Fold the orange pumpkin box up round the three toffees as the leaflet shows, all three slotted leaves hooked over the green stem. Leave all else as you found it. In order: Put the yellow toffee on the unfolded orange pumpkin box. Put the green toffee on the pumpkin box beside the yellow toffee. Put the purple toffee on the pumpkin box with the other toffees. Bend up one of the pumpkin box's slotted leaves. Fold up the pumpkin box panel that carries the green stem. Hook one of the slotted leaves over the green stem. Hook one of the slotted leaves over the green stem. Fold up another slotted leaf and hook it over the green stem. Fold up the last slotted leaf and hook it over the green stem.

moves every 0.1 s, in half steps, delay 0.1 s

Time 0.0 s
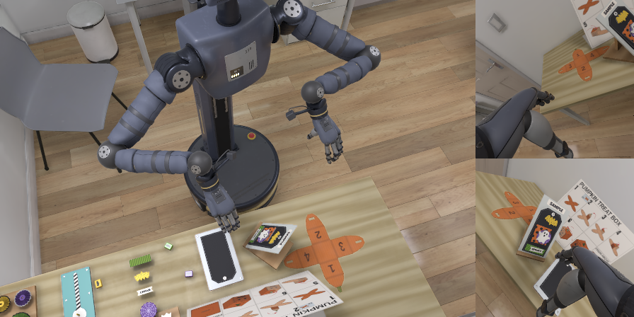C561 R486803365500600500556500417096t515488623i521606624m504606625r487607622l472604602e395771403 L569797422500600500444500583096t515512623i521394624m504394625r487393622l472396602e614765496

hold
R500494500 L500494500
R500480500e500482500 L500480500e500482500
R500464500e500464500 L500464500e500464500
R500452500e500454500 L500452500e500454500
R499450503e501454497 L499450503e502454499
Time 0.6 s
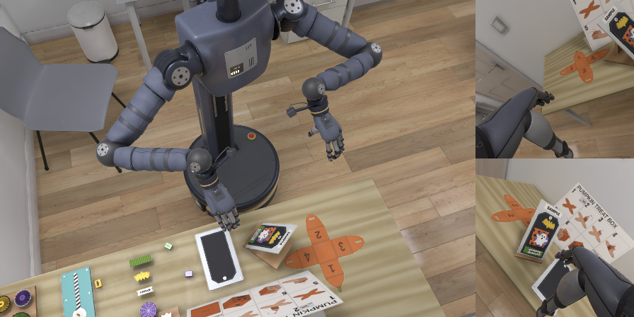C561 R486797365500600500556500417096t515488623i521606624m504606625r487607622l472604602e395767403 L569791421500600500444500583096t515512623i521394624m504394625r487393622l472396602e614761496

R500452500e501458497 L500454500e502456499
R500462500e500462500 L500464500e500462500
R500476500e499466505 L500476500e498468504
hold
hold
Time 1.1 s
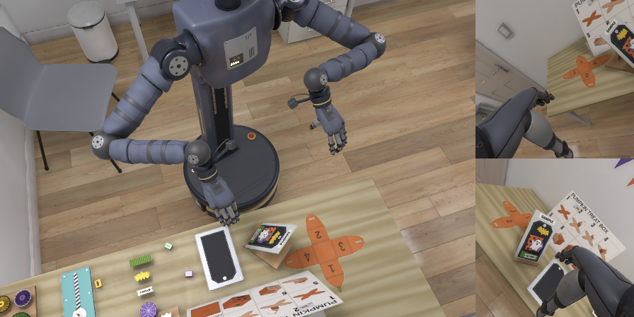C561 R486787365500600500556500417096t515488623i521606624m504606625r487607622l472604602e395756403 L569781421500600500444500583096t515512623i521394624m504394625r487393622l472396602e614750496

hold
hold
hold
hold
Li498500500m500512501r500507501l500501501
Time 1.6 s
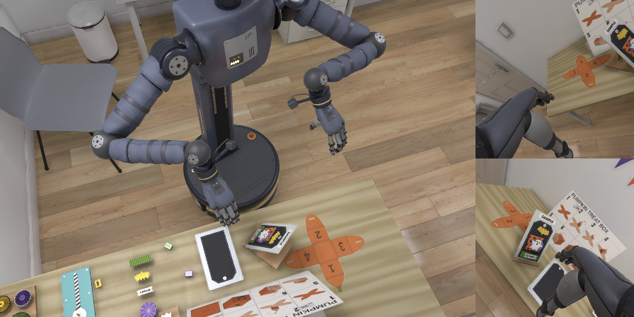C561 R486788365500600500556500417096t515488623i521606624m504606625r487607622l472604602e395756403 L569782422500600500444500583096t515512623i521394624m504394625r487393622l472396602e614749496

Li496500500m500543488r500533498l502518507
Li495500500m501558464r502561474l505549500
Lm502543455r502554453l507562474
R500500500 Li498500500m502519466r504529452l505542454
Lr502507474l503514461
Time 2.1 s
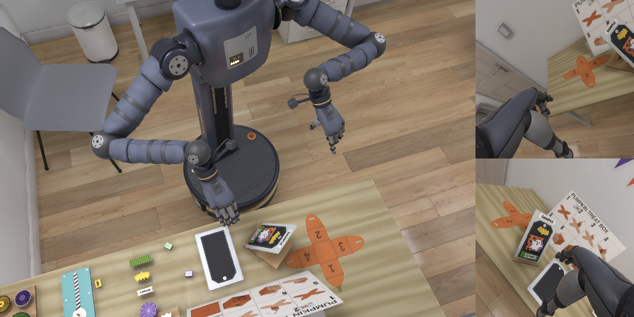C561 R486788365500600500556500417096t515488623i521606624m504606625r487607622l472604602e395756403 L569782422500600500444500583072t515512623i516396624m505454586r490458586l477457591e614749496

Lm500502493r500501492l501500483
Lm500500496r500500495l501500494
Rm500499500 Lm500500497l500500496
Ri498500500m500488501r500494501l500499500 Ll500500498
Ri496500500m500457488r500467498l502482507 Ll500500499
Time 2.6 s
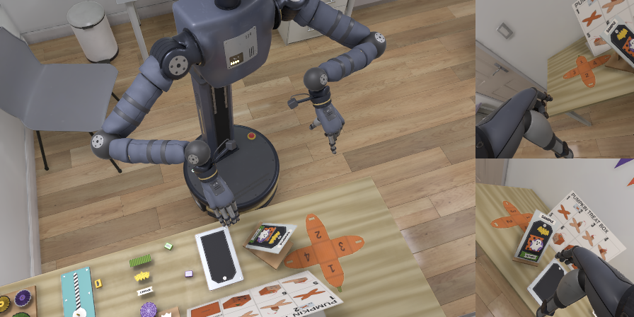C561 R486788365500600500556500417096t515488623i521606624m504605625r487607622l472604602e395756403 L569782422500600500444500583072t515512623i515394624m506456575r490460567l479461560e614749496

Ri495500500m502442464r502439474l505451500 Lr500500499
Rm502457455r502446453l507438474
Ri498500500m502481466r504471452l505457454
Rr502495472l503486462
Rm500498493r500499489l501500481
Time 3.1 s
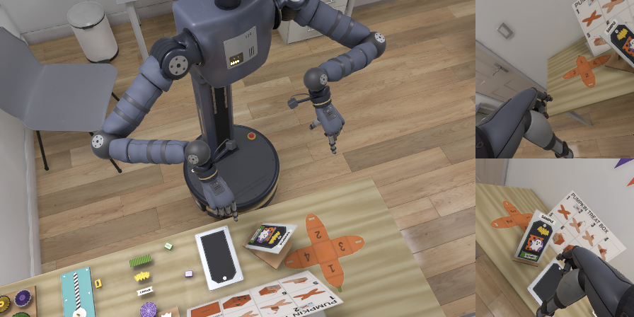C561 R486788365500600500556500417072t515488623i516605624m506544580r490540574l478538571e395756403 L569782422500600500444500583072t515512623i515394624m506457574r490460566l479461560e614749496

Rm500500495r500500495l501501493
Rm500500497 B501500498
B503500491
B506500480
B510500468
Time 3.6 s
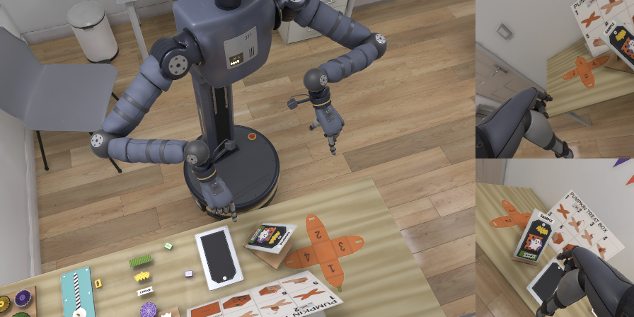C561 R484788364500600500555500416072t515488623i515606624m506543574r490540566l479539560e394756404 L568782420500600500445500584072t515512623i515394624m506457574r490460566l479461560e614749494

L498500497 B514499458
R496502498 B517499449
B519499442
L499500498 B522499435
B524498428
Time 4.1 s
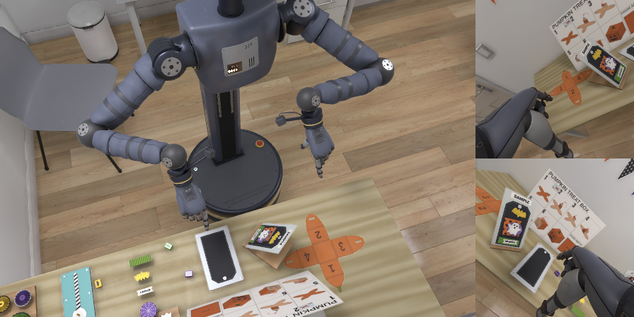C561 R463788359500600500538500408072t515488623i515606624m506543574r490540566l479539560e383755413 L555782398500600500462500592072t515512623i515394624m506457574r490460566l479461560e614749466

B525498424
B525498423
L497500499 B526498423
B526498423
B525498425
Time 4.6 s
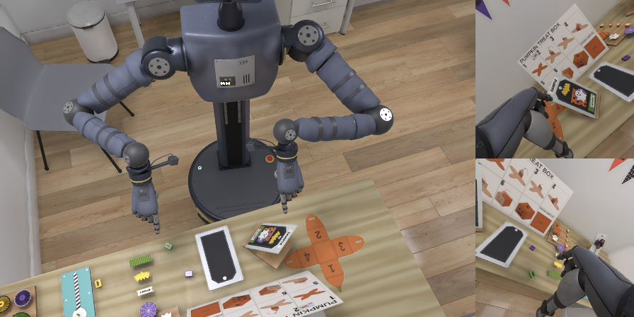C561 R428788359500600500510500401072t515488623i515606624m506543574r490540566l479539560e367755433 L528782369500600500490500599072t515512623i515394624m506457574r490460566l479461560e604749418

B523498429
B522498434
B520499442
B517499450
L504500502 B513499458
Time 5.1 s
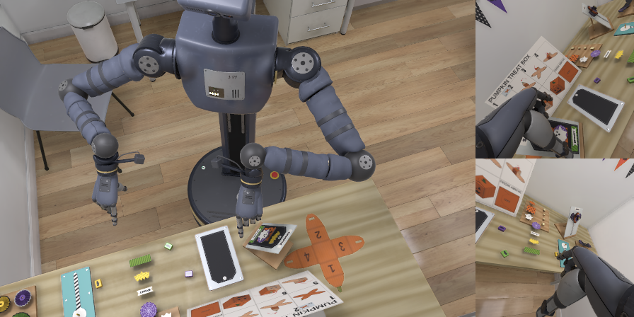C561 R399788366500600500485500401072t515488623i515606624m506543574r490540566l479539560e359755455 L498782351500600500515500599072t515512623i515394624m506457574r490460566l479461560e584749378

R503498501 B510499467
B507499479
B504499490
R503498498 L504498500
hold
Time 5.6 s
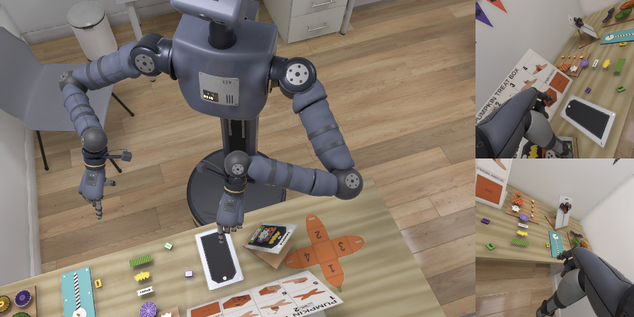C561 R390788370500600500476500403072t515488623i515606624m506543574r490540566l479539560e357756464 L487782347500600500524500597072t515512623i515394624m506457574r490460566l479461560e573749364

hold
hold
R498502501
hold
hold
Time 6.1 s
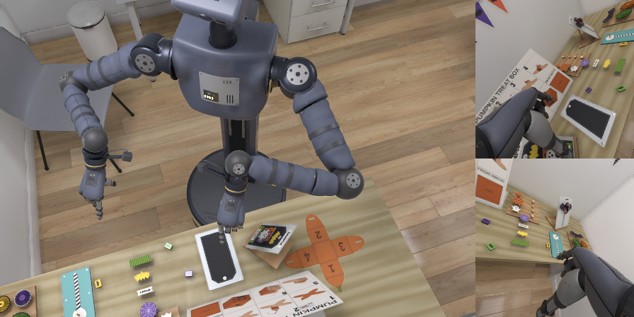C561 R390788370500600500477500403072t515488623i515606624m506543574r490540566l479539560e357756463 L488782347500600500523500597072t515512623i515394624m506457574r490460566l479461560e573749364

R498508485500496500500t500502500i500499500 L490512492500498500500t500498500i500501500 B500500500
R493518469500490500500t500510501i500491501 L475526482500494500500t500490502i500509502
R488530444500482500500t500513501i500488501 L456544470500490500500t500487501i500512501
R482540427500476500500t500515501i500485501 L445558459500486500500t500486501i500515501
R481546418500472500500t500513500i500486500 L437566454500484500500t500489500i500512500
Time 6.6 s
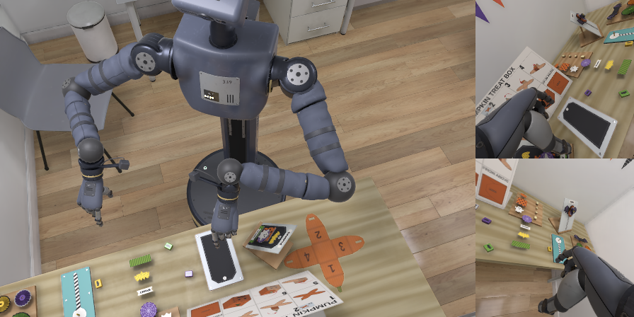C561 R388793361500600500486500401055t515499624i515595625m506543574r490540566l479539560e359759459 L481788343500600500518500598055t515501625i515406625m506457574r490460566l479461560e568752363

R482546415498472501500t500513500i500487500 L436566452498484501500t500489500i500512500
R482546415498472501500t500514500i500487500 L437566454498484501500t500488500i500512500e426524498
R482546415497472499500t500505500i500495500 L438566455498484501500t500489500i500512500e426520500
R481548414497472499500t501518497i501483497m500500498r500500498l500500498 L440564454498484501500t500490500i500510500e425520503
R482548415498472501500t500502500i500496500m501500500r500499500l500499500 L444560457498486501500t500491500i500505500
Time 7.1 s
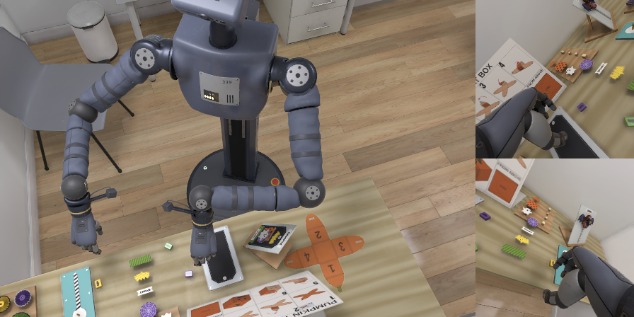C561 R383805339500600500513500401029t515516624i516577625m506543574r490540566l479539560e365766442 L464807330500600500503500600028t515484625i515425626m506457574r490460566l479461560e548760363

R482544420500474500500t499502501i499499501r500500501l500500501 L453550465500488500500t500499499i500505499
R483540426500476500500t500509499i500491499m500500499r500500499l500500499 L463540473498490501500t501484496i502519495m500500498r500499498l500500498
R486532438498480501500t500499500i500502500m499500500r500501500l500501500 L473528481498492501500t500496499i500504499m500500499r500499500l500500499
R490526452498484501500 L483516487t501483496i501513496m500500498r500500498l500500498
R494518466498488501500r500500501l500500501 L491506493t499506502i498490503m500500501r500500501l500500501
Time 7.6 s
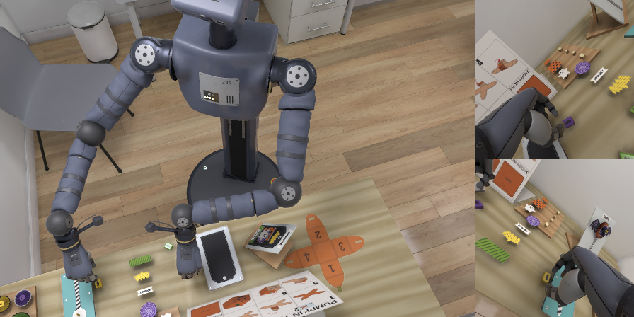C561 R379816319500600501534501406016t515525624i516569625m506543573r490540565l479539559e376766421 L454818322500600500493500600009t516471623i516438623m506457573r490459565l479461559e532764365

R497512479498492501500
R498504489
Ri499500500
hold
hold
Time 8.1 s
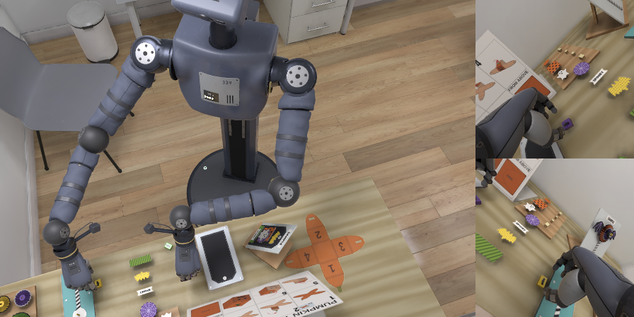C561 R378819315500600500539500408023t515520624i515573625m506543574r490540566l478539560e380764413 L453819322500600500493500600018t515476624i515430626m506457574r490460566l478461559e530764365

R499520498500498500500
R500538496
R500544496
R501542497
R500536500
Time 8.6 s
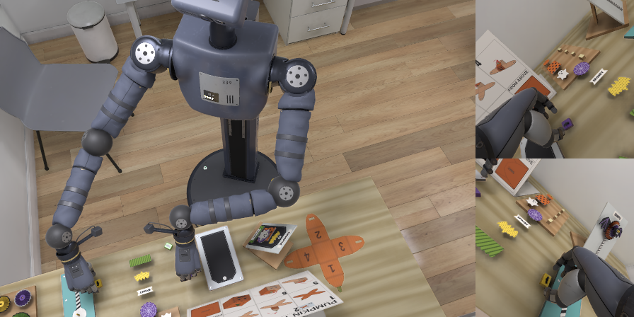C561 R378826314500600500540500408023t515520624i515574625m506543574r490540566l478539560e383765411 L453819322500600500493500600018t515477625i515430626m506457574r490460566l478461560e530764365

R501528502
R498514501
hold
hold
Rt500504500i500497500
Rt500505500i500496500
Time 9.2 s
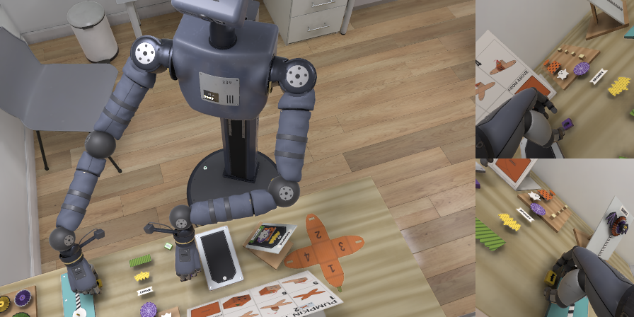C561 R378831314500600500540500408023t515520624i515574625m506543574r490540566l478539560e386766409 L453819322500600500493500600018t515477625i515430626m506457574r490460566l478461560e530764365

Ri500496500
Rt500504500i500496500
Rt500503500i500496500
Rt500503500i500496500
Rt500504500i500496500
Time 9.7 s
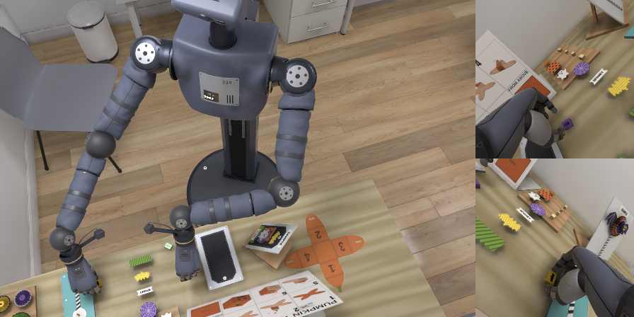C561 R378831314500600500540500408015t515526624i515569625m506543574r490540566l478539560e386766409 L453819322500600500493500600018t515477625i515430626m506457574r490460566l478461560e530764365

Ri500496500
Rt499500500i500499500
Rt500504499i500495499m500500499r500500499l501500499
Rt501506498i501493498m501500497r500500497l501500497
Rt501508498i501492498
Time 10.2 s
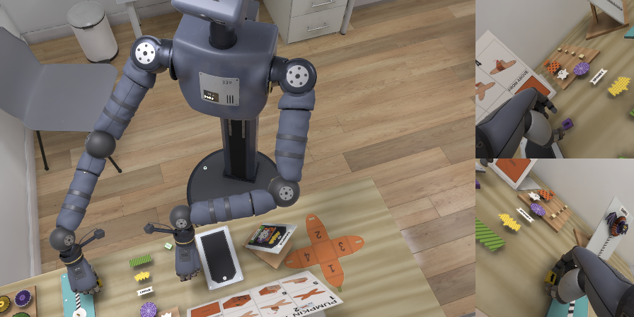C561 R378831314500600500540500408012t515528624i515566626m506543573r490540565l479539559e386766409 L453819322500600500493500600018t515477625i515430626m506457574r490460566l478461560e530764365

Rm500500497r500500497l501500497
Rm500500497r500500497l500500498
Rm500500497r500500497l500500498
R502498499m500500497r500500497l500500498
R502484499
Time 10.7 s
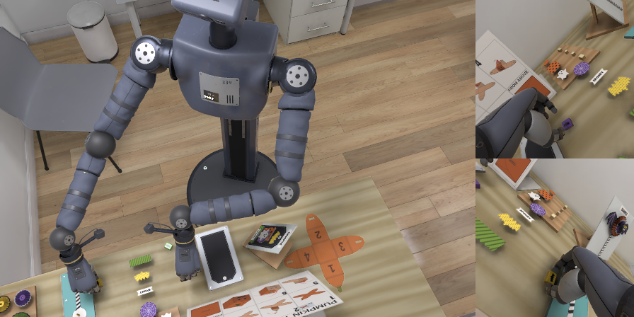C561 R378831314500600500540500408011t515529624i516565625m507543568r490540561l479539555e386766409 L453819322500600500493500600018t515477625i515430626m506457574r490460566l478461560e530764365

R500470500m500501497r500501498l500501498
R499460503
R499456503
R500464500r499501499l500501499
R500476500
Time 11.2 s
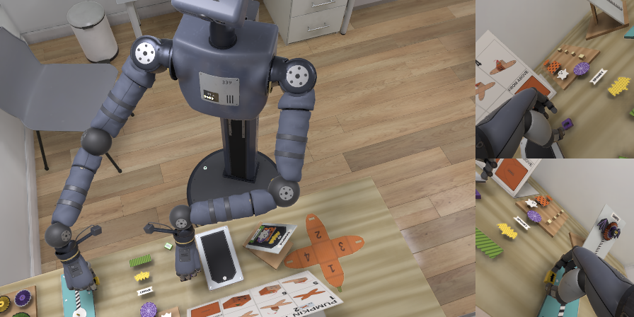C561 R378822314500600500540500408011t515529624i516565625m507544565r490541558l479540553e383765412 L453819322500600500493500600018t515477625i515430626m506457574r490460566l478461560e530764365

R500488500
hold
hold
hold
L503518501500498500500
L504538500500496500500
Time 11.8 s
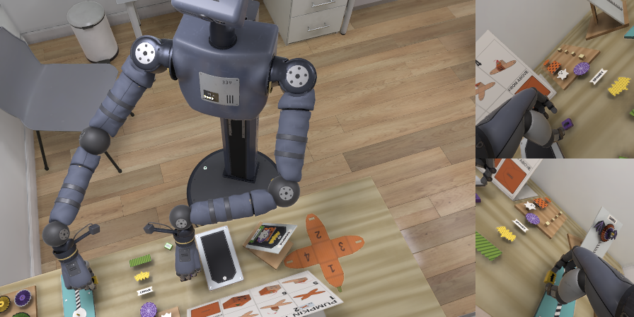C561 R378820314500600500540500408011t515529624i516565625m507544565r490542558l478541552e382764412 L453819322500600500493500600018t515477625i515430626m506457574r490460566l478461560e530764365

L503546501
L500542500
L500534500e494506506
L501526502
L503516501
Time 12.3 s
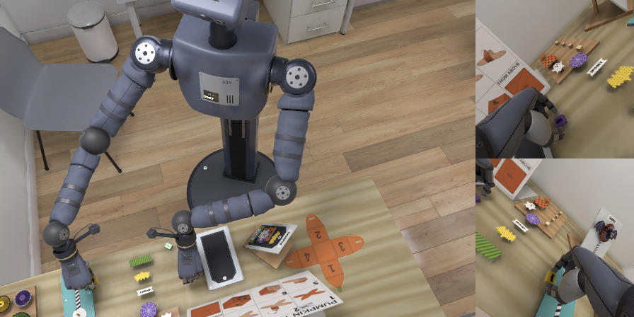C561 R378820314500600500540500408011t515529624i516565625m507544565r490542558l478541552e382764412 L453829322500600500492500600018t515477625i515430626m506457574r490460566l478461560e529767368

hold
hold
L500498500t500494500i500506500
hold
Lt500494500i500507500
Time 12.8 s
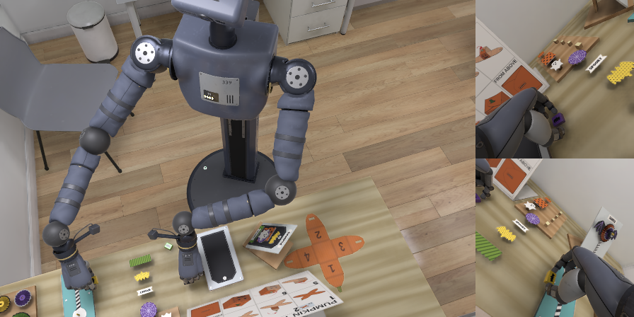C561 R378820314500600500540500408011t515529624i516565625m507544565r490542558l478541552e382764412 L454831322500600500492500600014t515474625i515433626m506457574r490460566l478461560e529768368

Lt501495500i501507500
L500500500t500496500i501507500
Lt500498499i500504499
Lt501494498i501507497m500500499r500500499l501500499
Lt501492497i501508497m500500497r500500497l501500497
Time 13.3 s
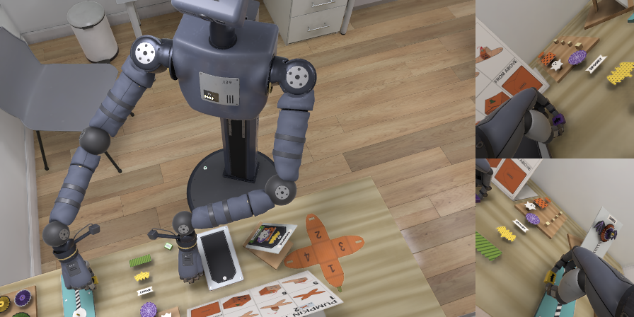C561 R378820314500600500540500408011t515529624i516565625m507544565r490542558l478541552e382764412 L454831321500600500492500600008t515471625i515439626m506457574r490460566l478461559e529768368

Lt501490498
Lm500500497r500500497l501500497
Lt500492498i501508498m500500497r500500497l500500498
Lm500500497l500500498
Lm500500497r500500497l500500498
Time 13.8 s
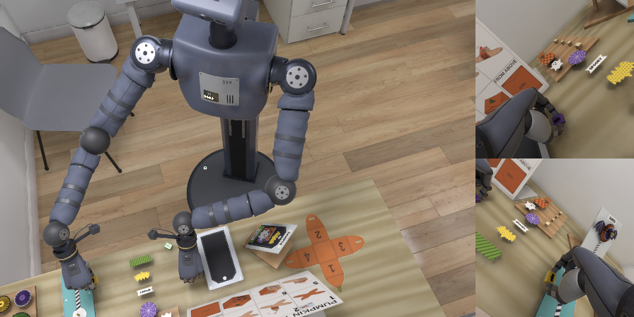C561 R378820314500600500540500408011t515529624i516565625m507544565r490542558l478541552e382764412 L454831322500600500492500600007t515469624i515439626m506456570r490460561l479461555e529768368

L500496500
L500484500t501492498m500500497r500499498l500499498
L500470500
L500460500
L502456499m500499498r499499499l500499499
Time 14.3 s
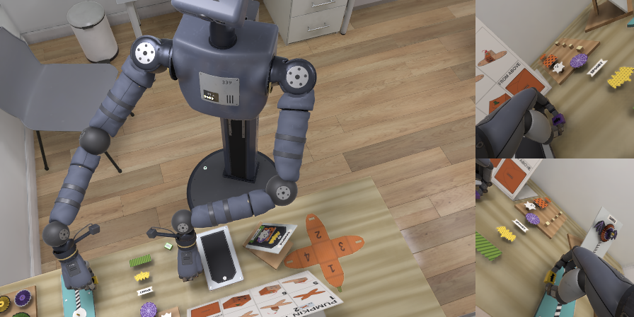C561 R378820314500600500540500408011t515529624i516565625m507544565r490542558l478541552e382764412 L453827322500600500492500600007t515470624i515439626m507456566r490459559l479460553e529767367

L500464500
L500476500
L500488500
hold
hold
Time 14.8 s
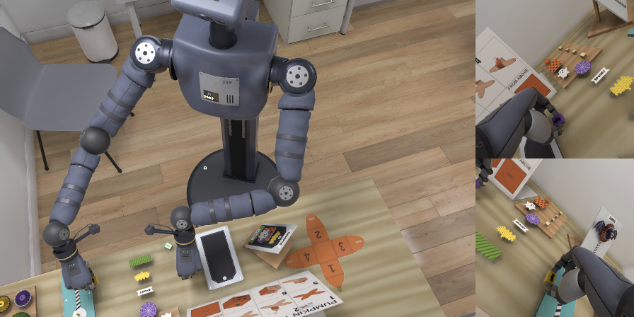C561 R378820314500600500540500408011t515529624i516565625m507544565r490542558l478541552e382764412 L454820321500600500492500600008t515470624i515439626m507455564r490458558l478459552e530765366

R508482509497502499500 L514486501498504501500
R516462519493504500500 L531468500494510501500e548486487
R525436534489508497500 L551446500490516503500e579478483
R536418544485512495500 L567430502488522503500e598472485
R541410548485512495500 L577422500488524503500e609468491
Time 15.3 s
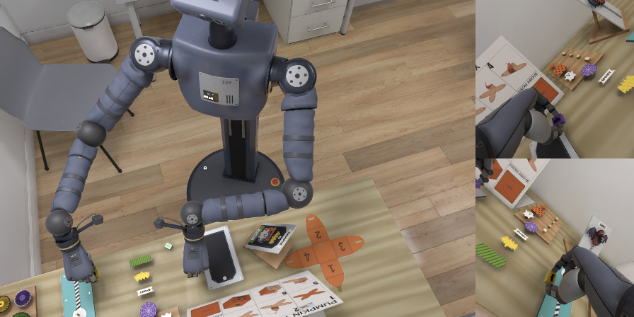C561 R382810319501600494535494407011t515529624i516565625m507544565r490542558l478541552e376766420 L461811321498600495501505600008t515470624i515439626m507455564r490458558l478459552e540762363

R543408549485512495500 L576422499488524503500e608464498
R542408547485512495500 L575422497486524504500e608458505
R541408548485512495500 L575422497486524504500e606454513
R541408548485512495500 L576422499488524503500e604452522
R541408548484512496500 L577422500488524503500e605450530
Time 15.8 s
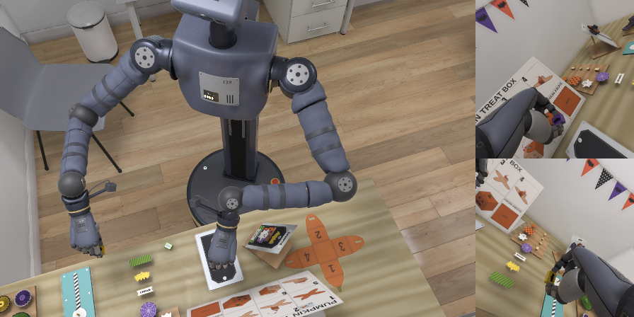C561 R393785331503598479523479405011t515529624i516565625m507544565r490542558l478541552e367765437 L482790320492598482523519596008t515470624i515439626m507455564r490458558l478459552e569751364

R541412545484512496500e480484528 L576422499486524504500e601448540
R538418545485510495500e485484521 L575422497487524505500
R532428537488508496500 L573424498489524504500
R525444529492508495500 L569430498488522503500
R517460520493506497500 L559440497489520502500
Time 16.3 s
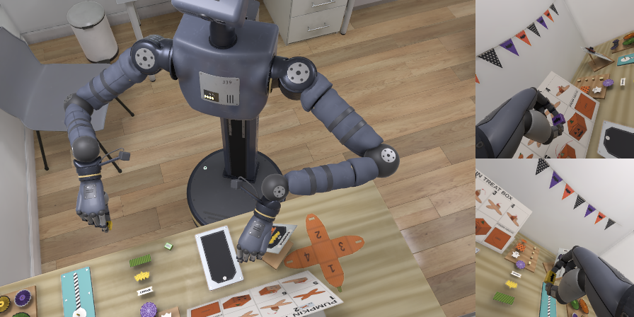C561 R403763342504594465513465407011t515529624i516565625m507544565r490542558l478541552e363762445 L502769320484595473543532585008t515470624i515439626m507455564r490458558l478459552e596737375

R511474514 L547452497492516502500
R506488506 L534464498495510503500
R501496502500500500500 L521478499497506502500
L511490498
hold
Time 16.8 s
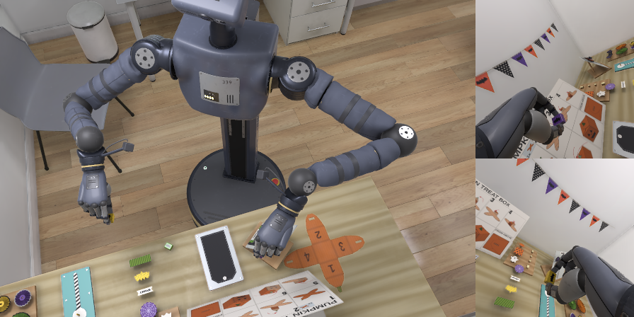C561 R405758345504593463511463408011t515529624i516565625m507544565r490542558l478541552e362761444 L512758319479593469551538577008t515470624i515439626m507455564r490458558l478459552e608729386

L500500500500500500500
hold
hold
Lt502492498 B499500495
B496500485
R500500500 B493500473
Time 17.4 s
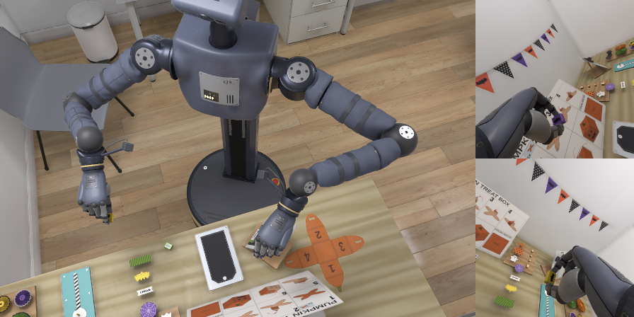C561 R404758346504593463510463408011t515529624i516565625m507544565r490542558l478541552e362761445 L511758319479593469552538577008t515470624i515439626m507455564r490458558l478459552e608729387

R498500504 L497498502 B490500463
L495498503 B487501453
R498498504 L497498502 B485501445
B483501438
B481501433
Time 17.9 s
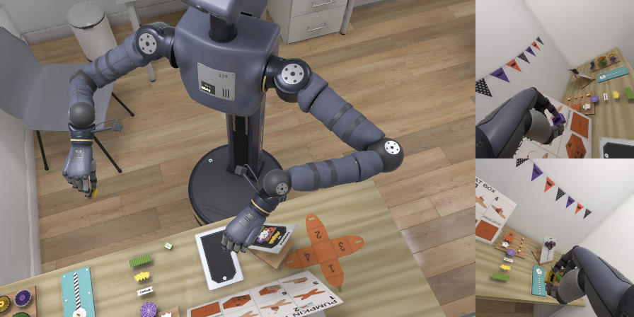C561 R387758368498593463494463407011t515529624i516565625m507544565r490542558l478541552e362761470 L488758324474593473564538567008t516470624i515439626m507455564r490458558l478459552e596729375

R501500502 B480501427
R499500503 L499498503 B479502423
R499500503500502500500 L498498501500502500500 B478502420
B478502420
Rt502507499r500501500 B479502422
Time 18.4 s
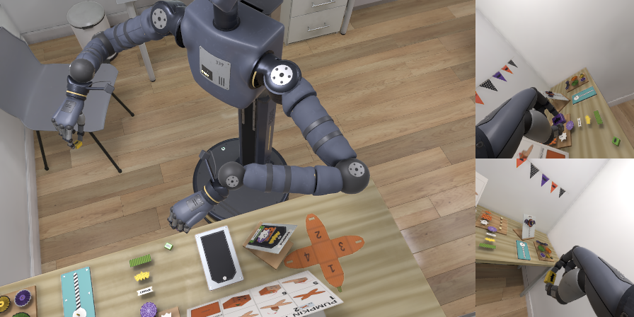C561 R368758412487593465468463413011t515529624i516565625m507544565r490542558l478541552e373761516 L452758341467593482581537546008t516470624i515439626m507455564r490458558l478459552e571729360

R502498499 B479502424
B480502428
B481501434
B483501441
R501500497 B486501447
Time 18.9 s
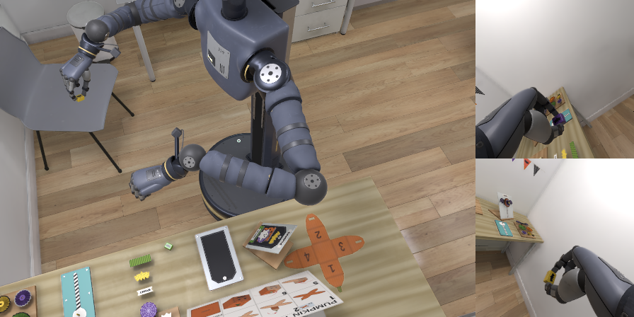C561 R362758458478593470445463425011t517529624i516565625m507544565r490542558l478541552e396761557 L424758366464593491590537522008t516470624i515439626m507455564r490458558l478459552e543729352

L503502498 B488501455
L501502497 B490501465
R501500497 B493501476
B497501486
R500500496500498500500t499507498 L502500496500498500500 B498501496
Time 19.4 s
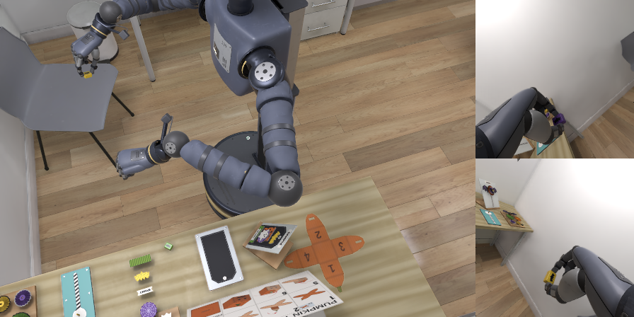C561 R364758480474593473436463433011t517529624i516565625m507544565r490542558l478541552e413761576 L413758382463593496592538510008t516470624i515439626m507455564r490458558l478459552e527729351

B493501503
B484500508
B475500515
Lt499492498 B466500522
R508496502 L508496502 B457499527
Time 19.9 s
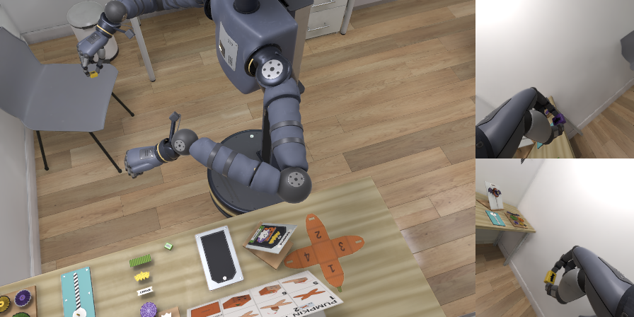C561 R371759480475593473437463431011t515529624i516565625m507544565r490542558l478541552e418761578 L422759383463593495592537512008t516470624i515439626m507455564r490458558l478459552e534729354

B450499531
R503498498 B444498533
B439498535
B435498537
B432498537
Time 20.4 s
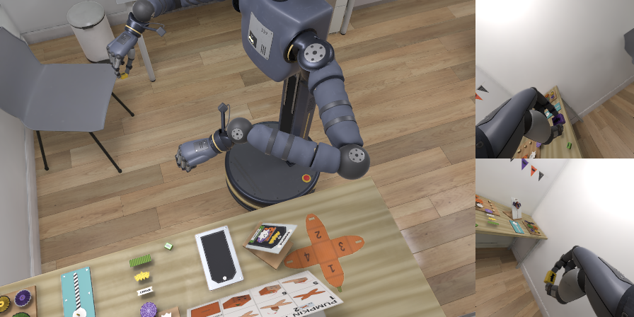C561 R400758478478593470446463425011t515529624i516565625m507544565r490542558l478541552e433762580 L461758387464593491590537523008t514470624i515439626m507455564r490458558l478459552e573729371

L503498501t502492498 B430497539
B430497539
B432497537
L498500501 B435497535
B439497533
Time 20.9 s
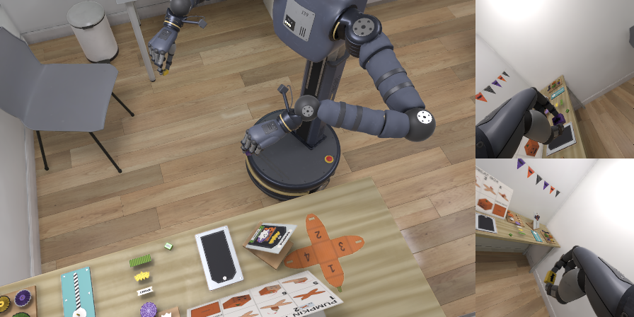C561 R436758481482593467457463418011t515529624i516565625m507544565r490542558l478541552e454762587 L510758400465593486586538535008t515470624i515439626m507455564r490458558l478459552e622729399

B444498528
B451498524
B458498521
B466499517
R496502500 L495502499 B474499511
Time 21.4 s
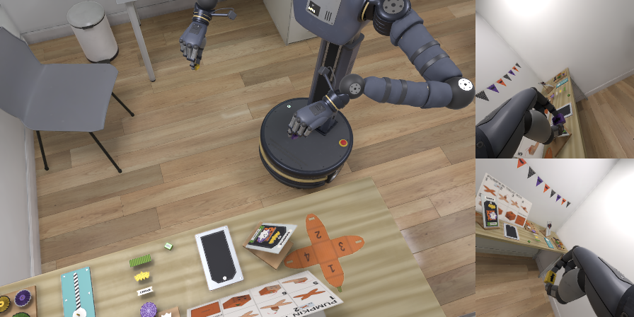C561 R461758487486593465466463414011t515529624i516565625m507544565r490542558l478541552e469762594 L543758414467593482582538544008t515470624i515439626m507455564r490458558l478459552e658729426

R496502500 B483499508
hold
B503499505
B512499516
B520500531
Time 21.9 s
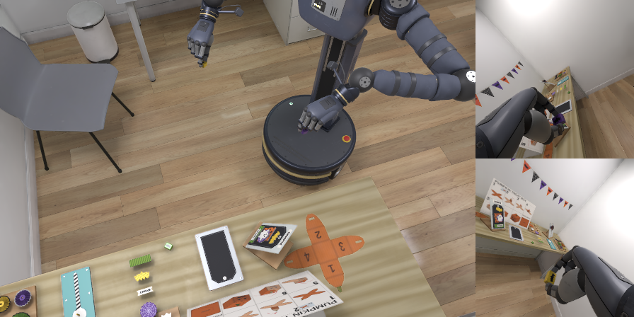C561 R466758488487593465468462413011t515529624i516565625m507544565r490542558l478541552e473761597 L549758417467593481581538546008t515470624i515439626m507455564r490458558l478459552e665729433

R499502494 L501502495 B528501545
B536501555
R503502493 L503502493 B542502562
B547503570
R500502496 L501502497 B551503576
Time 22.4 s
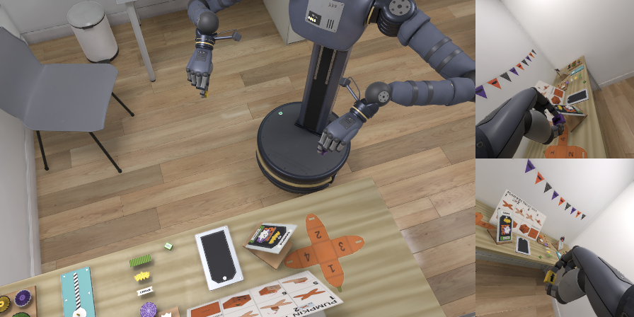C561 R469758450494593463484463409011t515529624i516565625m507544565r490542558l478541552e459762563 L565758395471593476571538560008t515470624i515439626m507455564r490458558l478459552e674729432

B554504578
R503498498 B555504580
B554504580
B552504576
Rt502507498 B549504572
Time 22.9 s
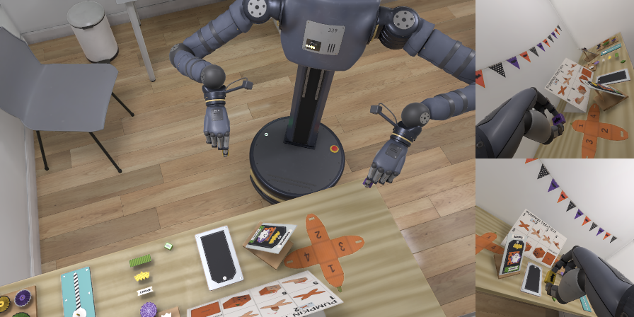C561 R489758393504593463511463408011t515529624i516565625m507544565r490542558l478541552e447762499 L596758368479593469551537577008t515470624i515439626m507455564r490458558l478459552e691729436

B545504564
B539503555
R500498504 B532502544
R497498507 L498498504 B524502532
B516501521
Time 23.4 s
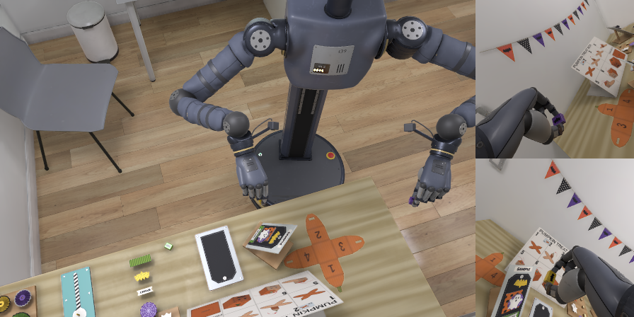C561 R515759356512593465530463412011t516529624i516565625m507544565r490542558l478541552e451762448 L625759354486593465533537587008t515470624i515439626m507455564r490458558l478459552e703729442

L496496505 B507501509
R496498505t499507499
hold
hold
hold
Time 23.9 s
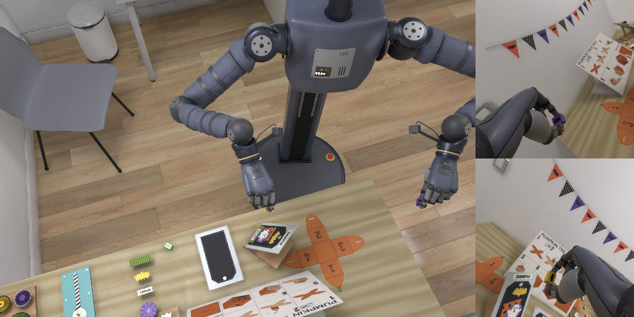C561 R517758353513593465532463413011t515529624i516565625m507544565r490542558l478541552e452761439 L628758354487593465531538587008t515470624i515439626m507455564r490458558l478459552e704729442

hold
R520506495 B500500500
R544514492503502501500
R571524486507504503500
R593530479508504502500
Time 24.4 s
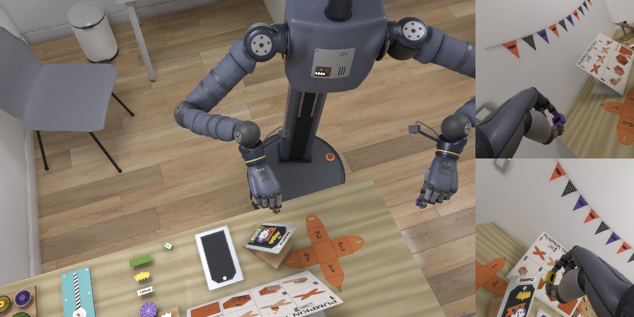C561 R523761352512593466532464412011t515529624i516565625m507544565r490542558l478541552e455764436 L627758354487593465531538587008t515470624i515439626m507455564r490458558l478459552e704729442

R603538478508504502500
R602544479509504504500
R594554481509504504500
R586564481508504502500 Lt500492498
R576578482511504503500
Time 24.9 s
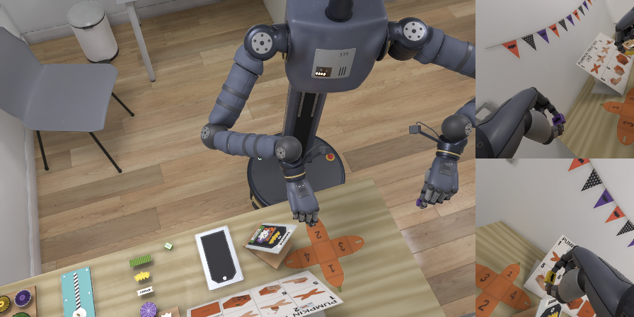C561 R550773346508596475529473408011t515529624i516565625m507544565r490542558l478541552e477772420 L628758354487593465531537587008t515470624i515439626m507455564r490458558l478459552e704729442

R565586484515504505500
R553596487517502506500
R539602491517502506500
R522604494516502504500
R513600495516502504500e521514508
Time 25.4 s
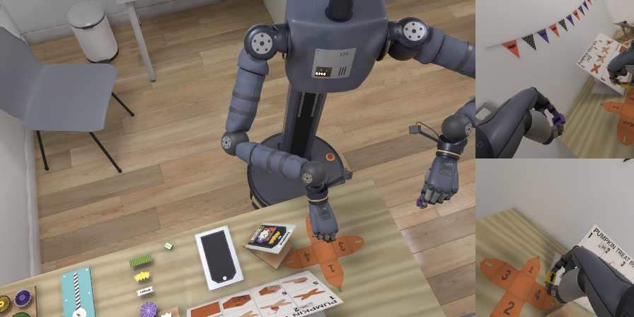C561 R565799343503599489528489405011t515529624i516565625m507544565r490542558l478541552e494778418 L628758353487593465531537587008t515470624i515439626m507455564r490458558l478459552e704729442

R505588497514502503500e515510505
R502570499511502503500
R500550500
R500530500503500501500
R498514501
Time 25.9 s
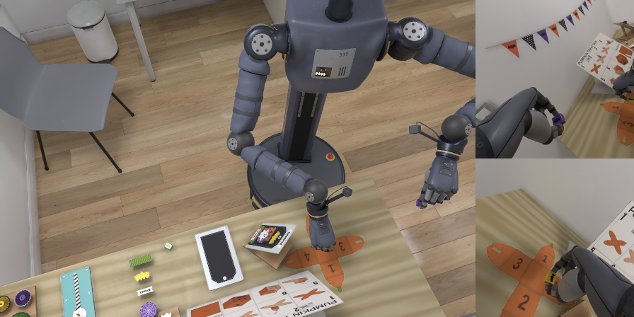C561 R566818343500600500527500404011t515529624i516565625m507544565r490542558l478541552e499781419 L628758353487593465531537587008t515470624i515439626m507455564r490458558l478459552e704729442

R500504500
hold
Rt501507498
R500500500
R500512500
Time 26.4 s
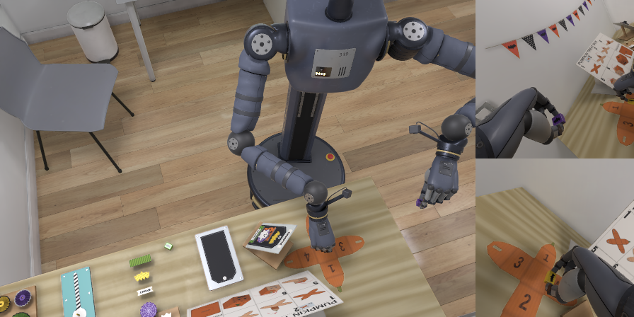C561 R566820342500600500527500404011t515529624i516565625m507544565r490542558l478541552e499782420 L628758353487593465531537587008t515470624i515439626m507455564r490458558l478459552e704729442

R501524502
R501532502
R502534499
R500530500
R500526500
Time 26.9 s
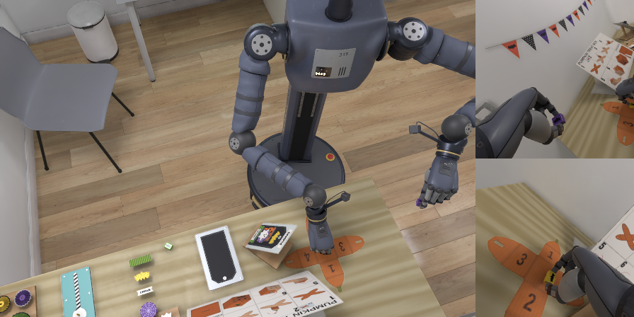C561 R566827342500600500527500404011t515529624i516565625m507544565r490542558l478541552e500783421 L628758354487593465531537587008t515470624i515439626m507455564r490458558l478459552e704729442

R500520500
R498516501t501505499i500495499
R498510501t500502500i500498500
R500504500t500499500i500501500
Rt500498500i501502500
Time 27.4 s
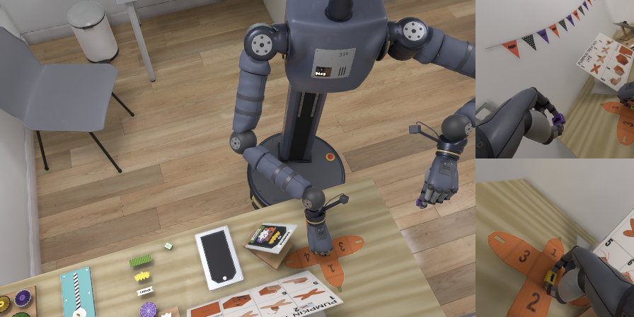C561 R566831343500600500527500404012t515528624i515566626m507544565r490542558l478541552e501784422 L628758354487593465531538587008t515470624i515439626m507455564r490458558l478459552e704729442

Rt500497500i500503500
Rt500496500i500504500
Rt500495500i500504500m500499504r500498503l501498502
Rt500496500i500503500m500500506r500498504l501498503
Rt500497500m500500506r500498504l501498503
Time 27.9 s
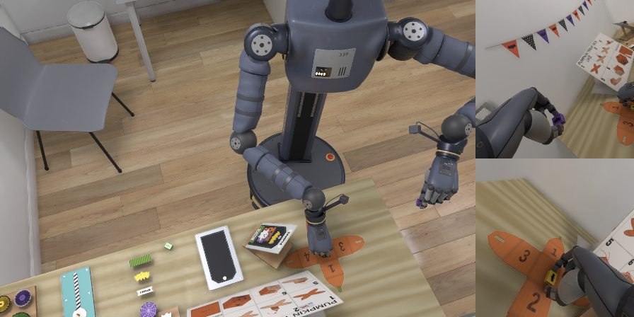C561 R566831342500600500527500404019t515523624i516571625m507543567r490541559l479540553e501784422 L628758354487593465531537587008t515470624i515439626m507455564r490458558l478459552e704729442

Rm500500505r500498503l500500505
Rm500500504r500499503
hold
hold
R500488500r500501501
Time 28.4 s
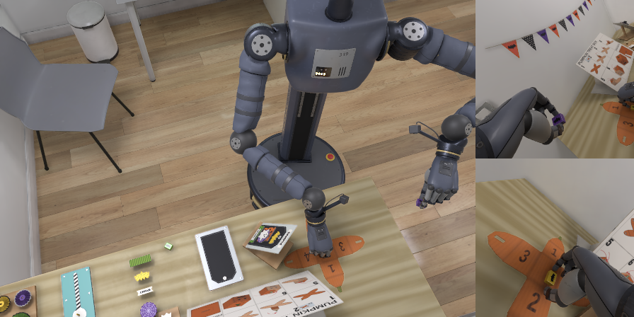C561 R566831342500600500527500404022t515521624i515572626m507544574r490539564l478539559e501784422 L628758353487593465531537587008t515470624i515439626m507455564r490458558l478459552e704729442

R500476500r500501501
R500470500r500501501
R498470501r500500501
R498474501r500500501
R500482500
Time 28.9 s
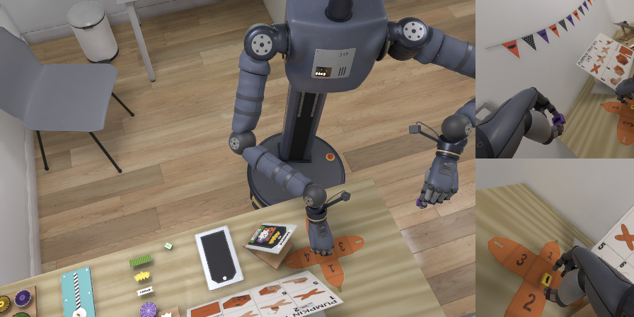C561 R566825343500600500527500404022t515521624i515572626m507544574r490540565l478539559e500783421 L628758354487593465531538587008t515470624i515439626m507455564r490458558l478459552e704729442

hold
hold
hold
R500486516500502500500t500503500i500497500
R500470535500504500500t500508499i500493499m500500499r500500499l500500499
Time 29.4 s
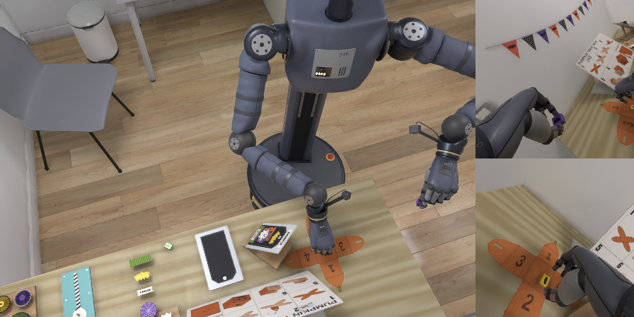C561 R566823343500600500526500404022t515521624i515572626m507544574r490540566l478539559e500783421 L628758353487593465531537587008t515470624i515439626m507455564r490458558l478459552e704729442

R497452558497508499500t500503500i500497500m499500500r500501500l501500500e477506516
R494438576497510499500t500499500i500501500
R481432581497512499500m500500501r500500501
R463434578497514499500t500498500
R439442565497516499500i499501500
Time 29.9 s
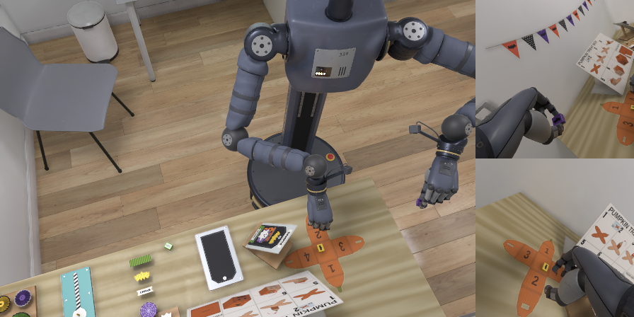C561 R563808360501600497518497402018t515523624i516570625m506544574r490540566l479540559e494785426 L628758354487593465531538587008t515470624i515439626m507455564r490458558l478459552e704729442

R419452551498518501500
R404466534501518502500
R395478519501518502500
R389488506501516502500e419474540
R390494499500514500500
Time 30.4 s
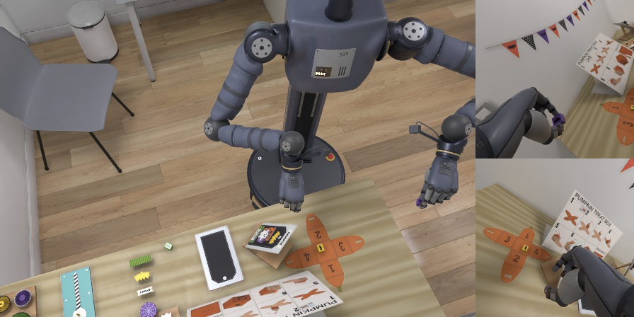C561 R539798371500600495502495400019t515523624i515570625m506544574r490540566l479539559e478784436 L628758354487593465531538587008t515470624i515439626m507455564r490458558l478459552e704729442

R389498494500512500500
R390500492500512500500
R389500490500514500500
R390500492501514502500
R390500492501514502500
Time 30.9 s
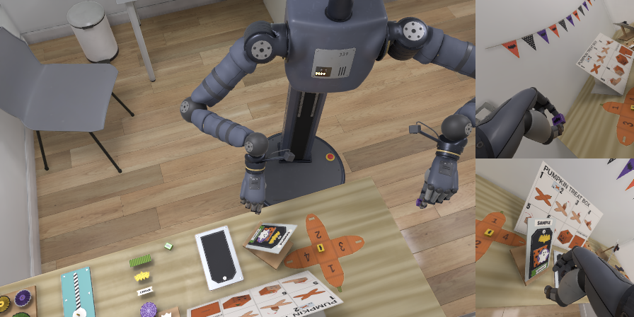C561 R509798369500600495489495401019t515523624i515570625m506544574r490540566l479539559e458775449 L628758354487593465531538587008t515470624i515439626m507455564r490458558l478459552e704729442

R392500490500514500500
R391500489500514500500e452444541
R391500489500512500500
R391504486500514500500
R392512483500514500500
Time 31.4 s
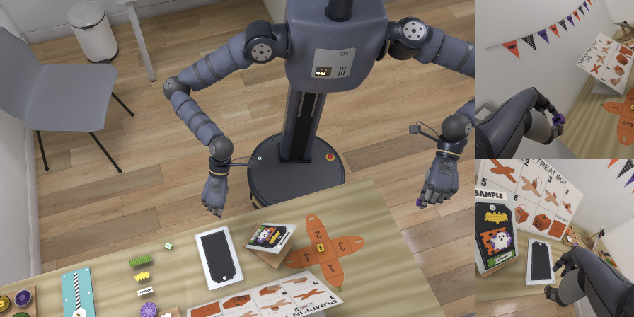C561 R479798366499600496477496403019t515523624i515570625m506544574r490540566l479539559e445760460 L628758354487593465531538587008t515470624i515439626m507455564r490458558l478459552e704729442

R395518477498516501500
R397524473498516501500
R402534465503514501500
R407540458504512500500
R418550453503512501500 Lt502492498
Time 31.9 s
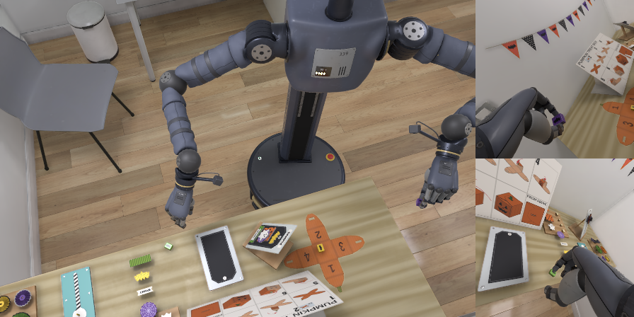C561 R451804358499600497464497407019t515523624i515570625m506544574r490540566l479539559e442756462 L628758354487593465531538587008t515470624i515439626m507455564r490458558l478459552e704729442

R431554451502510499500
R447550455502508499500
R463542462503508501500
R476532472
R486520480500502500500
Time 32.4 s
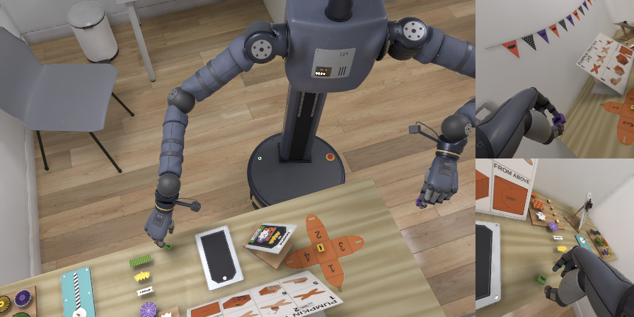C561 R435817347500600500456501410019t515523624i515570625m506544574r490540566l479539559e449763450 L628758353487593465531537587008t516470624i515439626m507455564r490458558l478459552e704729442

R492510491
hold
hold
hold
R503510501
R504524500
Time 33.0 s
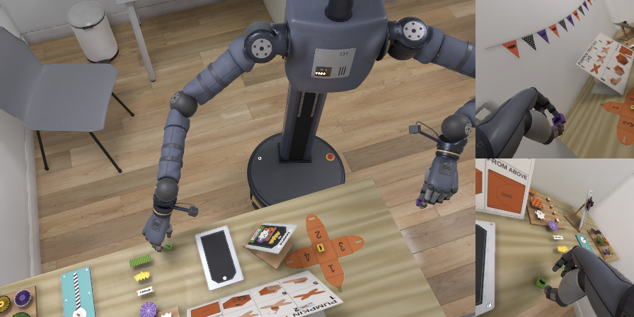C561 R434819345500600500456500410019t515523624i515570625m506544574r490540566l479539559e451765447 L628758354487593465531538587008t516470624i515439626m507455564r490458558l478459552e704729442

R504534500
R502536499
R502534499 Lt499492498
R500530500
R501524502
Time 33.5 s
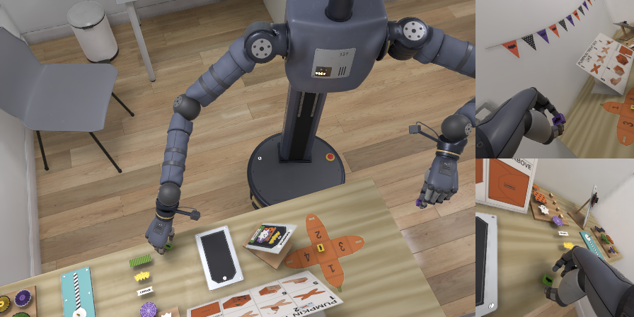C561 R435827345500600500456500410019t515523624i515570625m506544574r490540566l479539559e453768446 L628758353487593465531537587008t516470624i515439626m507455564r490458558l478459552e704729442

R501518502
R500510500
hold
hold
Rt500504500i500496500 Lt501492498
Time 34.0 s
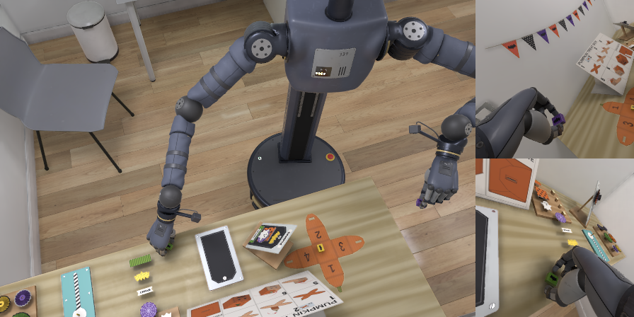C561 R435832345500600500456500410019t515523624i515570625m506544574r490540566l479539559e455769446 L628758354487593465531537587008t515470624i515439626m507455564r490458558l478459552e704729442

Ri500495500
Rt500504500i500495500
Rt500504500i500495500
Ri501495500
Rt500503500i501495500
Rt500503500i501494500
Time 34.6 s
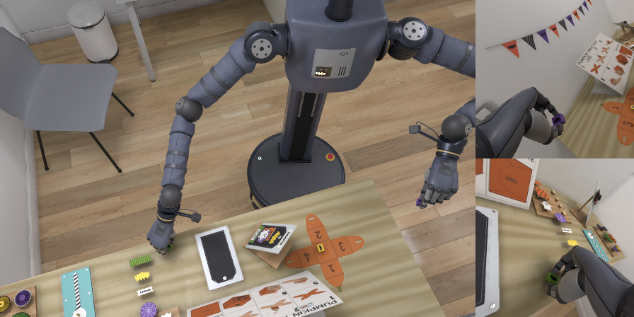C561 R435832345500600500456500410010t515529624i515563626m506544574r490540566l479539559e455769446 L628758354487593465531537587008t515470624i515439626m507455564r490458558l478459552e704729442

Rt500502500i500497499
Rt500506498i500494497m500500498r500500498l500500499
Rt501507498m500500497r500500497l500500497
Rt500509498i501493498m500500497r500500497
Rm500500497r500500497l500500498
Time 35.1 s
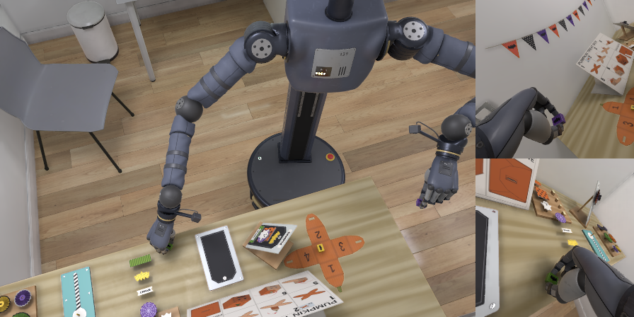C561 R435832345500600500456500410008t515530624i516561625m507544573r490540565l479540558e455769446 L628758354487593465531537587008t515470624i515439626m507455564r490458558l478459552e704729442

Rm500500497r500500497l500500498
Rt501507498i501492498m500500497r500500497l500500498
hold
R500498500m500500497r500501498l500501498 Lt502492498
R500484500
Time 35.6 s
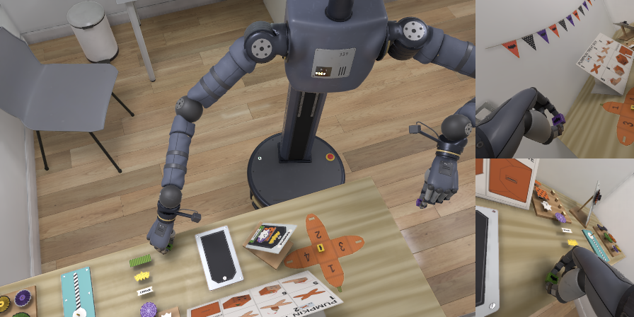C561 R435832345500600500456500410007t515530624i515561625m507544569r490540560l479540555e455769446 L628758354487593465531537587008t515470624i515439626m507455564r490458558l478459552e704729442

R500468500
R500458500i501493498m500500498r500501498l500501499
R498456501
R500464500
R500476500
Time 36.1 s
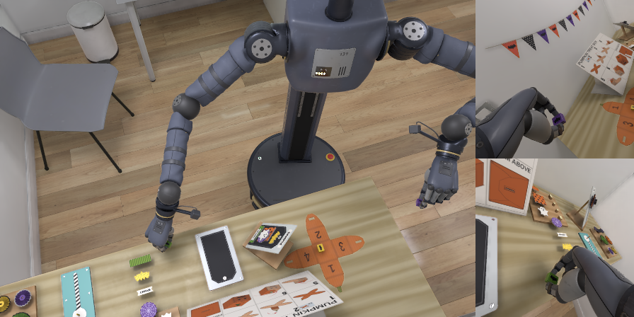C561 R435824345500600500456500410007t515530624i515561625m507544565r490541558l478541552e452767447 L628758354487593465531538587008t516470624i515439626m507455564r490458558l478459552e704729442

R500488500
hold
hold
R519498508500496500500
R541494517500494500500
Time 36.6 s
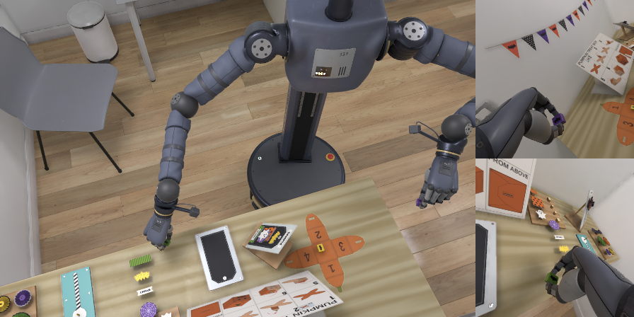C561 R435820345500600500456500410007t515530624i515561625m507544565r490541557l478541552e451765447 L628758354487593465531537587008t516470624i515439626m507455564r490458558l478459552e704729442

R566490528500492500500
R584488536500490500500
R595486538500486500500e487498533
R598486539500486500500e490498530
R599488541502488499500e496502524
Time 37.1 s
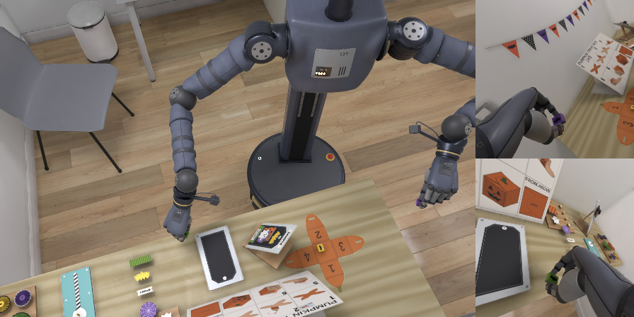C561 R453818353500600500464500407007t515530624i515561625m507544565r490541557l478541552e449766455 L628758354487593465531537587008t516470624i515439626m507455564r490458558l478459552e704729442

R599488541502488499500
R599488541500486500500
R599486541500486500500
R598486539502486499500
R599486536502486499500
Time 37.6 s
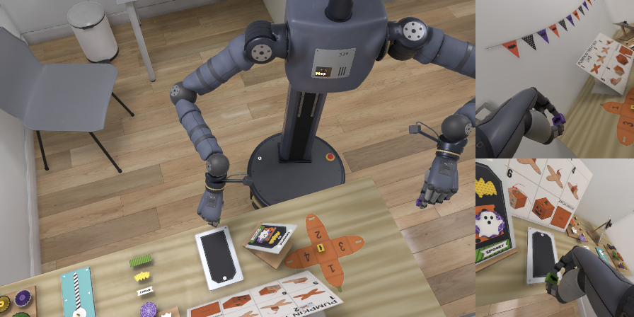C561 R480814364499600499475499403007t515530624i515561625m507544565r490541557l478541552e449768460 L628758354487593465531537587008t516470624i515439626m507455564r490458558l478459552e704729442

R600486531502486499500
R603484527500486500500 Lt500492498
R604484522500486500500
R604484514502486499500
R605482507499486498500
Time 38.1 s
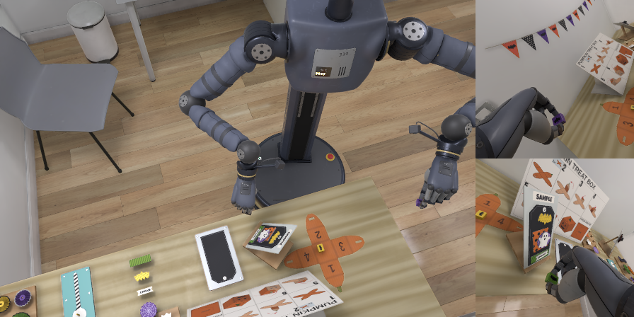C561 R508810372499600500488500401007t515530624i515561625m507544565r490541557l478541552e458777456 L628758354487593465531537587008t515470624i515439626m507455564r490458558l478459552e704729442

R605482500499486498500
R603482492499486498500e564526443
R603482485497486499500e568520438
R602482476497488499500
R601482470497488499500
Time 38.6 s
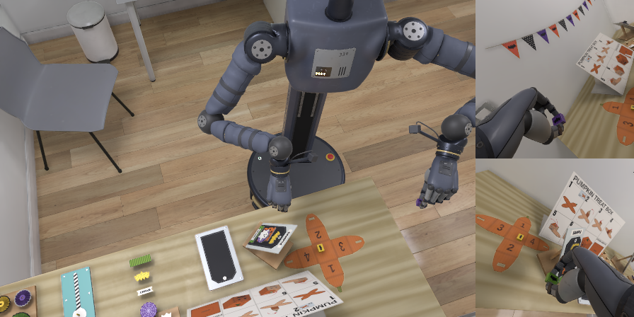C561 R536805371500600498501498400007t515530624i515561625m507544565r490541557l478541552e474785442 L628758354487593465531537587008t515470624i515439626m507455564r490458558l478459552e704729442

R599486464497486499500
R596492458497484499500
R589506451497484499500
R582524446500484500500
R565544442502486499500
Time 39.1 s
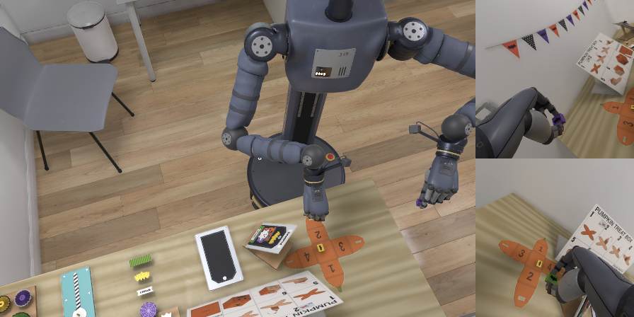C561 R563803360500600497514497401007t515530624i515561625m507544565r490541557l478541552e496786427 L628758354487593465531537587008t515470624i515439626m507455564r490458558l478459552e704729442

R545556443503490498500
R523560453504492500500
R506554464e510492489
R499542475500496500500
R497528483
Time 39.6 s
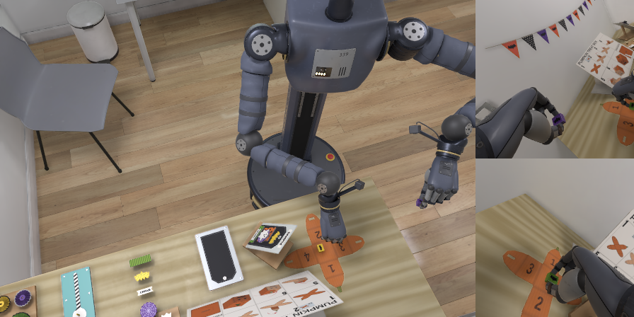C561 R574816347500600500524500403007t515530624i515561625m507544565r490541557l478541552e506784420 L628758353487593465531538587008t515470624i515439626m507455564r490458558l478459552e704729442

hold
R499504498
hold
hold
R498512501
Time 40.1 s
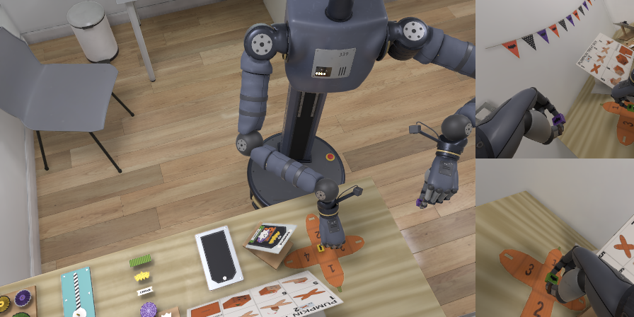C561 R574820345500600500525500403007t515530624i515561625m507544565r490541557l478541552e506783420 L628758354487593465531537587008t515470624i515439626m507455564r490458558l478459552e704729442

R498524501
R498532501
R500532500
R501530502
R501526502
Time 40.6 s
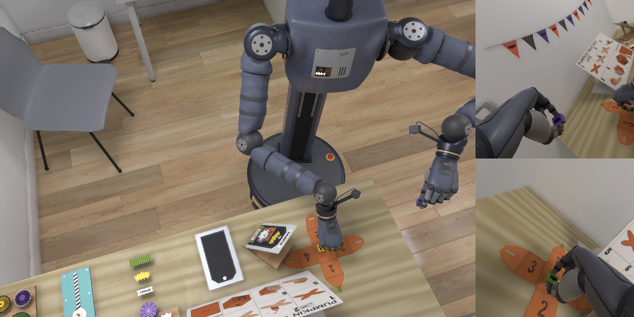C561 R574826345500600500525500403007t515530624i515561625m507544565r490541557l478541552e507785422 L628758354487593465531537587008t515470624i515439626m507455564r490458558l478459552e704729442

R500520500
R500516500t501506499i501495499r500501500
Rt500502500i500498500r500501500
R500502500t500499500i500501500r500499500
Rt500498500i500502500r500499500
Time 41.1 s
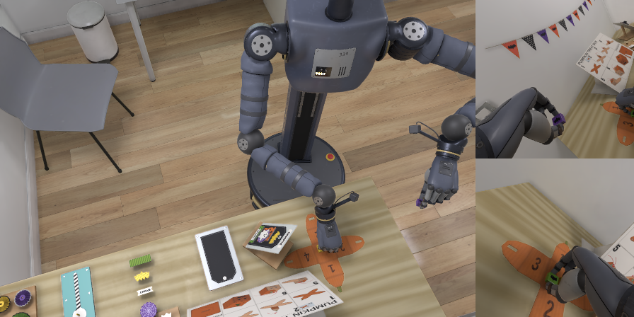C561 R574831345500600500525500403008t515530624i515561626m507544565r490542557l478541552e507786423 L628758354487593465531538587008t515470624i515439626m507455564r490458558l478459552e704729442

Rt500497500i500503500
Rt500496500i500504500
Rt500496500i499506500m500499503r500500503l500499502
Ri499506500m500498504r500500504l501498505
Rm499500507r500499503
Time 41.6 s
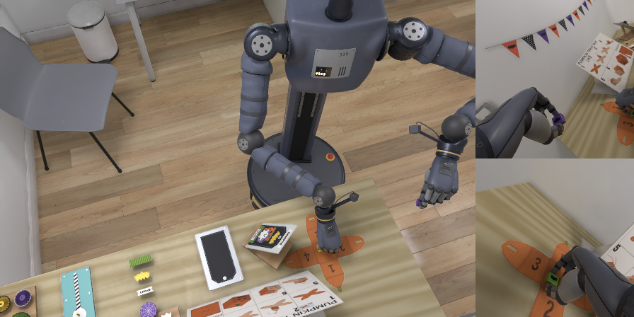C561 R574831345500600500525500403015t515525624i515566626m507544566r491541558l478541553e507786423 L628758354487593465531537587008t515470624i515439626m507455564r490458558l478459552e704729442

Ri500501500r499500502l500500503
Rr499500502l500500502
Rm500500502r500500502l500500502
Rm500500502r500500502
Rr500500502
Rr500500502
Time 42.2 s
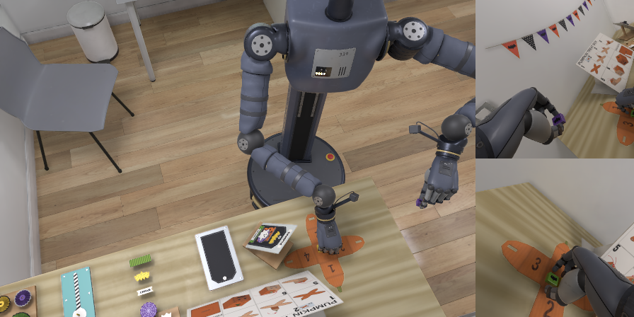C561 R574831345500600500525500403018t515524624i515570626m506543574r490541564l478540559e507786423 L628758354487593465531538587008t515470624i515439626m507455564r490458558l478459552e704729442

R500498500
R500490500
R500478500l500499501
R500470500
R498468501
R500474500
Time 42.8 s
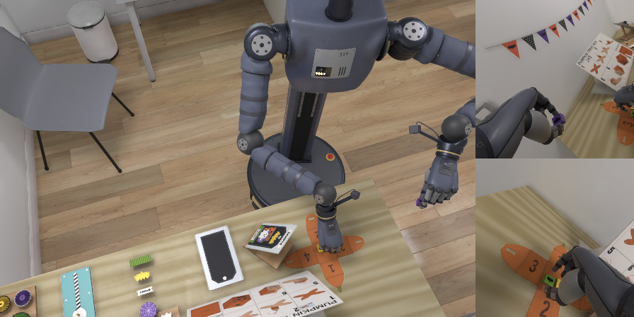C561 R574827345500600500525500403018t515524624i515570626m506543574r490541566l478539560e507785422 L628758354487593465531538587008t515470624i515439626m507455564r490458558l478459552e704729442

R500484500
R500492500
hold
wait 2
R497500499501500502500t500492500i500507500
R495500499499500503500t500484500i500516500
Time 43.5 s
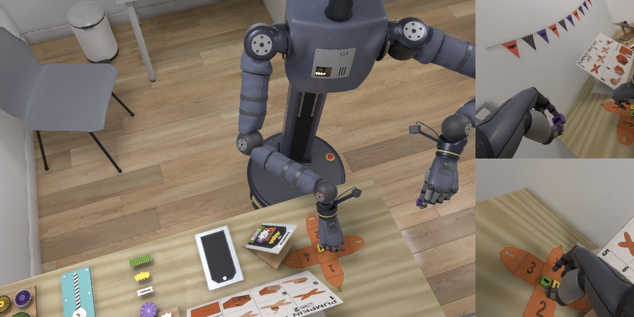C561 R574823345500600500525500403018t515524624i515570626m506543574r490541566l478539560e507784421 L628758354487593465531537587008t515470624i515439626m507455564r490458558l478459552e704729442

R492500498498500504500t500477500i500523500
R489502497499500505500t500475500i500522500
R485502495498500508500t500478498i500520497
R483502494496498509500
R480502493497498511500
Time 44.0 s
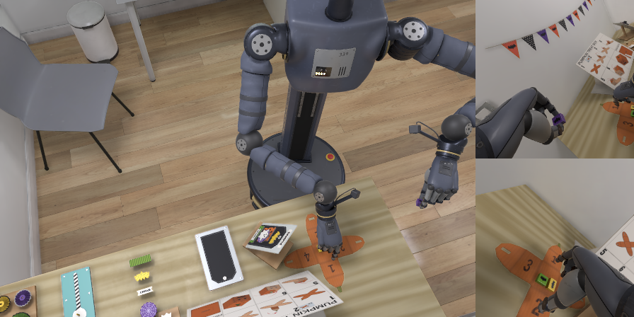C561 R571824344495600499525500403064t515493624i515601625m506543574r490541566l478539560e506784421 L628758354487593465531538587008t515470624i515439626m507455564r490458558l478459552e704729442

R480502493497500511500
R480504493497500511500
R481504495497498511500
R483502494496498509500
R485502495496500509500
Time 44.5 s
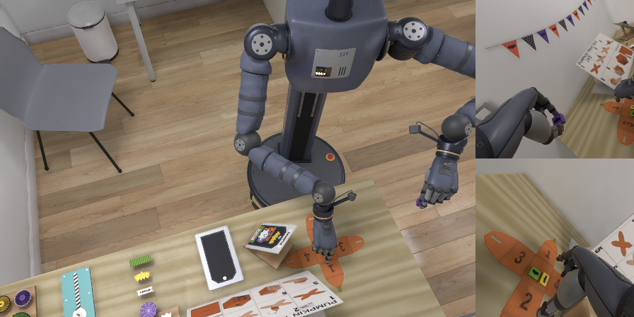C561 R565825342485599496526500403070t515488623i515602625m506543574r490541566l478539560e504783420 L628758354487593465531538587008t515470624i515439626m507455564r490458558l478459552e704729442

R485502495498500508500
R486502497499500505500
R489502497499500505500
R490502499499498505500
R492502498499498505500
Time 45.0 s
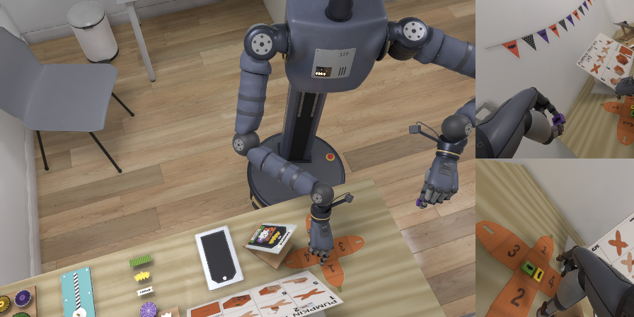C561 R561825341479597494526499404070t515488623i515602625m506543574r490541566l478539560e503783420 L628758354487593465531537587008t515470624i515439626m507455564r490458558l478459552e704729442

R492502498
R495500499499500503500
R496500498
R499500498498500501500
hold
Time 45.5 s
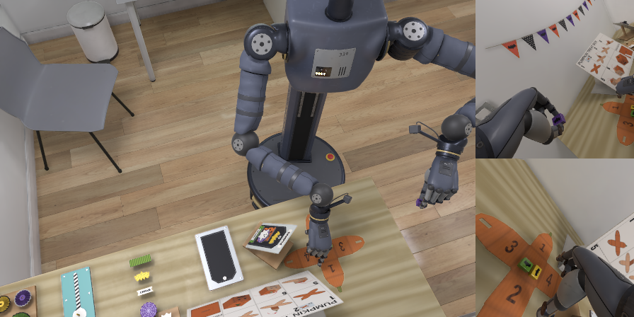C561 R559825340476597493527499404070t515488623i515602625m506543574r490541566l478539560e503782419 L628758354487593465531537587008t515470624i515439626m507455564r490458558l478459552e704729442

hold
hold
R498500501
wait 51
R500514500
R500528500e501502502
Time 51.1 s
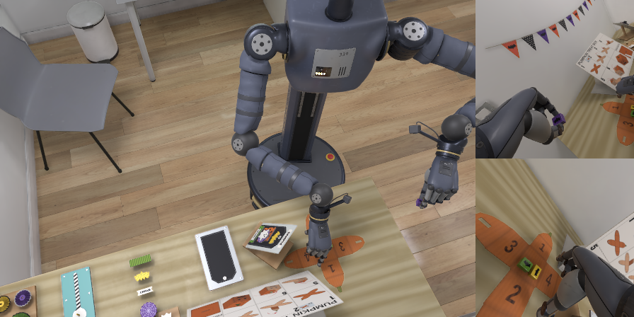C561 R559826340475597492527499404070t515488623i515602625m506543574r490541566l478539560e502782420 L628758354487593465531537587008t515470624i515439626m507455564r490458558l478459552e704729442

R501530502e501502502
R498524501
R499522503 Lt499493498i501509497
R500518500
R500510500
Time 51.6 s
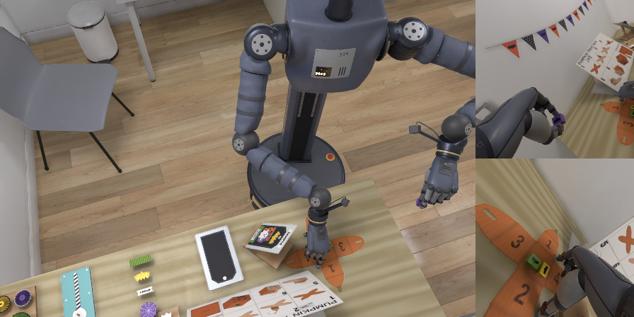C561 R559833340475597492527499404070t515487623i515602625m506543574r490541566l478539560e503783420 L628758354487593465531537587008t514470624i515440626m507455564r490458558l478459552e704729442

hold
Rt502501501i501506498
Rt502502501 Lt502492498i501507498
Ri502507498
Rt503502501
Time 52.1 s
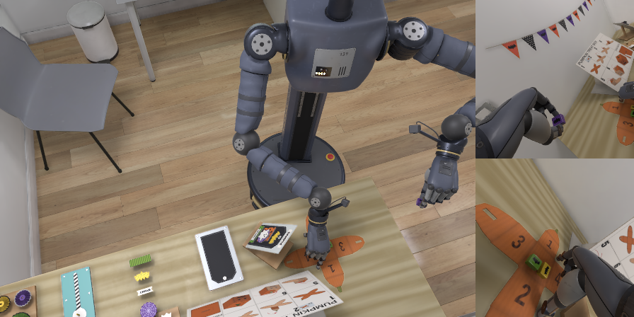C561 R559833340475597492527499404071t514487623i515604624m506543574r490541566l478539560e503783421 L628758354487593465531538587008t514471624i516440625m507455564r490458558l478459552e704729442

R500506504i502505498
R502504511i501502499
R504504514
R507506515t505500500i500502499
R512506516t506498500
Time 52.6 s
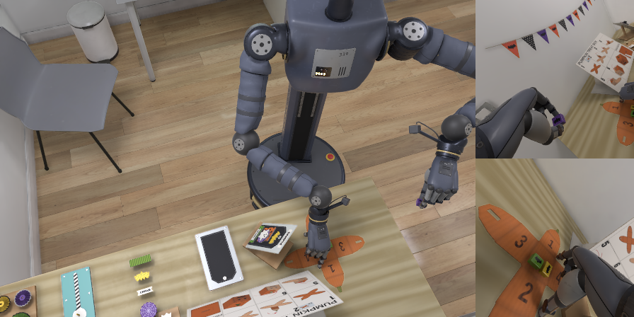C561 R560833342475597492527499404069t512490624i516606624m506543574r490541566l478539560e503784421 L628758353487593465531537587008t515470624i516440625m507455564r490458558l478459552e704729442

R517506520i499502499
R522506524501502497500t507498500
R525506529t507498500
R532504537501500495500
R537504546501500490500t508499500
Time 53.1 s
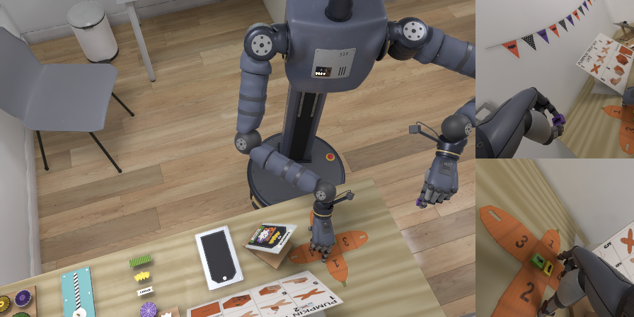C561 R565833347476597493527499404072t513488623i515606624m506543574r490541566l478539560e505786423 L628758354487593465531537587008t515470624i516440625m507455564r490458558l478459552e704729442

R536504553503502489500
R536506556503502489500
R535506558503502489500
R536506560503502489500e504516526
R536506560503504489500i501502499
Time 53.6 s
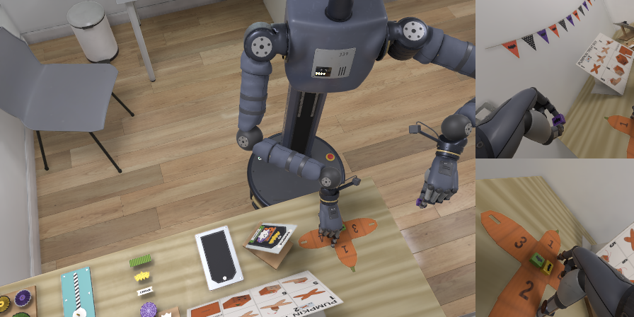C561 R575833361486599495526499403071t515488623i515606624m506543574r490541566l478539560e506790429 L628758354487593465531537587008t515470624i516440625m507455564r490458558l478459552e704729442

R535506558503504489500
R535506558503504489500
R535506558503504489500
R534506557503504489500t506498499
R532506553501504490500
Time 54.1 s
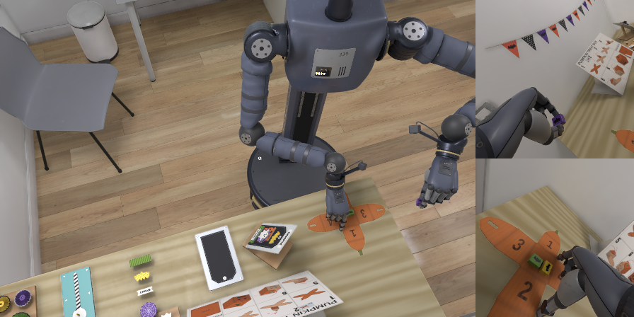C561 R584833375495600498523499403071t516488623i515605624m506543574r490541566l478539560e509794437 L628758354487593465531537587008t515470624i516440625m507455564r490458558l478459552e704729442

R523506542500504493500i500504498
R516504530501504495500t506499500
R508498516i500505498
R504492507t500509502i500497500
R501480502t495517502i500488501
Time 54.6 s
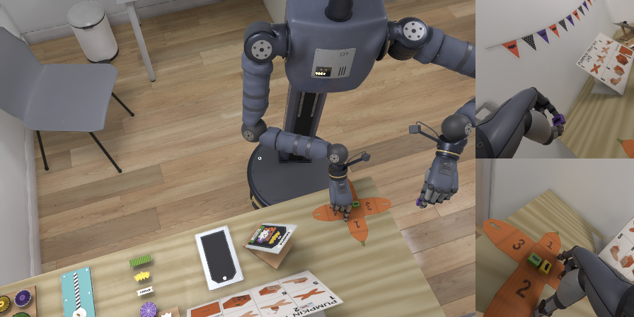C561 R589833383500600499520499402073t521487623i515605624m506543574r490541566l478539560e511797442 L628758354487593465531537587008t515470624i516440625m507455564r490458558l478459552e704729442

R498472501t494515501i500488501e497496488
R495474499t497511500i500490500 Lt502492498
R493480497t499509500i500489500
R492484495500498500500t500513500i500488500
R492490495t500512500i500489500
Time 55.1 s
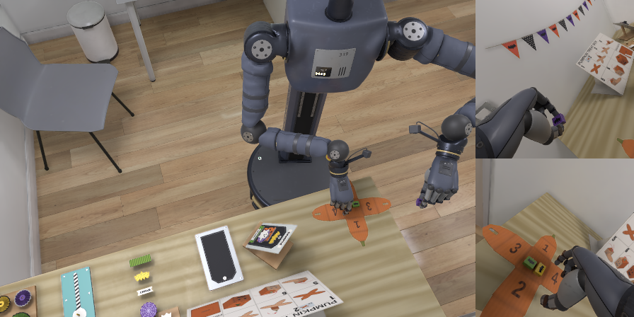C561 R588827383500600499521499402042t515508625i515586626m506543574r490541566l478539560e510796440 L628758354487593465531537587008t516470624i516440625m507455564r490458558l478459552e704729442

R490496495500498500500t500510500i500489500
R489498493500498500500t500509500i500488500
R489498493500498500500t500500499i500497500
R490500495500498500500t500508498i500491498m500500499r500500499l501501498
R490500495500498500500t500503500i500497500m500500501r500500501l501500500
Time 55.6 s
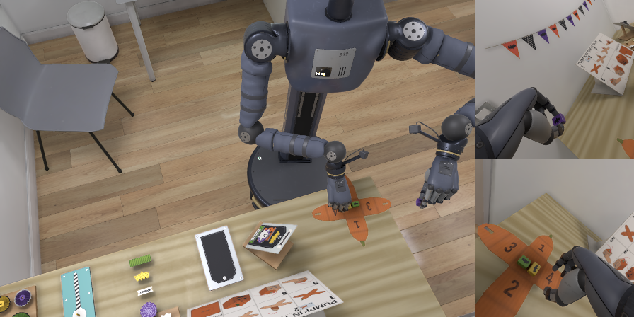C561 R585826381500600499523499403022t515520624i515572626m506543574r490541566l478539560e508796439 L628758354487593465531538587008t516470624i516440625m507455564r490458558l478459552e704729442

R490500495500498500500t500505500i500493499m500500499r500499500l500500499
R490500495500498500500t500499501i500501501m500500501r500500501l500500501
R489500493t500503499i500496499l500501500
R489500493500498500500t499500500i499502500l500500501
R490500495 L498502501
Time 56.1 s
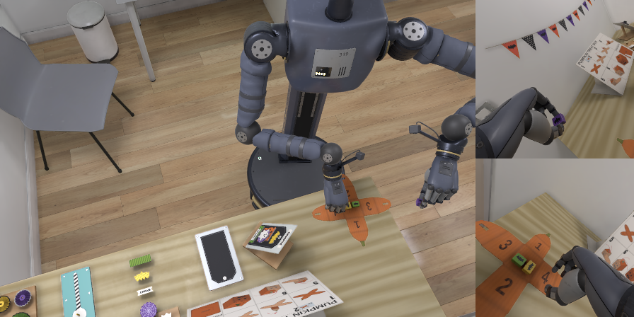C561 R582826379500600499524499403014t516526624i516566625m506543574r490540566l479539559e505795439 L628758354487593465531538587008t516470624i516440625m507455564r490458558l478459552e704729442

R490500495500498500500 L492516507501508497500
R490500492 L484536512504516495500
R490500492501498502500 L476556519508526493500
R490500495501496502500 L469570523510532489500
R490500495 L466574525510534489500
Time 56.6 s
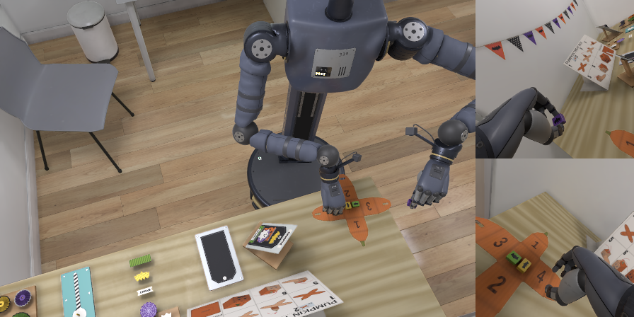C561 R580826377500600500526500404016t515525624i515568625m506543574r490540566l478539560e503794438 L624767357487595470545533583008t516470624i516440625m507455564r490458558l478459552e704731442

R489500493 L466576525510534489500
R490500495502498499500 L466576525510534489500
R490502495 L466576525508534490500
R489504493500498500500 L464574526508536490500
R489508493500498500500 L467576527510536489500e480512467
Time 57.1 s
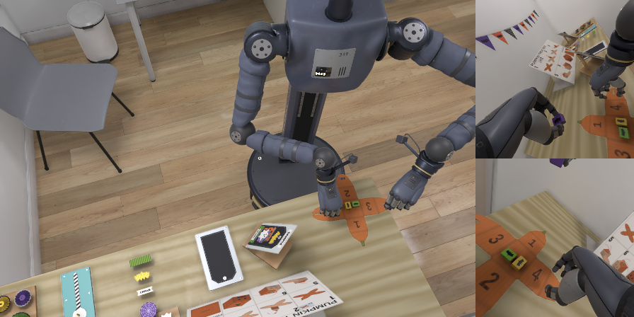C561 R577826376500600500528500404016t515525624i515568625m506543574r490540566l478539560e500794437 L615788364489598483572520566008t516470624i516440625m507455564r490458558l478459552e701736437

R492516495 L466574525510534489500
R496522498 L466574525510534489500
R498520501 L466576525510534489500
R498516501 L466574525508534490500
R500514500 L469566523508530490500
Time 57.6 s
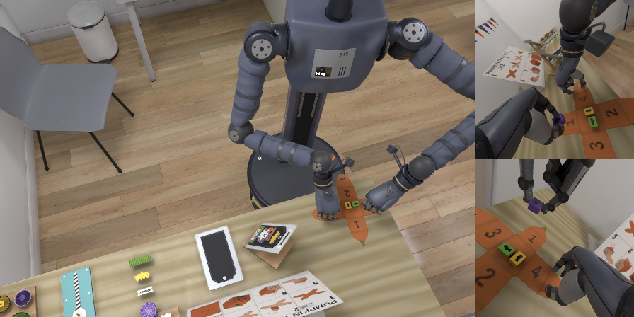C561 R575830375500600500529500404016t515525624i515568625m506543574r490540566l478539560e499794438 L605809371495600495591507541008t516470624i516440625m507455564r490458558l478459552e694741427

R500512500 L475554520507526491500
R500510500 L480540514504520495500
R500514500 L487528510503512498500
Ri500501501 L495514503
Rt501500501
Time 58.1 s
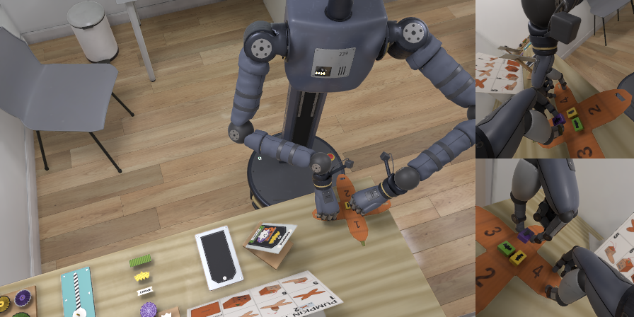C561 R575832375500600500529500404016t514525624i515568625m506543574r490540566l478539560e499794439 L600821376500600500597500523008t516470624i516440625m507455564r490458558l478459552e687747421

L501500497500500500500
R499514503
Ri500503500 L503502498500502500500t500492498
L506516499500510500500
L509530499500516500500
L506536499500514500500
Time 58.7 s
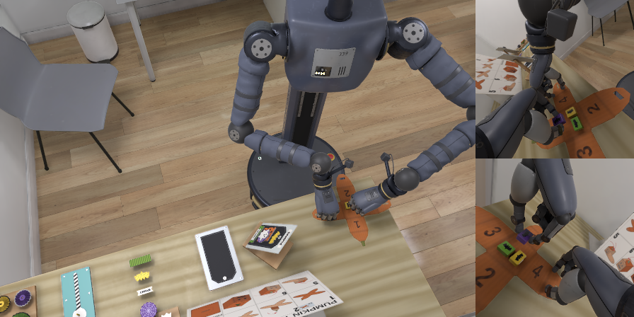C561 R575832375500600500529500404016t514525625i515568625m506543574r490540566l478539560e499794439 L601822376500600500598500520008t515470624i516440625m507455564r490458558l478459552e686748421

Rt501499500 L503534498e491510496
L502528499500502500500
Rt502499500 L502522499t500494499i501505499
Ri500503501 L500514500t500498500i500502500
Lt500501500i500499500
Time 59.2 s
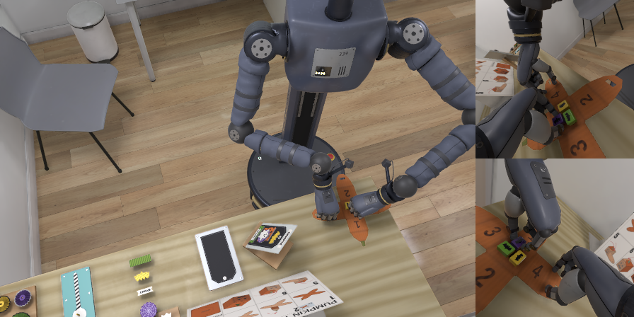C561 R575832375500600500529500404016t515525624i515568625m506543574r490540566l478539560e499794439 L602830376500600500599500513008t515470624i516440626m507455564r490458558l478459552e684751420

Lt500502500i499498500
L501502497t500503500i499497500
Lt501504500i500496500
Ri500504501 Lt501505500i500493500m500499503r500500502l500501503
Lt500502500m500501507
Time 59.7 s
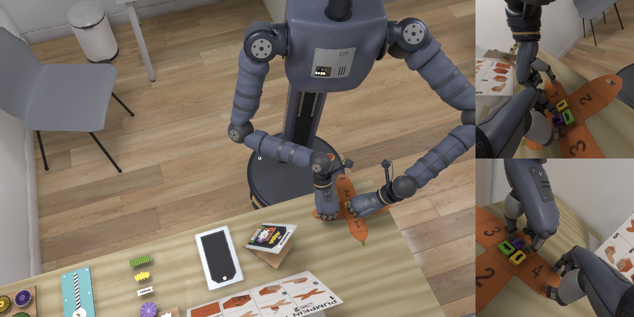C561 R575832375500600500529500404016t515525624i515568625m506543574r490540566l478539560e499794439 L601831376500600500599500513015t515475625i515435626m507455564r490458558l478459552e684752420

Lm500501504r500501506
Lm500500502l501502503
Lm500501504r500501505l501502503
Lr500500502
Ri499505500 Lr500500502l501500502
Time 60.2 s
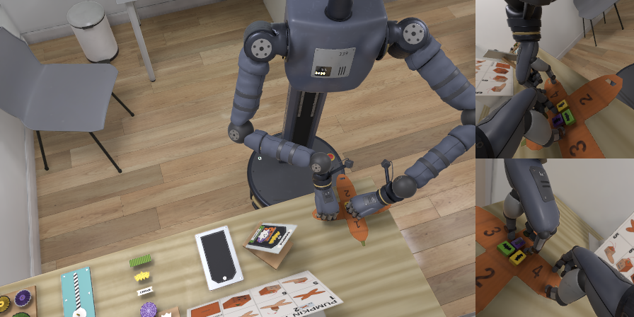C561 R575832375500600500529499404016t515525624i515568626m506543574r490540566l478539560e499794439 L601831376500600500599500513018t515476625i515430626m507457571r490460565l479462557e684752420

Lm499500502
Rt502500501
Ll500499501
hold
Ri500502501
hold
Ri500501500 L501502497
Ri500501500
Ri500500501 L501502497
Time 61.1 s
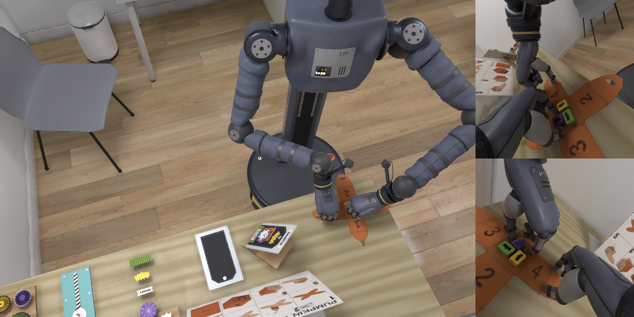C561 R575831375500600500529500404017t515525625i515571626m506543574r490540566l478539560e499794439 L601831376500600500599500513018t515476625i515430626m506457574r490460566l479461560e684752420

Ri500499500
hold
Rt502500500
L501492497
Rt503499499i501498500 L502476499
L502468508
L507470524
Rt502501500 L510476529
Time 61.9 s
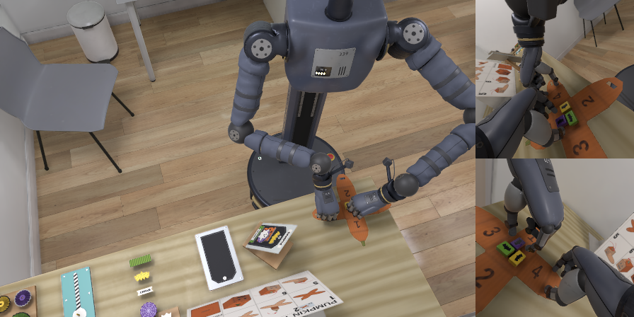C561 R575832374500600500529500404018t516524624i515570625m506543574r490540566l478539560e499794439 L602827377500600500599500514018t515476625i515430626m506457574r490460566l479461560e685750421

Rt501501500i500499500 L510484524
L505494516
Ri500498500
Rt500501501 L500500500
Rt500502501
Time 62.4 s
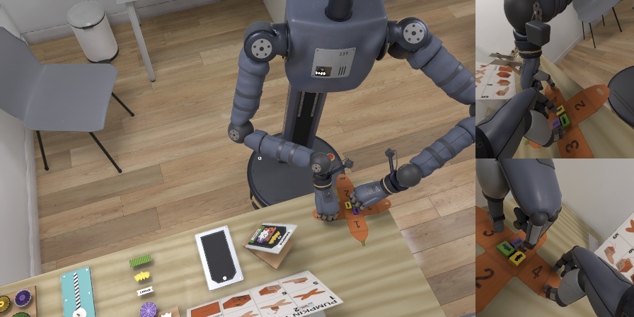C561 R575832374500600499529499404018t516524624i515570626m506543574r490540566l478539560e499794439 L603823382500600500599500513018t515476625i515430626m506457574r490460566l479461560e689747424

hold
Lt500501500i500498500
Ri500497499 Lt500508501i499489501
Rt500501500 Lt500521502i499477501
Ri501496499 Lt500530500i500472499
Ri500499500 Lt500527497i501476496
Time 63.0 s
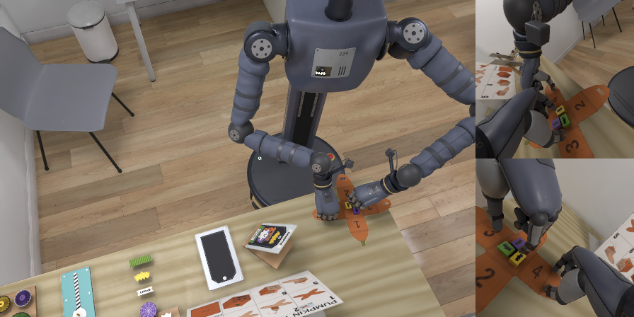C561 R575832375500600500529500404016t515525625i515568625m506543574r490540566l478539560e499794439 L603823382500600500599500513033t515485626i515418627m506457574r490460566l479461560e689747424

Ri500501500
hold
Rt500499500
hold
Ri499502501 L497502507t500493501i499508500
L491504524t500489501i499512500
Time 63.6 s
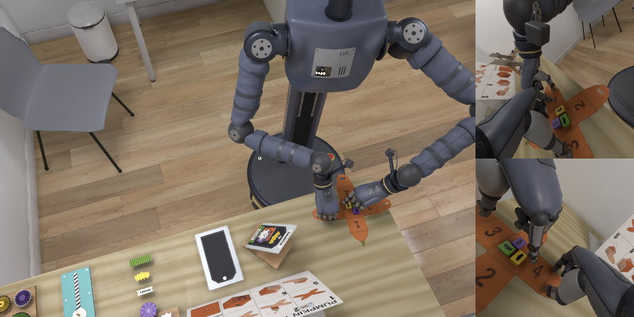C561 R576832375500600500529500404015t515526624i515568625m506543574r490540566l478539560e499794439 L603823382500600500599500513070t515512623i516398625m506457574r490460566l479461560e689747424

L485508549t500486500
L479510573502498499500t500489497i500511489e510500513
Rt501499501i500503501 L474510585t500489490i500506492e509506515
Ri500504501 L472510582500498500500t500494492i500503492
L477510570t500498495i500503493
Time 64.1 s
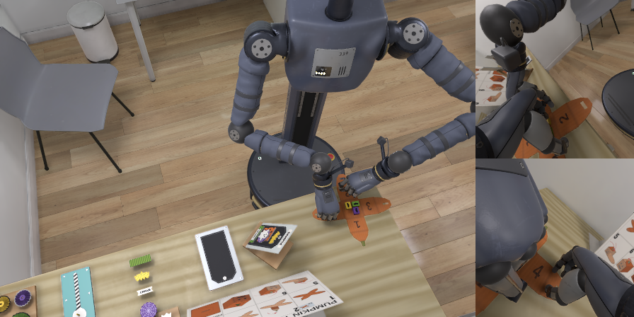C561 R576832375500600500529500404015t515525624i515567625m506543574r490540566l478539560e499794439 L599824397500600500599500514042t515493621i515417618m506457574r490460566l479461560e691748427

L481508554t500497494i500503496
Rt500498500 L487510533t500498498i500500501m500500499r500500499l500500499
Ri499504500 L495518515502500499500t500498496i500500499m501500500r500501500l501500500
Rt500497500i499505500 L501524502t500499500i501501498r500500499
L501524497m500500499l500500499
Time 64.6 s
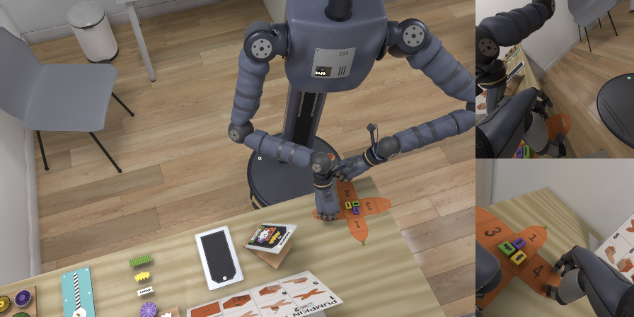C561 R576832375500600500529500404015t515525624i515568625m506543574r490540566l478539560e499794439 L594828410501600500599499515036t515488613i515418614m506457574r490460566l479461559e691753431

L499516498t500499498i500500499m500499500r500500501l500500501
Ri499504501 L499508498t500500498r500500501l500500501
Lt500500498m500500501l500500501
hold
Rt501497501
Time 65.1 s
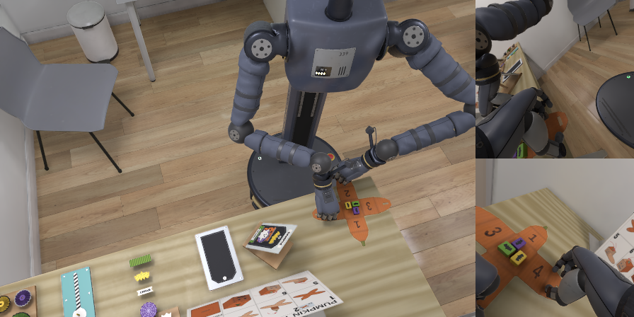C561 R576832375500600500529499404016t515525624i515568625m506543574r490540566l478539560e499794439 L595831410501600500599499515034t515487610i515419611m506456574r490460567l478461560e690755431

R499502498500500500500i499505501
hold
R501502497
Rt500500501
Rt500501500i500501500
R500500500
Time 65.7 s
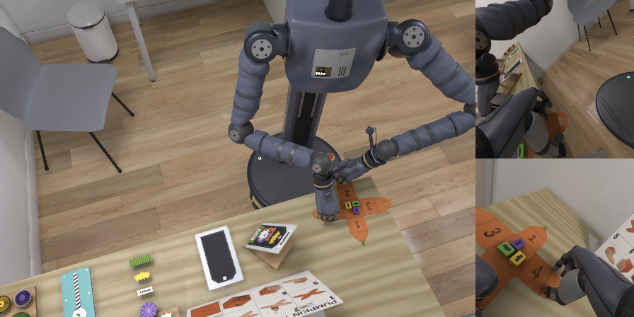C561 R576831374500600500529499404020t515523625i514573626m506543574r490540566l478539560e499794439 L595831410501600501599499515034t515487610i515419611m506457574r490460567l478461560e690755431

Ri501497499
Rt499501499
Ri500497500
Rt500499500i500501500
L500512500
L500526500
L500528500
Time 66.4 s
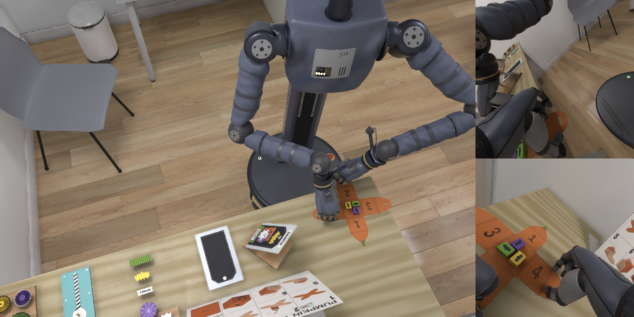C561 R576831374500600500529500404019t515523625i515571625m506543574r490540566l478539560e499794439 L595832410501600501599499515034t515487610i515419611m506457574r490460567l478461560e690755431

L500522500
L498512501
hold
L500502500
Lt501497497i501503497
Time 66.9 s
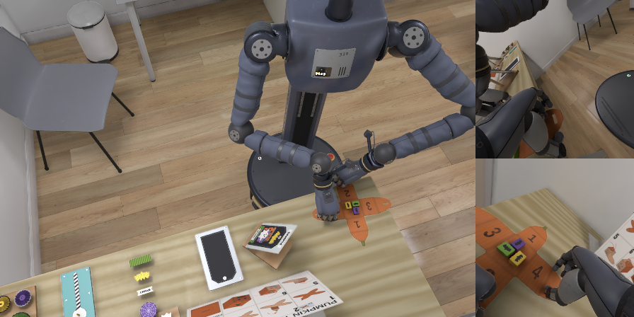C561 R576831374500600500529500404020t515523625i515571625m506543574r490540566l478539560e499794439 L594837410501600501599499515034t515487610i515419611m506457574r490460567l478461560e689758431

Lt502488497i502512497
Lt502489497
Lt501496500i500498500
Lt499501500i500498500m500500499r500500498l501500499
Li500499499m500500497r500500497l501500497
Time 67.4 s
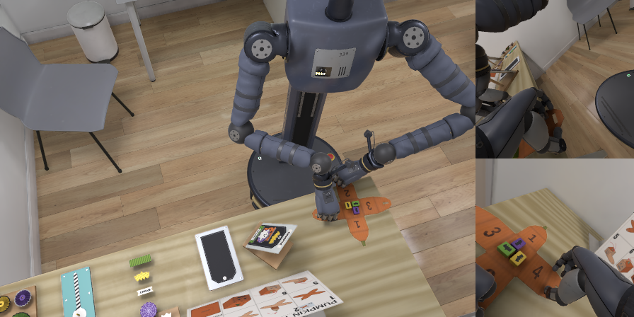C561 R576831374500600500529500404020t515523625i515571625m506543574r490540566l478539560e499794439 L595837410501600501599499515024t517480608i516425609m506457574r490460566l478461560e689758431

Lt500497498i501505498r500500497
L500502500m500500497r500500497l500500497
L500504500m500500497r500500497l500499498
L500504500i500504499m500500497r500499498
L500504500r500499498l500499499
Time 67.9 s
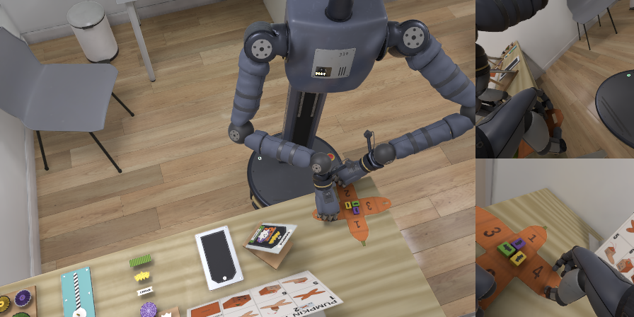C561 R576831374500600500529500404020t515523625i515571625m506543574r490540566l478539560e499794439 L595837410501600501599499515024t517480606i517426608m506456570r490460562l479460556e689758431

R498498501 L500504500t500496499
R498496504 Lt500495499i501505498m500500498r500499498l500500499
L502496499505500501500t500494499i501506498r500499498l500500498
Rt500502500i500498500 L501490497513500502500
Rt500505499i500497499r500500499l501500499 L500484496520500502500m500499498r500499498l501499498
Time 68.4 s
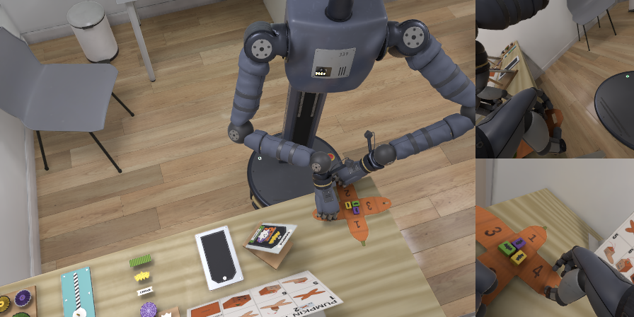C561 R575831375500600500529499404020t515523625i515571625m506543574r490540566l478539560e499794439 L595837410500600503599499515024t516480606i517426607m506456567r490458559l478460554e689757431

R499498498t500502500i500498500r500499500 L500482496523500503500t500496499i500504499
Rt500504499i500497499r500500499 L501482495525500503500
R501500497t500508498i500493499m500500497r500500498l500501498 L501480495528500504500m500500501r500500501l500500501
R501504497t499499500i499500500m500501500r500500501l500500501 L500478493531498505500t500497499i500503499m500500501
R500508500m500500501r500500501l500500501 L501480490534498505500
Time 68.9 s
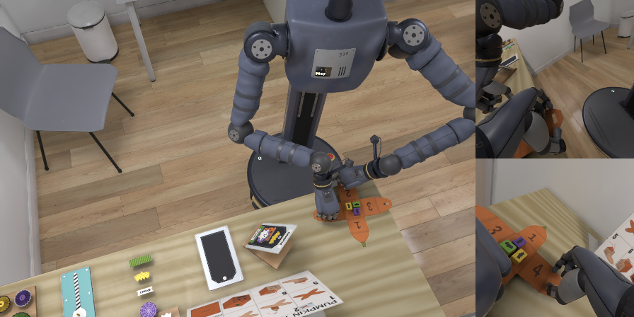C561 R575831374500600500529500404009t515530623i516565624m506543573r490540565l479539558e499794439 L595832409497596526599499515025t516480607i516426607m506456566r490458558l479459553e687753425

R500512500t500494501 L501482490536500506500
R500514500501500502500t500495501 L501482490536500506500t501496499
R498514501 L499484491535500504500m500500499r500500499e481508484
L501488490535500504500e478510483
Rt501496501i500501501 L501492490536500506500e475516485
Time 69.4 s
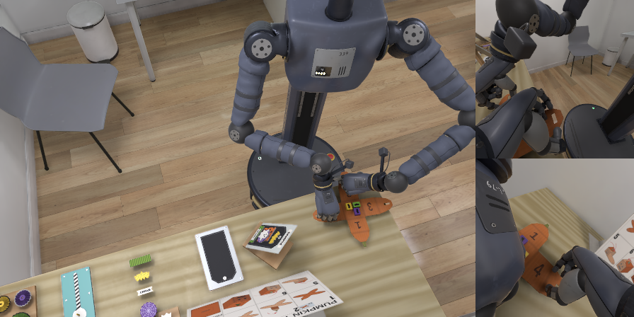C561 R576832374500600500529500404015t515526624i515568625m506543574r490540566l479539560e499794439 L595827408493582556599499514025t516480606i516426607m506455566r490458558l478459553e683755422

L501494490536500506500t500497499
Rt501495501 L501494490534500505500m500500501
L501494490534500505500
L501498490535500504500
Ri500502500 L500500488535500504500
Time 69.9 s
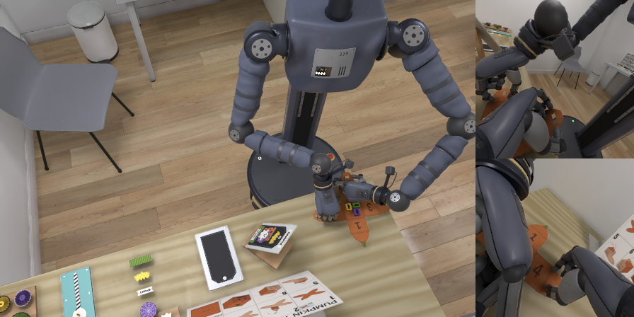C561 R576832374500600499529499404015t515526624i515568625m506543574r490540566l479539560e499794439 L595824407489559580599500514025t517480606i516426607m506455566r490458558l478459553e675760418

Ri500503500 L503502482530500503500
Rt501495501 L503504475523500503500t500496499i501504499m500500499l500500499
L504504472m500500498
R499514503t500494502 L503502475497500499500m500500499
L502500480t499496499i500503499m500500501l501500500
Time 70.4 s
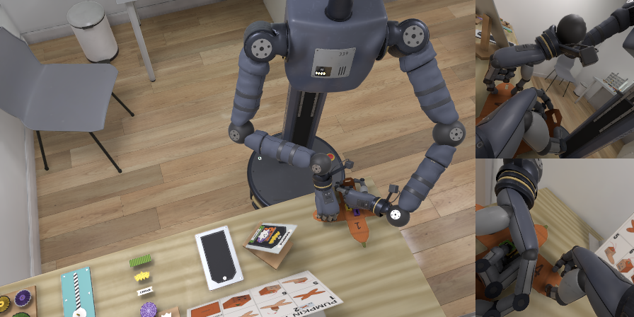C561 R575832374500600500529500404015t515526624i515568625m506543574r490540566l479539560e499794439 L596824402487541590599500514024t517480606i517426608m506455565r490458558l478459553e666766415

Lt499497500r500500501
Rt501493501i499500500 Lt500499500i500501500m500501500l500500501
Ri500499500 Lt500501500i500499500m500500499r500500499l499500500
Lt498502501i500498500r500500499
Rt501493501i500499500 Lt499504502i500496500
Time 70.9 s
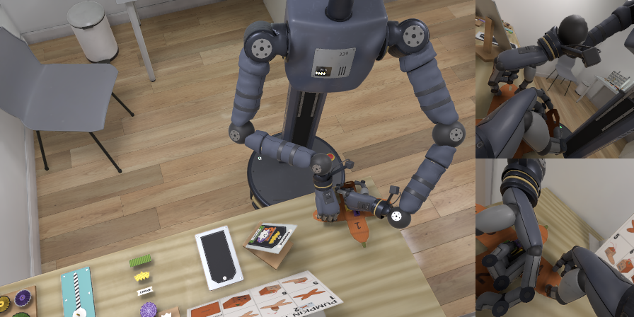C561 R576831374500600500529500404016t515526625i515570625m506543574r490540566l479539560e499794439 L596824401488543589599500514025t517481606i517426608m506456565r490458558l478459553e665765414

Rt501493501i500499500 Lt499505503i499496501
Lt498508508i499492508m500501504r500500502l501501502
Ri500499500 Lt499507507i499494508m500500506l501501503
Lt499504504i499496505m500500506r500502506
Rt501493500 Lm500500505
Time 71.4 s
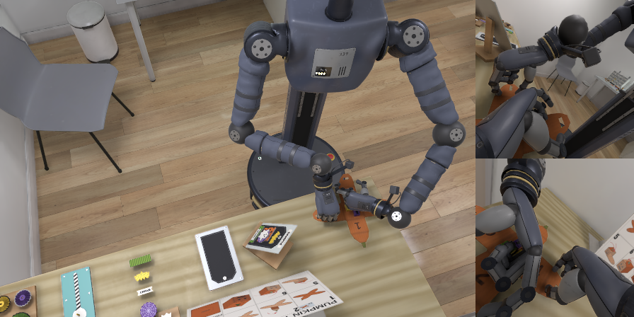C561 R576831374500600500529500404016t515525625i515569625m506543574r490540566l479539560e499794439 L596824401487544589599500514039t515490615i516416615m506456569r490458560l478460555e665765414

Lr500501505l500500502
Lm500500502
Rt501496501i500499500 Lm500500501l500500502
Rt500505500i500494499m500500499r500500499l500500499 L502490492490500499500m500500501l500500502
Rt500511498i501490498m500500497r500500497l500500497 L502480480479498496500e526470493
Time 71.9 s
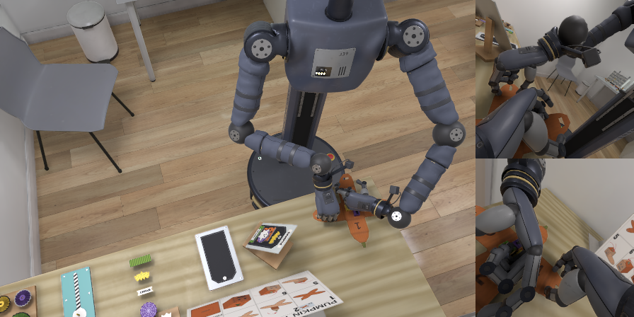C561 R576832374500600499529499404019t515522624i515569625m506543574r490540566l479539560e499794439 L596824401488544589599500514039t515490615i515416616m506456574r490460566l478460558e665765414

Rt501514497i502487497l501500497 L503470470472498496500e533458492
Rt501511498i501493498m500500497r500500497 L505466466465500496500t500498497i500503495l501501501
Rt501498501i499509502m500500502r500500502l500500502 L507470461462500495500t502488492i502512492
Rt500494502r500500502l500500502 L508478458463498497500i502512493
Rt500492502 L504490472476498498500t501491495i501510497
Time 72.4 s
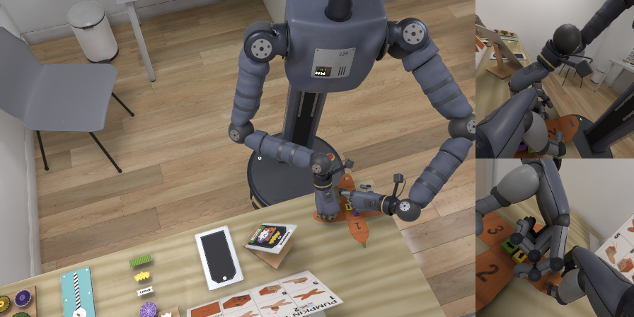C561 R576832374500600500529500404008t515530623i516562624m506543572r490540564l479539558e499794439 L597817391489570571599500515028t516483610i516424609m506456574r490460566l479461559e673755413

Ri499508502r500500501l500500501 Lt501494498i501506499
Rt500492501i499507501m500500501 L499500498t501493499i501505500
R499500498500500500500t500492502i499508501 Lt500499500i500501500
Rt500491502i498509501 Lt499502499i500503499m500500498r500500498l500500498
Lt499502499i500503499m500500497r500500497
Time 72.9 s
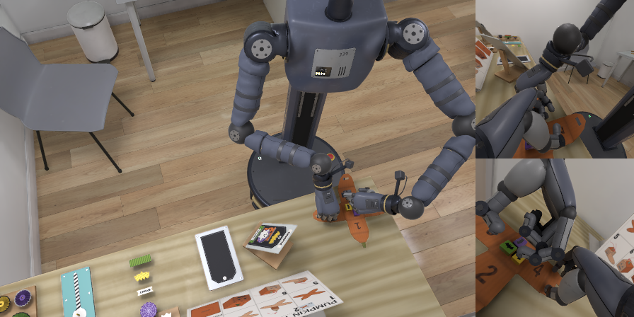C561 R576831374500600500529500404019t515523625i515570626m506543574r490540566l479539559e499794439 L598816389489575566599501516015t517474606i517433608m506456574r490460566l479461559e675753413

Rt500499500i500498500 Lm500500497l500500497
Rt500501500 Lt500499500i500502500m500500497r499500497l500499498
Ri501496500 Lt501498500i501503499m500500497r499499498l500499498
Rt499501499 Lt501500501i500499501m500501500r499500500l501500500
R501504502t499502499 L500502496497500499500t501500501i500499501m500500505r500500504l500501504
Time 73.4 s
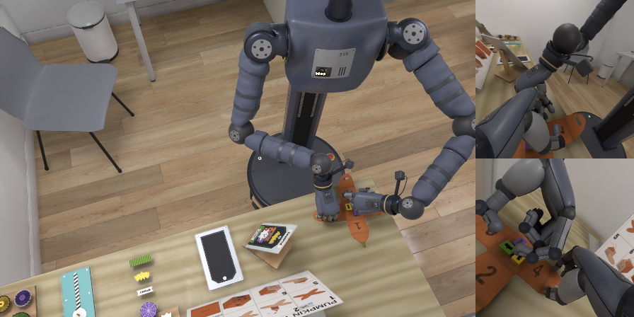C561 R576831374500600500529500404019t515522625i515570626m506543575r490540566l479539559e499794439 L598816389489575566599501516013t517474606i518437607m506456569r490459561l478460556e675753413

R498510504 L503502482483500499500t500497500i500501500m500500504l500501503
R497514507 L505502466468500498500t500496500i499499500m500500503r500500503l500500503
R497514507t500502500 L508504458463500497500t500498499i500501499l501500500
Ri500499499 L508510455462500495500t500499500i499498500m500500501l501500500
Ri499498499 L507512454462500495500
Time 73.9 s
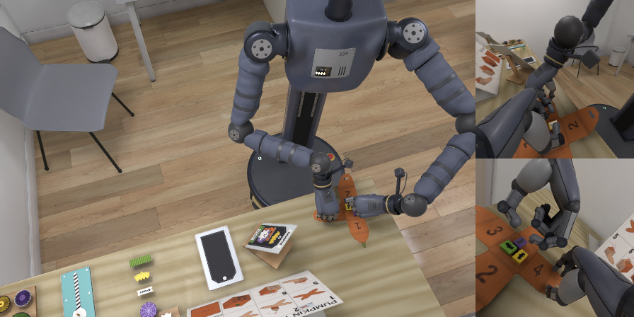C561 R576831374501600499529499404017t515525624i515571626m506543575r490540566l479539559e499794439 L599817381491588547599502515010t517472606i518436607m506457574r490460566l479461559e677751414

Ri500497499 L507512454461500498500i500499501
L509512453461498498500e512490504
R498514501 L508512455463498497500e509492504
Rt501499500 L505514455463500497500e508496505
L506520452464500498500e502504503
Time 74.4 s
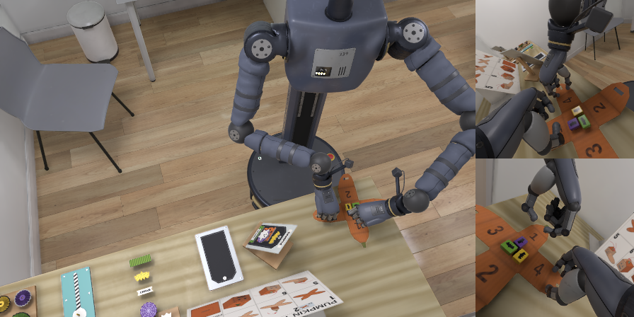C561 R576832375500600500529500404015t514526624i515568625m506543575r490540566l479539559e499794439 L601821367494599513599504515011t517471606i518435608m506457574r490460566l479461559e680749415

L509530441477498500500
Rt501499501 L510540431491498501500
Ri500500501 L506542433498500501500
L505538443499500503500
Rt502499501 L503526458
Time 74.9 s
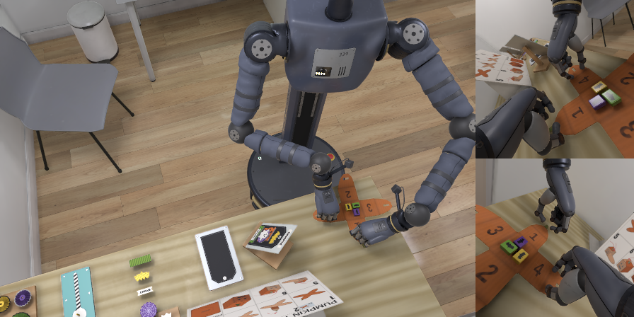C561 R576832374501600500529500404015t515525624i515568625m506543575r490540566l479539559e499794439 L603830351494600499599507515011t517471606i518435608m506457574r490460566l479461559e673754412

L503518475
Ri499501500 L502508487
L501504495
Rt502498501i499502500 L501500497
hold
L501502497
Ri500501500 L502512492
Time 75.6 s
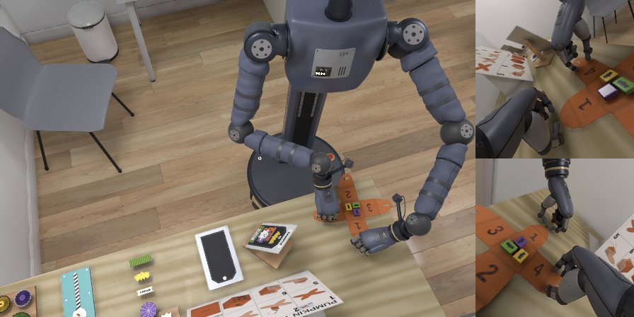C561 R575831374501600500529500404015t515526625i515569625m506543575r490540566l479539559e499794439 L604833346493600499599507515011t517471606i518435608m506457574r490460566l479461559e667758410

L503520489500502500500
Rt502497500 L502522492
L500518496
hold
L500508500
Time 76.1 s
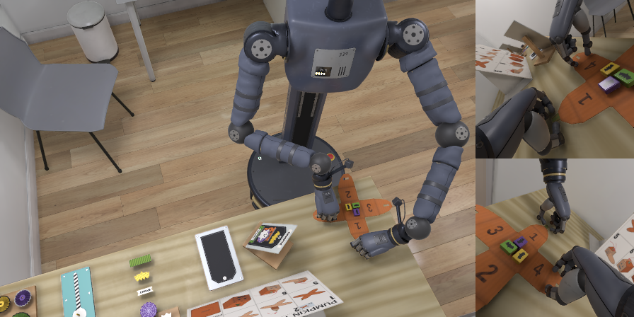C561 R575832374500600500529500404016t515525624i515569625m506543575r490540566l479539559e499794439 L604836344493600499599507514010t518471605i518435608m506457574r490460566l479461559e664760410

Rt502497501 Li500501500
Ri500499500 Lt500496501i500505500
Ri500499500
Li501505500
Lt500498501i501505500
Lt500498501i501505500
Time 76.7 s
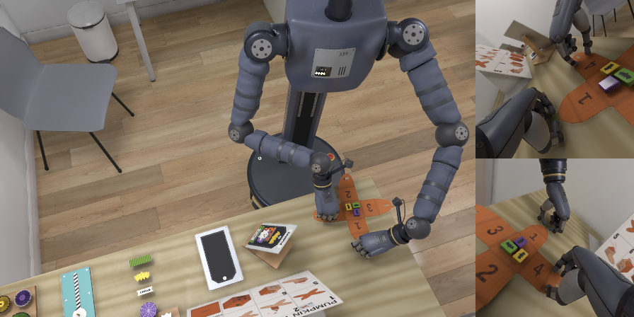C561 R575832374501600499529499404016t515525624i515569625m506543575r490540566l479539559e499794439 L604836344493600498599507514004t517467605i518440608m506457574r490460566l479461559e664760410

Rt502496501 Lt500498501i500505500
Lt500497501i499500500
Lt501500500i500501499
Lt501498499i501503498m500500498r500500498l500500499
Lm500500497r500500497l500500498
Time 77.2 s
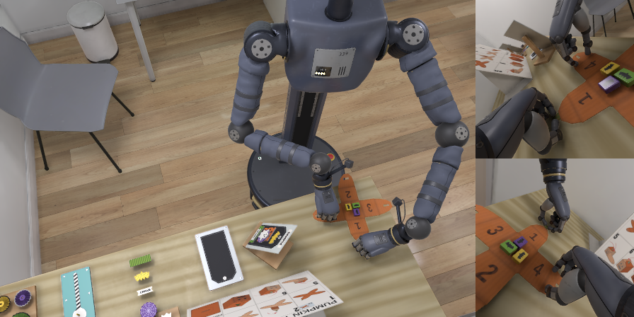C561 R575832374501600499529499404016t515525624i515569625m506543575r490540566l479539559e499794439 L604836344493600498599507514000t517465606i518443608m506457574r490460566l479461559e664760410

L498508501i500504499m500500497l500500497
Ri501500500 Li500504499m500500497r500500497
Lt500498499m500500497r500499498l501499498
Lr500499498
Rt502496501i499500500
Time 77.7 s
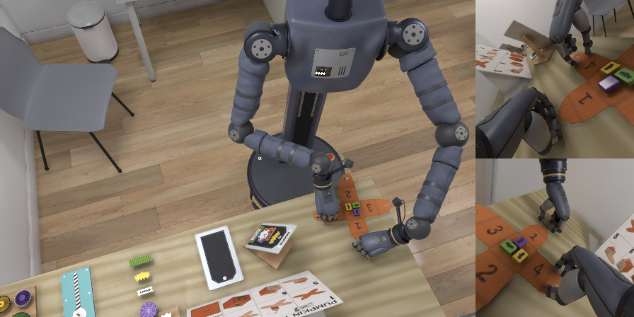C561 R575832374500600500529499404016t515525624i516569625m506543575r490540566l479539559e499794439 L604836344493600498599507514000t518465606i519444608m507457569r490459562l479460556e664760410

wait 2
L498502501498500501500
L498492501495500499500
L499484503487500498500e530482508
Rt502496501i500501500 L500478504476500496500
L500476507469500495500t500497499m500499498r500499499l500500499
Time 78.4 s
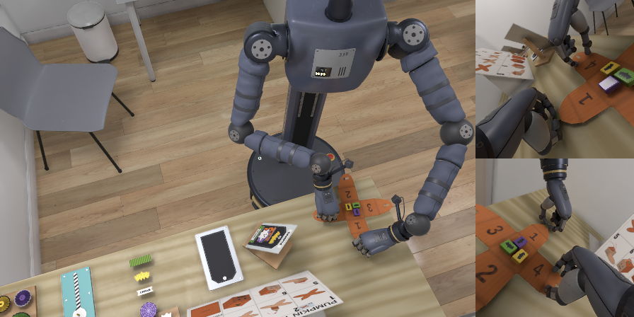C561 R575832374501600500529500404016t515525624i515568625m506543575r490540566l479539559e499794439 L604834344494599491599507514000t517465606i519444608m507457569r490459561l479460555e667758410

L498476508465500496500t500498499r500499498l500499498
L498478508465500496500
L499480510465500496500m500500499
L498482513465500496500
L497482514465502496500
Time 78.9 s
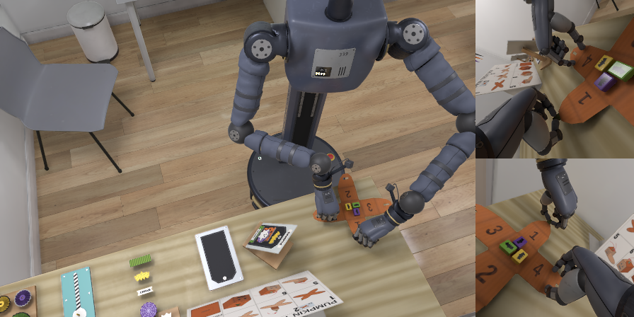C561 R575832374501600500529500404016t515525624i515569625m506543575r490540566l479539559e499794439 L604828345499591459599507512001t517466606i519444608m507456566r490458559l479459553e679753416

L495482515465502496500e523530542
L495484515465500496500t501497498m500500499r500500499e516558558
L499486514464500494500t501497498e510566567
L499488514464500494500e503566568
Ri500501500 L500494512479498496500m500500501e501540544
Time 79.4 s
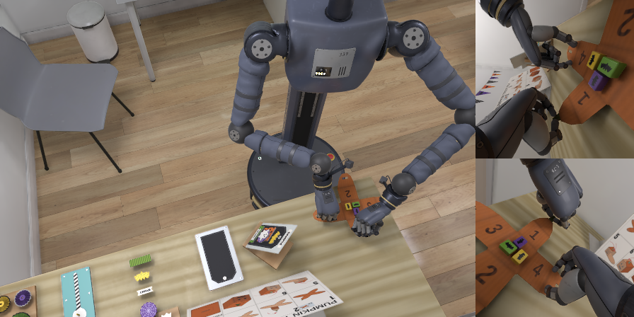C561 R575832374500600500529500404017t515524625i515569625m506543575r490540566l479539559e499794439 L603822348502572431599506509001t517465606i519444608m507456565r490458558l479459553e685761428

L501504506502498499500r500500501e503502505
L501512502520500502500m500500502l500501501e502472473
L502514499533500504500
L501510497537500503500m499500500
Rt502497500i500499500 L501508497538500505500t501498499m500500499r500500499l500500499
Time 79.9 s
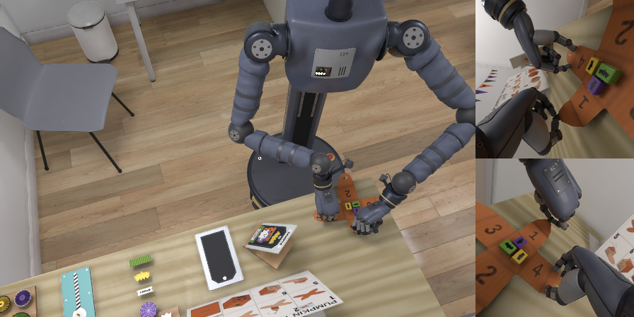C561 R575832374500600500529500404017t515524625i515569625m506543575r490540566l479539559e499794439 L603823350501579439599506510000t517465606i519444608m507456567r490458559l478460554e685760428

L500508500536500506500
L501508502535498504500
L499508505538498505500
L497506511538500505500
Rt501498501 L496506516535500504500
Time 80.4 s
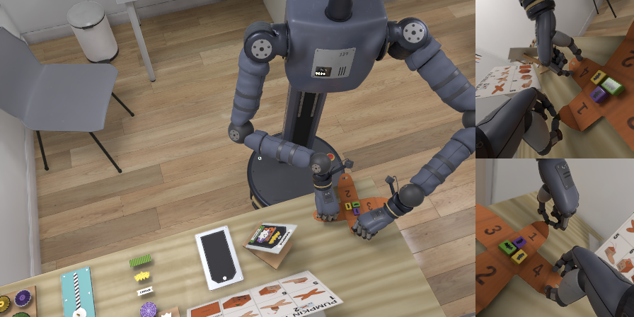C561 R575832374501600499529499404017t515524624i515569625m506543575r490540566l479539559e499794439 L603825352497595469599507512001t517466606i519444608m507456566r490459559l478460553e682748417

Ri499500500 L496512524531500505500
Rt501499501 L496520528521500504500
L494526529
L496524524490500499500
L498520515475500497500e515492510
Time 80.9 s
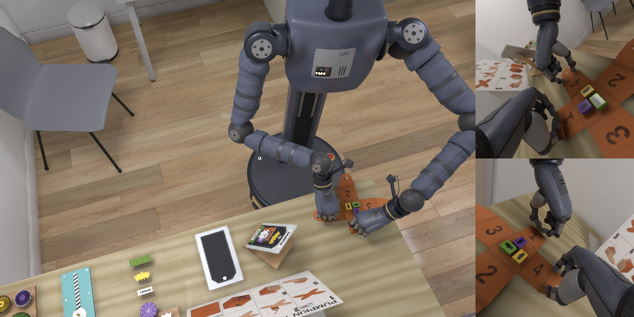C561 R576832374501600500529500404017t515524624i515569625m506543575r490540566l479539559e499794439 L602830359495599487599507513001t517466606i519444608m507456566r490459559l478460553e680751416

L499514510466500495500
L500514507466500495500t500497498
Rt502498501i500499500 L499514505475500497500m500500499l501499500
L498512504483500499500
Rt502498501 L498510501
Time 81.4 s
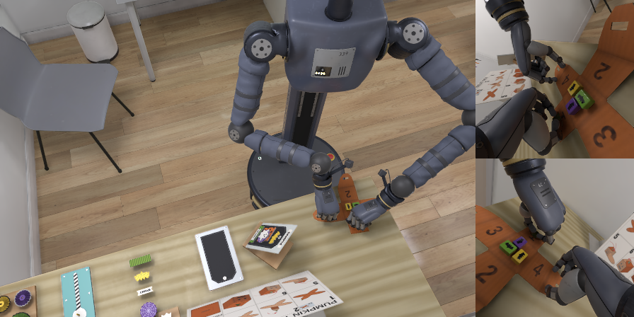C561 R576832374501600500529500404016t515525624i515569625m506543575r490540566l479539559e499794439 L602833361498592461599507511001t517466606i519444608m507456566r490459559l479459553e684751420

Ri501499500 L499508498497500499500m500500501
Lr500500501l500501501
Lm500500502
Ri499500500 L500494496507500500500
L500478496514500501500
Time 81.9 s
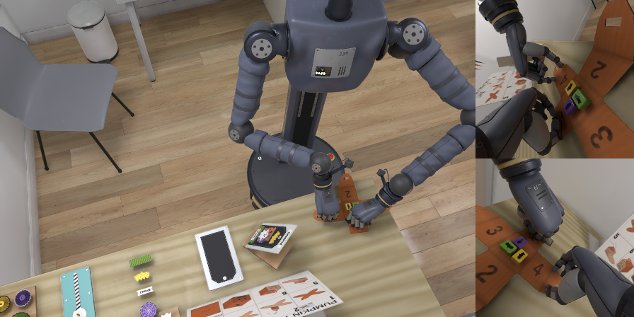C561 R575831374500600500529500404016t515525625i515569625m506543575r490540566l479539559e499794439 L602833362498591458599507511001t517466606i519444608m507456567r490459559l479460554e684753422

L499464498517500501500e503454477
L499458505515500502500
L497460518
L497466530497500499500
Rt502498500 L496478535486500497500
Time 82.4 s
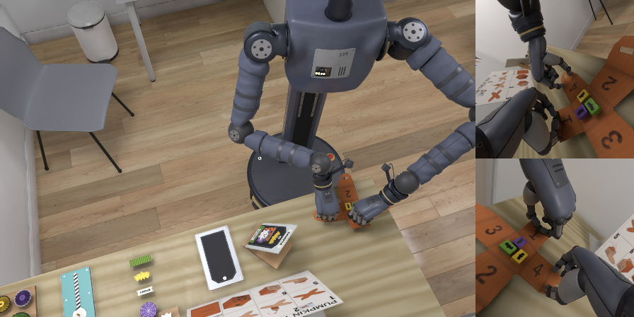C561 R575831374501600500529500404016t515525625i515569625m506543575r490540566l479539559e499794439 L601824364497595468599507512000t517465606i519444608m507456567r490459559l479460554e686744419

L495490534476500496500
Ri501501500 L495496519469500495500
L500496500467500496500
L502496485475500497500
L503494477482500497500
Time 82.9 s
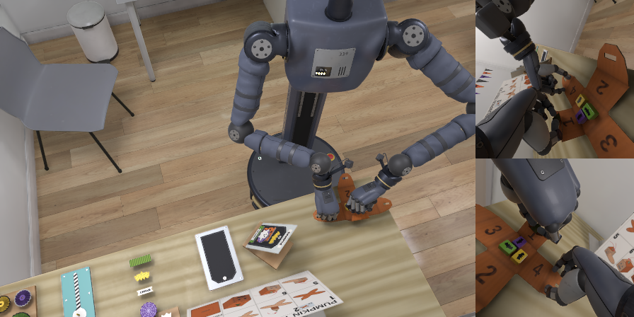C561 R575832374500600500529499404017t515525624i516569625m506543575r490540566l479539559e499794439 L601820368500584446599506510001t517466606i519444608m507456567r490459559l479460554e691752429

L503496482490500499500t500499499i500502499
Ri499500500 Lt500501500i500499500
Lt500502500i500498500
Rt501499501 Lt500503500i500497500
Lt500504500i499496500
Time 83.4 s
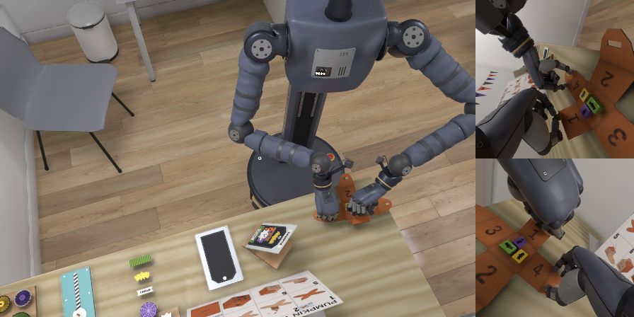C561 R575832374501600500529500404017t515524624i515569625m506543575r490540566l479539559e499794439 L601819366501581441599506510003t517467606i519443608m507456567r490459559l479460554e691755431

Lt500508501i499490500m500500502r500500502l500500502
Lt499514502i498483500m500501504r500501504
Lt497516508i497478508m500501505r500501505
Lt498518515i498477517m500500504r500501503l500500502
Lt500514515r500500502
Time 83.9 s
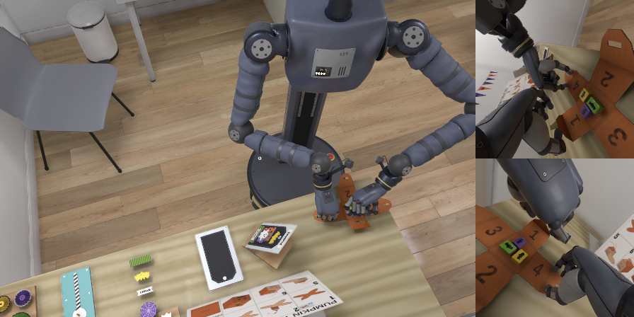C561 R575832374500600500529500404016t515525625i515569625m506543575r490540566l479539559e499794439 L601819366501581441599506510031t515484612i515420614m507457572r491460564l478460556e691755431

Lt502510509m499500502r500500502l500500502
Ri500500501 Lt501504503
Lt500502501m500500501l500500501
Rt501498500 Lt500501500l501501502
Lt499501500
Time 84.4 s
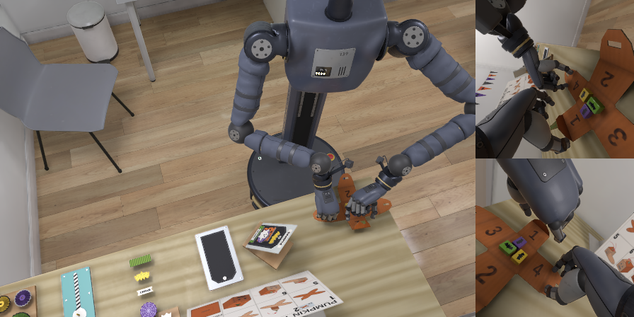C561 R575831374501600500529499404016t515525625i515568626m506543575r490540566l479539559e499794439 L601819366501581441599506510049t516497625i515409625m506457574r491460566l478460558e691755431

Ri500501500
Lt499500500
hold
L502498487502498499500
L509494472508494498500
Rt501499501i500502500 L514490457513492499500
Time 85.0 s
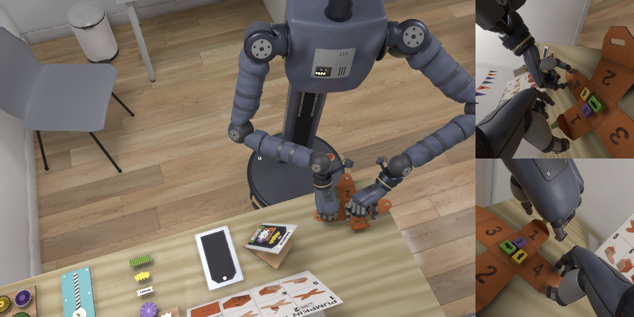C561 R575832374501600499529499404017t515524624i515568626m506543575r490540566l479539559e499794439 L601819364502581442599506511049t515497625i515409625m506457575r491460566l479461560e690754430

L518488445518490499500
L521490450523488500500
L524496467527488502500
L527500484531488505500e496452474
L528502492532488506500
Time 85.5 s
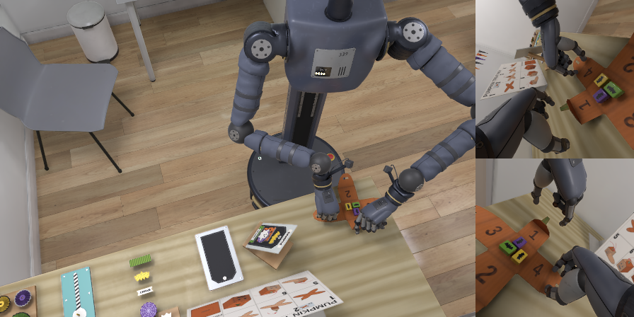C561 R575832374501600500529500404016t515525625i515569626m506543575r490540566l479539559e499794439 L607817354507592460598502522049t515497625i515409625m506457575r491460566l479461560e687744420

L527504495533488508500
Ri499501499 L528508500533488508500
L526508501532488506500
Ri499500500 L525508503530490508500
Ri500499500 L520506502523492507500
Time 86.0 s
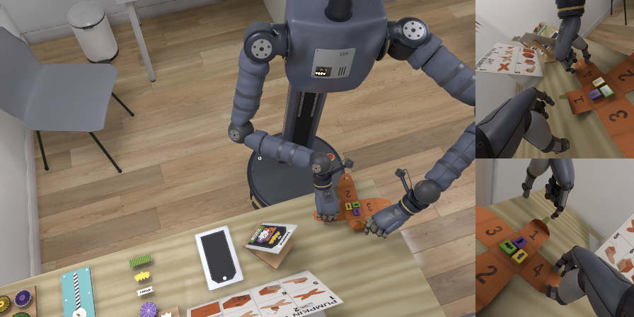C561 R575832374500600500529500404017t515525625i515570625m506543575r490540566l479539559e499794439 L615819355503599489594501533049t515497625i515409625m506457575r491460566l479461560e687739418

Rt501498500 L514504501516494504500
L506502499
L502502499503498501500
Ri500500501
hold
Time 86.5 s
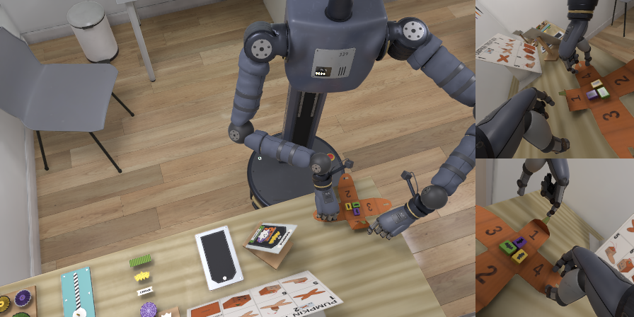C561 R575832374500600500529500404017t515525624i515569625m506543575r490540566l479539559e499794439 L617819356500600499593500537049t515497625i515409625m506457575r491460566l479461560e687740418

hold
L500508500505498501500
Rt501499501 L501520502514492501500
L500530507522488501500
L501538509525484503500
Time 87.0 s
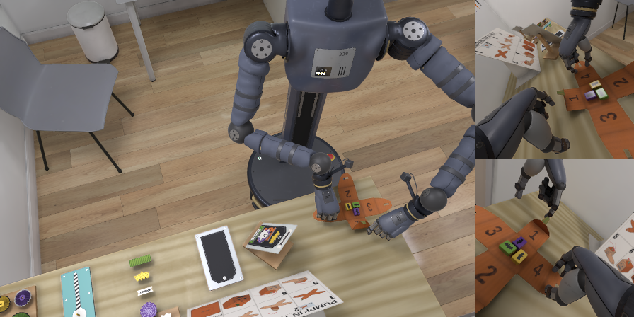C561 R576832374501600499529499404016t515525624i515568626m506543574r490540566l479539559e499794439 L617822357499600506592498540049t515497625i515409625m506457575r491460566l479461560e686741417

L499536514523484503500e488510491
L500524519515488502500
L494504525506494506500
Ri500501500 L489488532497498511500
L487480533491500517500
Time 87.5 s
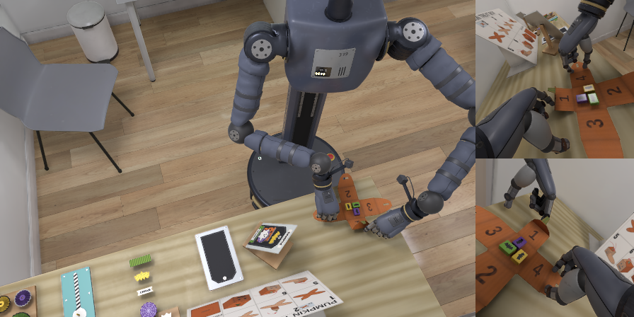C561 R575831374501600500529499404016t515525625i515568626m506543574r490540566l479539559e499794439 L616827363494598520587496549049t515497625i515409625m506457575r491460566l479461560e684744417

L485484537491500520500
L487494536490502522500
L492504530486502527500
L499510522484500528500
L503514512484500528500
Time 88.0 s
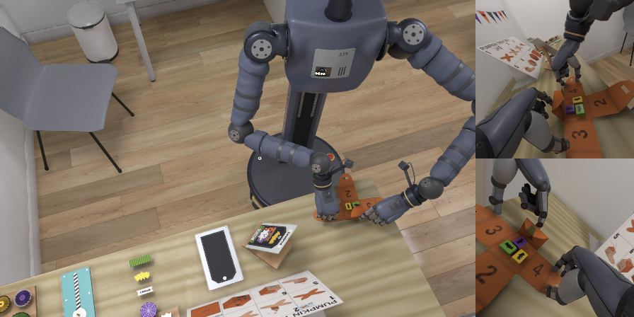C561 R575831374501600500529500404016t515525625i515569625m506543575r490540566l479539559e499794439 L612825372473596509586520547049t515497625i515409625m506457575r491460566l479461560e692748429

L503516505488500523500
L503518501492500514500
L499518498495500508500
L499518498
Rt501498500 L500518500i500500501
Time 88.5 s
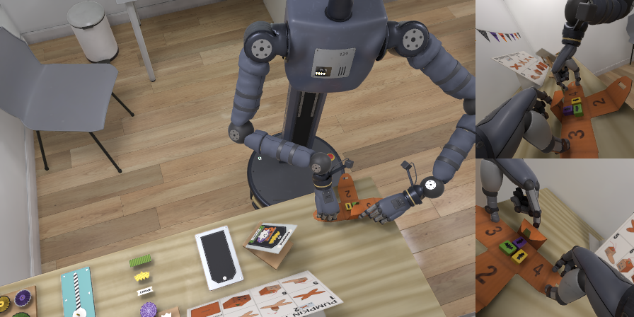C561 R575831375501600500529500404016t515525625i515569626m506543575r490540566l479539559e499794439 L612827372459591500582536545050t516498624i515409625m506457575r491460566l479461560e693758438

L498518501
hold
Lt499499500
Rt501497501i500501500 Lm500500499r499500499l500500499
R498504504t501487500i500511499 Lm500500498
R498488504t501476500i500522499 Lr500500498
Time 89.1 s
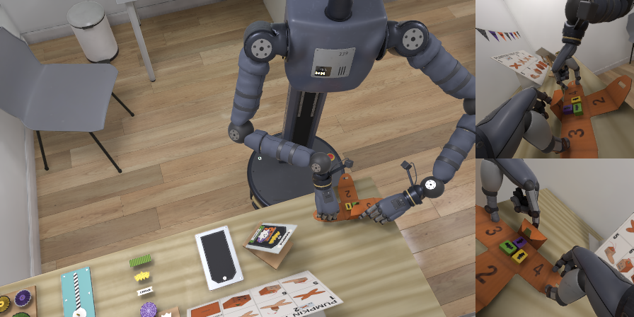C561 R575832375501600499529499404016t515525624i515569625m506543575r490540566l479539559e499794439 L613828372460592501582535545049t516496624i515408626m506457574r490460566l479461560e693757437

R500478519499494498500t501469499i501524499 Ll500500499
R500474542495484496500t499486499i500512500
R499486568492476495500t499499500i500502501
R500496582490470495500 L495516503499502503500
R501502588489466493500i500498500e438492544
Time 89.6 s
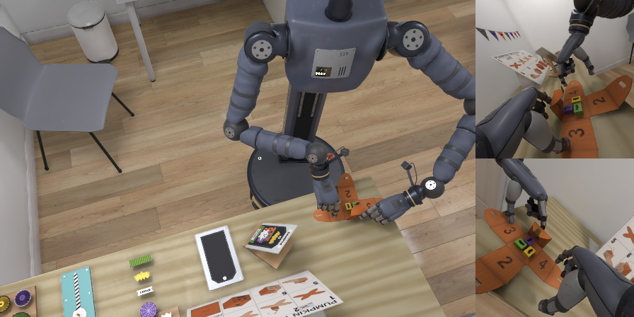C561 R575827384503600496539496408054t515499624i515593625m506543575r490540566l479539559e493795444 L613828372460592501582535545049t517496624i515408626m506457573r490460564l479461558e693757437

R499502587489466493500t500502500e437486543 L497516502499502503500
R497504588489466493500e440484543
R497506588490466492500e442482544
R506510576491466493500e455482530
R520516556491466493500e474486511
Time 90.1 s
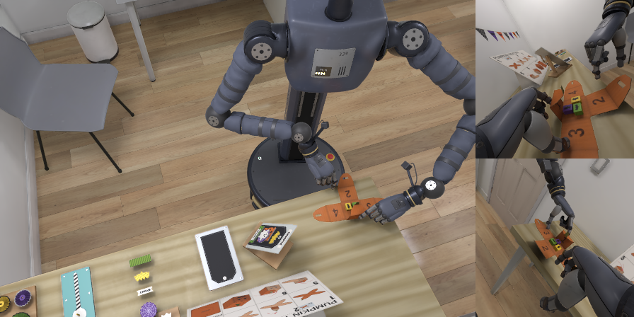C561 R575828408512599488565483426049t515503624i515591625m506543575r490540566l479539559e477791456 L613828372461592501582535545049t517496624i515408626m506457573r490460564l479461558e693757437

R532524534493468492500e492494491
R543530516496470493500
R538524501499476494500
R522510487500486496500
R511490475499494498500
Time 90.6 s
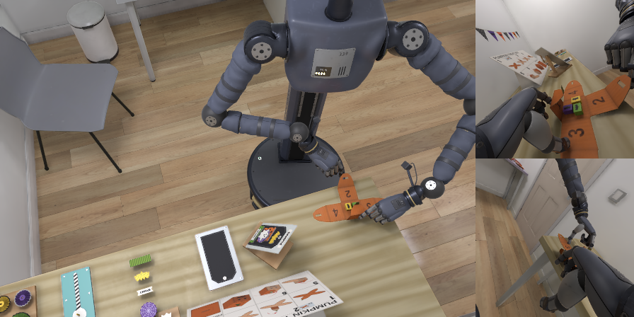C561 R584833417521597486582475448049t515503624i515591625m506543575r490540566l479539559e475790453 L613828372461592501582535545049t517496624i515408626m506457573r490460564l479461558e693757437

R506472468500498500500
R508462463
R508460458
R505464455
R502466452
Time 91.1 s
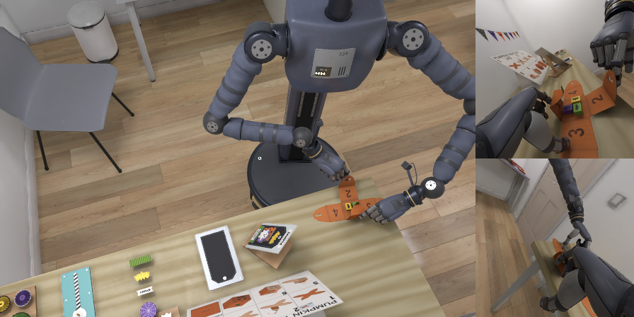C561 R586826409522597486583474451049t515503624i515590625m506543575r490540566l479539559e477788444 L613828372461592501582535545049t517496624i515408626m506457573r490460564l479461558e693757437

R498472450
R496478446
R495486449
R497492455
R495500461
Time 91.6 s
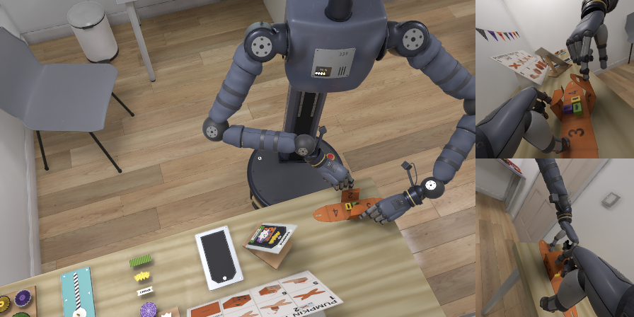C561 R586819396522597487583474451049t515503624i515590625m506543575r490540566l479539559e477783434 L613828372461592501582535545049t517496624i515408626m506457573r490460564l479461558e693757437

R497502467i499501500
R498500473
R500498481i499500501
R501496486
R502494487i500499500
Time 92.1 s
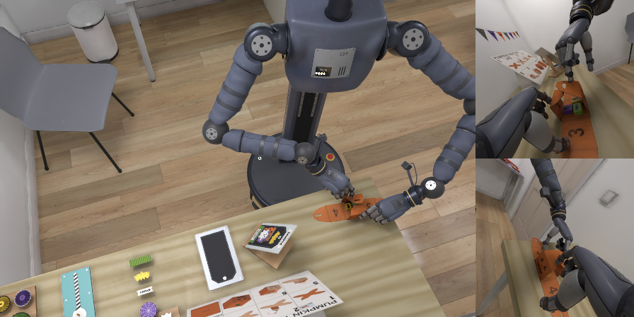C561 R585818389522597486583474451049t515503624i515591625m506543575r490540566l479539559e477780430 L613828372461592501582535545049t517496624i515408626m506457573r490460564l479461558e693757437

R501494490
hold
hold
hold
hold
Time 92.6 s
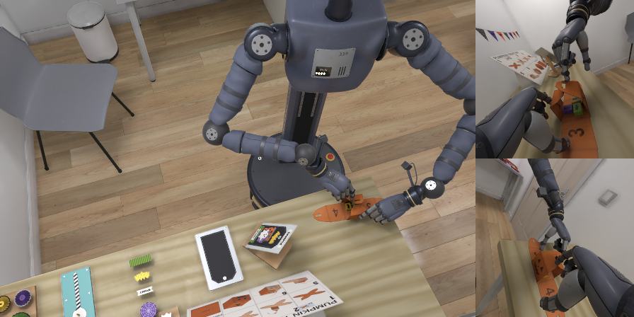C561 R585817387522597486583474451049t515503624i515590625m506543575r490540566l479539559e478779428 L613828372461592501582535545049t517496624i515408626m506457573r490460564l479461558e693757437

R501502497
hold
hold
R497502514
R495504534i501501500e487504517
R491512552
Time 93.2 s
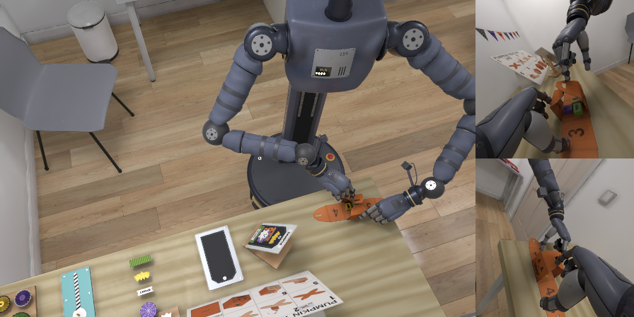C561 R585817388522597486583474451049t515503624i515590625m506543575r490540566l479539559e477780429 L613828372461592501582535545049t517496624i515408626m506457573r490460564l479461558e693757437

R489518563
R490524564
R491526555
R497512518
R504494479
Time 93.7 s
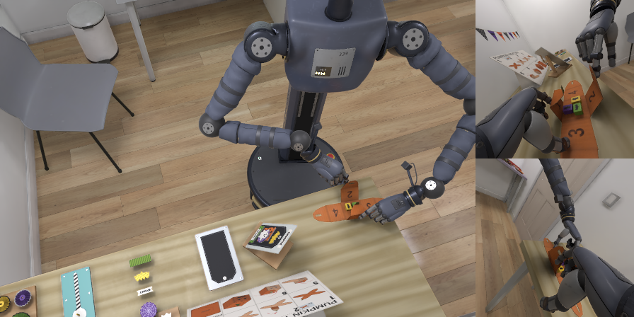C561 R583822404522597486583474450049t515503624i516591625m506543575r490540566l479539559e473784440 L613828372461592501582535545049t517496624i515408626m506457573r490460564l479461558e693757437

R507486454 L496516500
R509486448
R507488449i499500500
R506494452
R506500459
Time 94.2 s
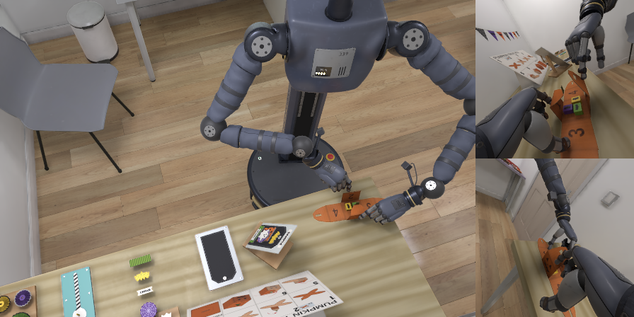C561 R584819395522597487583474451049t515503624i515591625m506543575r490540566l479539559e475781433 L613828372461592501582535545049t517496624i515408626m506457573r490460564l479461558e693757437

R505502469
R504500479
R502496487
R500496493
hold
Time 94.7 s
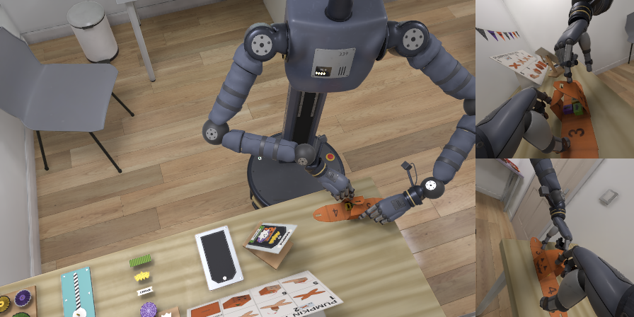C561 R585818388522597487583474451049t515503624i515591625m506543575r490540566l479539559e477780429 L613828372461592501582535545049t517496624i515408626m506457573r490460564l479461558e693757437

hold
hold
L495516503499504503500
hold
hold
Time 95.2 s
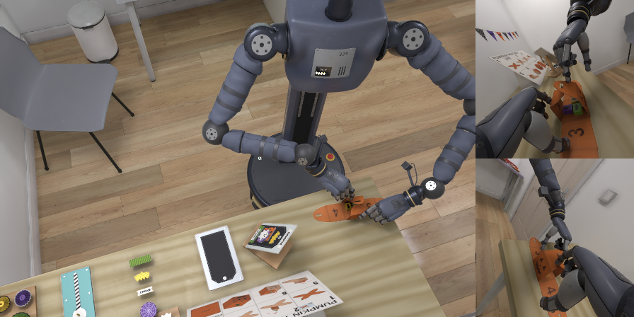C561 R585818388522597486583474451049t515503624i515591625m506543575r490540566l479539559e477779429 L613828372461592502583534544049t517496624i515408626m506457573r490460564l479461558e693757437

L497516502499502503500
R501506497
R501510497 Li500500499
R500512500
R499514503
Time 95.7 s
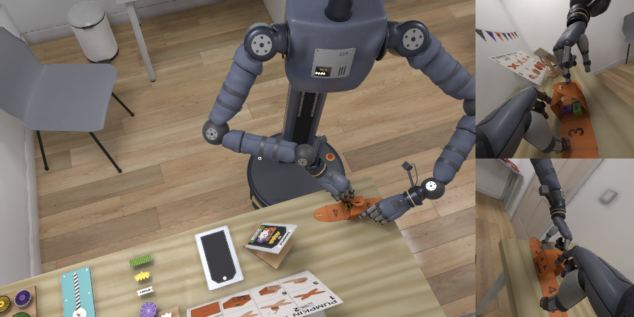C561 R585819388522597486583474451049t515503624i515591625m506543575r490540566l479539559e478780429 L613828372461592502583534543048t517496624i515409626m506457573r490460564l479461558e693757437

R499514503 Li500501500
R498512501i501499500
R499508498
hold
hold
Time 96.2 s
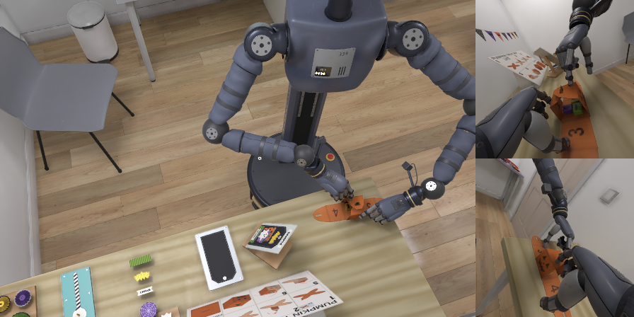C561 R585821388523596486583473451050t515503624i515592625m506543575r490540566l479539559e477781430 L613828372461592502583534543048t517496624i515409625m506457573r490460564l479461558e693757437

Ri501497500 L496508500500496504500
L495498499500488504500t498502500i500499500m500500501r500500501l500500501
L497486495498482504500t498503500i500498500
R500502500i500497501 L501478495499480503500t499503500m500500502r500500502e517476509
R501490502 L506480499506482499500t500502500m500500501e515468498
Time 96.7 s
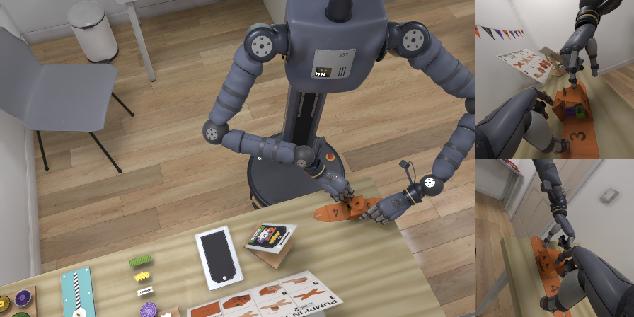C561 R585821388523596486583473451049t515503624i516592625m506543575r490540566l479539559e477781431 L612826371460591498578536551051t515498624i515408625m506457573r490460565l478461559e694757438

R500480500503502501500 L512488500514484496500t500499500i500502500
R500482500507506496500i500499500 L516494504519482496500
R501492502512510493500i500501500 L523496507521480497500
R500498504518516491500 L529500517522476501500
R502498503522520489500i500502500 L535506528517472506500
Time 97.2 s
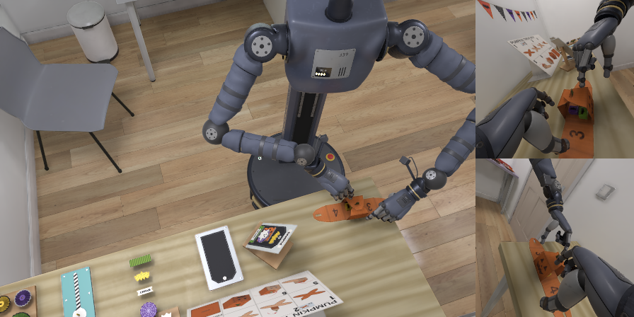C561 R585818389525596492579475444048t515503624i515589626m506543575r490540566l479539559e477781431 L617823373462592505568524569050t515497624i515409625m506457574r490460566l478461559e698747437

R503500505523522488500e505512516 L538510533515470510500
R503500505523522488500 L539510535515470510500
R501500506523522488500 L540510532517470509500
R501500506522522487500 L539510530516470507500
R500500504522522487500 L538510533516470507500
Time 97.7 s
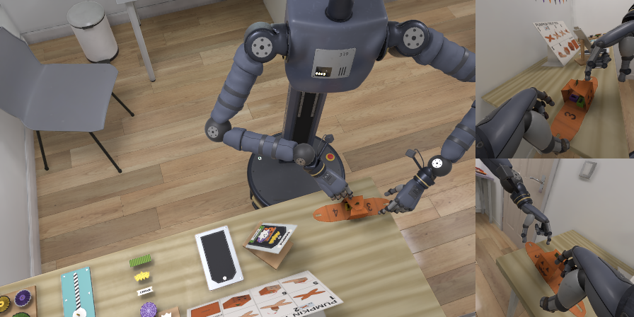C561 R586818391536593506563481424049t515503624i515591626m506543575r490540566l479539559e479784435 L627826381453588507544517588050t515497624i515409625m506457574r490460566l478461559e703744447

R500500504523522488500 L539510535515470510500
R501500506523520488500 L538510533515470510500
R501500506523520488500 L538512533516470507500
R501500506522520489500 L535512531516470507500
R500500504519518489500 L531518528514472508500
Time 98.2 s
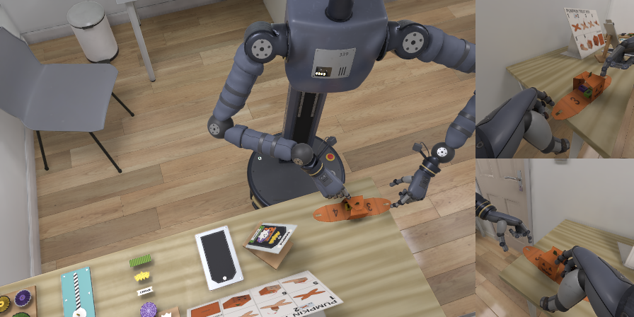C561 R587818392548586518545493411049t515503624i515591626m506543575r490540566l479539559e481788441 L637828390445583505516505599050t515497624i515409625m506457574r490460566l478461559e707740459

R499502503514514492500 L519530524509484507500
R501502502509510495500 L510540520
R501508502 L504536514
R500514500 L500526507
R500512500 L499514503
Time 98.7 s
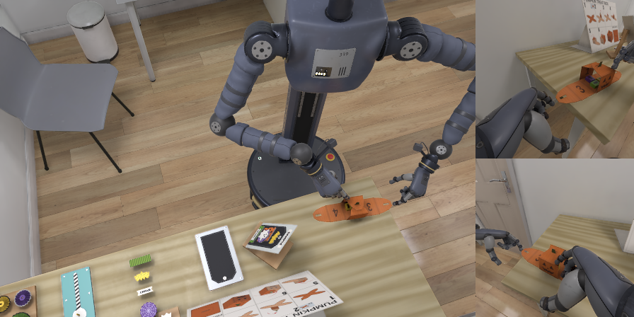C561 R588818393555581520536499407049t515503624i516591626m506543575r490540566l479539559e482791445 L641836395441581503506500600050t515497624i515409625m506457574r490460566l479461559e706746467

R498510501503500501500
hold
R501508502i498500499 L501500497500498500500
hold
Ri497500499 L500500500
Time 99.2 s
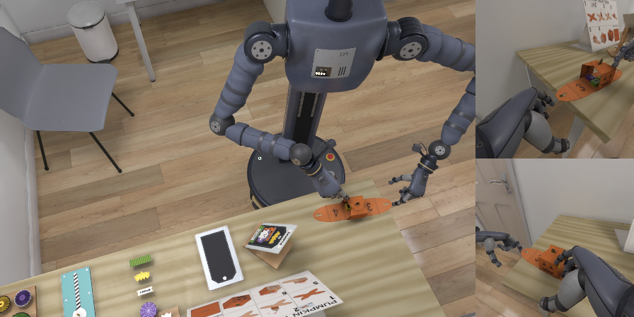C561 R588819393556580520535499406049t515503624i516591625m506543575r490540566l479539559e482791446 L641837396441581503505500600050t515497624i515409625m506457574r490460566l479461559e706748468

hold
hold
hold
R499508503i498499501
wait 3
Ri498498500
hold
R498510504
hold
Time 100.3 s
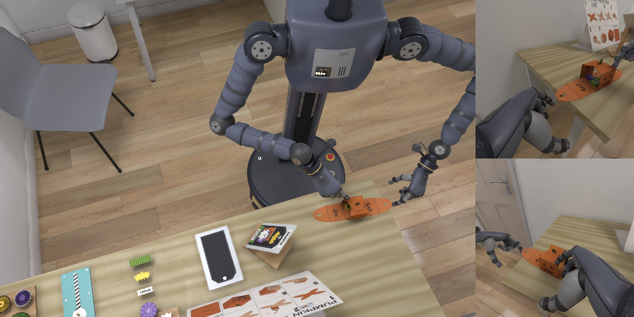C561 R588818393556580520535498407049t515503624i515591626m506543575r490540566l479539559e482791446 L641837396441581503505500600050t515497624i515409625m506457574r490460566l479461559e706748468

hold
Ri498497500
hold
Ri498496500
L500498500
L500482500
R498508501i498495500 L502462499t500498499i500503496
L499450491499506498500t501493494i501512483
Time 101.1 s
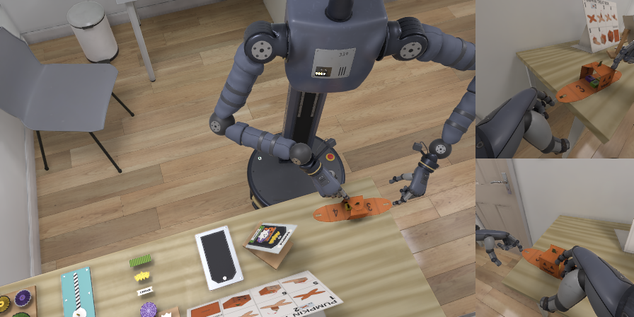C561 R588818394556580520536498407050t515503624i515592625m506543575r490540566l479539559e482791446 L641834396441581503505500600049t515497624i515410625m506457574r490460566l479461559e706746468

L496450481495514496500t501488485i501511483
L491460466491522496500t500490484i501509488
L486472457488530496500t501491489i501508497
L484480454487534494500t501491495i501504499
Ri499495500 L484480454486534492500t500497499i500504500
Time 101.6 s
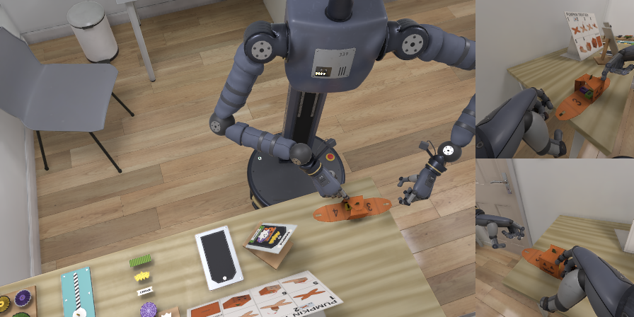C561 R588818394556580520536498407049t515503624i515591625m506543575r490540566l479539559e482791446 L639824388445583507524507597026t516482608i516427608m506457574r490460566l479461559e708739462

L483480452486534492500t500497499i500502500
L483478452485534495500
L484478454485532495500t500498500
L482480455487532494500t500501500i500502500
L480482456487532494500t500498499i501505498m500500498r500500498l500500499
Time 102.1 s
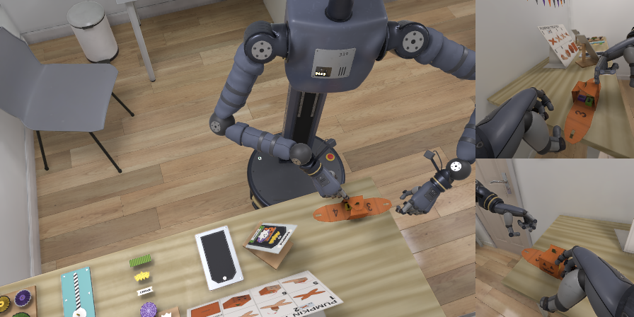C561 R588818393556580520536498407049t515503624i515590625m506543575r490540566l479539559e482791446 L635818376454588512554517583019t516477607i517430608m506457574r490460566l479461559e704745453

L476484461487534494500t500499499i500502499m499500500r500500499l501500500
Ri499497500 L468490466487534498500t501499500i500498500r499500500
L457494472489534502500m500500501r500500501l500500501
L449500482491534505500t500500501
L444504485492534507500
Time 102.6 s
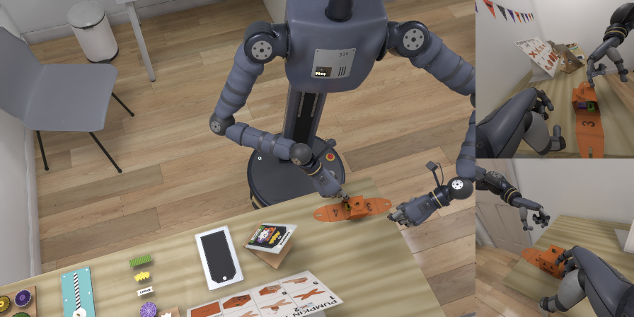C561 R588818393556580520535499407049t515503624i515590625m506543575r490540566l479539559e482791446 L626816367460590516577524559018t517477606i517430607m506457574r490460566l479461559e697752440

L441506487492534507500
Ri499497501 L439506488492536507500
Ri498497501 L440506489492536507500
L440508489492534507500e443518448
L444510489492534507500e440514447
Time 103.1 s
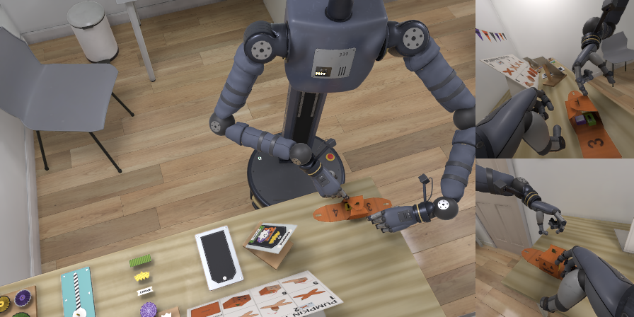C561 R588818393556580520535498407049t515503624i515590626m506543575r490540566l479539559e482791446 L610817364460589523590533528018t517476607i517430607m506457574r490460566l478461560e684761427

L449512493492532507500e440514454
Ri499498500 L464522503496520505500
L479530512498508501500
L491526517
L497516514
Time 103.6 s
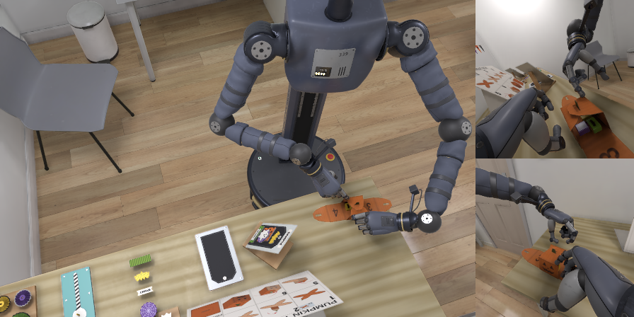C561 R588818394556580520536498407049t515503624i515590626m506543575r490540566l479539559e482791446 L600822365462588527592537509018t517476607i517430607m506457574r490460566l478461560e671765418

L499508510
L499506510
L500504507
hold
Ri498499499
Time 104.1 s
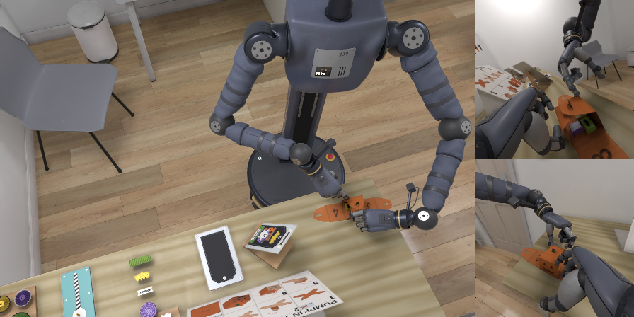C561 R588818394556580520535498407049t515503624i515590626m506543575r490540566l479539559e482791446 L600824367461588526592537509018t517476607i517430607m506457574r490460566l478461560e672766420

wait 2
L501500502
L499500503
L499500503
Ri499498501
hold
Lt501500499
hold
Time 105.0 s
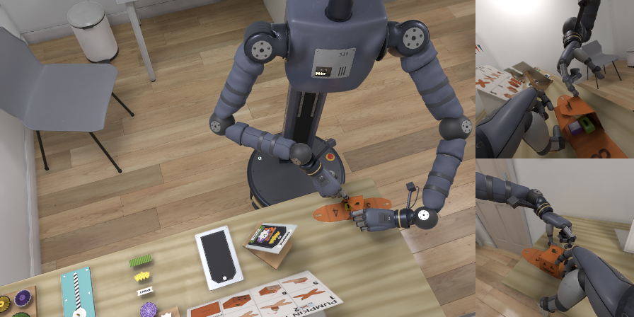C561 R588818394556580520536499407049t515503624i515590626m506543575r490540566l479539559e482791446 L600824368461588526592537509018t516476607i517430607m506457574r490460566l478461560e673766421

L499500503t502500500
hold
L499500503
hold
hold
Ri498500500
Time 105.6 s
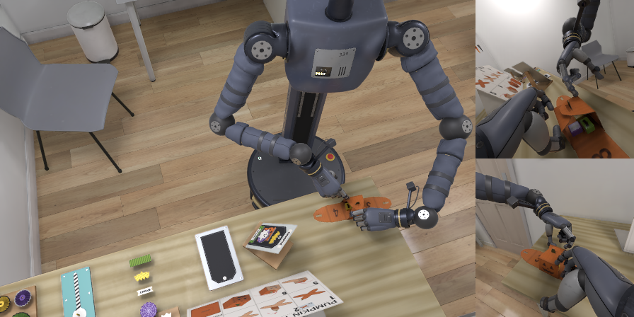C561 R588818394556580520535499407048t515503624i515590626m506543575r490540566l479539559e482791446 L600824368461588526592537509019t516477606i517430607m506457574r490460566l478461560e673766421

R498502501
R498492501i498500499
R493488500t500509500i500493499 Lt502499500
R483490494t500512500i501490500 Lt500499500
R478500487498500508500t500512500i501487500 Lt499500500
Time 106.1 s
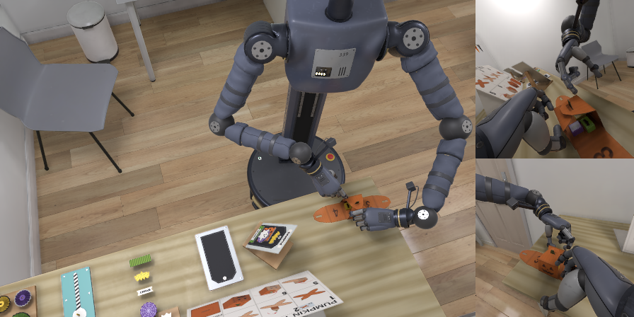C561 R587817394555581521536500407042t515507624i514586625m506543575r490540566l479539559e481791446 L600824368461588527592537509018t518476606i517430607m506457574r490460566l478461560e673767421

R483506480493502520500t500511500i501487500
R491510473491504528500t500509500i500488500
R493514469490504530500t500509500i500495500
R495514468490504530500t500502500i500496500e526498466
R493514469491506531500t500503500
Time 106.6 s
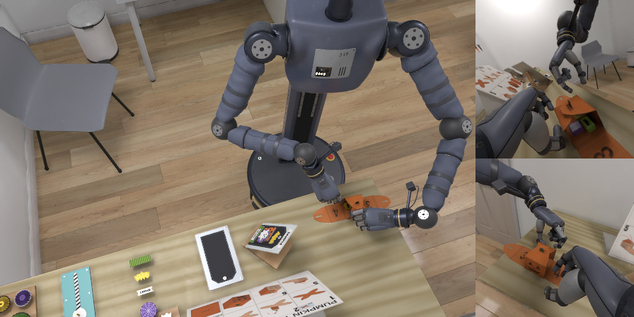C561 R582820387538592514533501406019t515523624i515570625m506543575r490540566l479539559e484790441 L600824368461588527592537510018t517476606i517430607m506457574r490460566l478461560e673767421

R493514469490506530500t500501500i500497500
R493516469490504530500t501507498i501492498m500500498r500500499l500500499
R494514471490504530500t500502500i500498500m500501500r499500500l501500500
R496512470490504530500t501508499i501493499m500500498r500500499l500500499
R496516474492504526500t500499500i500501500m500500501r500500501l500500501
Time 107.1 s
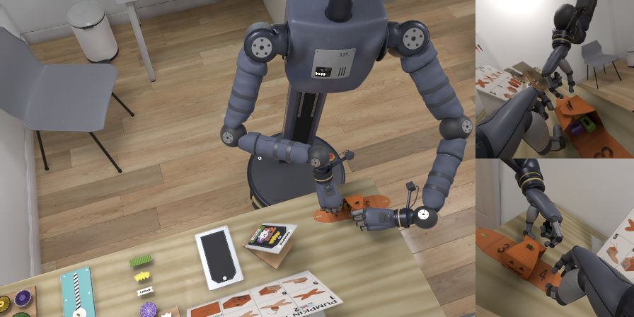C561 R579824378511599504528501404012t516527624i516565625m506544574r490540565l479539559e492789433 L600824368461588527592537510018t517476606i517430607m506457574r490460566l478461560e673767421

R497518483494502517500t499498501i499504501
R498518492496502509500t499496501
R499520498 L498500501
R498522501i500501500
R500520500
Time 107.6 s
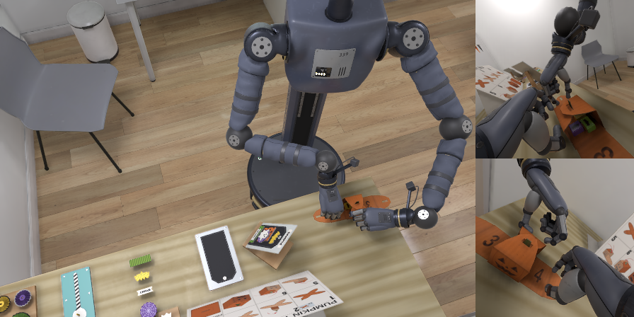C561 R578829374500600500527500404014t515526625i515568626m506543574r490540566l478539560e497789430 L600824368461588527592537509018t517476606i517430607m506457574r490460566l478461560e673767421

R500520500
R501518502
R499514503
hold
hold
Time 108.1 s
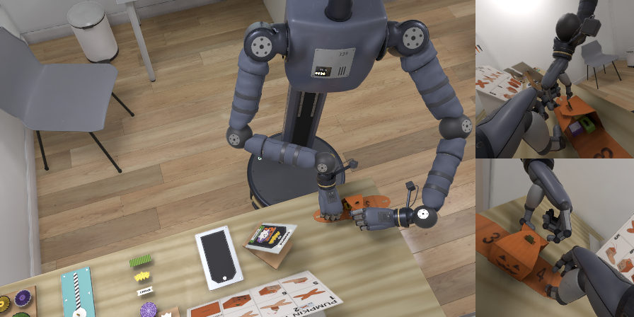C561 R578832374500600499527499404015t515526624i515568625m506543574r490540566l478539560e498790431 L600824369461588526592537509018t517476606i517430607m506457574r490460566l478461560e673767421

hold
Rt501500500 L500500500
L499500503
L499500503
hold
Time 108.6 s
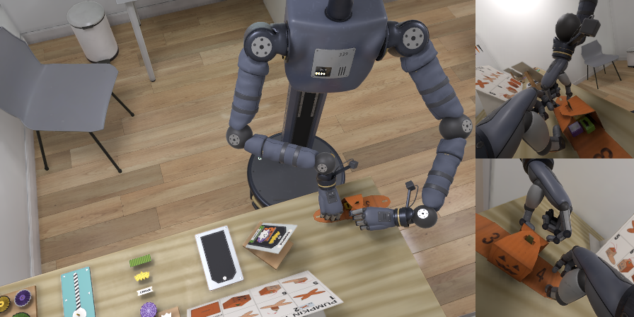C561 R578832374500600500527499404015t514526624i515567625m506543574r490540566l478539560e498790431 L600824369461588526592537510018t516476606i517430607m506457574r490460566l478461560e673767421

hold
R498518501 L499502503t501500500
R498520501i500501500 L499502505
Rt502501500
Ri499502500 Lt502500500
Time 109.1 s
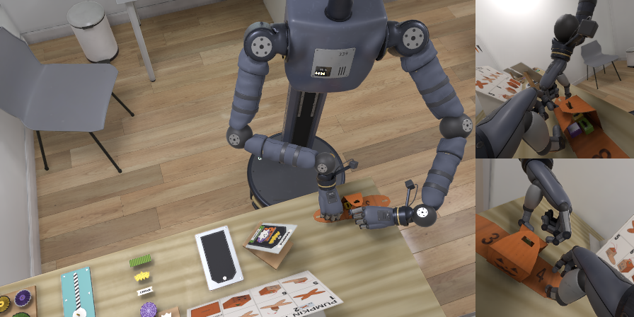C561 R579832374500600500527499404015t514525624i515567625m506543574r490540566l478539560e498790431 L599824370461588526592537509018t516476606i517430607m506457574r490460566l478461560e674767422

Lt501500500
hold
Rt502504500i501497500
Rt502510498i502491498m500500497r500500498l501500498 Lt500505501i499496501
Rt502516496i502485496r500500497 L504504495500490500500t499513506i498487507
Rt502515497i501488497m500500497r500500497l501500497 L510508494499480498500t498521514i498481517
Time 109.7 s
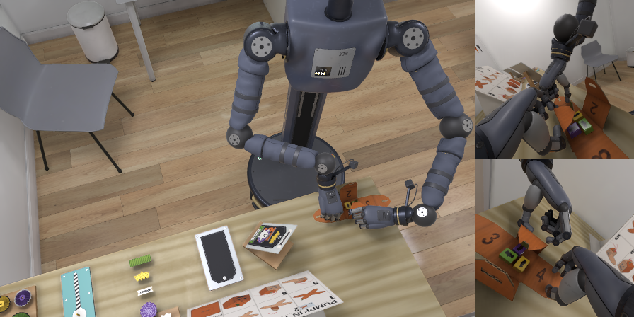C561 R579832374501600500527500404014t514525624i516565625m507543574r490540566l479539559e498790431 L599824370461588526592537509020t517477607i517429608m506457574r490460566l478461560e674767422

Rt501499501i498509502m500500502r500500502l500500501 L513510495499476498500t497523516i499487515
Rt501494502r500500502 L513510495498476497500t499515511
Rt501492503 L512510497500484496500t502504504i501499502e521492515
Rt501492502i499508502l500500501 Lt501496501i500498501
Rt502492502 Lt500495500
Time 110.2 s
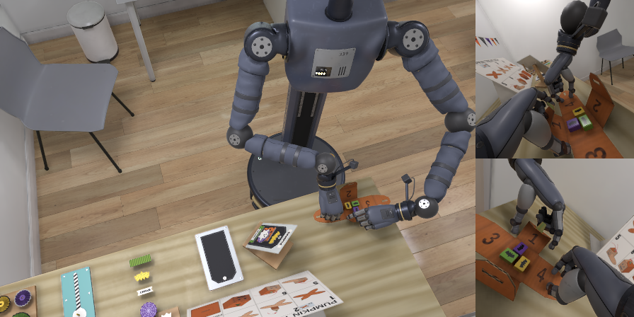C561 R579832374500600500527500404009t514530623i515564624m507543574r490540566l479539559e498790431 L602826369460590518590535526054t515503625i515411625m506457574r490460566l478461560e680767428

R499502498500500500500t502491502i500506501 Lt499496499
hold
Rt501493501 Lt500499500
Ri500499500
R499504503t500497500i500497500
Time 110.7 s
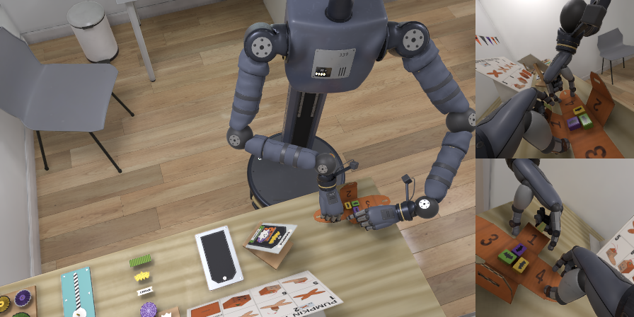C561 R579831373501600500527500404019t516523625i515571626m507543574r490540566l479539560e498790431 L603827369460590518590535526050t515497624i515409626m506457574r490460566l478461560e680766428

Rt500498500
L505504501499500498500
Rt500499500 L511508503500498496500
L516510507498496492500
Rt499500500 L521506508497492490500
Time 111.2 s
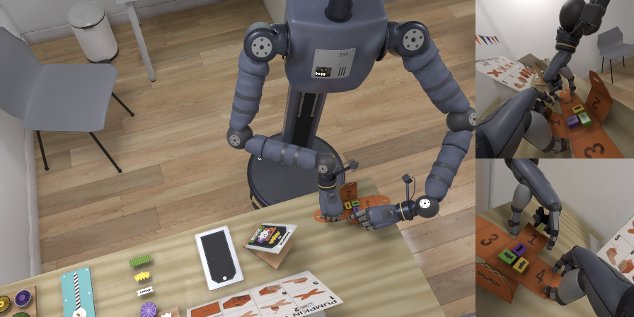C561 R579831373501600500527500404018t516523625i515568626m507543574r490540566l479539560e498790431 L604827369461590518590534526049t515497625i515409626m506457574r490460566l478461560e681766428

Rt500501500 L522500510495486491500
Rt499501500 L523496512495480491500i500501500
L521494515495478496500i500502500
Rt499502499 L518494517495476503500
L515498517493476509500i500503500
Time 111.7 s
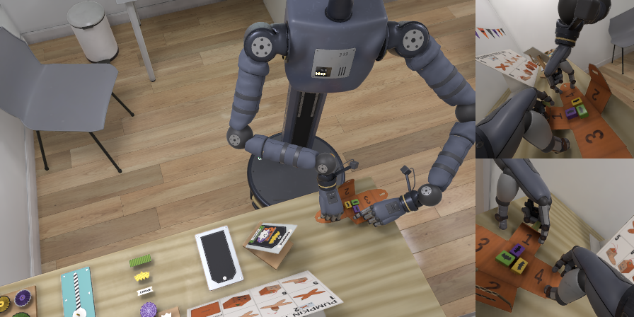C561 R579831374501600500527500404017t515524625i515568626m507543574r490540566l479539560e498790431 L609827372466594509588528538050t515497625i515408625m506457574r490460566l478461560e689762435

L514500515495476510500
Rt500502500 L510504513495482508500
L507508508
Ri499500499 L502512503499498503500
L500514500
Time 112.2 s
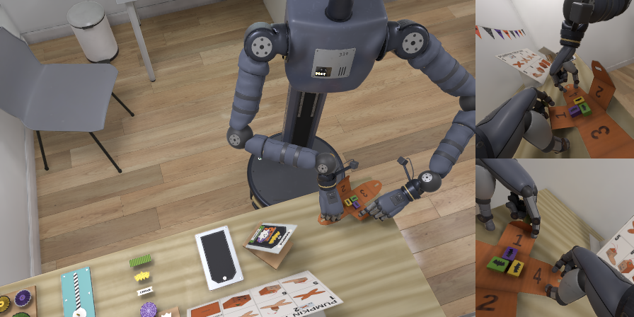C561 R579831374501600500527499404014t515526624i515568626m507543574r490540566l479539560e498790431 L612828375460592498579535551049t515497625i515409625m506457574r490460566l478461560e694762445

L498516501t499500500
hold
Rt499498501i500500501
Lt498501500
Lt498502500
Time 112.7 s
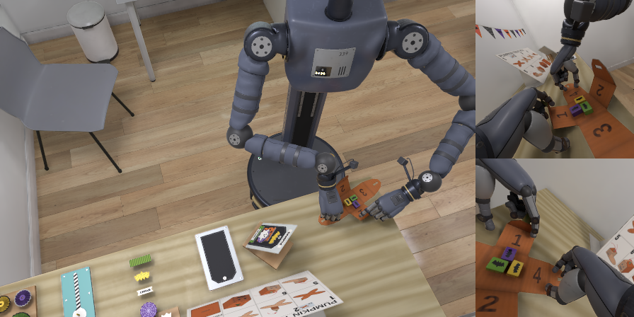C561 R579832374501600500527500404013t515527624i515568625m507543574r490540566l479539560e498790431 L613828375460592498578535551048t516496624i515410625m506457574r490460566l478461560e694762445

Rt499497500
L498506501i500501501
L496494500t497503500
Rt499497500i500501499 L495482499499500503500
L496470498t499501500i500501500e509480495
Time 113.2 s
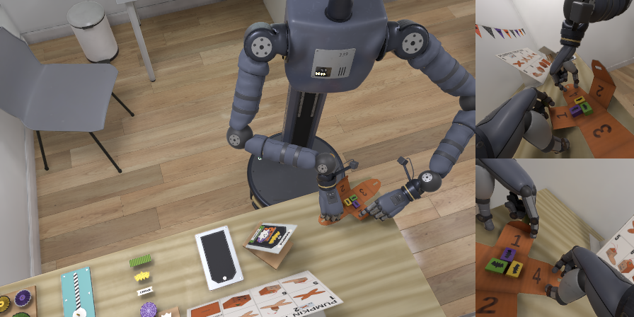C561 R579831374501600500527500404014t515526624i515566625m507543574r490540566l479539560e498790431 L612827375460592499578535551050t514498625i515410626m506457574r490460566l478461560e694762445

Ri500502500 L497466499t501499500
L497464499
L497456502i500499500
L499444505
L514450524502500492500
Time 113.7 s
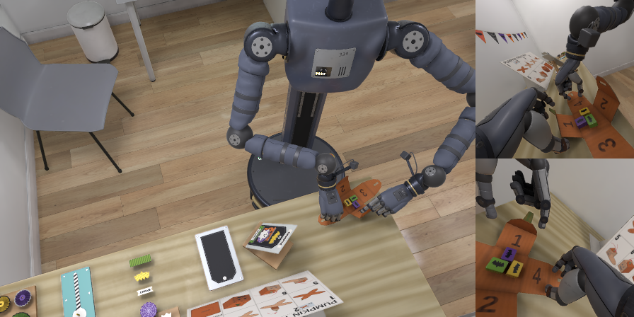C561 R579832374501600500527500404015t515525624i515568625m507543574r490540566l479539560e498789431 L612816375459591498578536551049t515497625i515410626m506457574r490460566l478461560e697756444

Rt500499501 L534468549504500479500
L547486567504500472500
L550496575505500469500
L529508576506498468500
L498518571508496467500
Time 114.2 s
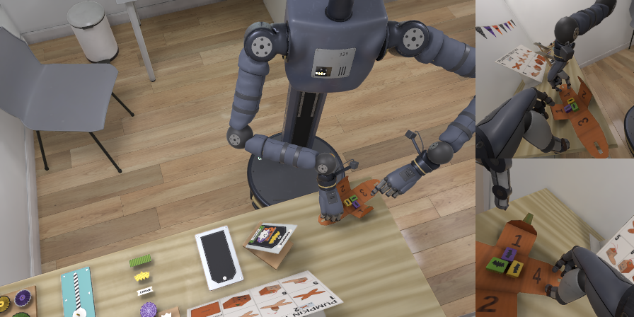C561 R579831374501600500527500404015t515526625i515568625m507543574r490540566l479539560e498789431 L623811391480598501583516553049t515497625i515410626m506457574r490460566l478461560e705740452

L477526567508494467500
L466532567508492467500
L465536558506492471500
L472538543504494479500
Rt500498500 L480538526503496489500
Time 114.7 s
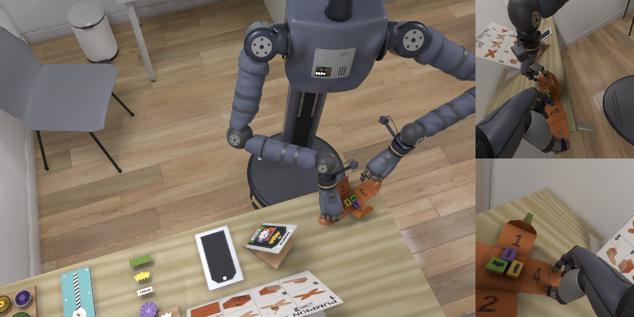C561 R579831374501600500527500404015t515526625i515568625m507543574r490540566l479539560e498789431 L617819409508599507581489558049t515497625i515410626m506457574r490460566l478461560e704745451

L488532514
L494520506
L498508501
hold
hold
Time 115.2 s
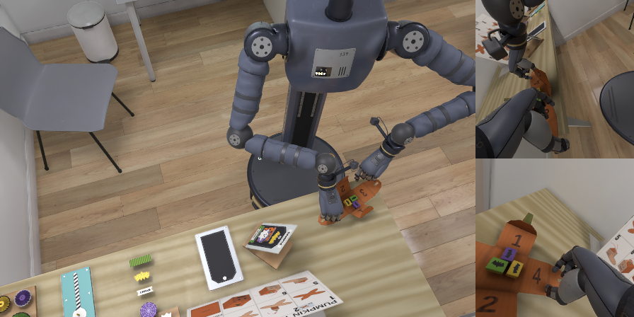C561 R579832374501600500527500404015t515526624i515568625m507543574r490540566l479539560e498789431 L615825412511599508580486559049t515497625i515410626m506457574r490460566l478461560e701751449

L499514498500502500500
L500526496e495506491
L500526496
Ri500499500 L501520495500502500500
L508514490
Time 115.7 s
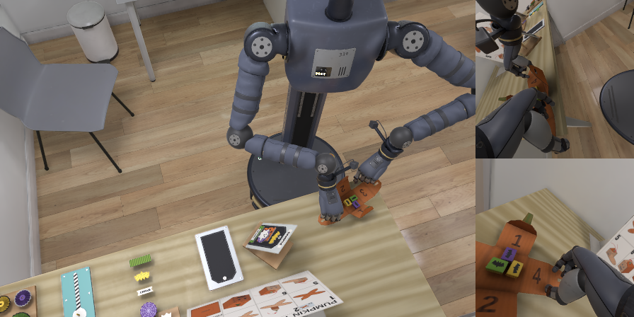C561 R579832374501600500527500404015t515526624i515568625m507543574r490540566l479539560e498789431 L615829411511599508580486558049t515497625i515410626m506457574r490460566l478461560e700752448

L513508483500504500500
L520506474499510498500i499499499
L524506469501514497500
L524504467502514499500
L522504466502516499500
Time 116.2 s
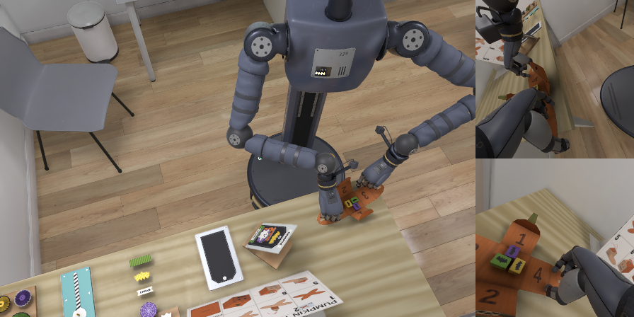C561 R579832374501600500527500404015t515526624i515568625m507543574r490540566l479539560e498789431 L618830405511599507585487550050t515497625i516409625m506457574r490460566l478461560e700750446

L520504467501516497500
L519504465501516497500
Rt500499500 L518504464501516497500
L516502465501514497500
L512492474501512497500
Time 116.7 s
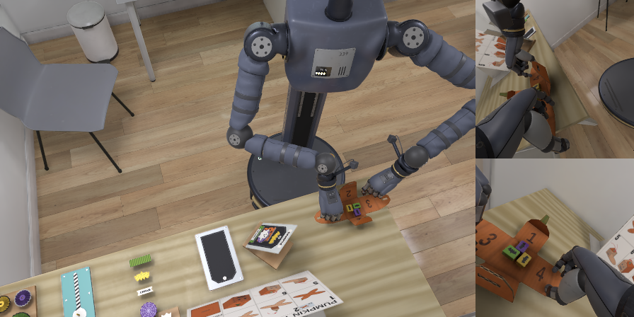C561 R579832374501600500527500404015t516526624i515568625m507543574r490540566l479539560e498789431 L623830396512599505592487537050t515497625i515409625m506457574r490460566l478461560e700748442

L508480481500510500500
Rt498499500i500501500 L502472492
L502474499i499501501
L499484503
Li500501500
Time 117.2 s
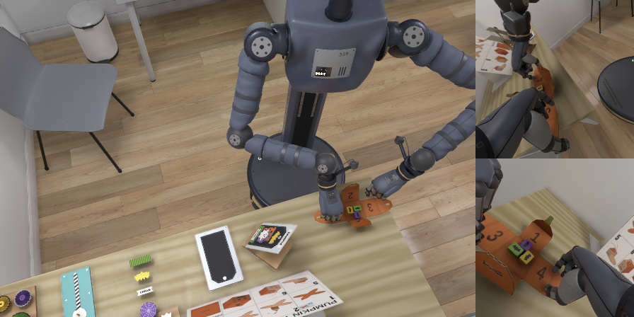C561 R579832374501600500527500404015t516526624i515568625m507543574r490540566l479539560e498790431 L624825393513599504594487531050t515497625i514409626m506457574r490460566l478461560e700745441

Rt498499501
hold
Rt498497501i500502501 L500498500t501499499i501502497
R497498499i500502500 L500482500t501494495i501511484
R497492499t498497500i499500500 L499464498t501489487i501511483
R495490499i500499500 L495450491496502500500t500489484i501509487
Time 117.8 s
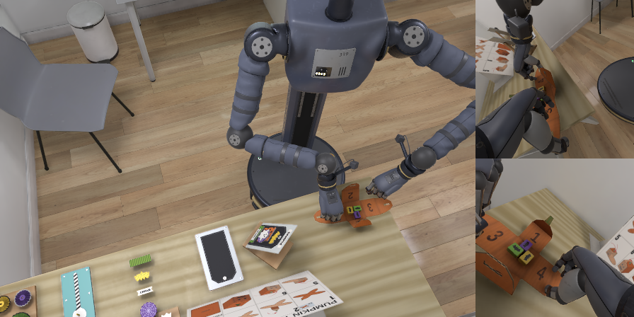C561 R579831374500600500527500404018t514524625i515570625m507543574r490540566l479539560e498789431 L624822393513599504594486532040t516493622i515420616m506457574r490460566l478461560e701744441

R490492499t501501499 L492446486490504499500t500491487i501509496
R489500497 L486458476481506500500t501490493i501510499
R492508498501500502500 L479476466471508501500t501491498i501505500
R495512499 L477484458467510503500t502490500i501505500
R497510499500500500500 L476486456467510503500t500503500i500501500r500500499
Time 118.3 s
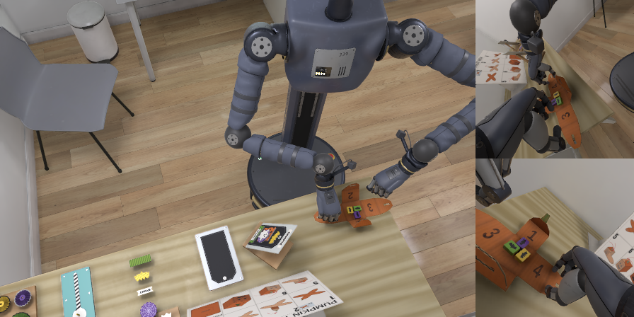C561 R576831373500600500527500404017t515524624i515569626m507543574r490540566l479539560e496789431 L620812386512598486596492528017t517476607i517431608m506457574r490460566l478461560e701742441

R498510501 L474490457466510502500m500500499l501500499
R498512501 L474492460464510503500t500500499i500502500m500499500r499500500l501500500e492512491
L474496464465508500500t500497500m500500501r500500501
R498512501i499501500 L470500469465508500500t500496500m500500501
L467506476466508497500t500496500
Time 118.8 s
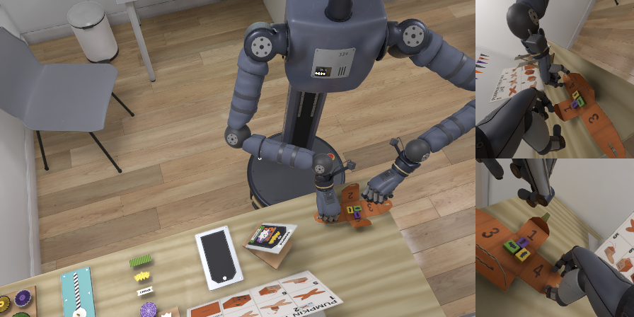C561 R576832373501600499527499404016t515524624i515568625m507543574r490540566l479539560e496789431 L613809375508589455598501521015t517475606i517434608m506456574r490460566l479461560e699745439

Rt501501501 L468508477466506497500t500500499i500501500m500500499r500500499
Ri500502500 L466510478464506498500t500498500m500500499r499500500
L467512480466506497500t500501500r500500499
L472514477470504497500l500500499
L482518474477504497500t501500500l499500500
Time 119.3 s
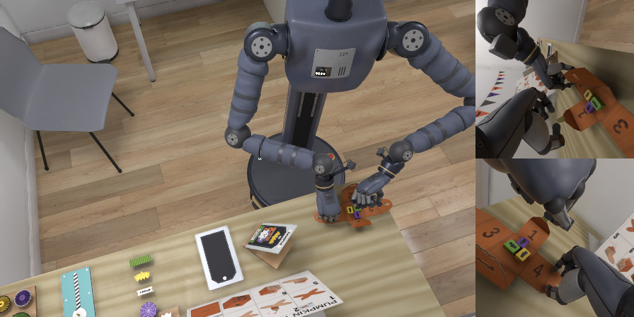C561 R576832373500600500527500404016t515525625i515569625m507543574r490540566l479539560e496789431 L604811368507570429599505514013t517473606i517435608m506457574r490460566l479461560e694758440

Ri500499500 L492518475487502498500t500499500l500500499
L499514479m500500499
L502510487t500498500m500500501r500500501l501500501
Ll500500501
Rt502500500
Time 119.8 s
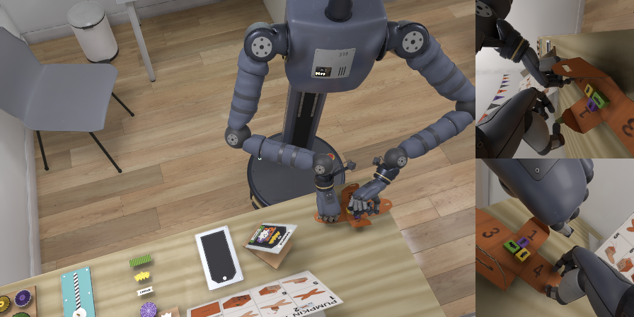C561 R576831373500600500527500404016t515525625i515569625m507543574r490540566l479539560e496789431 L602814363507564424599505513011t517472606i517435608m506457574r490460566l479461559e690764440

L500500500
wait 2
L501502497493500500500
L501506495485500498500
L501510495479500496500
L500510493476500496500
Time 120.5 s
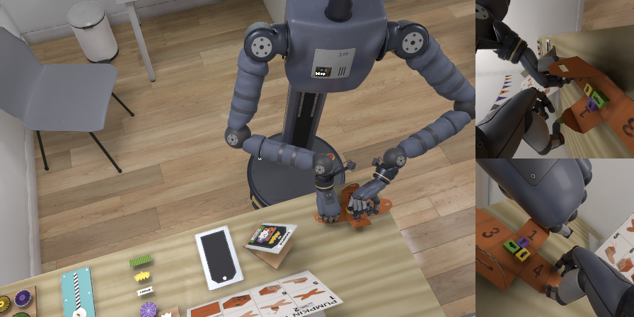C561 R576832373500600500527500404016t515525625i515569625m507543574r490540566l479539560e496789431 L603814363507560420599505512010t517471606i517435608m506457574r490460566l479461560e690766442

Rt502500499 L500510493479500496500
L502508492486500497500
Rt502500500 L503508489
Rt501500500 L500508488497500499500
Rt500500501l500500499 L500504493
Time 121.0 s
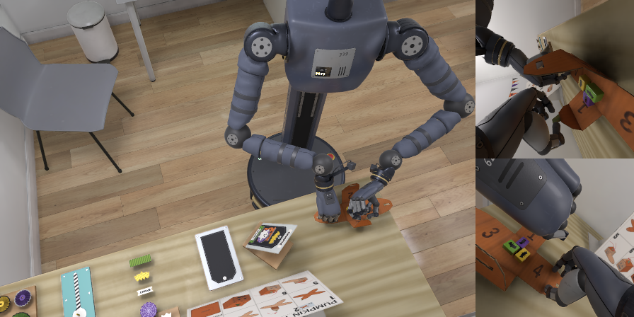C561 R576832373500600500527499404017t516524624i515568625m507543574r490540566l479539560e496789431 L603816360508547412599503511010t517471606i517435608m506457574r490460566l479461560e687774448

Rm500500499r500500499 L501502497
hold
Ri500499500 Lt500496500i500504500
Rt499500500 Li501505500
Lt500496500i501505500
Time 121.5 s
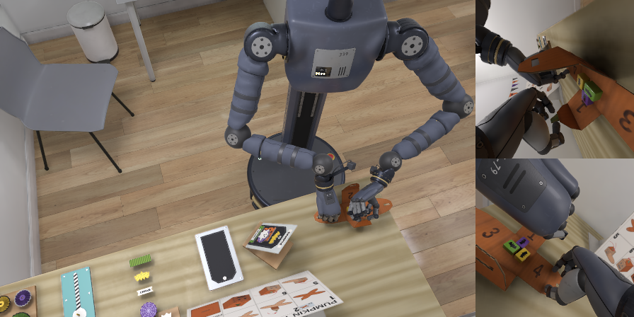C561 R576832373500600500527500404016t515525624i515569625m507543573r490540565l478539559e496789431 L603816360509547412599503511008t517469606i518437608m506457574r490460566l479461560e686774448

Lt500497500i501505500
Li500505500
Lt500498500i500505500
Lt500501499i500501499
Lt501497498i501504498m500500498r500500498l500500498
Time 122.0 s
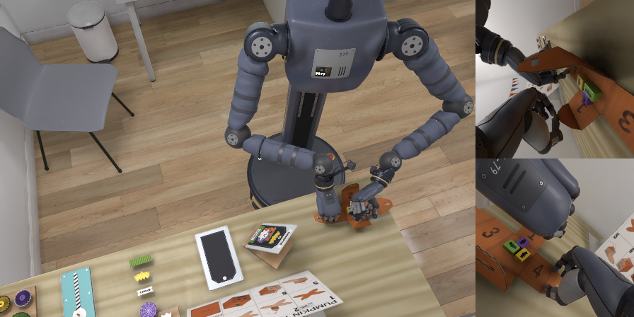C561 R577832373500600500527500404016t515525624i515568625m507543573r490540565l478539559e496789431 L603816360509547412599503511001t517466607i518444609m506457574r490460566l479461560e686774448

Lm500500497r500500497
Li501504498m500500497l501500497
Lt500495498i501506497m500500497r500500497
Lt500494497m500500497r500500497l501499497
Lt500493497i501507496m500500497
Li501508496m500500497r500500497l500500498
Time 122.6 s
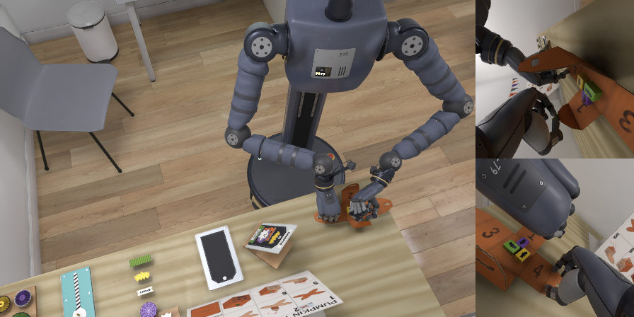C561 R577832373500600500527500404016t515525624i515568625m507543573r490540565l478539559e496789431 L603816360509547412599503511001t518466606i519444608m506457569r491460561l479460555e686774448

Lt501492496m500500497l500500498
L501500497503500501500m500500497r500499497l500500498
L500502496510500501500
L501506495520500502500m500499498r499499498l500499498
L502508492529500506500
L502510492535500507500
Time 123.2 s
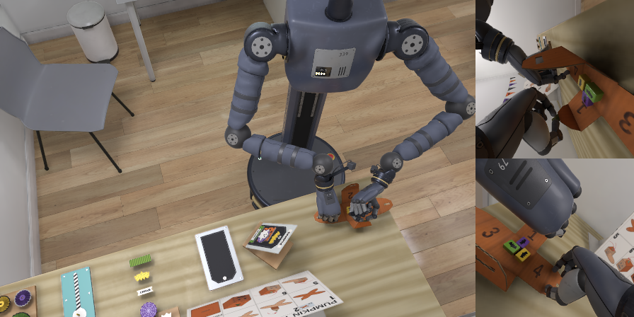C561 R577832373500600500527500404016t515525624i515569625m507543573r490540565l478539559e496789431 L603817359508553416599504512001t517466607i518444609m507456565r490459558l479460552e687771445

L502512492537500508500i502508495m500499498r500498499l500499499
L504512491538500505500
L501512490539500507500
L499512491539500507500
L500514493539500507500e485424432
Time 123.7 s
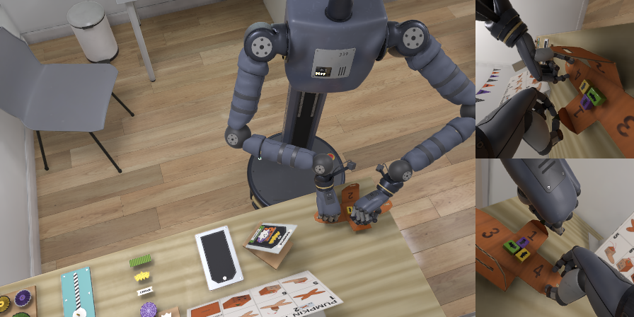C561 R577832373500600500527500404016t515525624i515568625m507543573r490540565l478539559e496789431 L603821358504578438599506513002t518466607i519444609m507455562r490457556l478458551e689756429

L500514493539500507500e479414431
L501510495534500505500e471424436
L502510496526500505500e474440453
L502510496525498503500e478474471
L502514496530498503500e484510489
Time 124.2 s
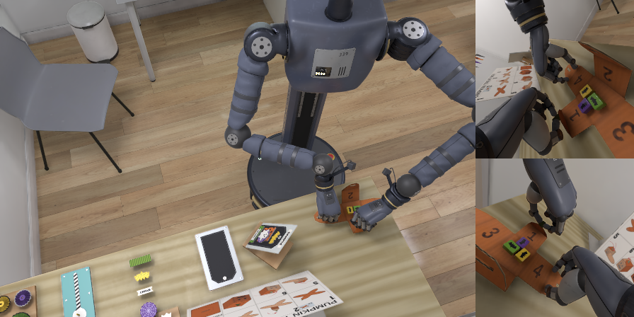C561 R577832373501600500527500404016t515525624i515568625m507543573r490540565l478539559e496789431 L603825357499594465599507515002t518466607i519444609m507455562r490457556l478458551e683737413

L500516500535500507500e488536500
L497520507527502507500
L497524514514502503500
L497524514495500499500
L498518513475498494500
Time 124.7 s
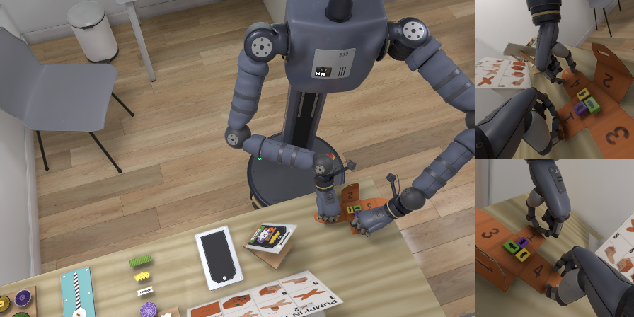C561 R577832373500600500527500404016t515525624i515568625m507543573r490540565l478539559e496789431 L603829359495599487598507517002t518466607i519444609m507455562r490457556l478458551e680743412

L501514509471498494500e501468490
L498510508477502497500e501488497
L495512508480504498500e513528522
L497512507483500499500e521554539
L499510503486498499500t500494497i501507496e516554539
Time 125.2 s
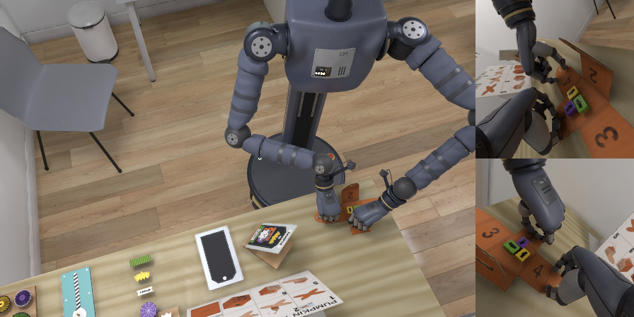C561 R577832373501600500527500404016t515525624i515568625m507543573r490540565l478539559e496789431 L603833361499594466599507515002t518466606i519444608m507455562r490457556l478458551e681741413

L500508500489500497500t500496498i500505497m500501502r500500501l500500501
Lm500501503r500501502l501501502
hold
Lm500500503r500501502l501501502
L500496496505500501500
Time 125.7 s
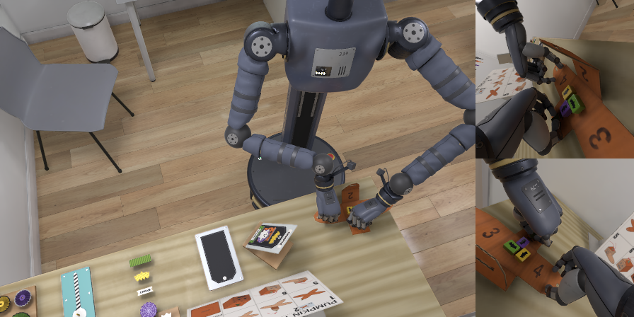C561 R577832373501600500527500404016t515525624i515569625m507543573r490540565l478539559e496789431 L603834362500591458599507515001t517466606i518444608m507456565r490458558l479459552e684749419

L500480496511500503500
L501466497515500502500
L499458505515500502500
L496458516510500501500
L493464527500500500500
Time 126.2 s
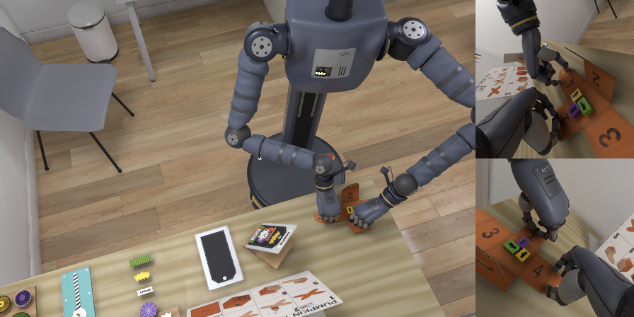C561 R577832373501600500527500404016t515525624i515568625m507543573r490540565l478539559e496789431 L603827362498594467599507515001t518466606i518444608m507456567r490459559l479460554e683737413

L493476535489500497500
L493488535476500496500
L497494523469500495500
L499496503469500495500
L502496487474498495500
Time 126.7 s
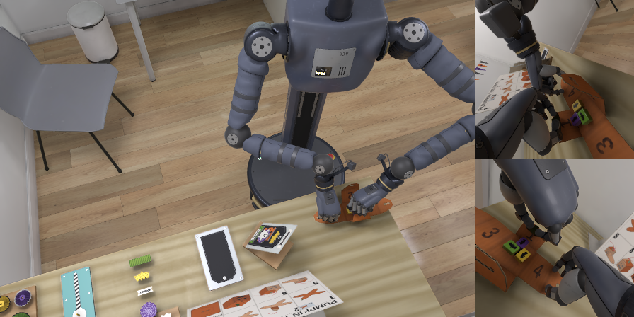C561 R577832373500600500527500404016t515525624i515568625m507543573r490540565l478539559e496789431 L601821369500589454599507514001t517466606i518444608m507456567r490459559l479460554e690747425

L504496479481498495500
L503496482487500498500t500498499i500503498
L501498490t500499500i500501500
Lt500501500i500499500
Lt500503501i500497500
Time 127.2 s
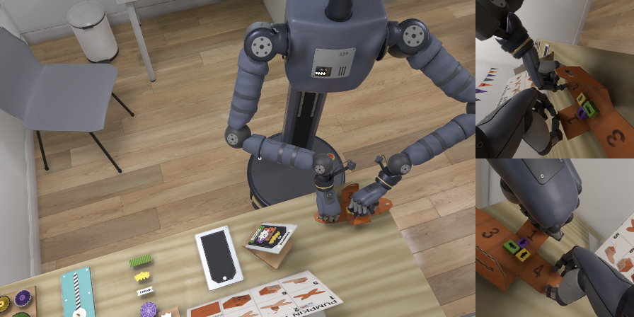C561 R577832373501600500527500404016t515525624i515568625m507543573r490540565l478539559e496789431 L602819365503581441599506514002t517466607i518444608m507456567r490459559l479460554e691753430

Lt500505500i499495500
Lt500508501i499491500m500500501r500500501l500500501
Lt499513499i498485499m500501504r500501504l500501502
Lt497516506i497479506m500501505r500501505l500502503
Lt498517513i498477516m500500505r500501505l501502503
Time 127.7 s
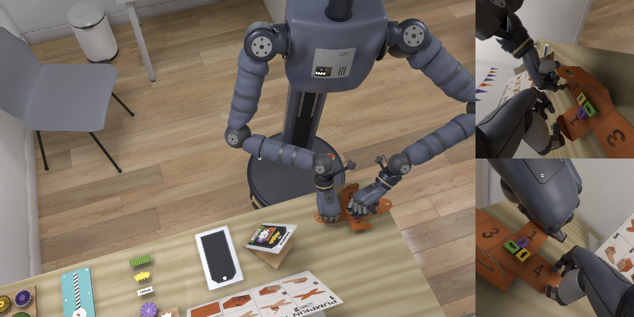C561 R577832373501600500527500404016t515525624i515568625m507543573r490540565l478539559e496789431 L602819366503581441599506514016t517476607i517433608m507456568r490459561l479460555e691753430

Lt500515516i499487515r500500502
Lm500500502r500500502l500500502
Lt501505504i500498502
Lt500502501i500497501
Lt500501500l500499501
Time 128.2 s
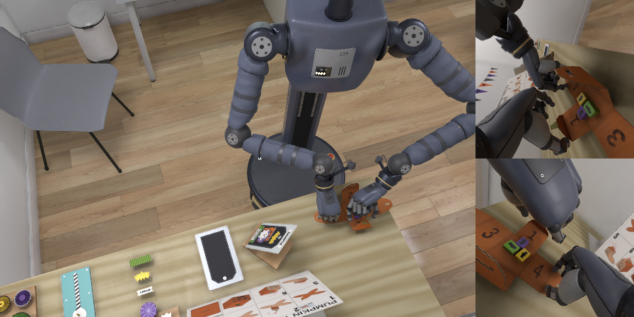C561 R577832373501600500527500404016t515525624i515568625m507543573r490540565l478539559e496789431 L602819366503581441599506514047t516496624i515412625m507456574r490460566l479462558e691753430

hold
Lt499500500
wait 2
L502498492502498499500
L508494474508496498500
L513492460513494499500
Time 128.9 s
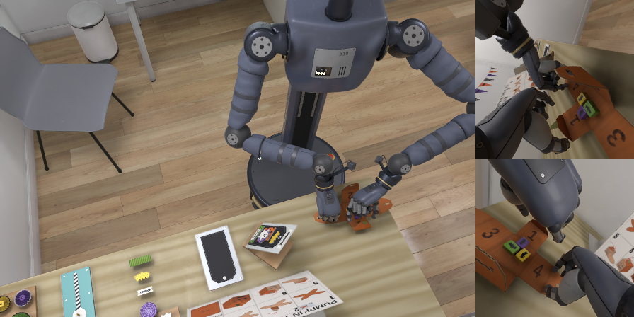C561 R577832373500600500527500404016t515525624i515568625m507543573r490540565l478539559e496789431 L602819365504581441599506514049t515497624i515409625m507457574r490460566l478461559e691752429

L517490448518490499500
L524490451522488501500
L526494466527488502500e486438457
L526500482531488505500
L527502491532488506500
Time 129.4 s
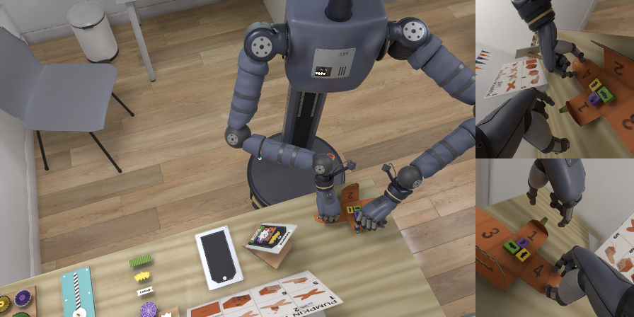C561 R577832373500600500527500404016t515525624i515568625m507543573r490540565l478539559e496789431 L608817355508590457597503524049t515497624i515409625m507457574r490460566l478461559e688740419

L528504497531488509500
L531504500531488509500
L527506502531488509500
L525506503531488509500
L521506504526492508500
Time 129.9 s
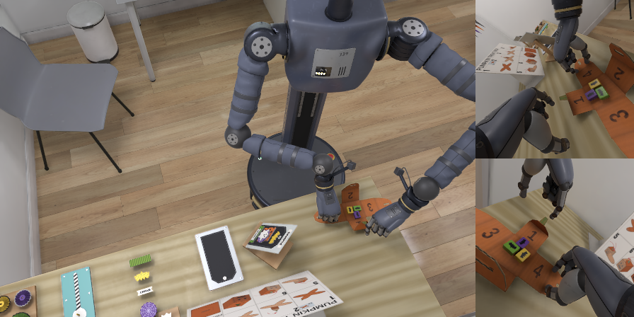C561 R577832373501600500527500404016t515525624i515568625m507543573r490540565l478539559e496789431 L615818355504599485594502535049t515497624i515409625m507457574r490460566l478461559e687732415

L513504502517494506500
L507504500511496503500
hold
hold
hold
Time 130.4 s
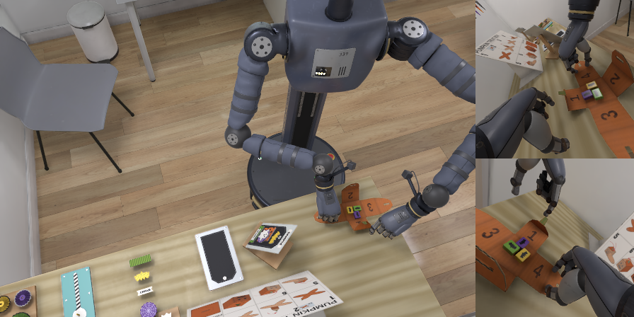C561 R577832373500600500527500404016t515525624i515568625m507543573r490540565l478539559e496789431 L619819356500600500592500540049t515497624i515409625m507457574r490460566l478461559e687735417

L498512501507496500500
L499526505517490501500
L500536507524484504500
L499540510526484505500e480522486
L498532515521488504500
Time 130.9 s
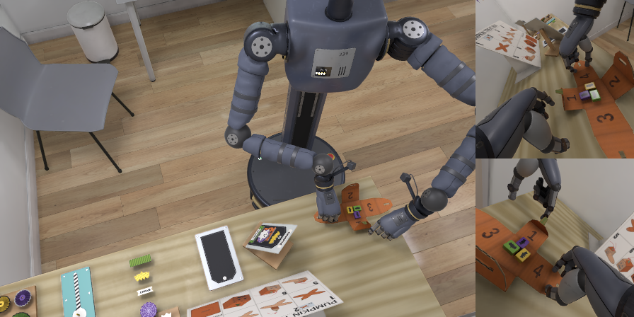C561 R577832373501600500527500404016t515525624i515568625m507543573r490540565l478539559e496789431 L618824358498599510589497546049t515497624i515409625m507457574r490460566l478461559e685737415

L495518519513492502500
L490496527501496506500
L487480533494498513500
L487478536490500518500
L485486537489502521500
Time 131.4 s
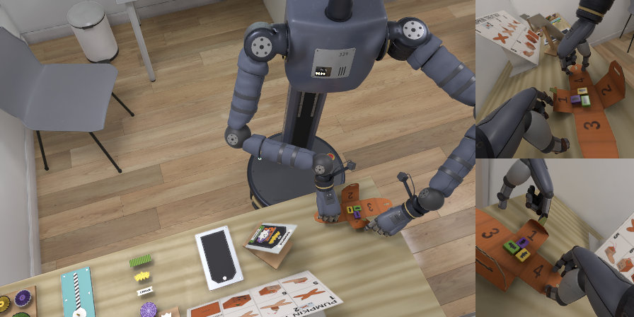C561 R577832373501600500527500404016t515525624i515568625m507543573r490540565l478539559e496789431 L616826364491598518586499551049t515497624i515409625m507457574r490460566l478461559e687739417

L488498535487500524500
L493506527484500528500
L500512519484500528500
L503514510485500525500
L502516503488500519500
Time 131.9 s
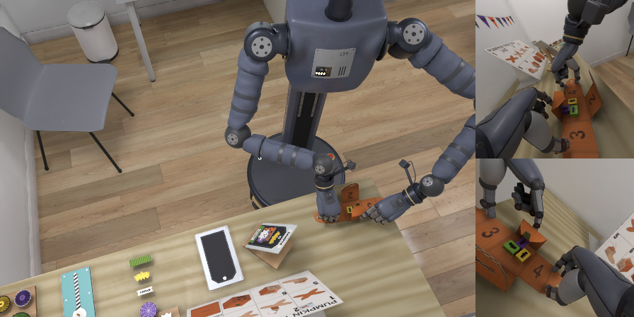C561 R577832373501600500527500404016t515525624i515568625m507543573r490540565l478539559e496789431 L613825372469595506583525549049t515497624i515409625m507457574r490460566l478461559e694748431

L500518500493500511500
L499518498i501501500
L499516498
L498518501
Lt498501500
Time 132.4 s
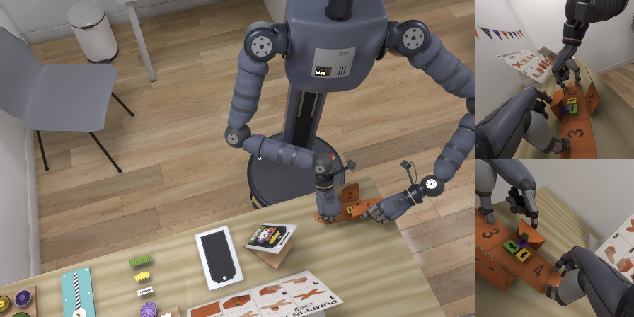C561 R577832373500600500527500404016t515525624i515569625m507543573r490540565l478539559e496789431 L613827372460592500580535548049t516496624i515409625m507457574r490460566l478461559e694755437

hold
Li500501500
R498510501m500500499 Lt497502500
R497496502t500495501i500504501
R497478507500498500500t500485501i500514501m500500501r500500501
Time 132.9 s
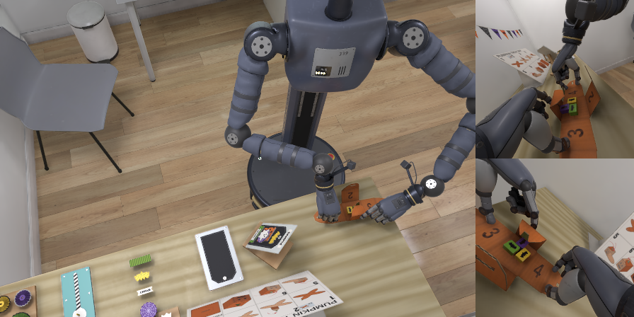C561 R576832374500600500527500404016t515526624i515569625m507543572r490540565l478539559e496789431 L613828372461592500581534548048t517496624i515409625m507457574r490460566l478461559e694755437

R499468517496488498500t500479500i500520500l500500501 Lt496503500
R499470533493478497500t500483499i500517499
R499478545492470495500i500509499 Lt495503500i499501500
R498484550491466493500e445488517
R494486552489466493500e440484517 Lt495504500i500501501
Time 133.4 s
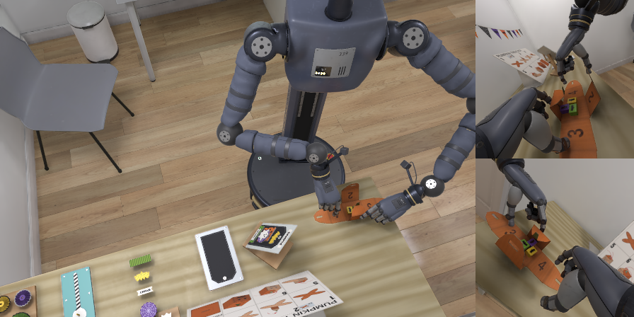C561 R576824382504600495543494410048t515504624i515590625m507543574r490540566l478539560e489788433 L613828372461592500581534548048t516496624i515409625m507457574r490460566l478461559e694755436

R494486552489464493500 Lt495504500
R494488552490464492500
R498490550490464492500 Lt494504500
R506492545491464493500 L498518501
R516496539493464492500 Lt498500500i500499500
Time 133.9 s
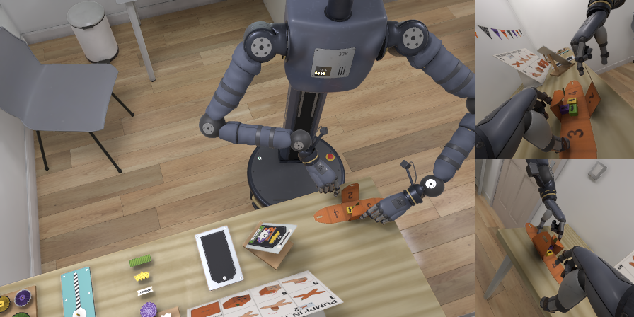C561 R575821397514598487570481431049t515503624i515591625m507543574r490540566l478539560e474783438 L613827372461592500581534548048t516496625i515410626m507457574r490460566l478461559e694755436

R533500527495464491500 Lm500500499r500500499
R540502513496466493500 Lt499499499l501500499
R533498485498478497500
R518492461 Lr500500499
R511490449 Lm500500499
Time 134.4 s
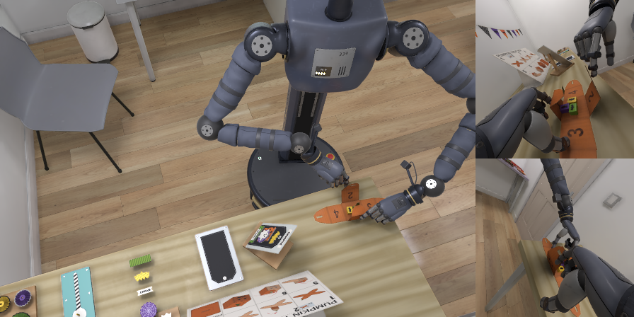C561 R583820399522597487584475453049t515503624i515591625m507543574r490540566l478539560e473779433 L614828372461592500581534548048t517495624i515408626m507457573r490460565l479461559e694755436

R510494447
R508498455e510484470
R504500465499500498500
R504498476
R504496484
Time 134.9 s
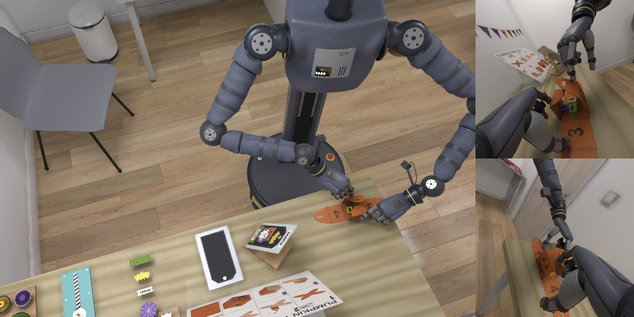C561 R585818388523597487584474453049t515503624i515591625m507543574r490540566l478539560e476775425 L614828372461592500581534548048t517495624i515408626m507457572r490460565l479461558e694755437

R503496486
R501496486
R501494486
R502494487
R502498492
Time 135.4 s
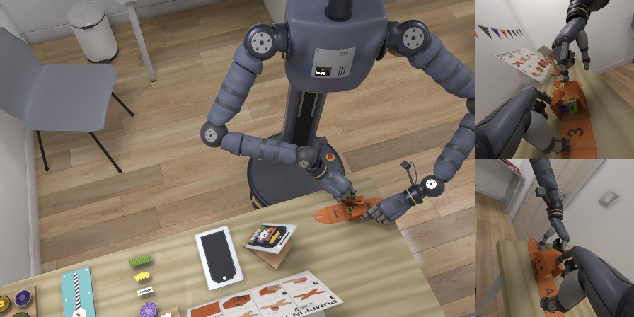C561 R586816385523596487584474453049t515503624i515591625m507543574r490540566l478539560e477774423 L614828372461592500581534548048t517495624i515408626m507457572r490460565l479461558e694755437

R500500496
hold
hold
R501506495
R500512493
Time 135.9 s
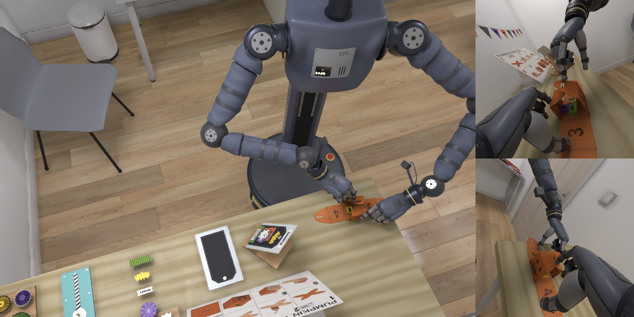C561 R586816385523596487584474453049t515503624i515591625m507543574r490540566l478539560e477774423 L614828372461592500581534548048t517495624i515408626m507457572r490460565l479461558e694755436

R501514495
R500514496
R501514497
R501516497
R500514500
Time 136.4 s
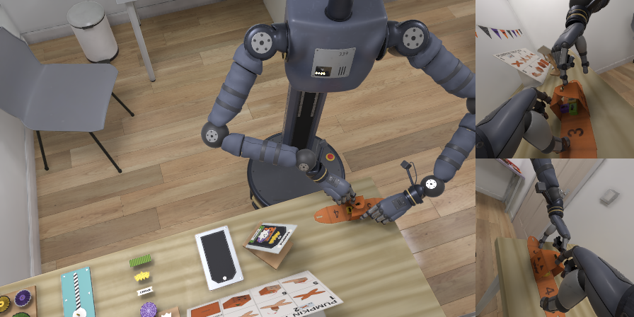C561 R586820384523596487584474453049t515503624i515591625m507543574r490540566l478539560e477774423 L614828372461592500581534548048t517495624i515408626m507457572r490460565l479461558e694755436

R500512500
R499510498i500499500
hold
hold
hold
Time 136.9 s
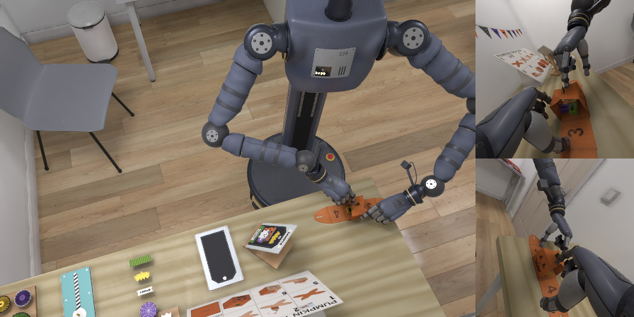C561 R586821384523596487584473453050t515503624i515592625m507543574r490540566l478539560e478775424 L614828372461592500581534548048t517495624i515408626m507457572r490460565l479461558e694755437

Ri501497500 L495508499499496503500t498501501
Ri501497501 L495498499498490504500t498502501i500500499m500500501
L497488495498482504500t498503500m500500502r500500501l500500501e511490510
R500500500i500497501 L501478495499478503500t499502500i500499500
R500490500 L508480498507482500500
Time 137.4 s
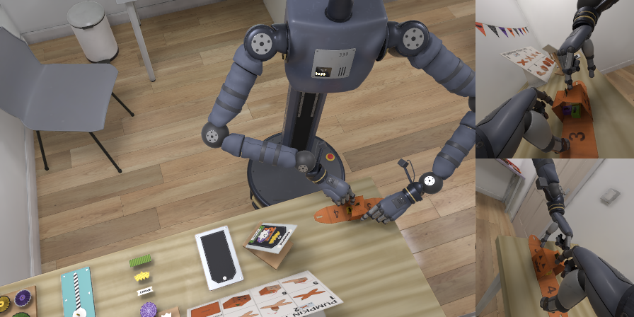C561 R586821384523596487584473453049t515503624i515591626m507543574r490540566l478539560e477776424 L613826371460592496575535556050t515498625i515408625m507457573r491460565l479461559e695753438

R500480500503500501500i500497500 L513488502515488498500t500499500i500501500
R500482500508506498500i500499500 L518494503521486497500
R502492503513512495500i500501499 L524496509522480498500
R502498508518516491500 L530500519520476502500
R501498509522520489500i500502500 L535506531517472506500
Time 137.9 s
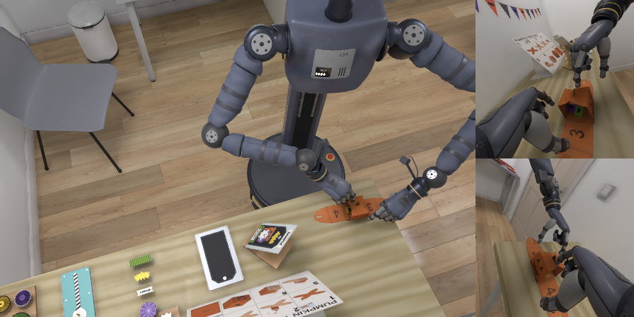C561 R586818385525596492580475446048t515503624i515589625m507543574r490540566l478539560e477775424 L618823373461592504565524572050t515497625i515409625m507457574r490460566l479461559e698744436

R502500511523522488500 L537510534515470510500
R501500509523522488500 L538510536515470510500
R501500509523520488500 L538510533515472510500
R501500509523520488500 L537510534515470510500
R501500509523522488500 L537510534514470508500
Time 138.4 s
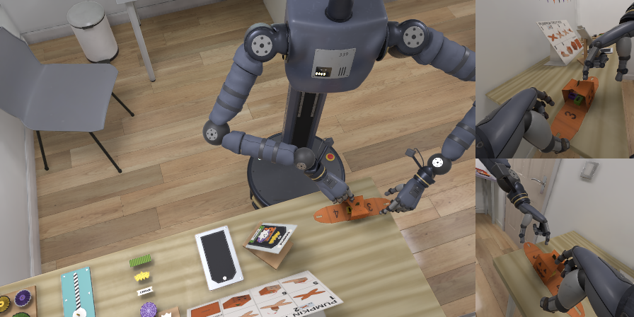C561 R587818388536593508565481426049t515503624i515591626m507543574r490540566l478539560e478780429 L628826382452588506541517590049t515497625i515409625m507457574r490460566l479461559e704742447

R501500509523522488500 L537510534514470508500
R500500512523522488500 L537510534517470509500
R500500512523522488500e502512520 L537510534517472509500
R501500509522520489500 L534512533514472508500
R500502507520518490500 L528518532512472509500
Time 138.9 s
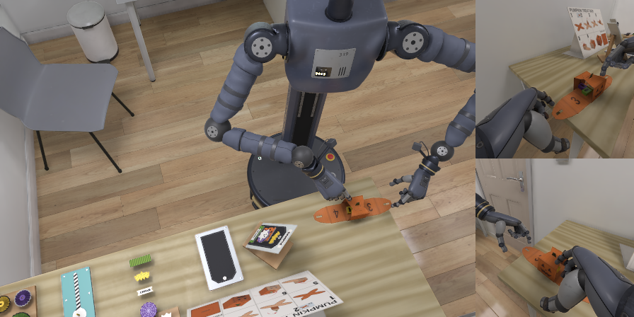C561 R588818391548585519547493412049t515503624i515591626m507543574r490540566l478539560e479784435 L638828391444583503513505599049t515497625i515409625m507457574r490460566l479461559e707740459

R500502507515514493500 L517530525509482507500
R500502504510508497500 L509542518
R500508500 L502538511
R499514498 L500526507
L499512503
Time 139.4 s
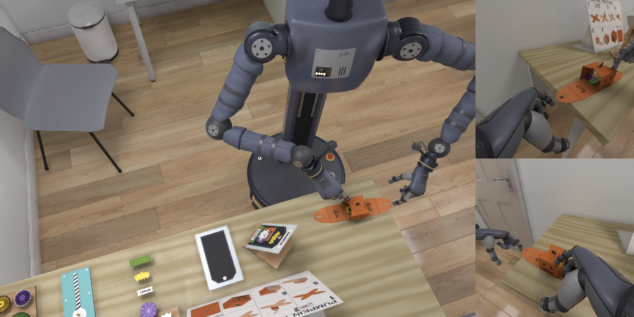C561 R588818392554581523539500408049t515503624i515591626m507543574r490540566l478539560e479786439 L641836396441581501502500600049t515497625i515409625m507457574r490460566l479461559e706746468

R499510503
hold
R500508500503500501500
Ri498499499
hold
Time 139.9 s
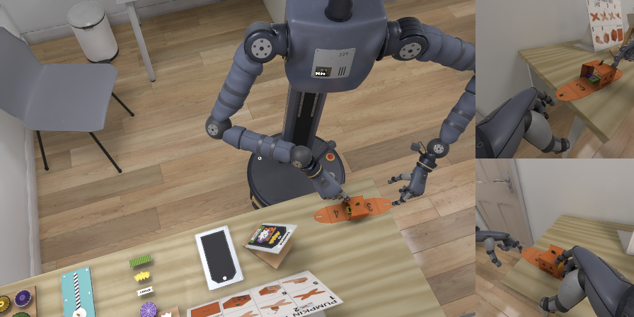C561 R588819392555581522538499408049t515503624i516591626m507543574r490540566l478539560e479787439 L641837396441581501502500600049t515497625i515409625m507457574r490460566l479461559e706748469

L500500500
Ri498499500
hold
Ri498498501 L500500500
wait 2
L500500500
hold
L493500500
L480502498
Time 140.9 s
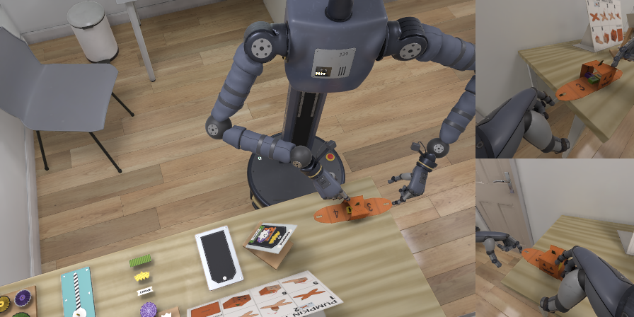C561 R588818392555581522538499408049t515503624i515591626m507543574r490540566l478539560e479787439 L641837397441581501502500600049t515497625i515409625m507457574r490460566l479461559e706748469

L479494496
L489480497
Ri498498500 L493462497
L489450497
L483442494
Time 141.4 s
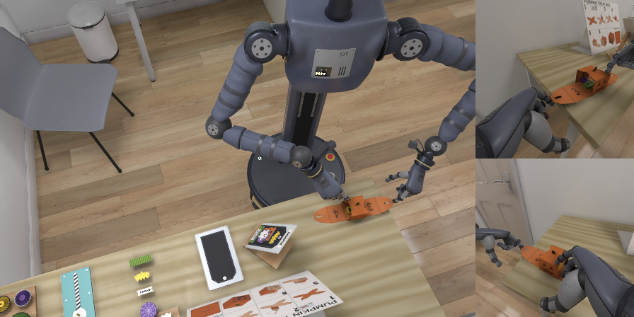C561 R588818392555581522538499408049t515503624i515591626m507543574r490540566l478539560e479787439 L637831396441581501502500600049t515497625i515409625m507457574r490460566l479461559e707744465

L473442493
L464446494
L457456495
L456466496
L451470497i501501501
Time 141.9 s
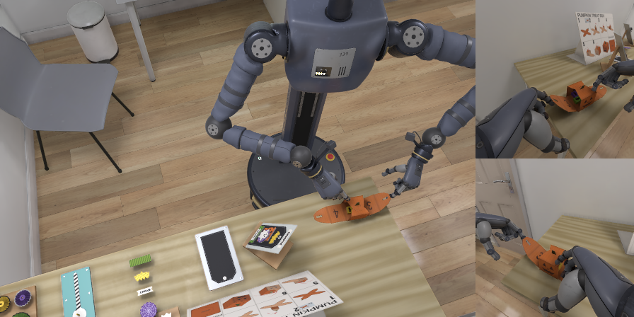C561 R588818392555581522539499408049t515503624i515591626m507543574r490540566l478539560e479787439 L628817395441581501502500600050t515497625i515409625m507457574r490460566l479461559e709733459

Ri499498499 L439476499
L432484499i500501500e478492425
L434496500
L443504499
L458510500
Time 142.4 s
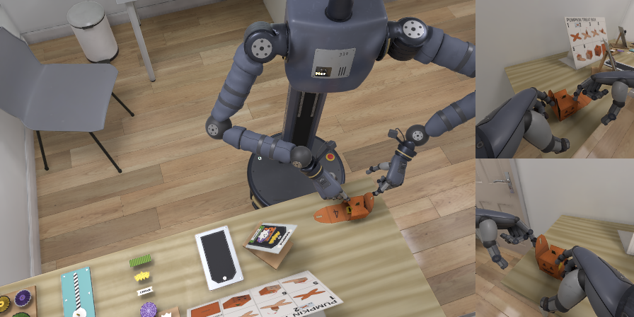C561 R588819392555581522539499408049t515503624i515591625m507543574r490540566l478539560e479787439 L612813395441581501502500600049t515497625i515410625m507457574r490460566l479461559e704730443

Ri498498501 L476510498
L489506497
hold
Li501500500
hold
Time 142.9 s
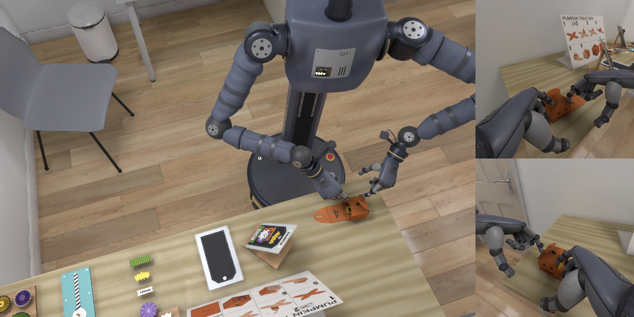C561 R588818392555581522538499408049t515503624i515591625m507543574r490540566l478539560e479787439 L607815395441581501502500600049t515497625i515409625m507457574r490460566l479461559e701734436

L497502499
L492504498
L487506498
L486508497
L488508496
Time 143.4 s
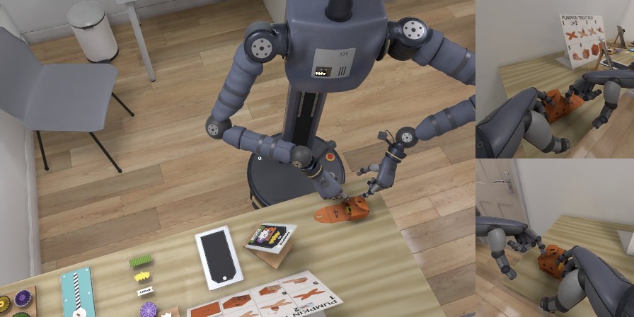C561 R588818392555581522538499408049t515503624i515591625m507543574r490540566l478539560e479787439 L605816394441581501502500600049t515497625i515409625m507457574r490460566l479461559e700735435

L491510496
Ri499498500 L495510499
Li500500501
L497502499
hold
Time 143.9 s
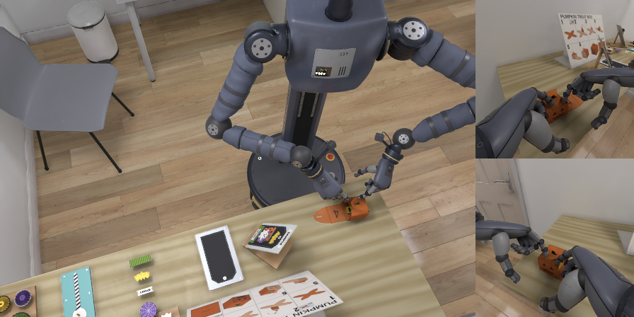C561 R588818392555581522538499408049t515503624i515591625m507543574r490540566l478539560e479787439 L604817394441581501502501600049t515497625i516409626m507457574r490460566l479461559e699736433

hold
R498496501 L499490498i499500500
R496486500 L502482499i499500499e500478493
R483488494 L512490500e504478500
R464500487i500501500 L518504503
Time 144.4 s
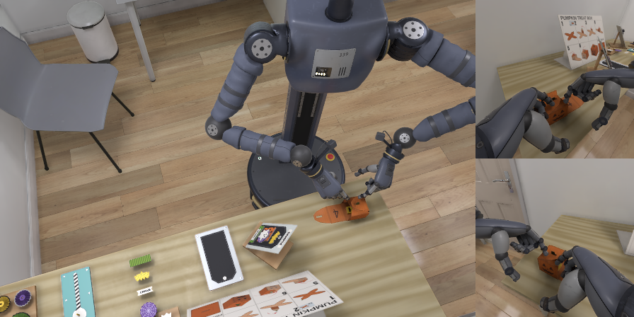C561 R587817392554581523538500408048t515503624i514589625m507543574r490540566l478539560e479786439 L604815394441581501502500600049t515497625i515410626m507457574r490460566l479461559e699734432

R438510479i501502500 L520510502
R418514472 L517510501
R409516469 L509514499
R410518467 L502518499
R425524473 L500514500
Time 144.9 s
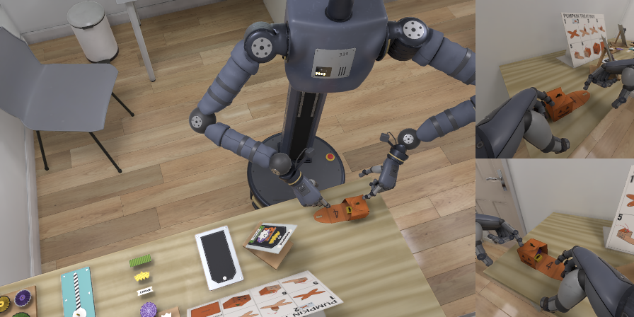C561 R568820385554581523538500408049t515503624i515591625m507543574r490540566l478539560e466778440 L608818394441581501502500600049t515497625i515410625m507457574r490460566l479461559e700734435

R443532478 Li500499500
R461540482 L503512501
R475542485 L505510501
R488536491 L508510502
R494526494 L511508503
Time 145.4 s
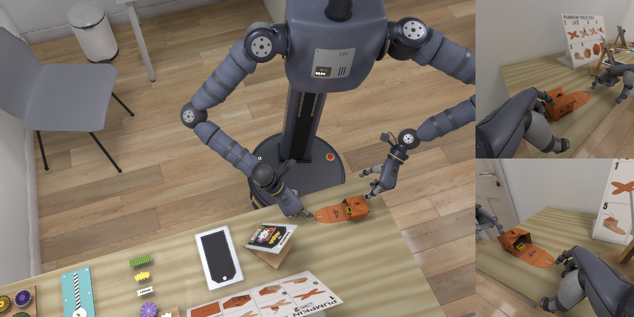C561 R555829381554581523539500408049t515503624i515591625m507543574r490540566l478539560e459772441 L609818394441581500503502600049t515497625i517409625m507457574r490460566l479461559e701735436

R498514497 L511508503i497500501
hold
R500500500 Li496500500
hold
Li495500499
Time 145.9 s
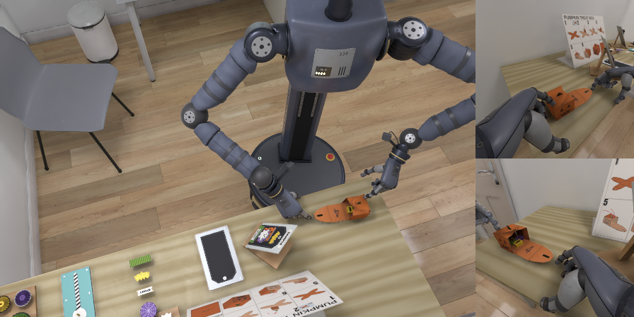C561 R555832380554581523539500408049t515503624i515591625m507543574r490540566l478539560e460772441 L610818394441581500503502600049t515497625i517409626m507457574r490460566l479461559e702734437

hold
R502500499
hold
R502500499
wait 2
R513502502
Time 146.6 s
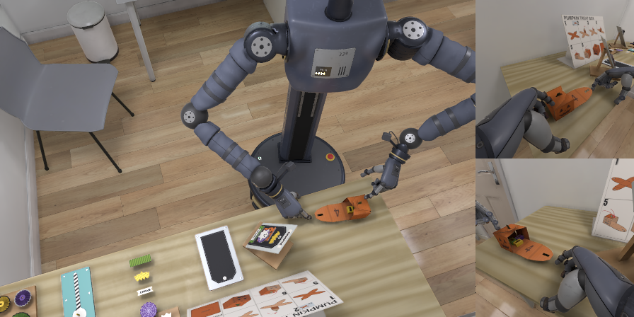C561 R555832380554581523539500408049t515503624i515591625m507543574r490540566l478539560e459772441 L610818394441581500503502600049t515497625i515409626m507457574r490460566l479461559e702734438

R525502503 Li496501499
R523492503
R514478501 L500512500
R512468500 L496512500
R518462503 L493512500i498500500
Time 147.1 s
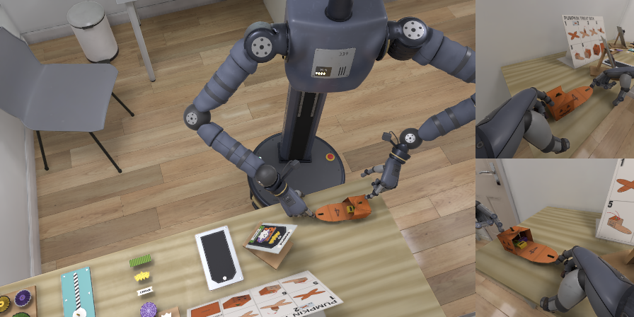C561 R559829381554581523538500408049t515503624i515591625m507543574r490540566l478539560e461774441 L610818394441581500503502600049t515497625i514409625m507457574r490460566l479461559e702734437

R532454506 L493512500
R545446508e515506486 L495512499
R555450514e525512483
R562458518e533522485 Li498501501
R566472524e544530488
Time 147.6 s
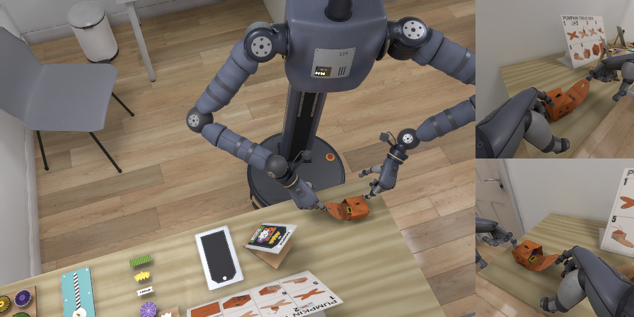C561 R568817384554581523538500408049t515503624i515591625m507543574r490540566l478539560e465775438 L608818394441581500503502600049t515497625i514409625m507457574r490460566l479461559e700735436

R566484524e549532492
R562498521e548532494
R551508516e541528499
R534512510e531520500
R522510505e519512500
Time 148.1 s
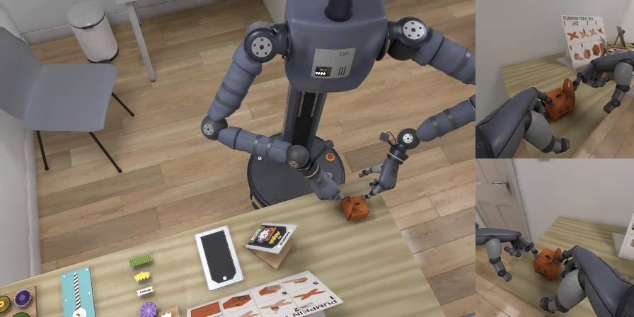C561 R585813390554581523539500408049t515503624i515591625m507543574r490540566l478539560e477784436 L608818394441581499503503600049t515497625i515410626m507457574r490460566l479461559e701735436

R511508503e510506501
Re503502501 Li499500499
Ri500499500
Li499499499
hold
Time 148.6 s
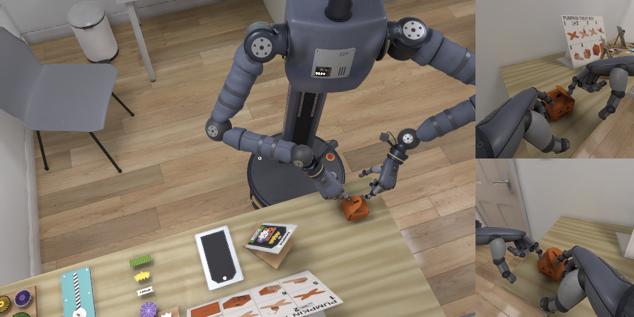C561 R588815391554581523538500408049t515503624i515591625m507543574r490540566l478539560e479785436 L608818394441581500502502600049t515497625i515409625m507457574r490460566l479461559e701735436

Li498500500
Ri501499500
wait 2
Ri500499500
R499502498
hold
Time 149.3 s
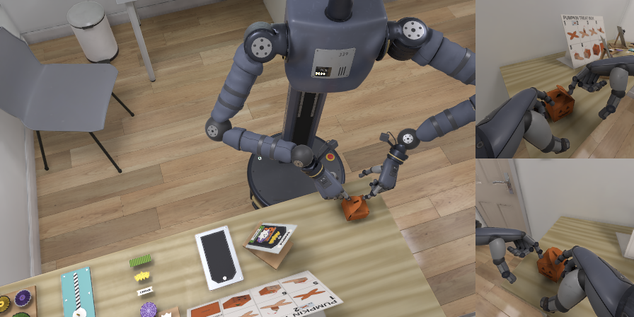C561 R588815391554581523538500408049t515503624i515590625m507543574r490540566l478539560e479785436 L608818394441581500502502600049t515497625i515409625m507457574r490460566l479461559e701735436

R503504498
R512506500500502500500
R517508501 Li497500501
R516510500i500501500
R512512500
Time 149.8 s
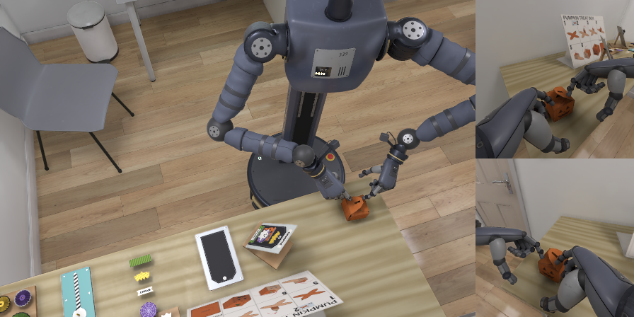C561 R590815391555581522538500407048t515503624i515589625m507543574r490540566l478539560e481787437 L608818394441581500502502600049t515497625i515409625m507457574r490460566l479461559e701735436

R509512499 Li498501500
R506510499i500501500
hold
Li498500499
Ri500501500
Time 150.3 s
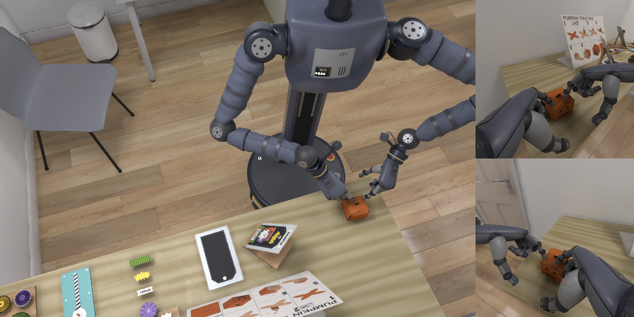C561 R592817391555581522538500407049t515503624i515590625m507543574r490540566l478539560e483788437 L608818394441581500502502600049t515497625i515409626m507457574r490460566l479461559e701735436

hold
R500496500 L501502502
R500482500i499502500 L503484501i498501500
R495464496500500500500t500493500i499508500 L509460495502496499500t500508500i498493500
R484454496497502499500t500489501i500510500 L520442486493494500500t500510500i501490500
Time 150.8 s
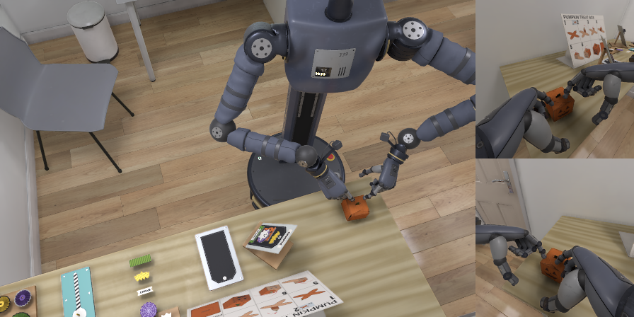C561 R592816391554581522538500407049t515503624i515591625m507543574r490540566l478539560e483788437 L608817394441581501502501600049t515497625i513409625m507457574r490460566l479461559e701734436

R468448498493506497500 L529438482488492500500i502492500
R456448496491508496500 L532442483488492500500
R453452496491508496500 L527454484491492501500t500501500e516474535
R459462494491506496500 L520468486493494500500e508482521
R471472494493504497500 L511482491496496500500e505490513
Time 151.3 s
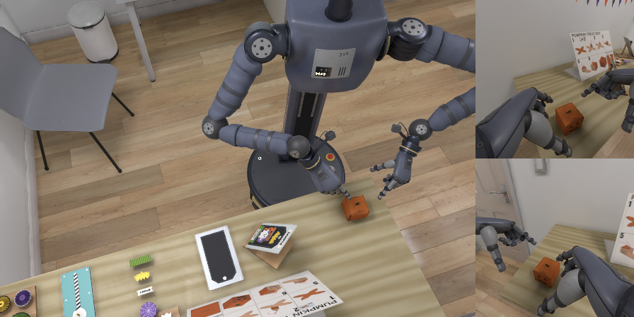C561 R583802390557581514533493406065t515492624i515601625m507543574r490540566l478539560e475784438 L615802389441580490495509599065t515507624i515399625m507457574r490460566l479461559e706726446

R479480496496504498500 Le503496505
R490488499497502499500 L502498499
R496496500 L500500500
hold
hold
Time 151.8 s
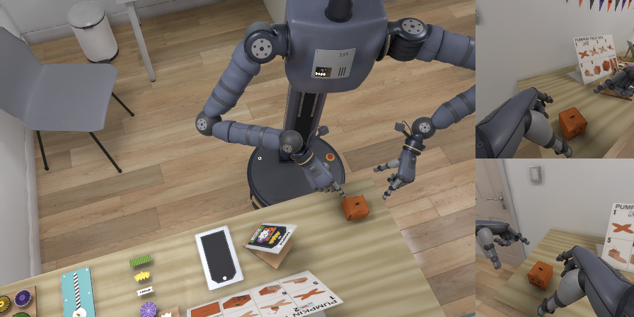C561 R578798389559580509530489405065t515492624i515601625m507543574r490540566l478539560e471782440 L617799388441580487494511599065t515507624i515399625m507457574r490460566l479461559e707724447

hold
hold
hold
hold
hold
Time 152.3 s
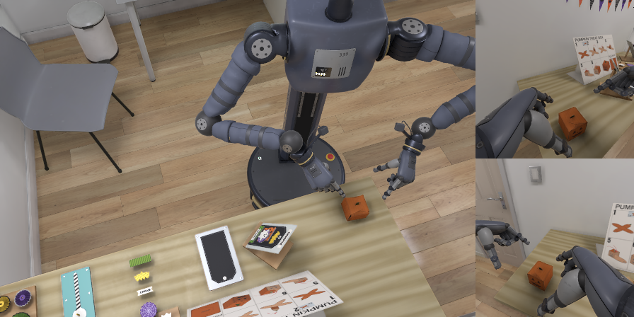C561 R578798389559580509530489405065t515492624i515601625m507543574r490540566l478539560e471782440 L617799388442580487494511599065t515507624i515399625m507457574r490460566l479461559e707724447

hold
hold
hold
hold
hold
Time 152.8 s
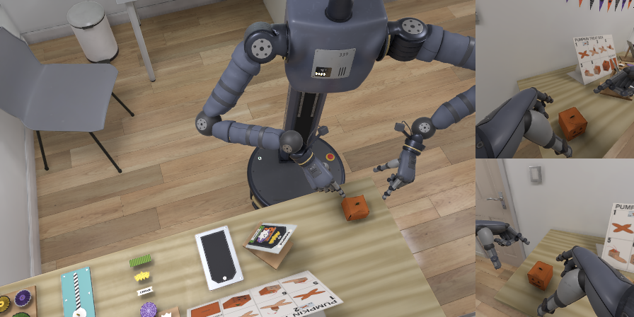C561 R578798389559580509530489405065t515492624i515601625m507543574r490540566l478539560e471782440 L617799388442580487494511599065t515507624i515399625m507457574r490460566l479461559e707724447

done
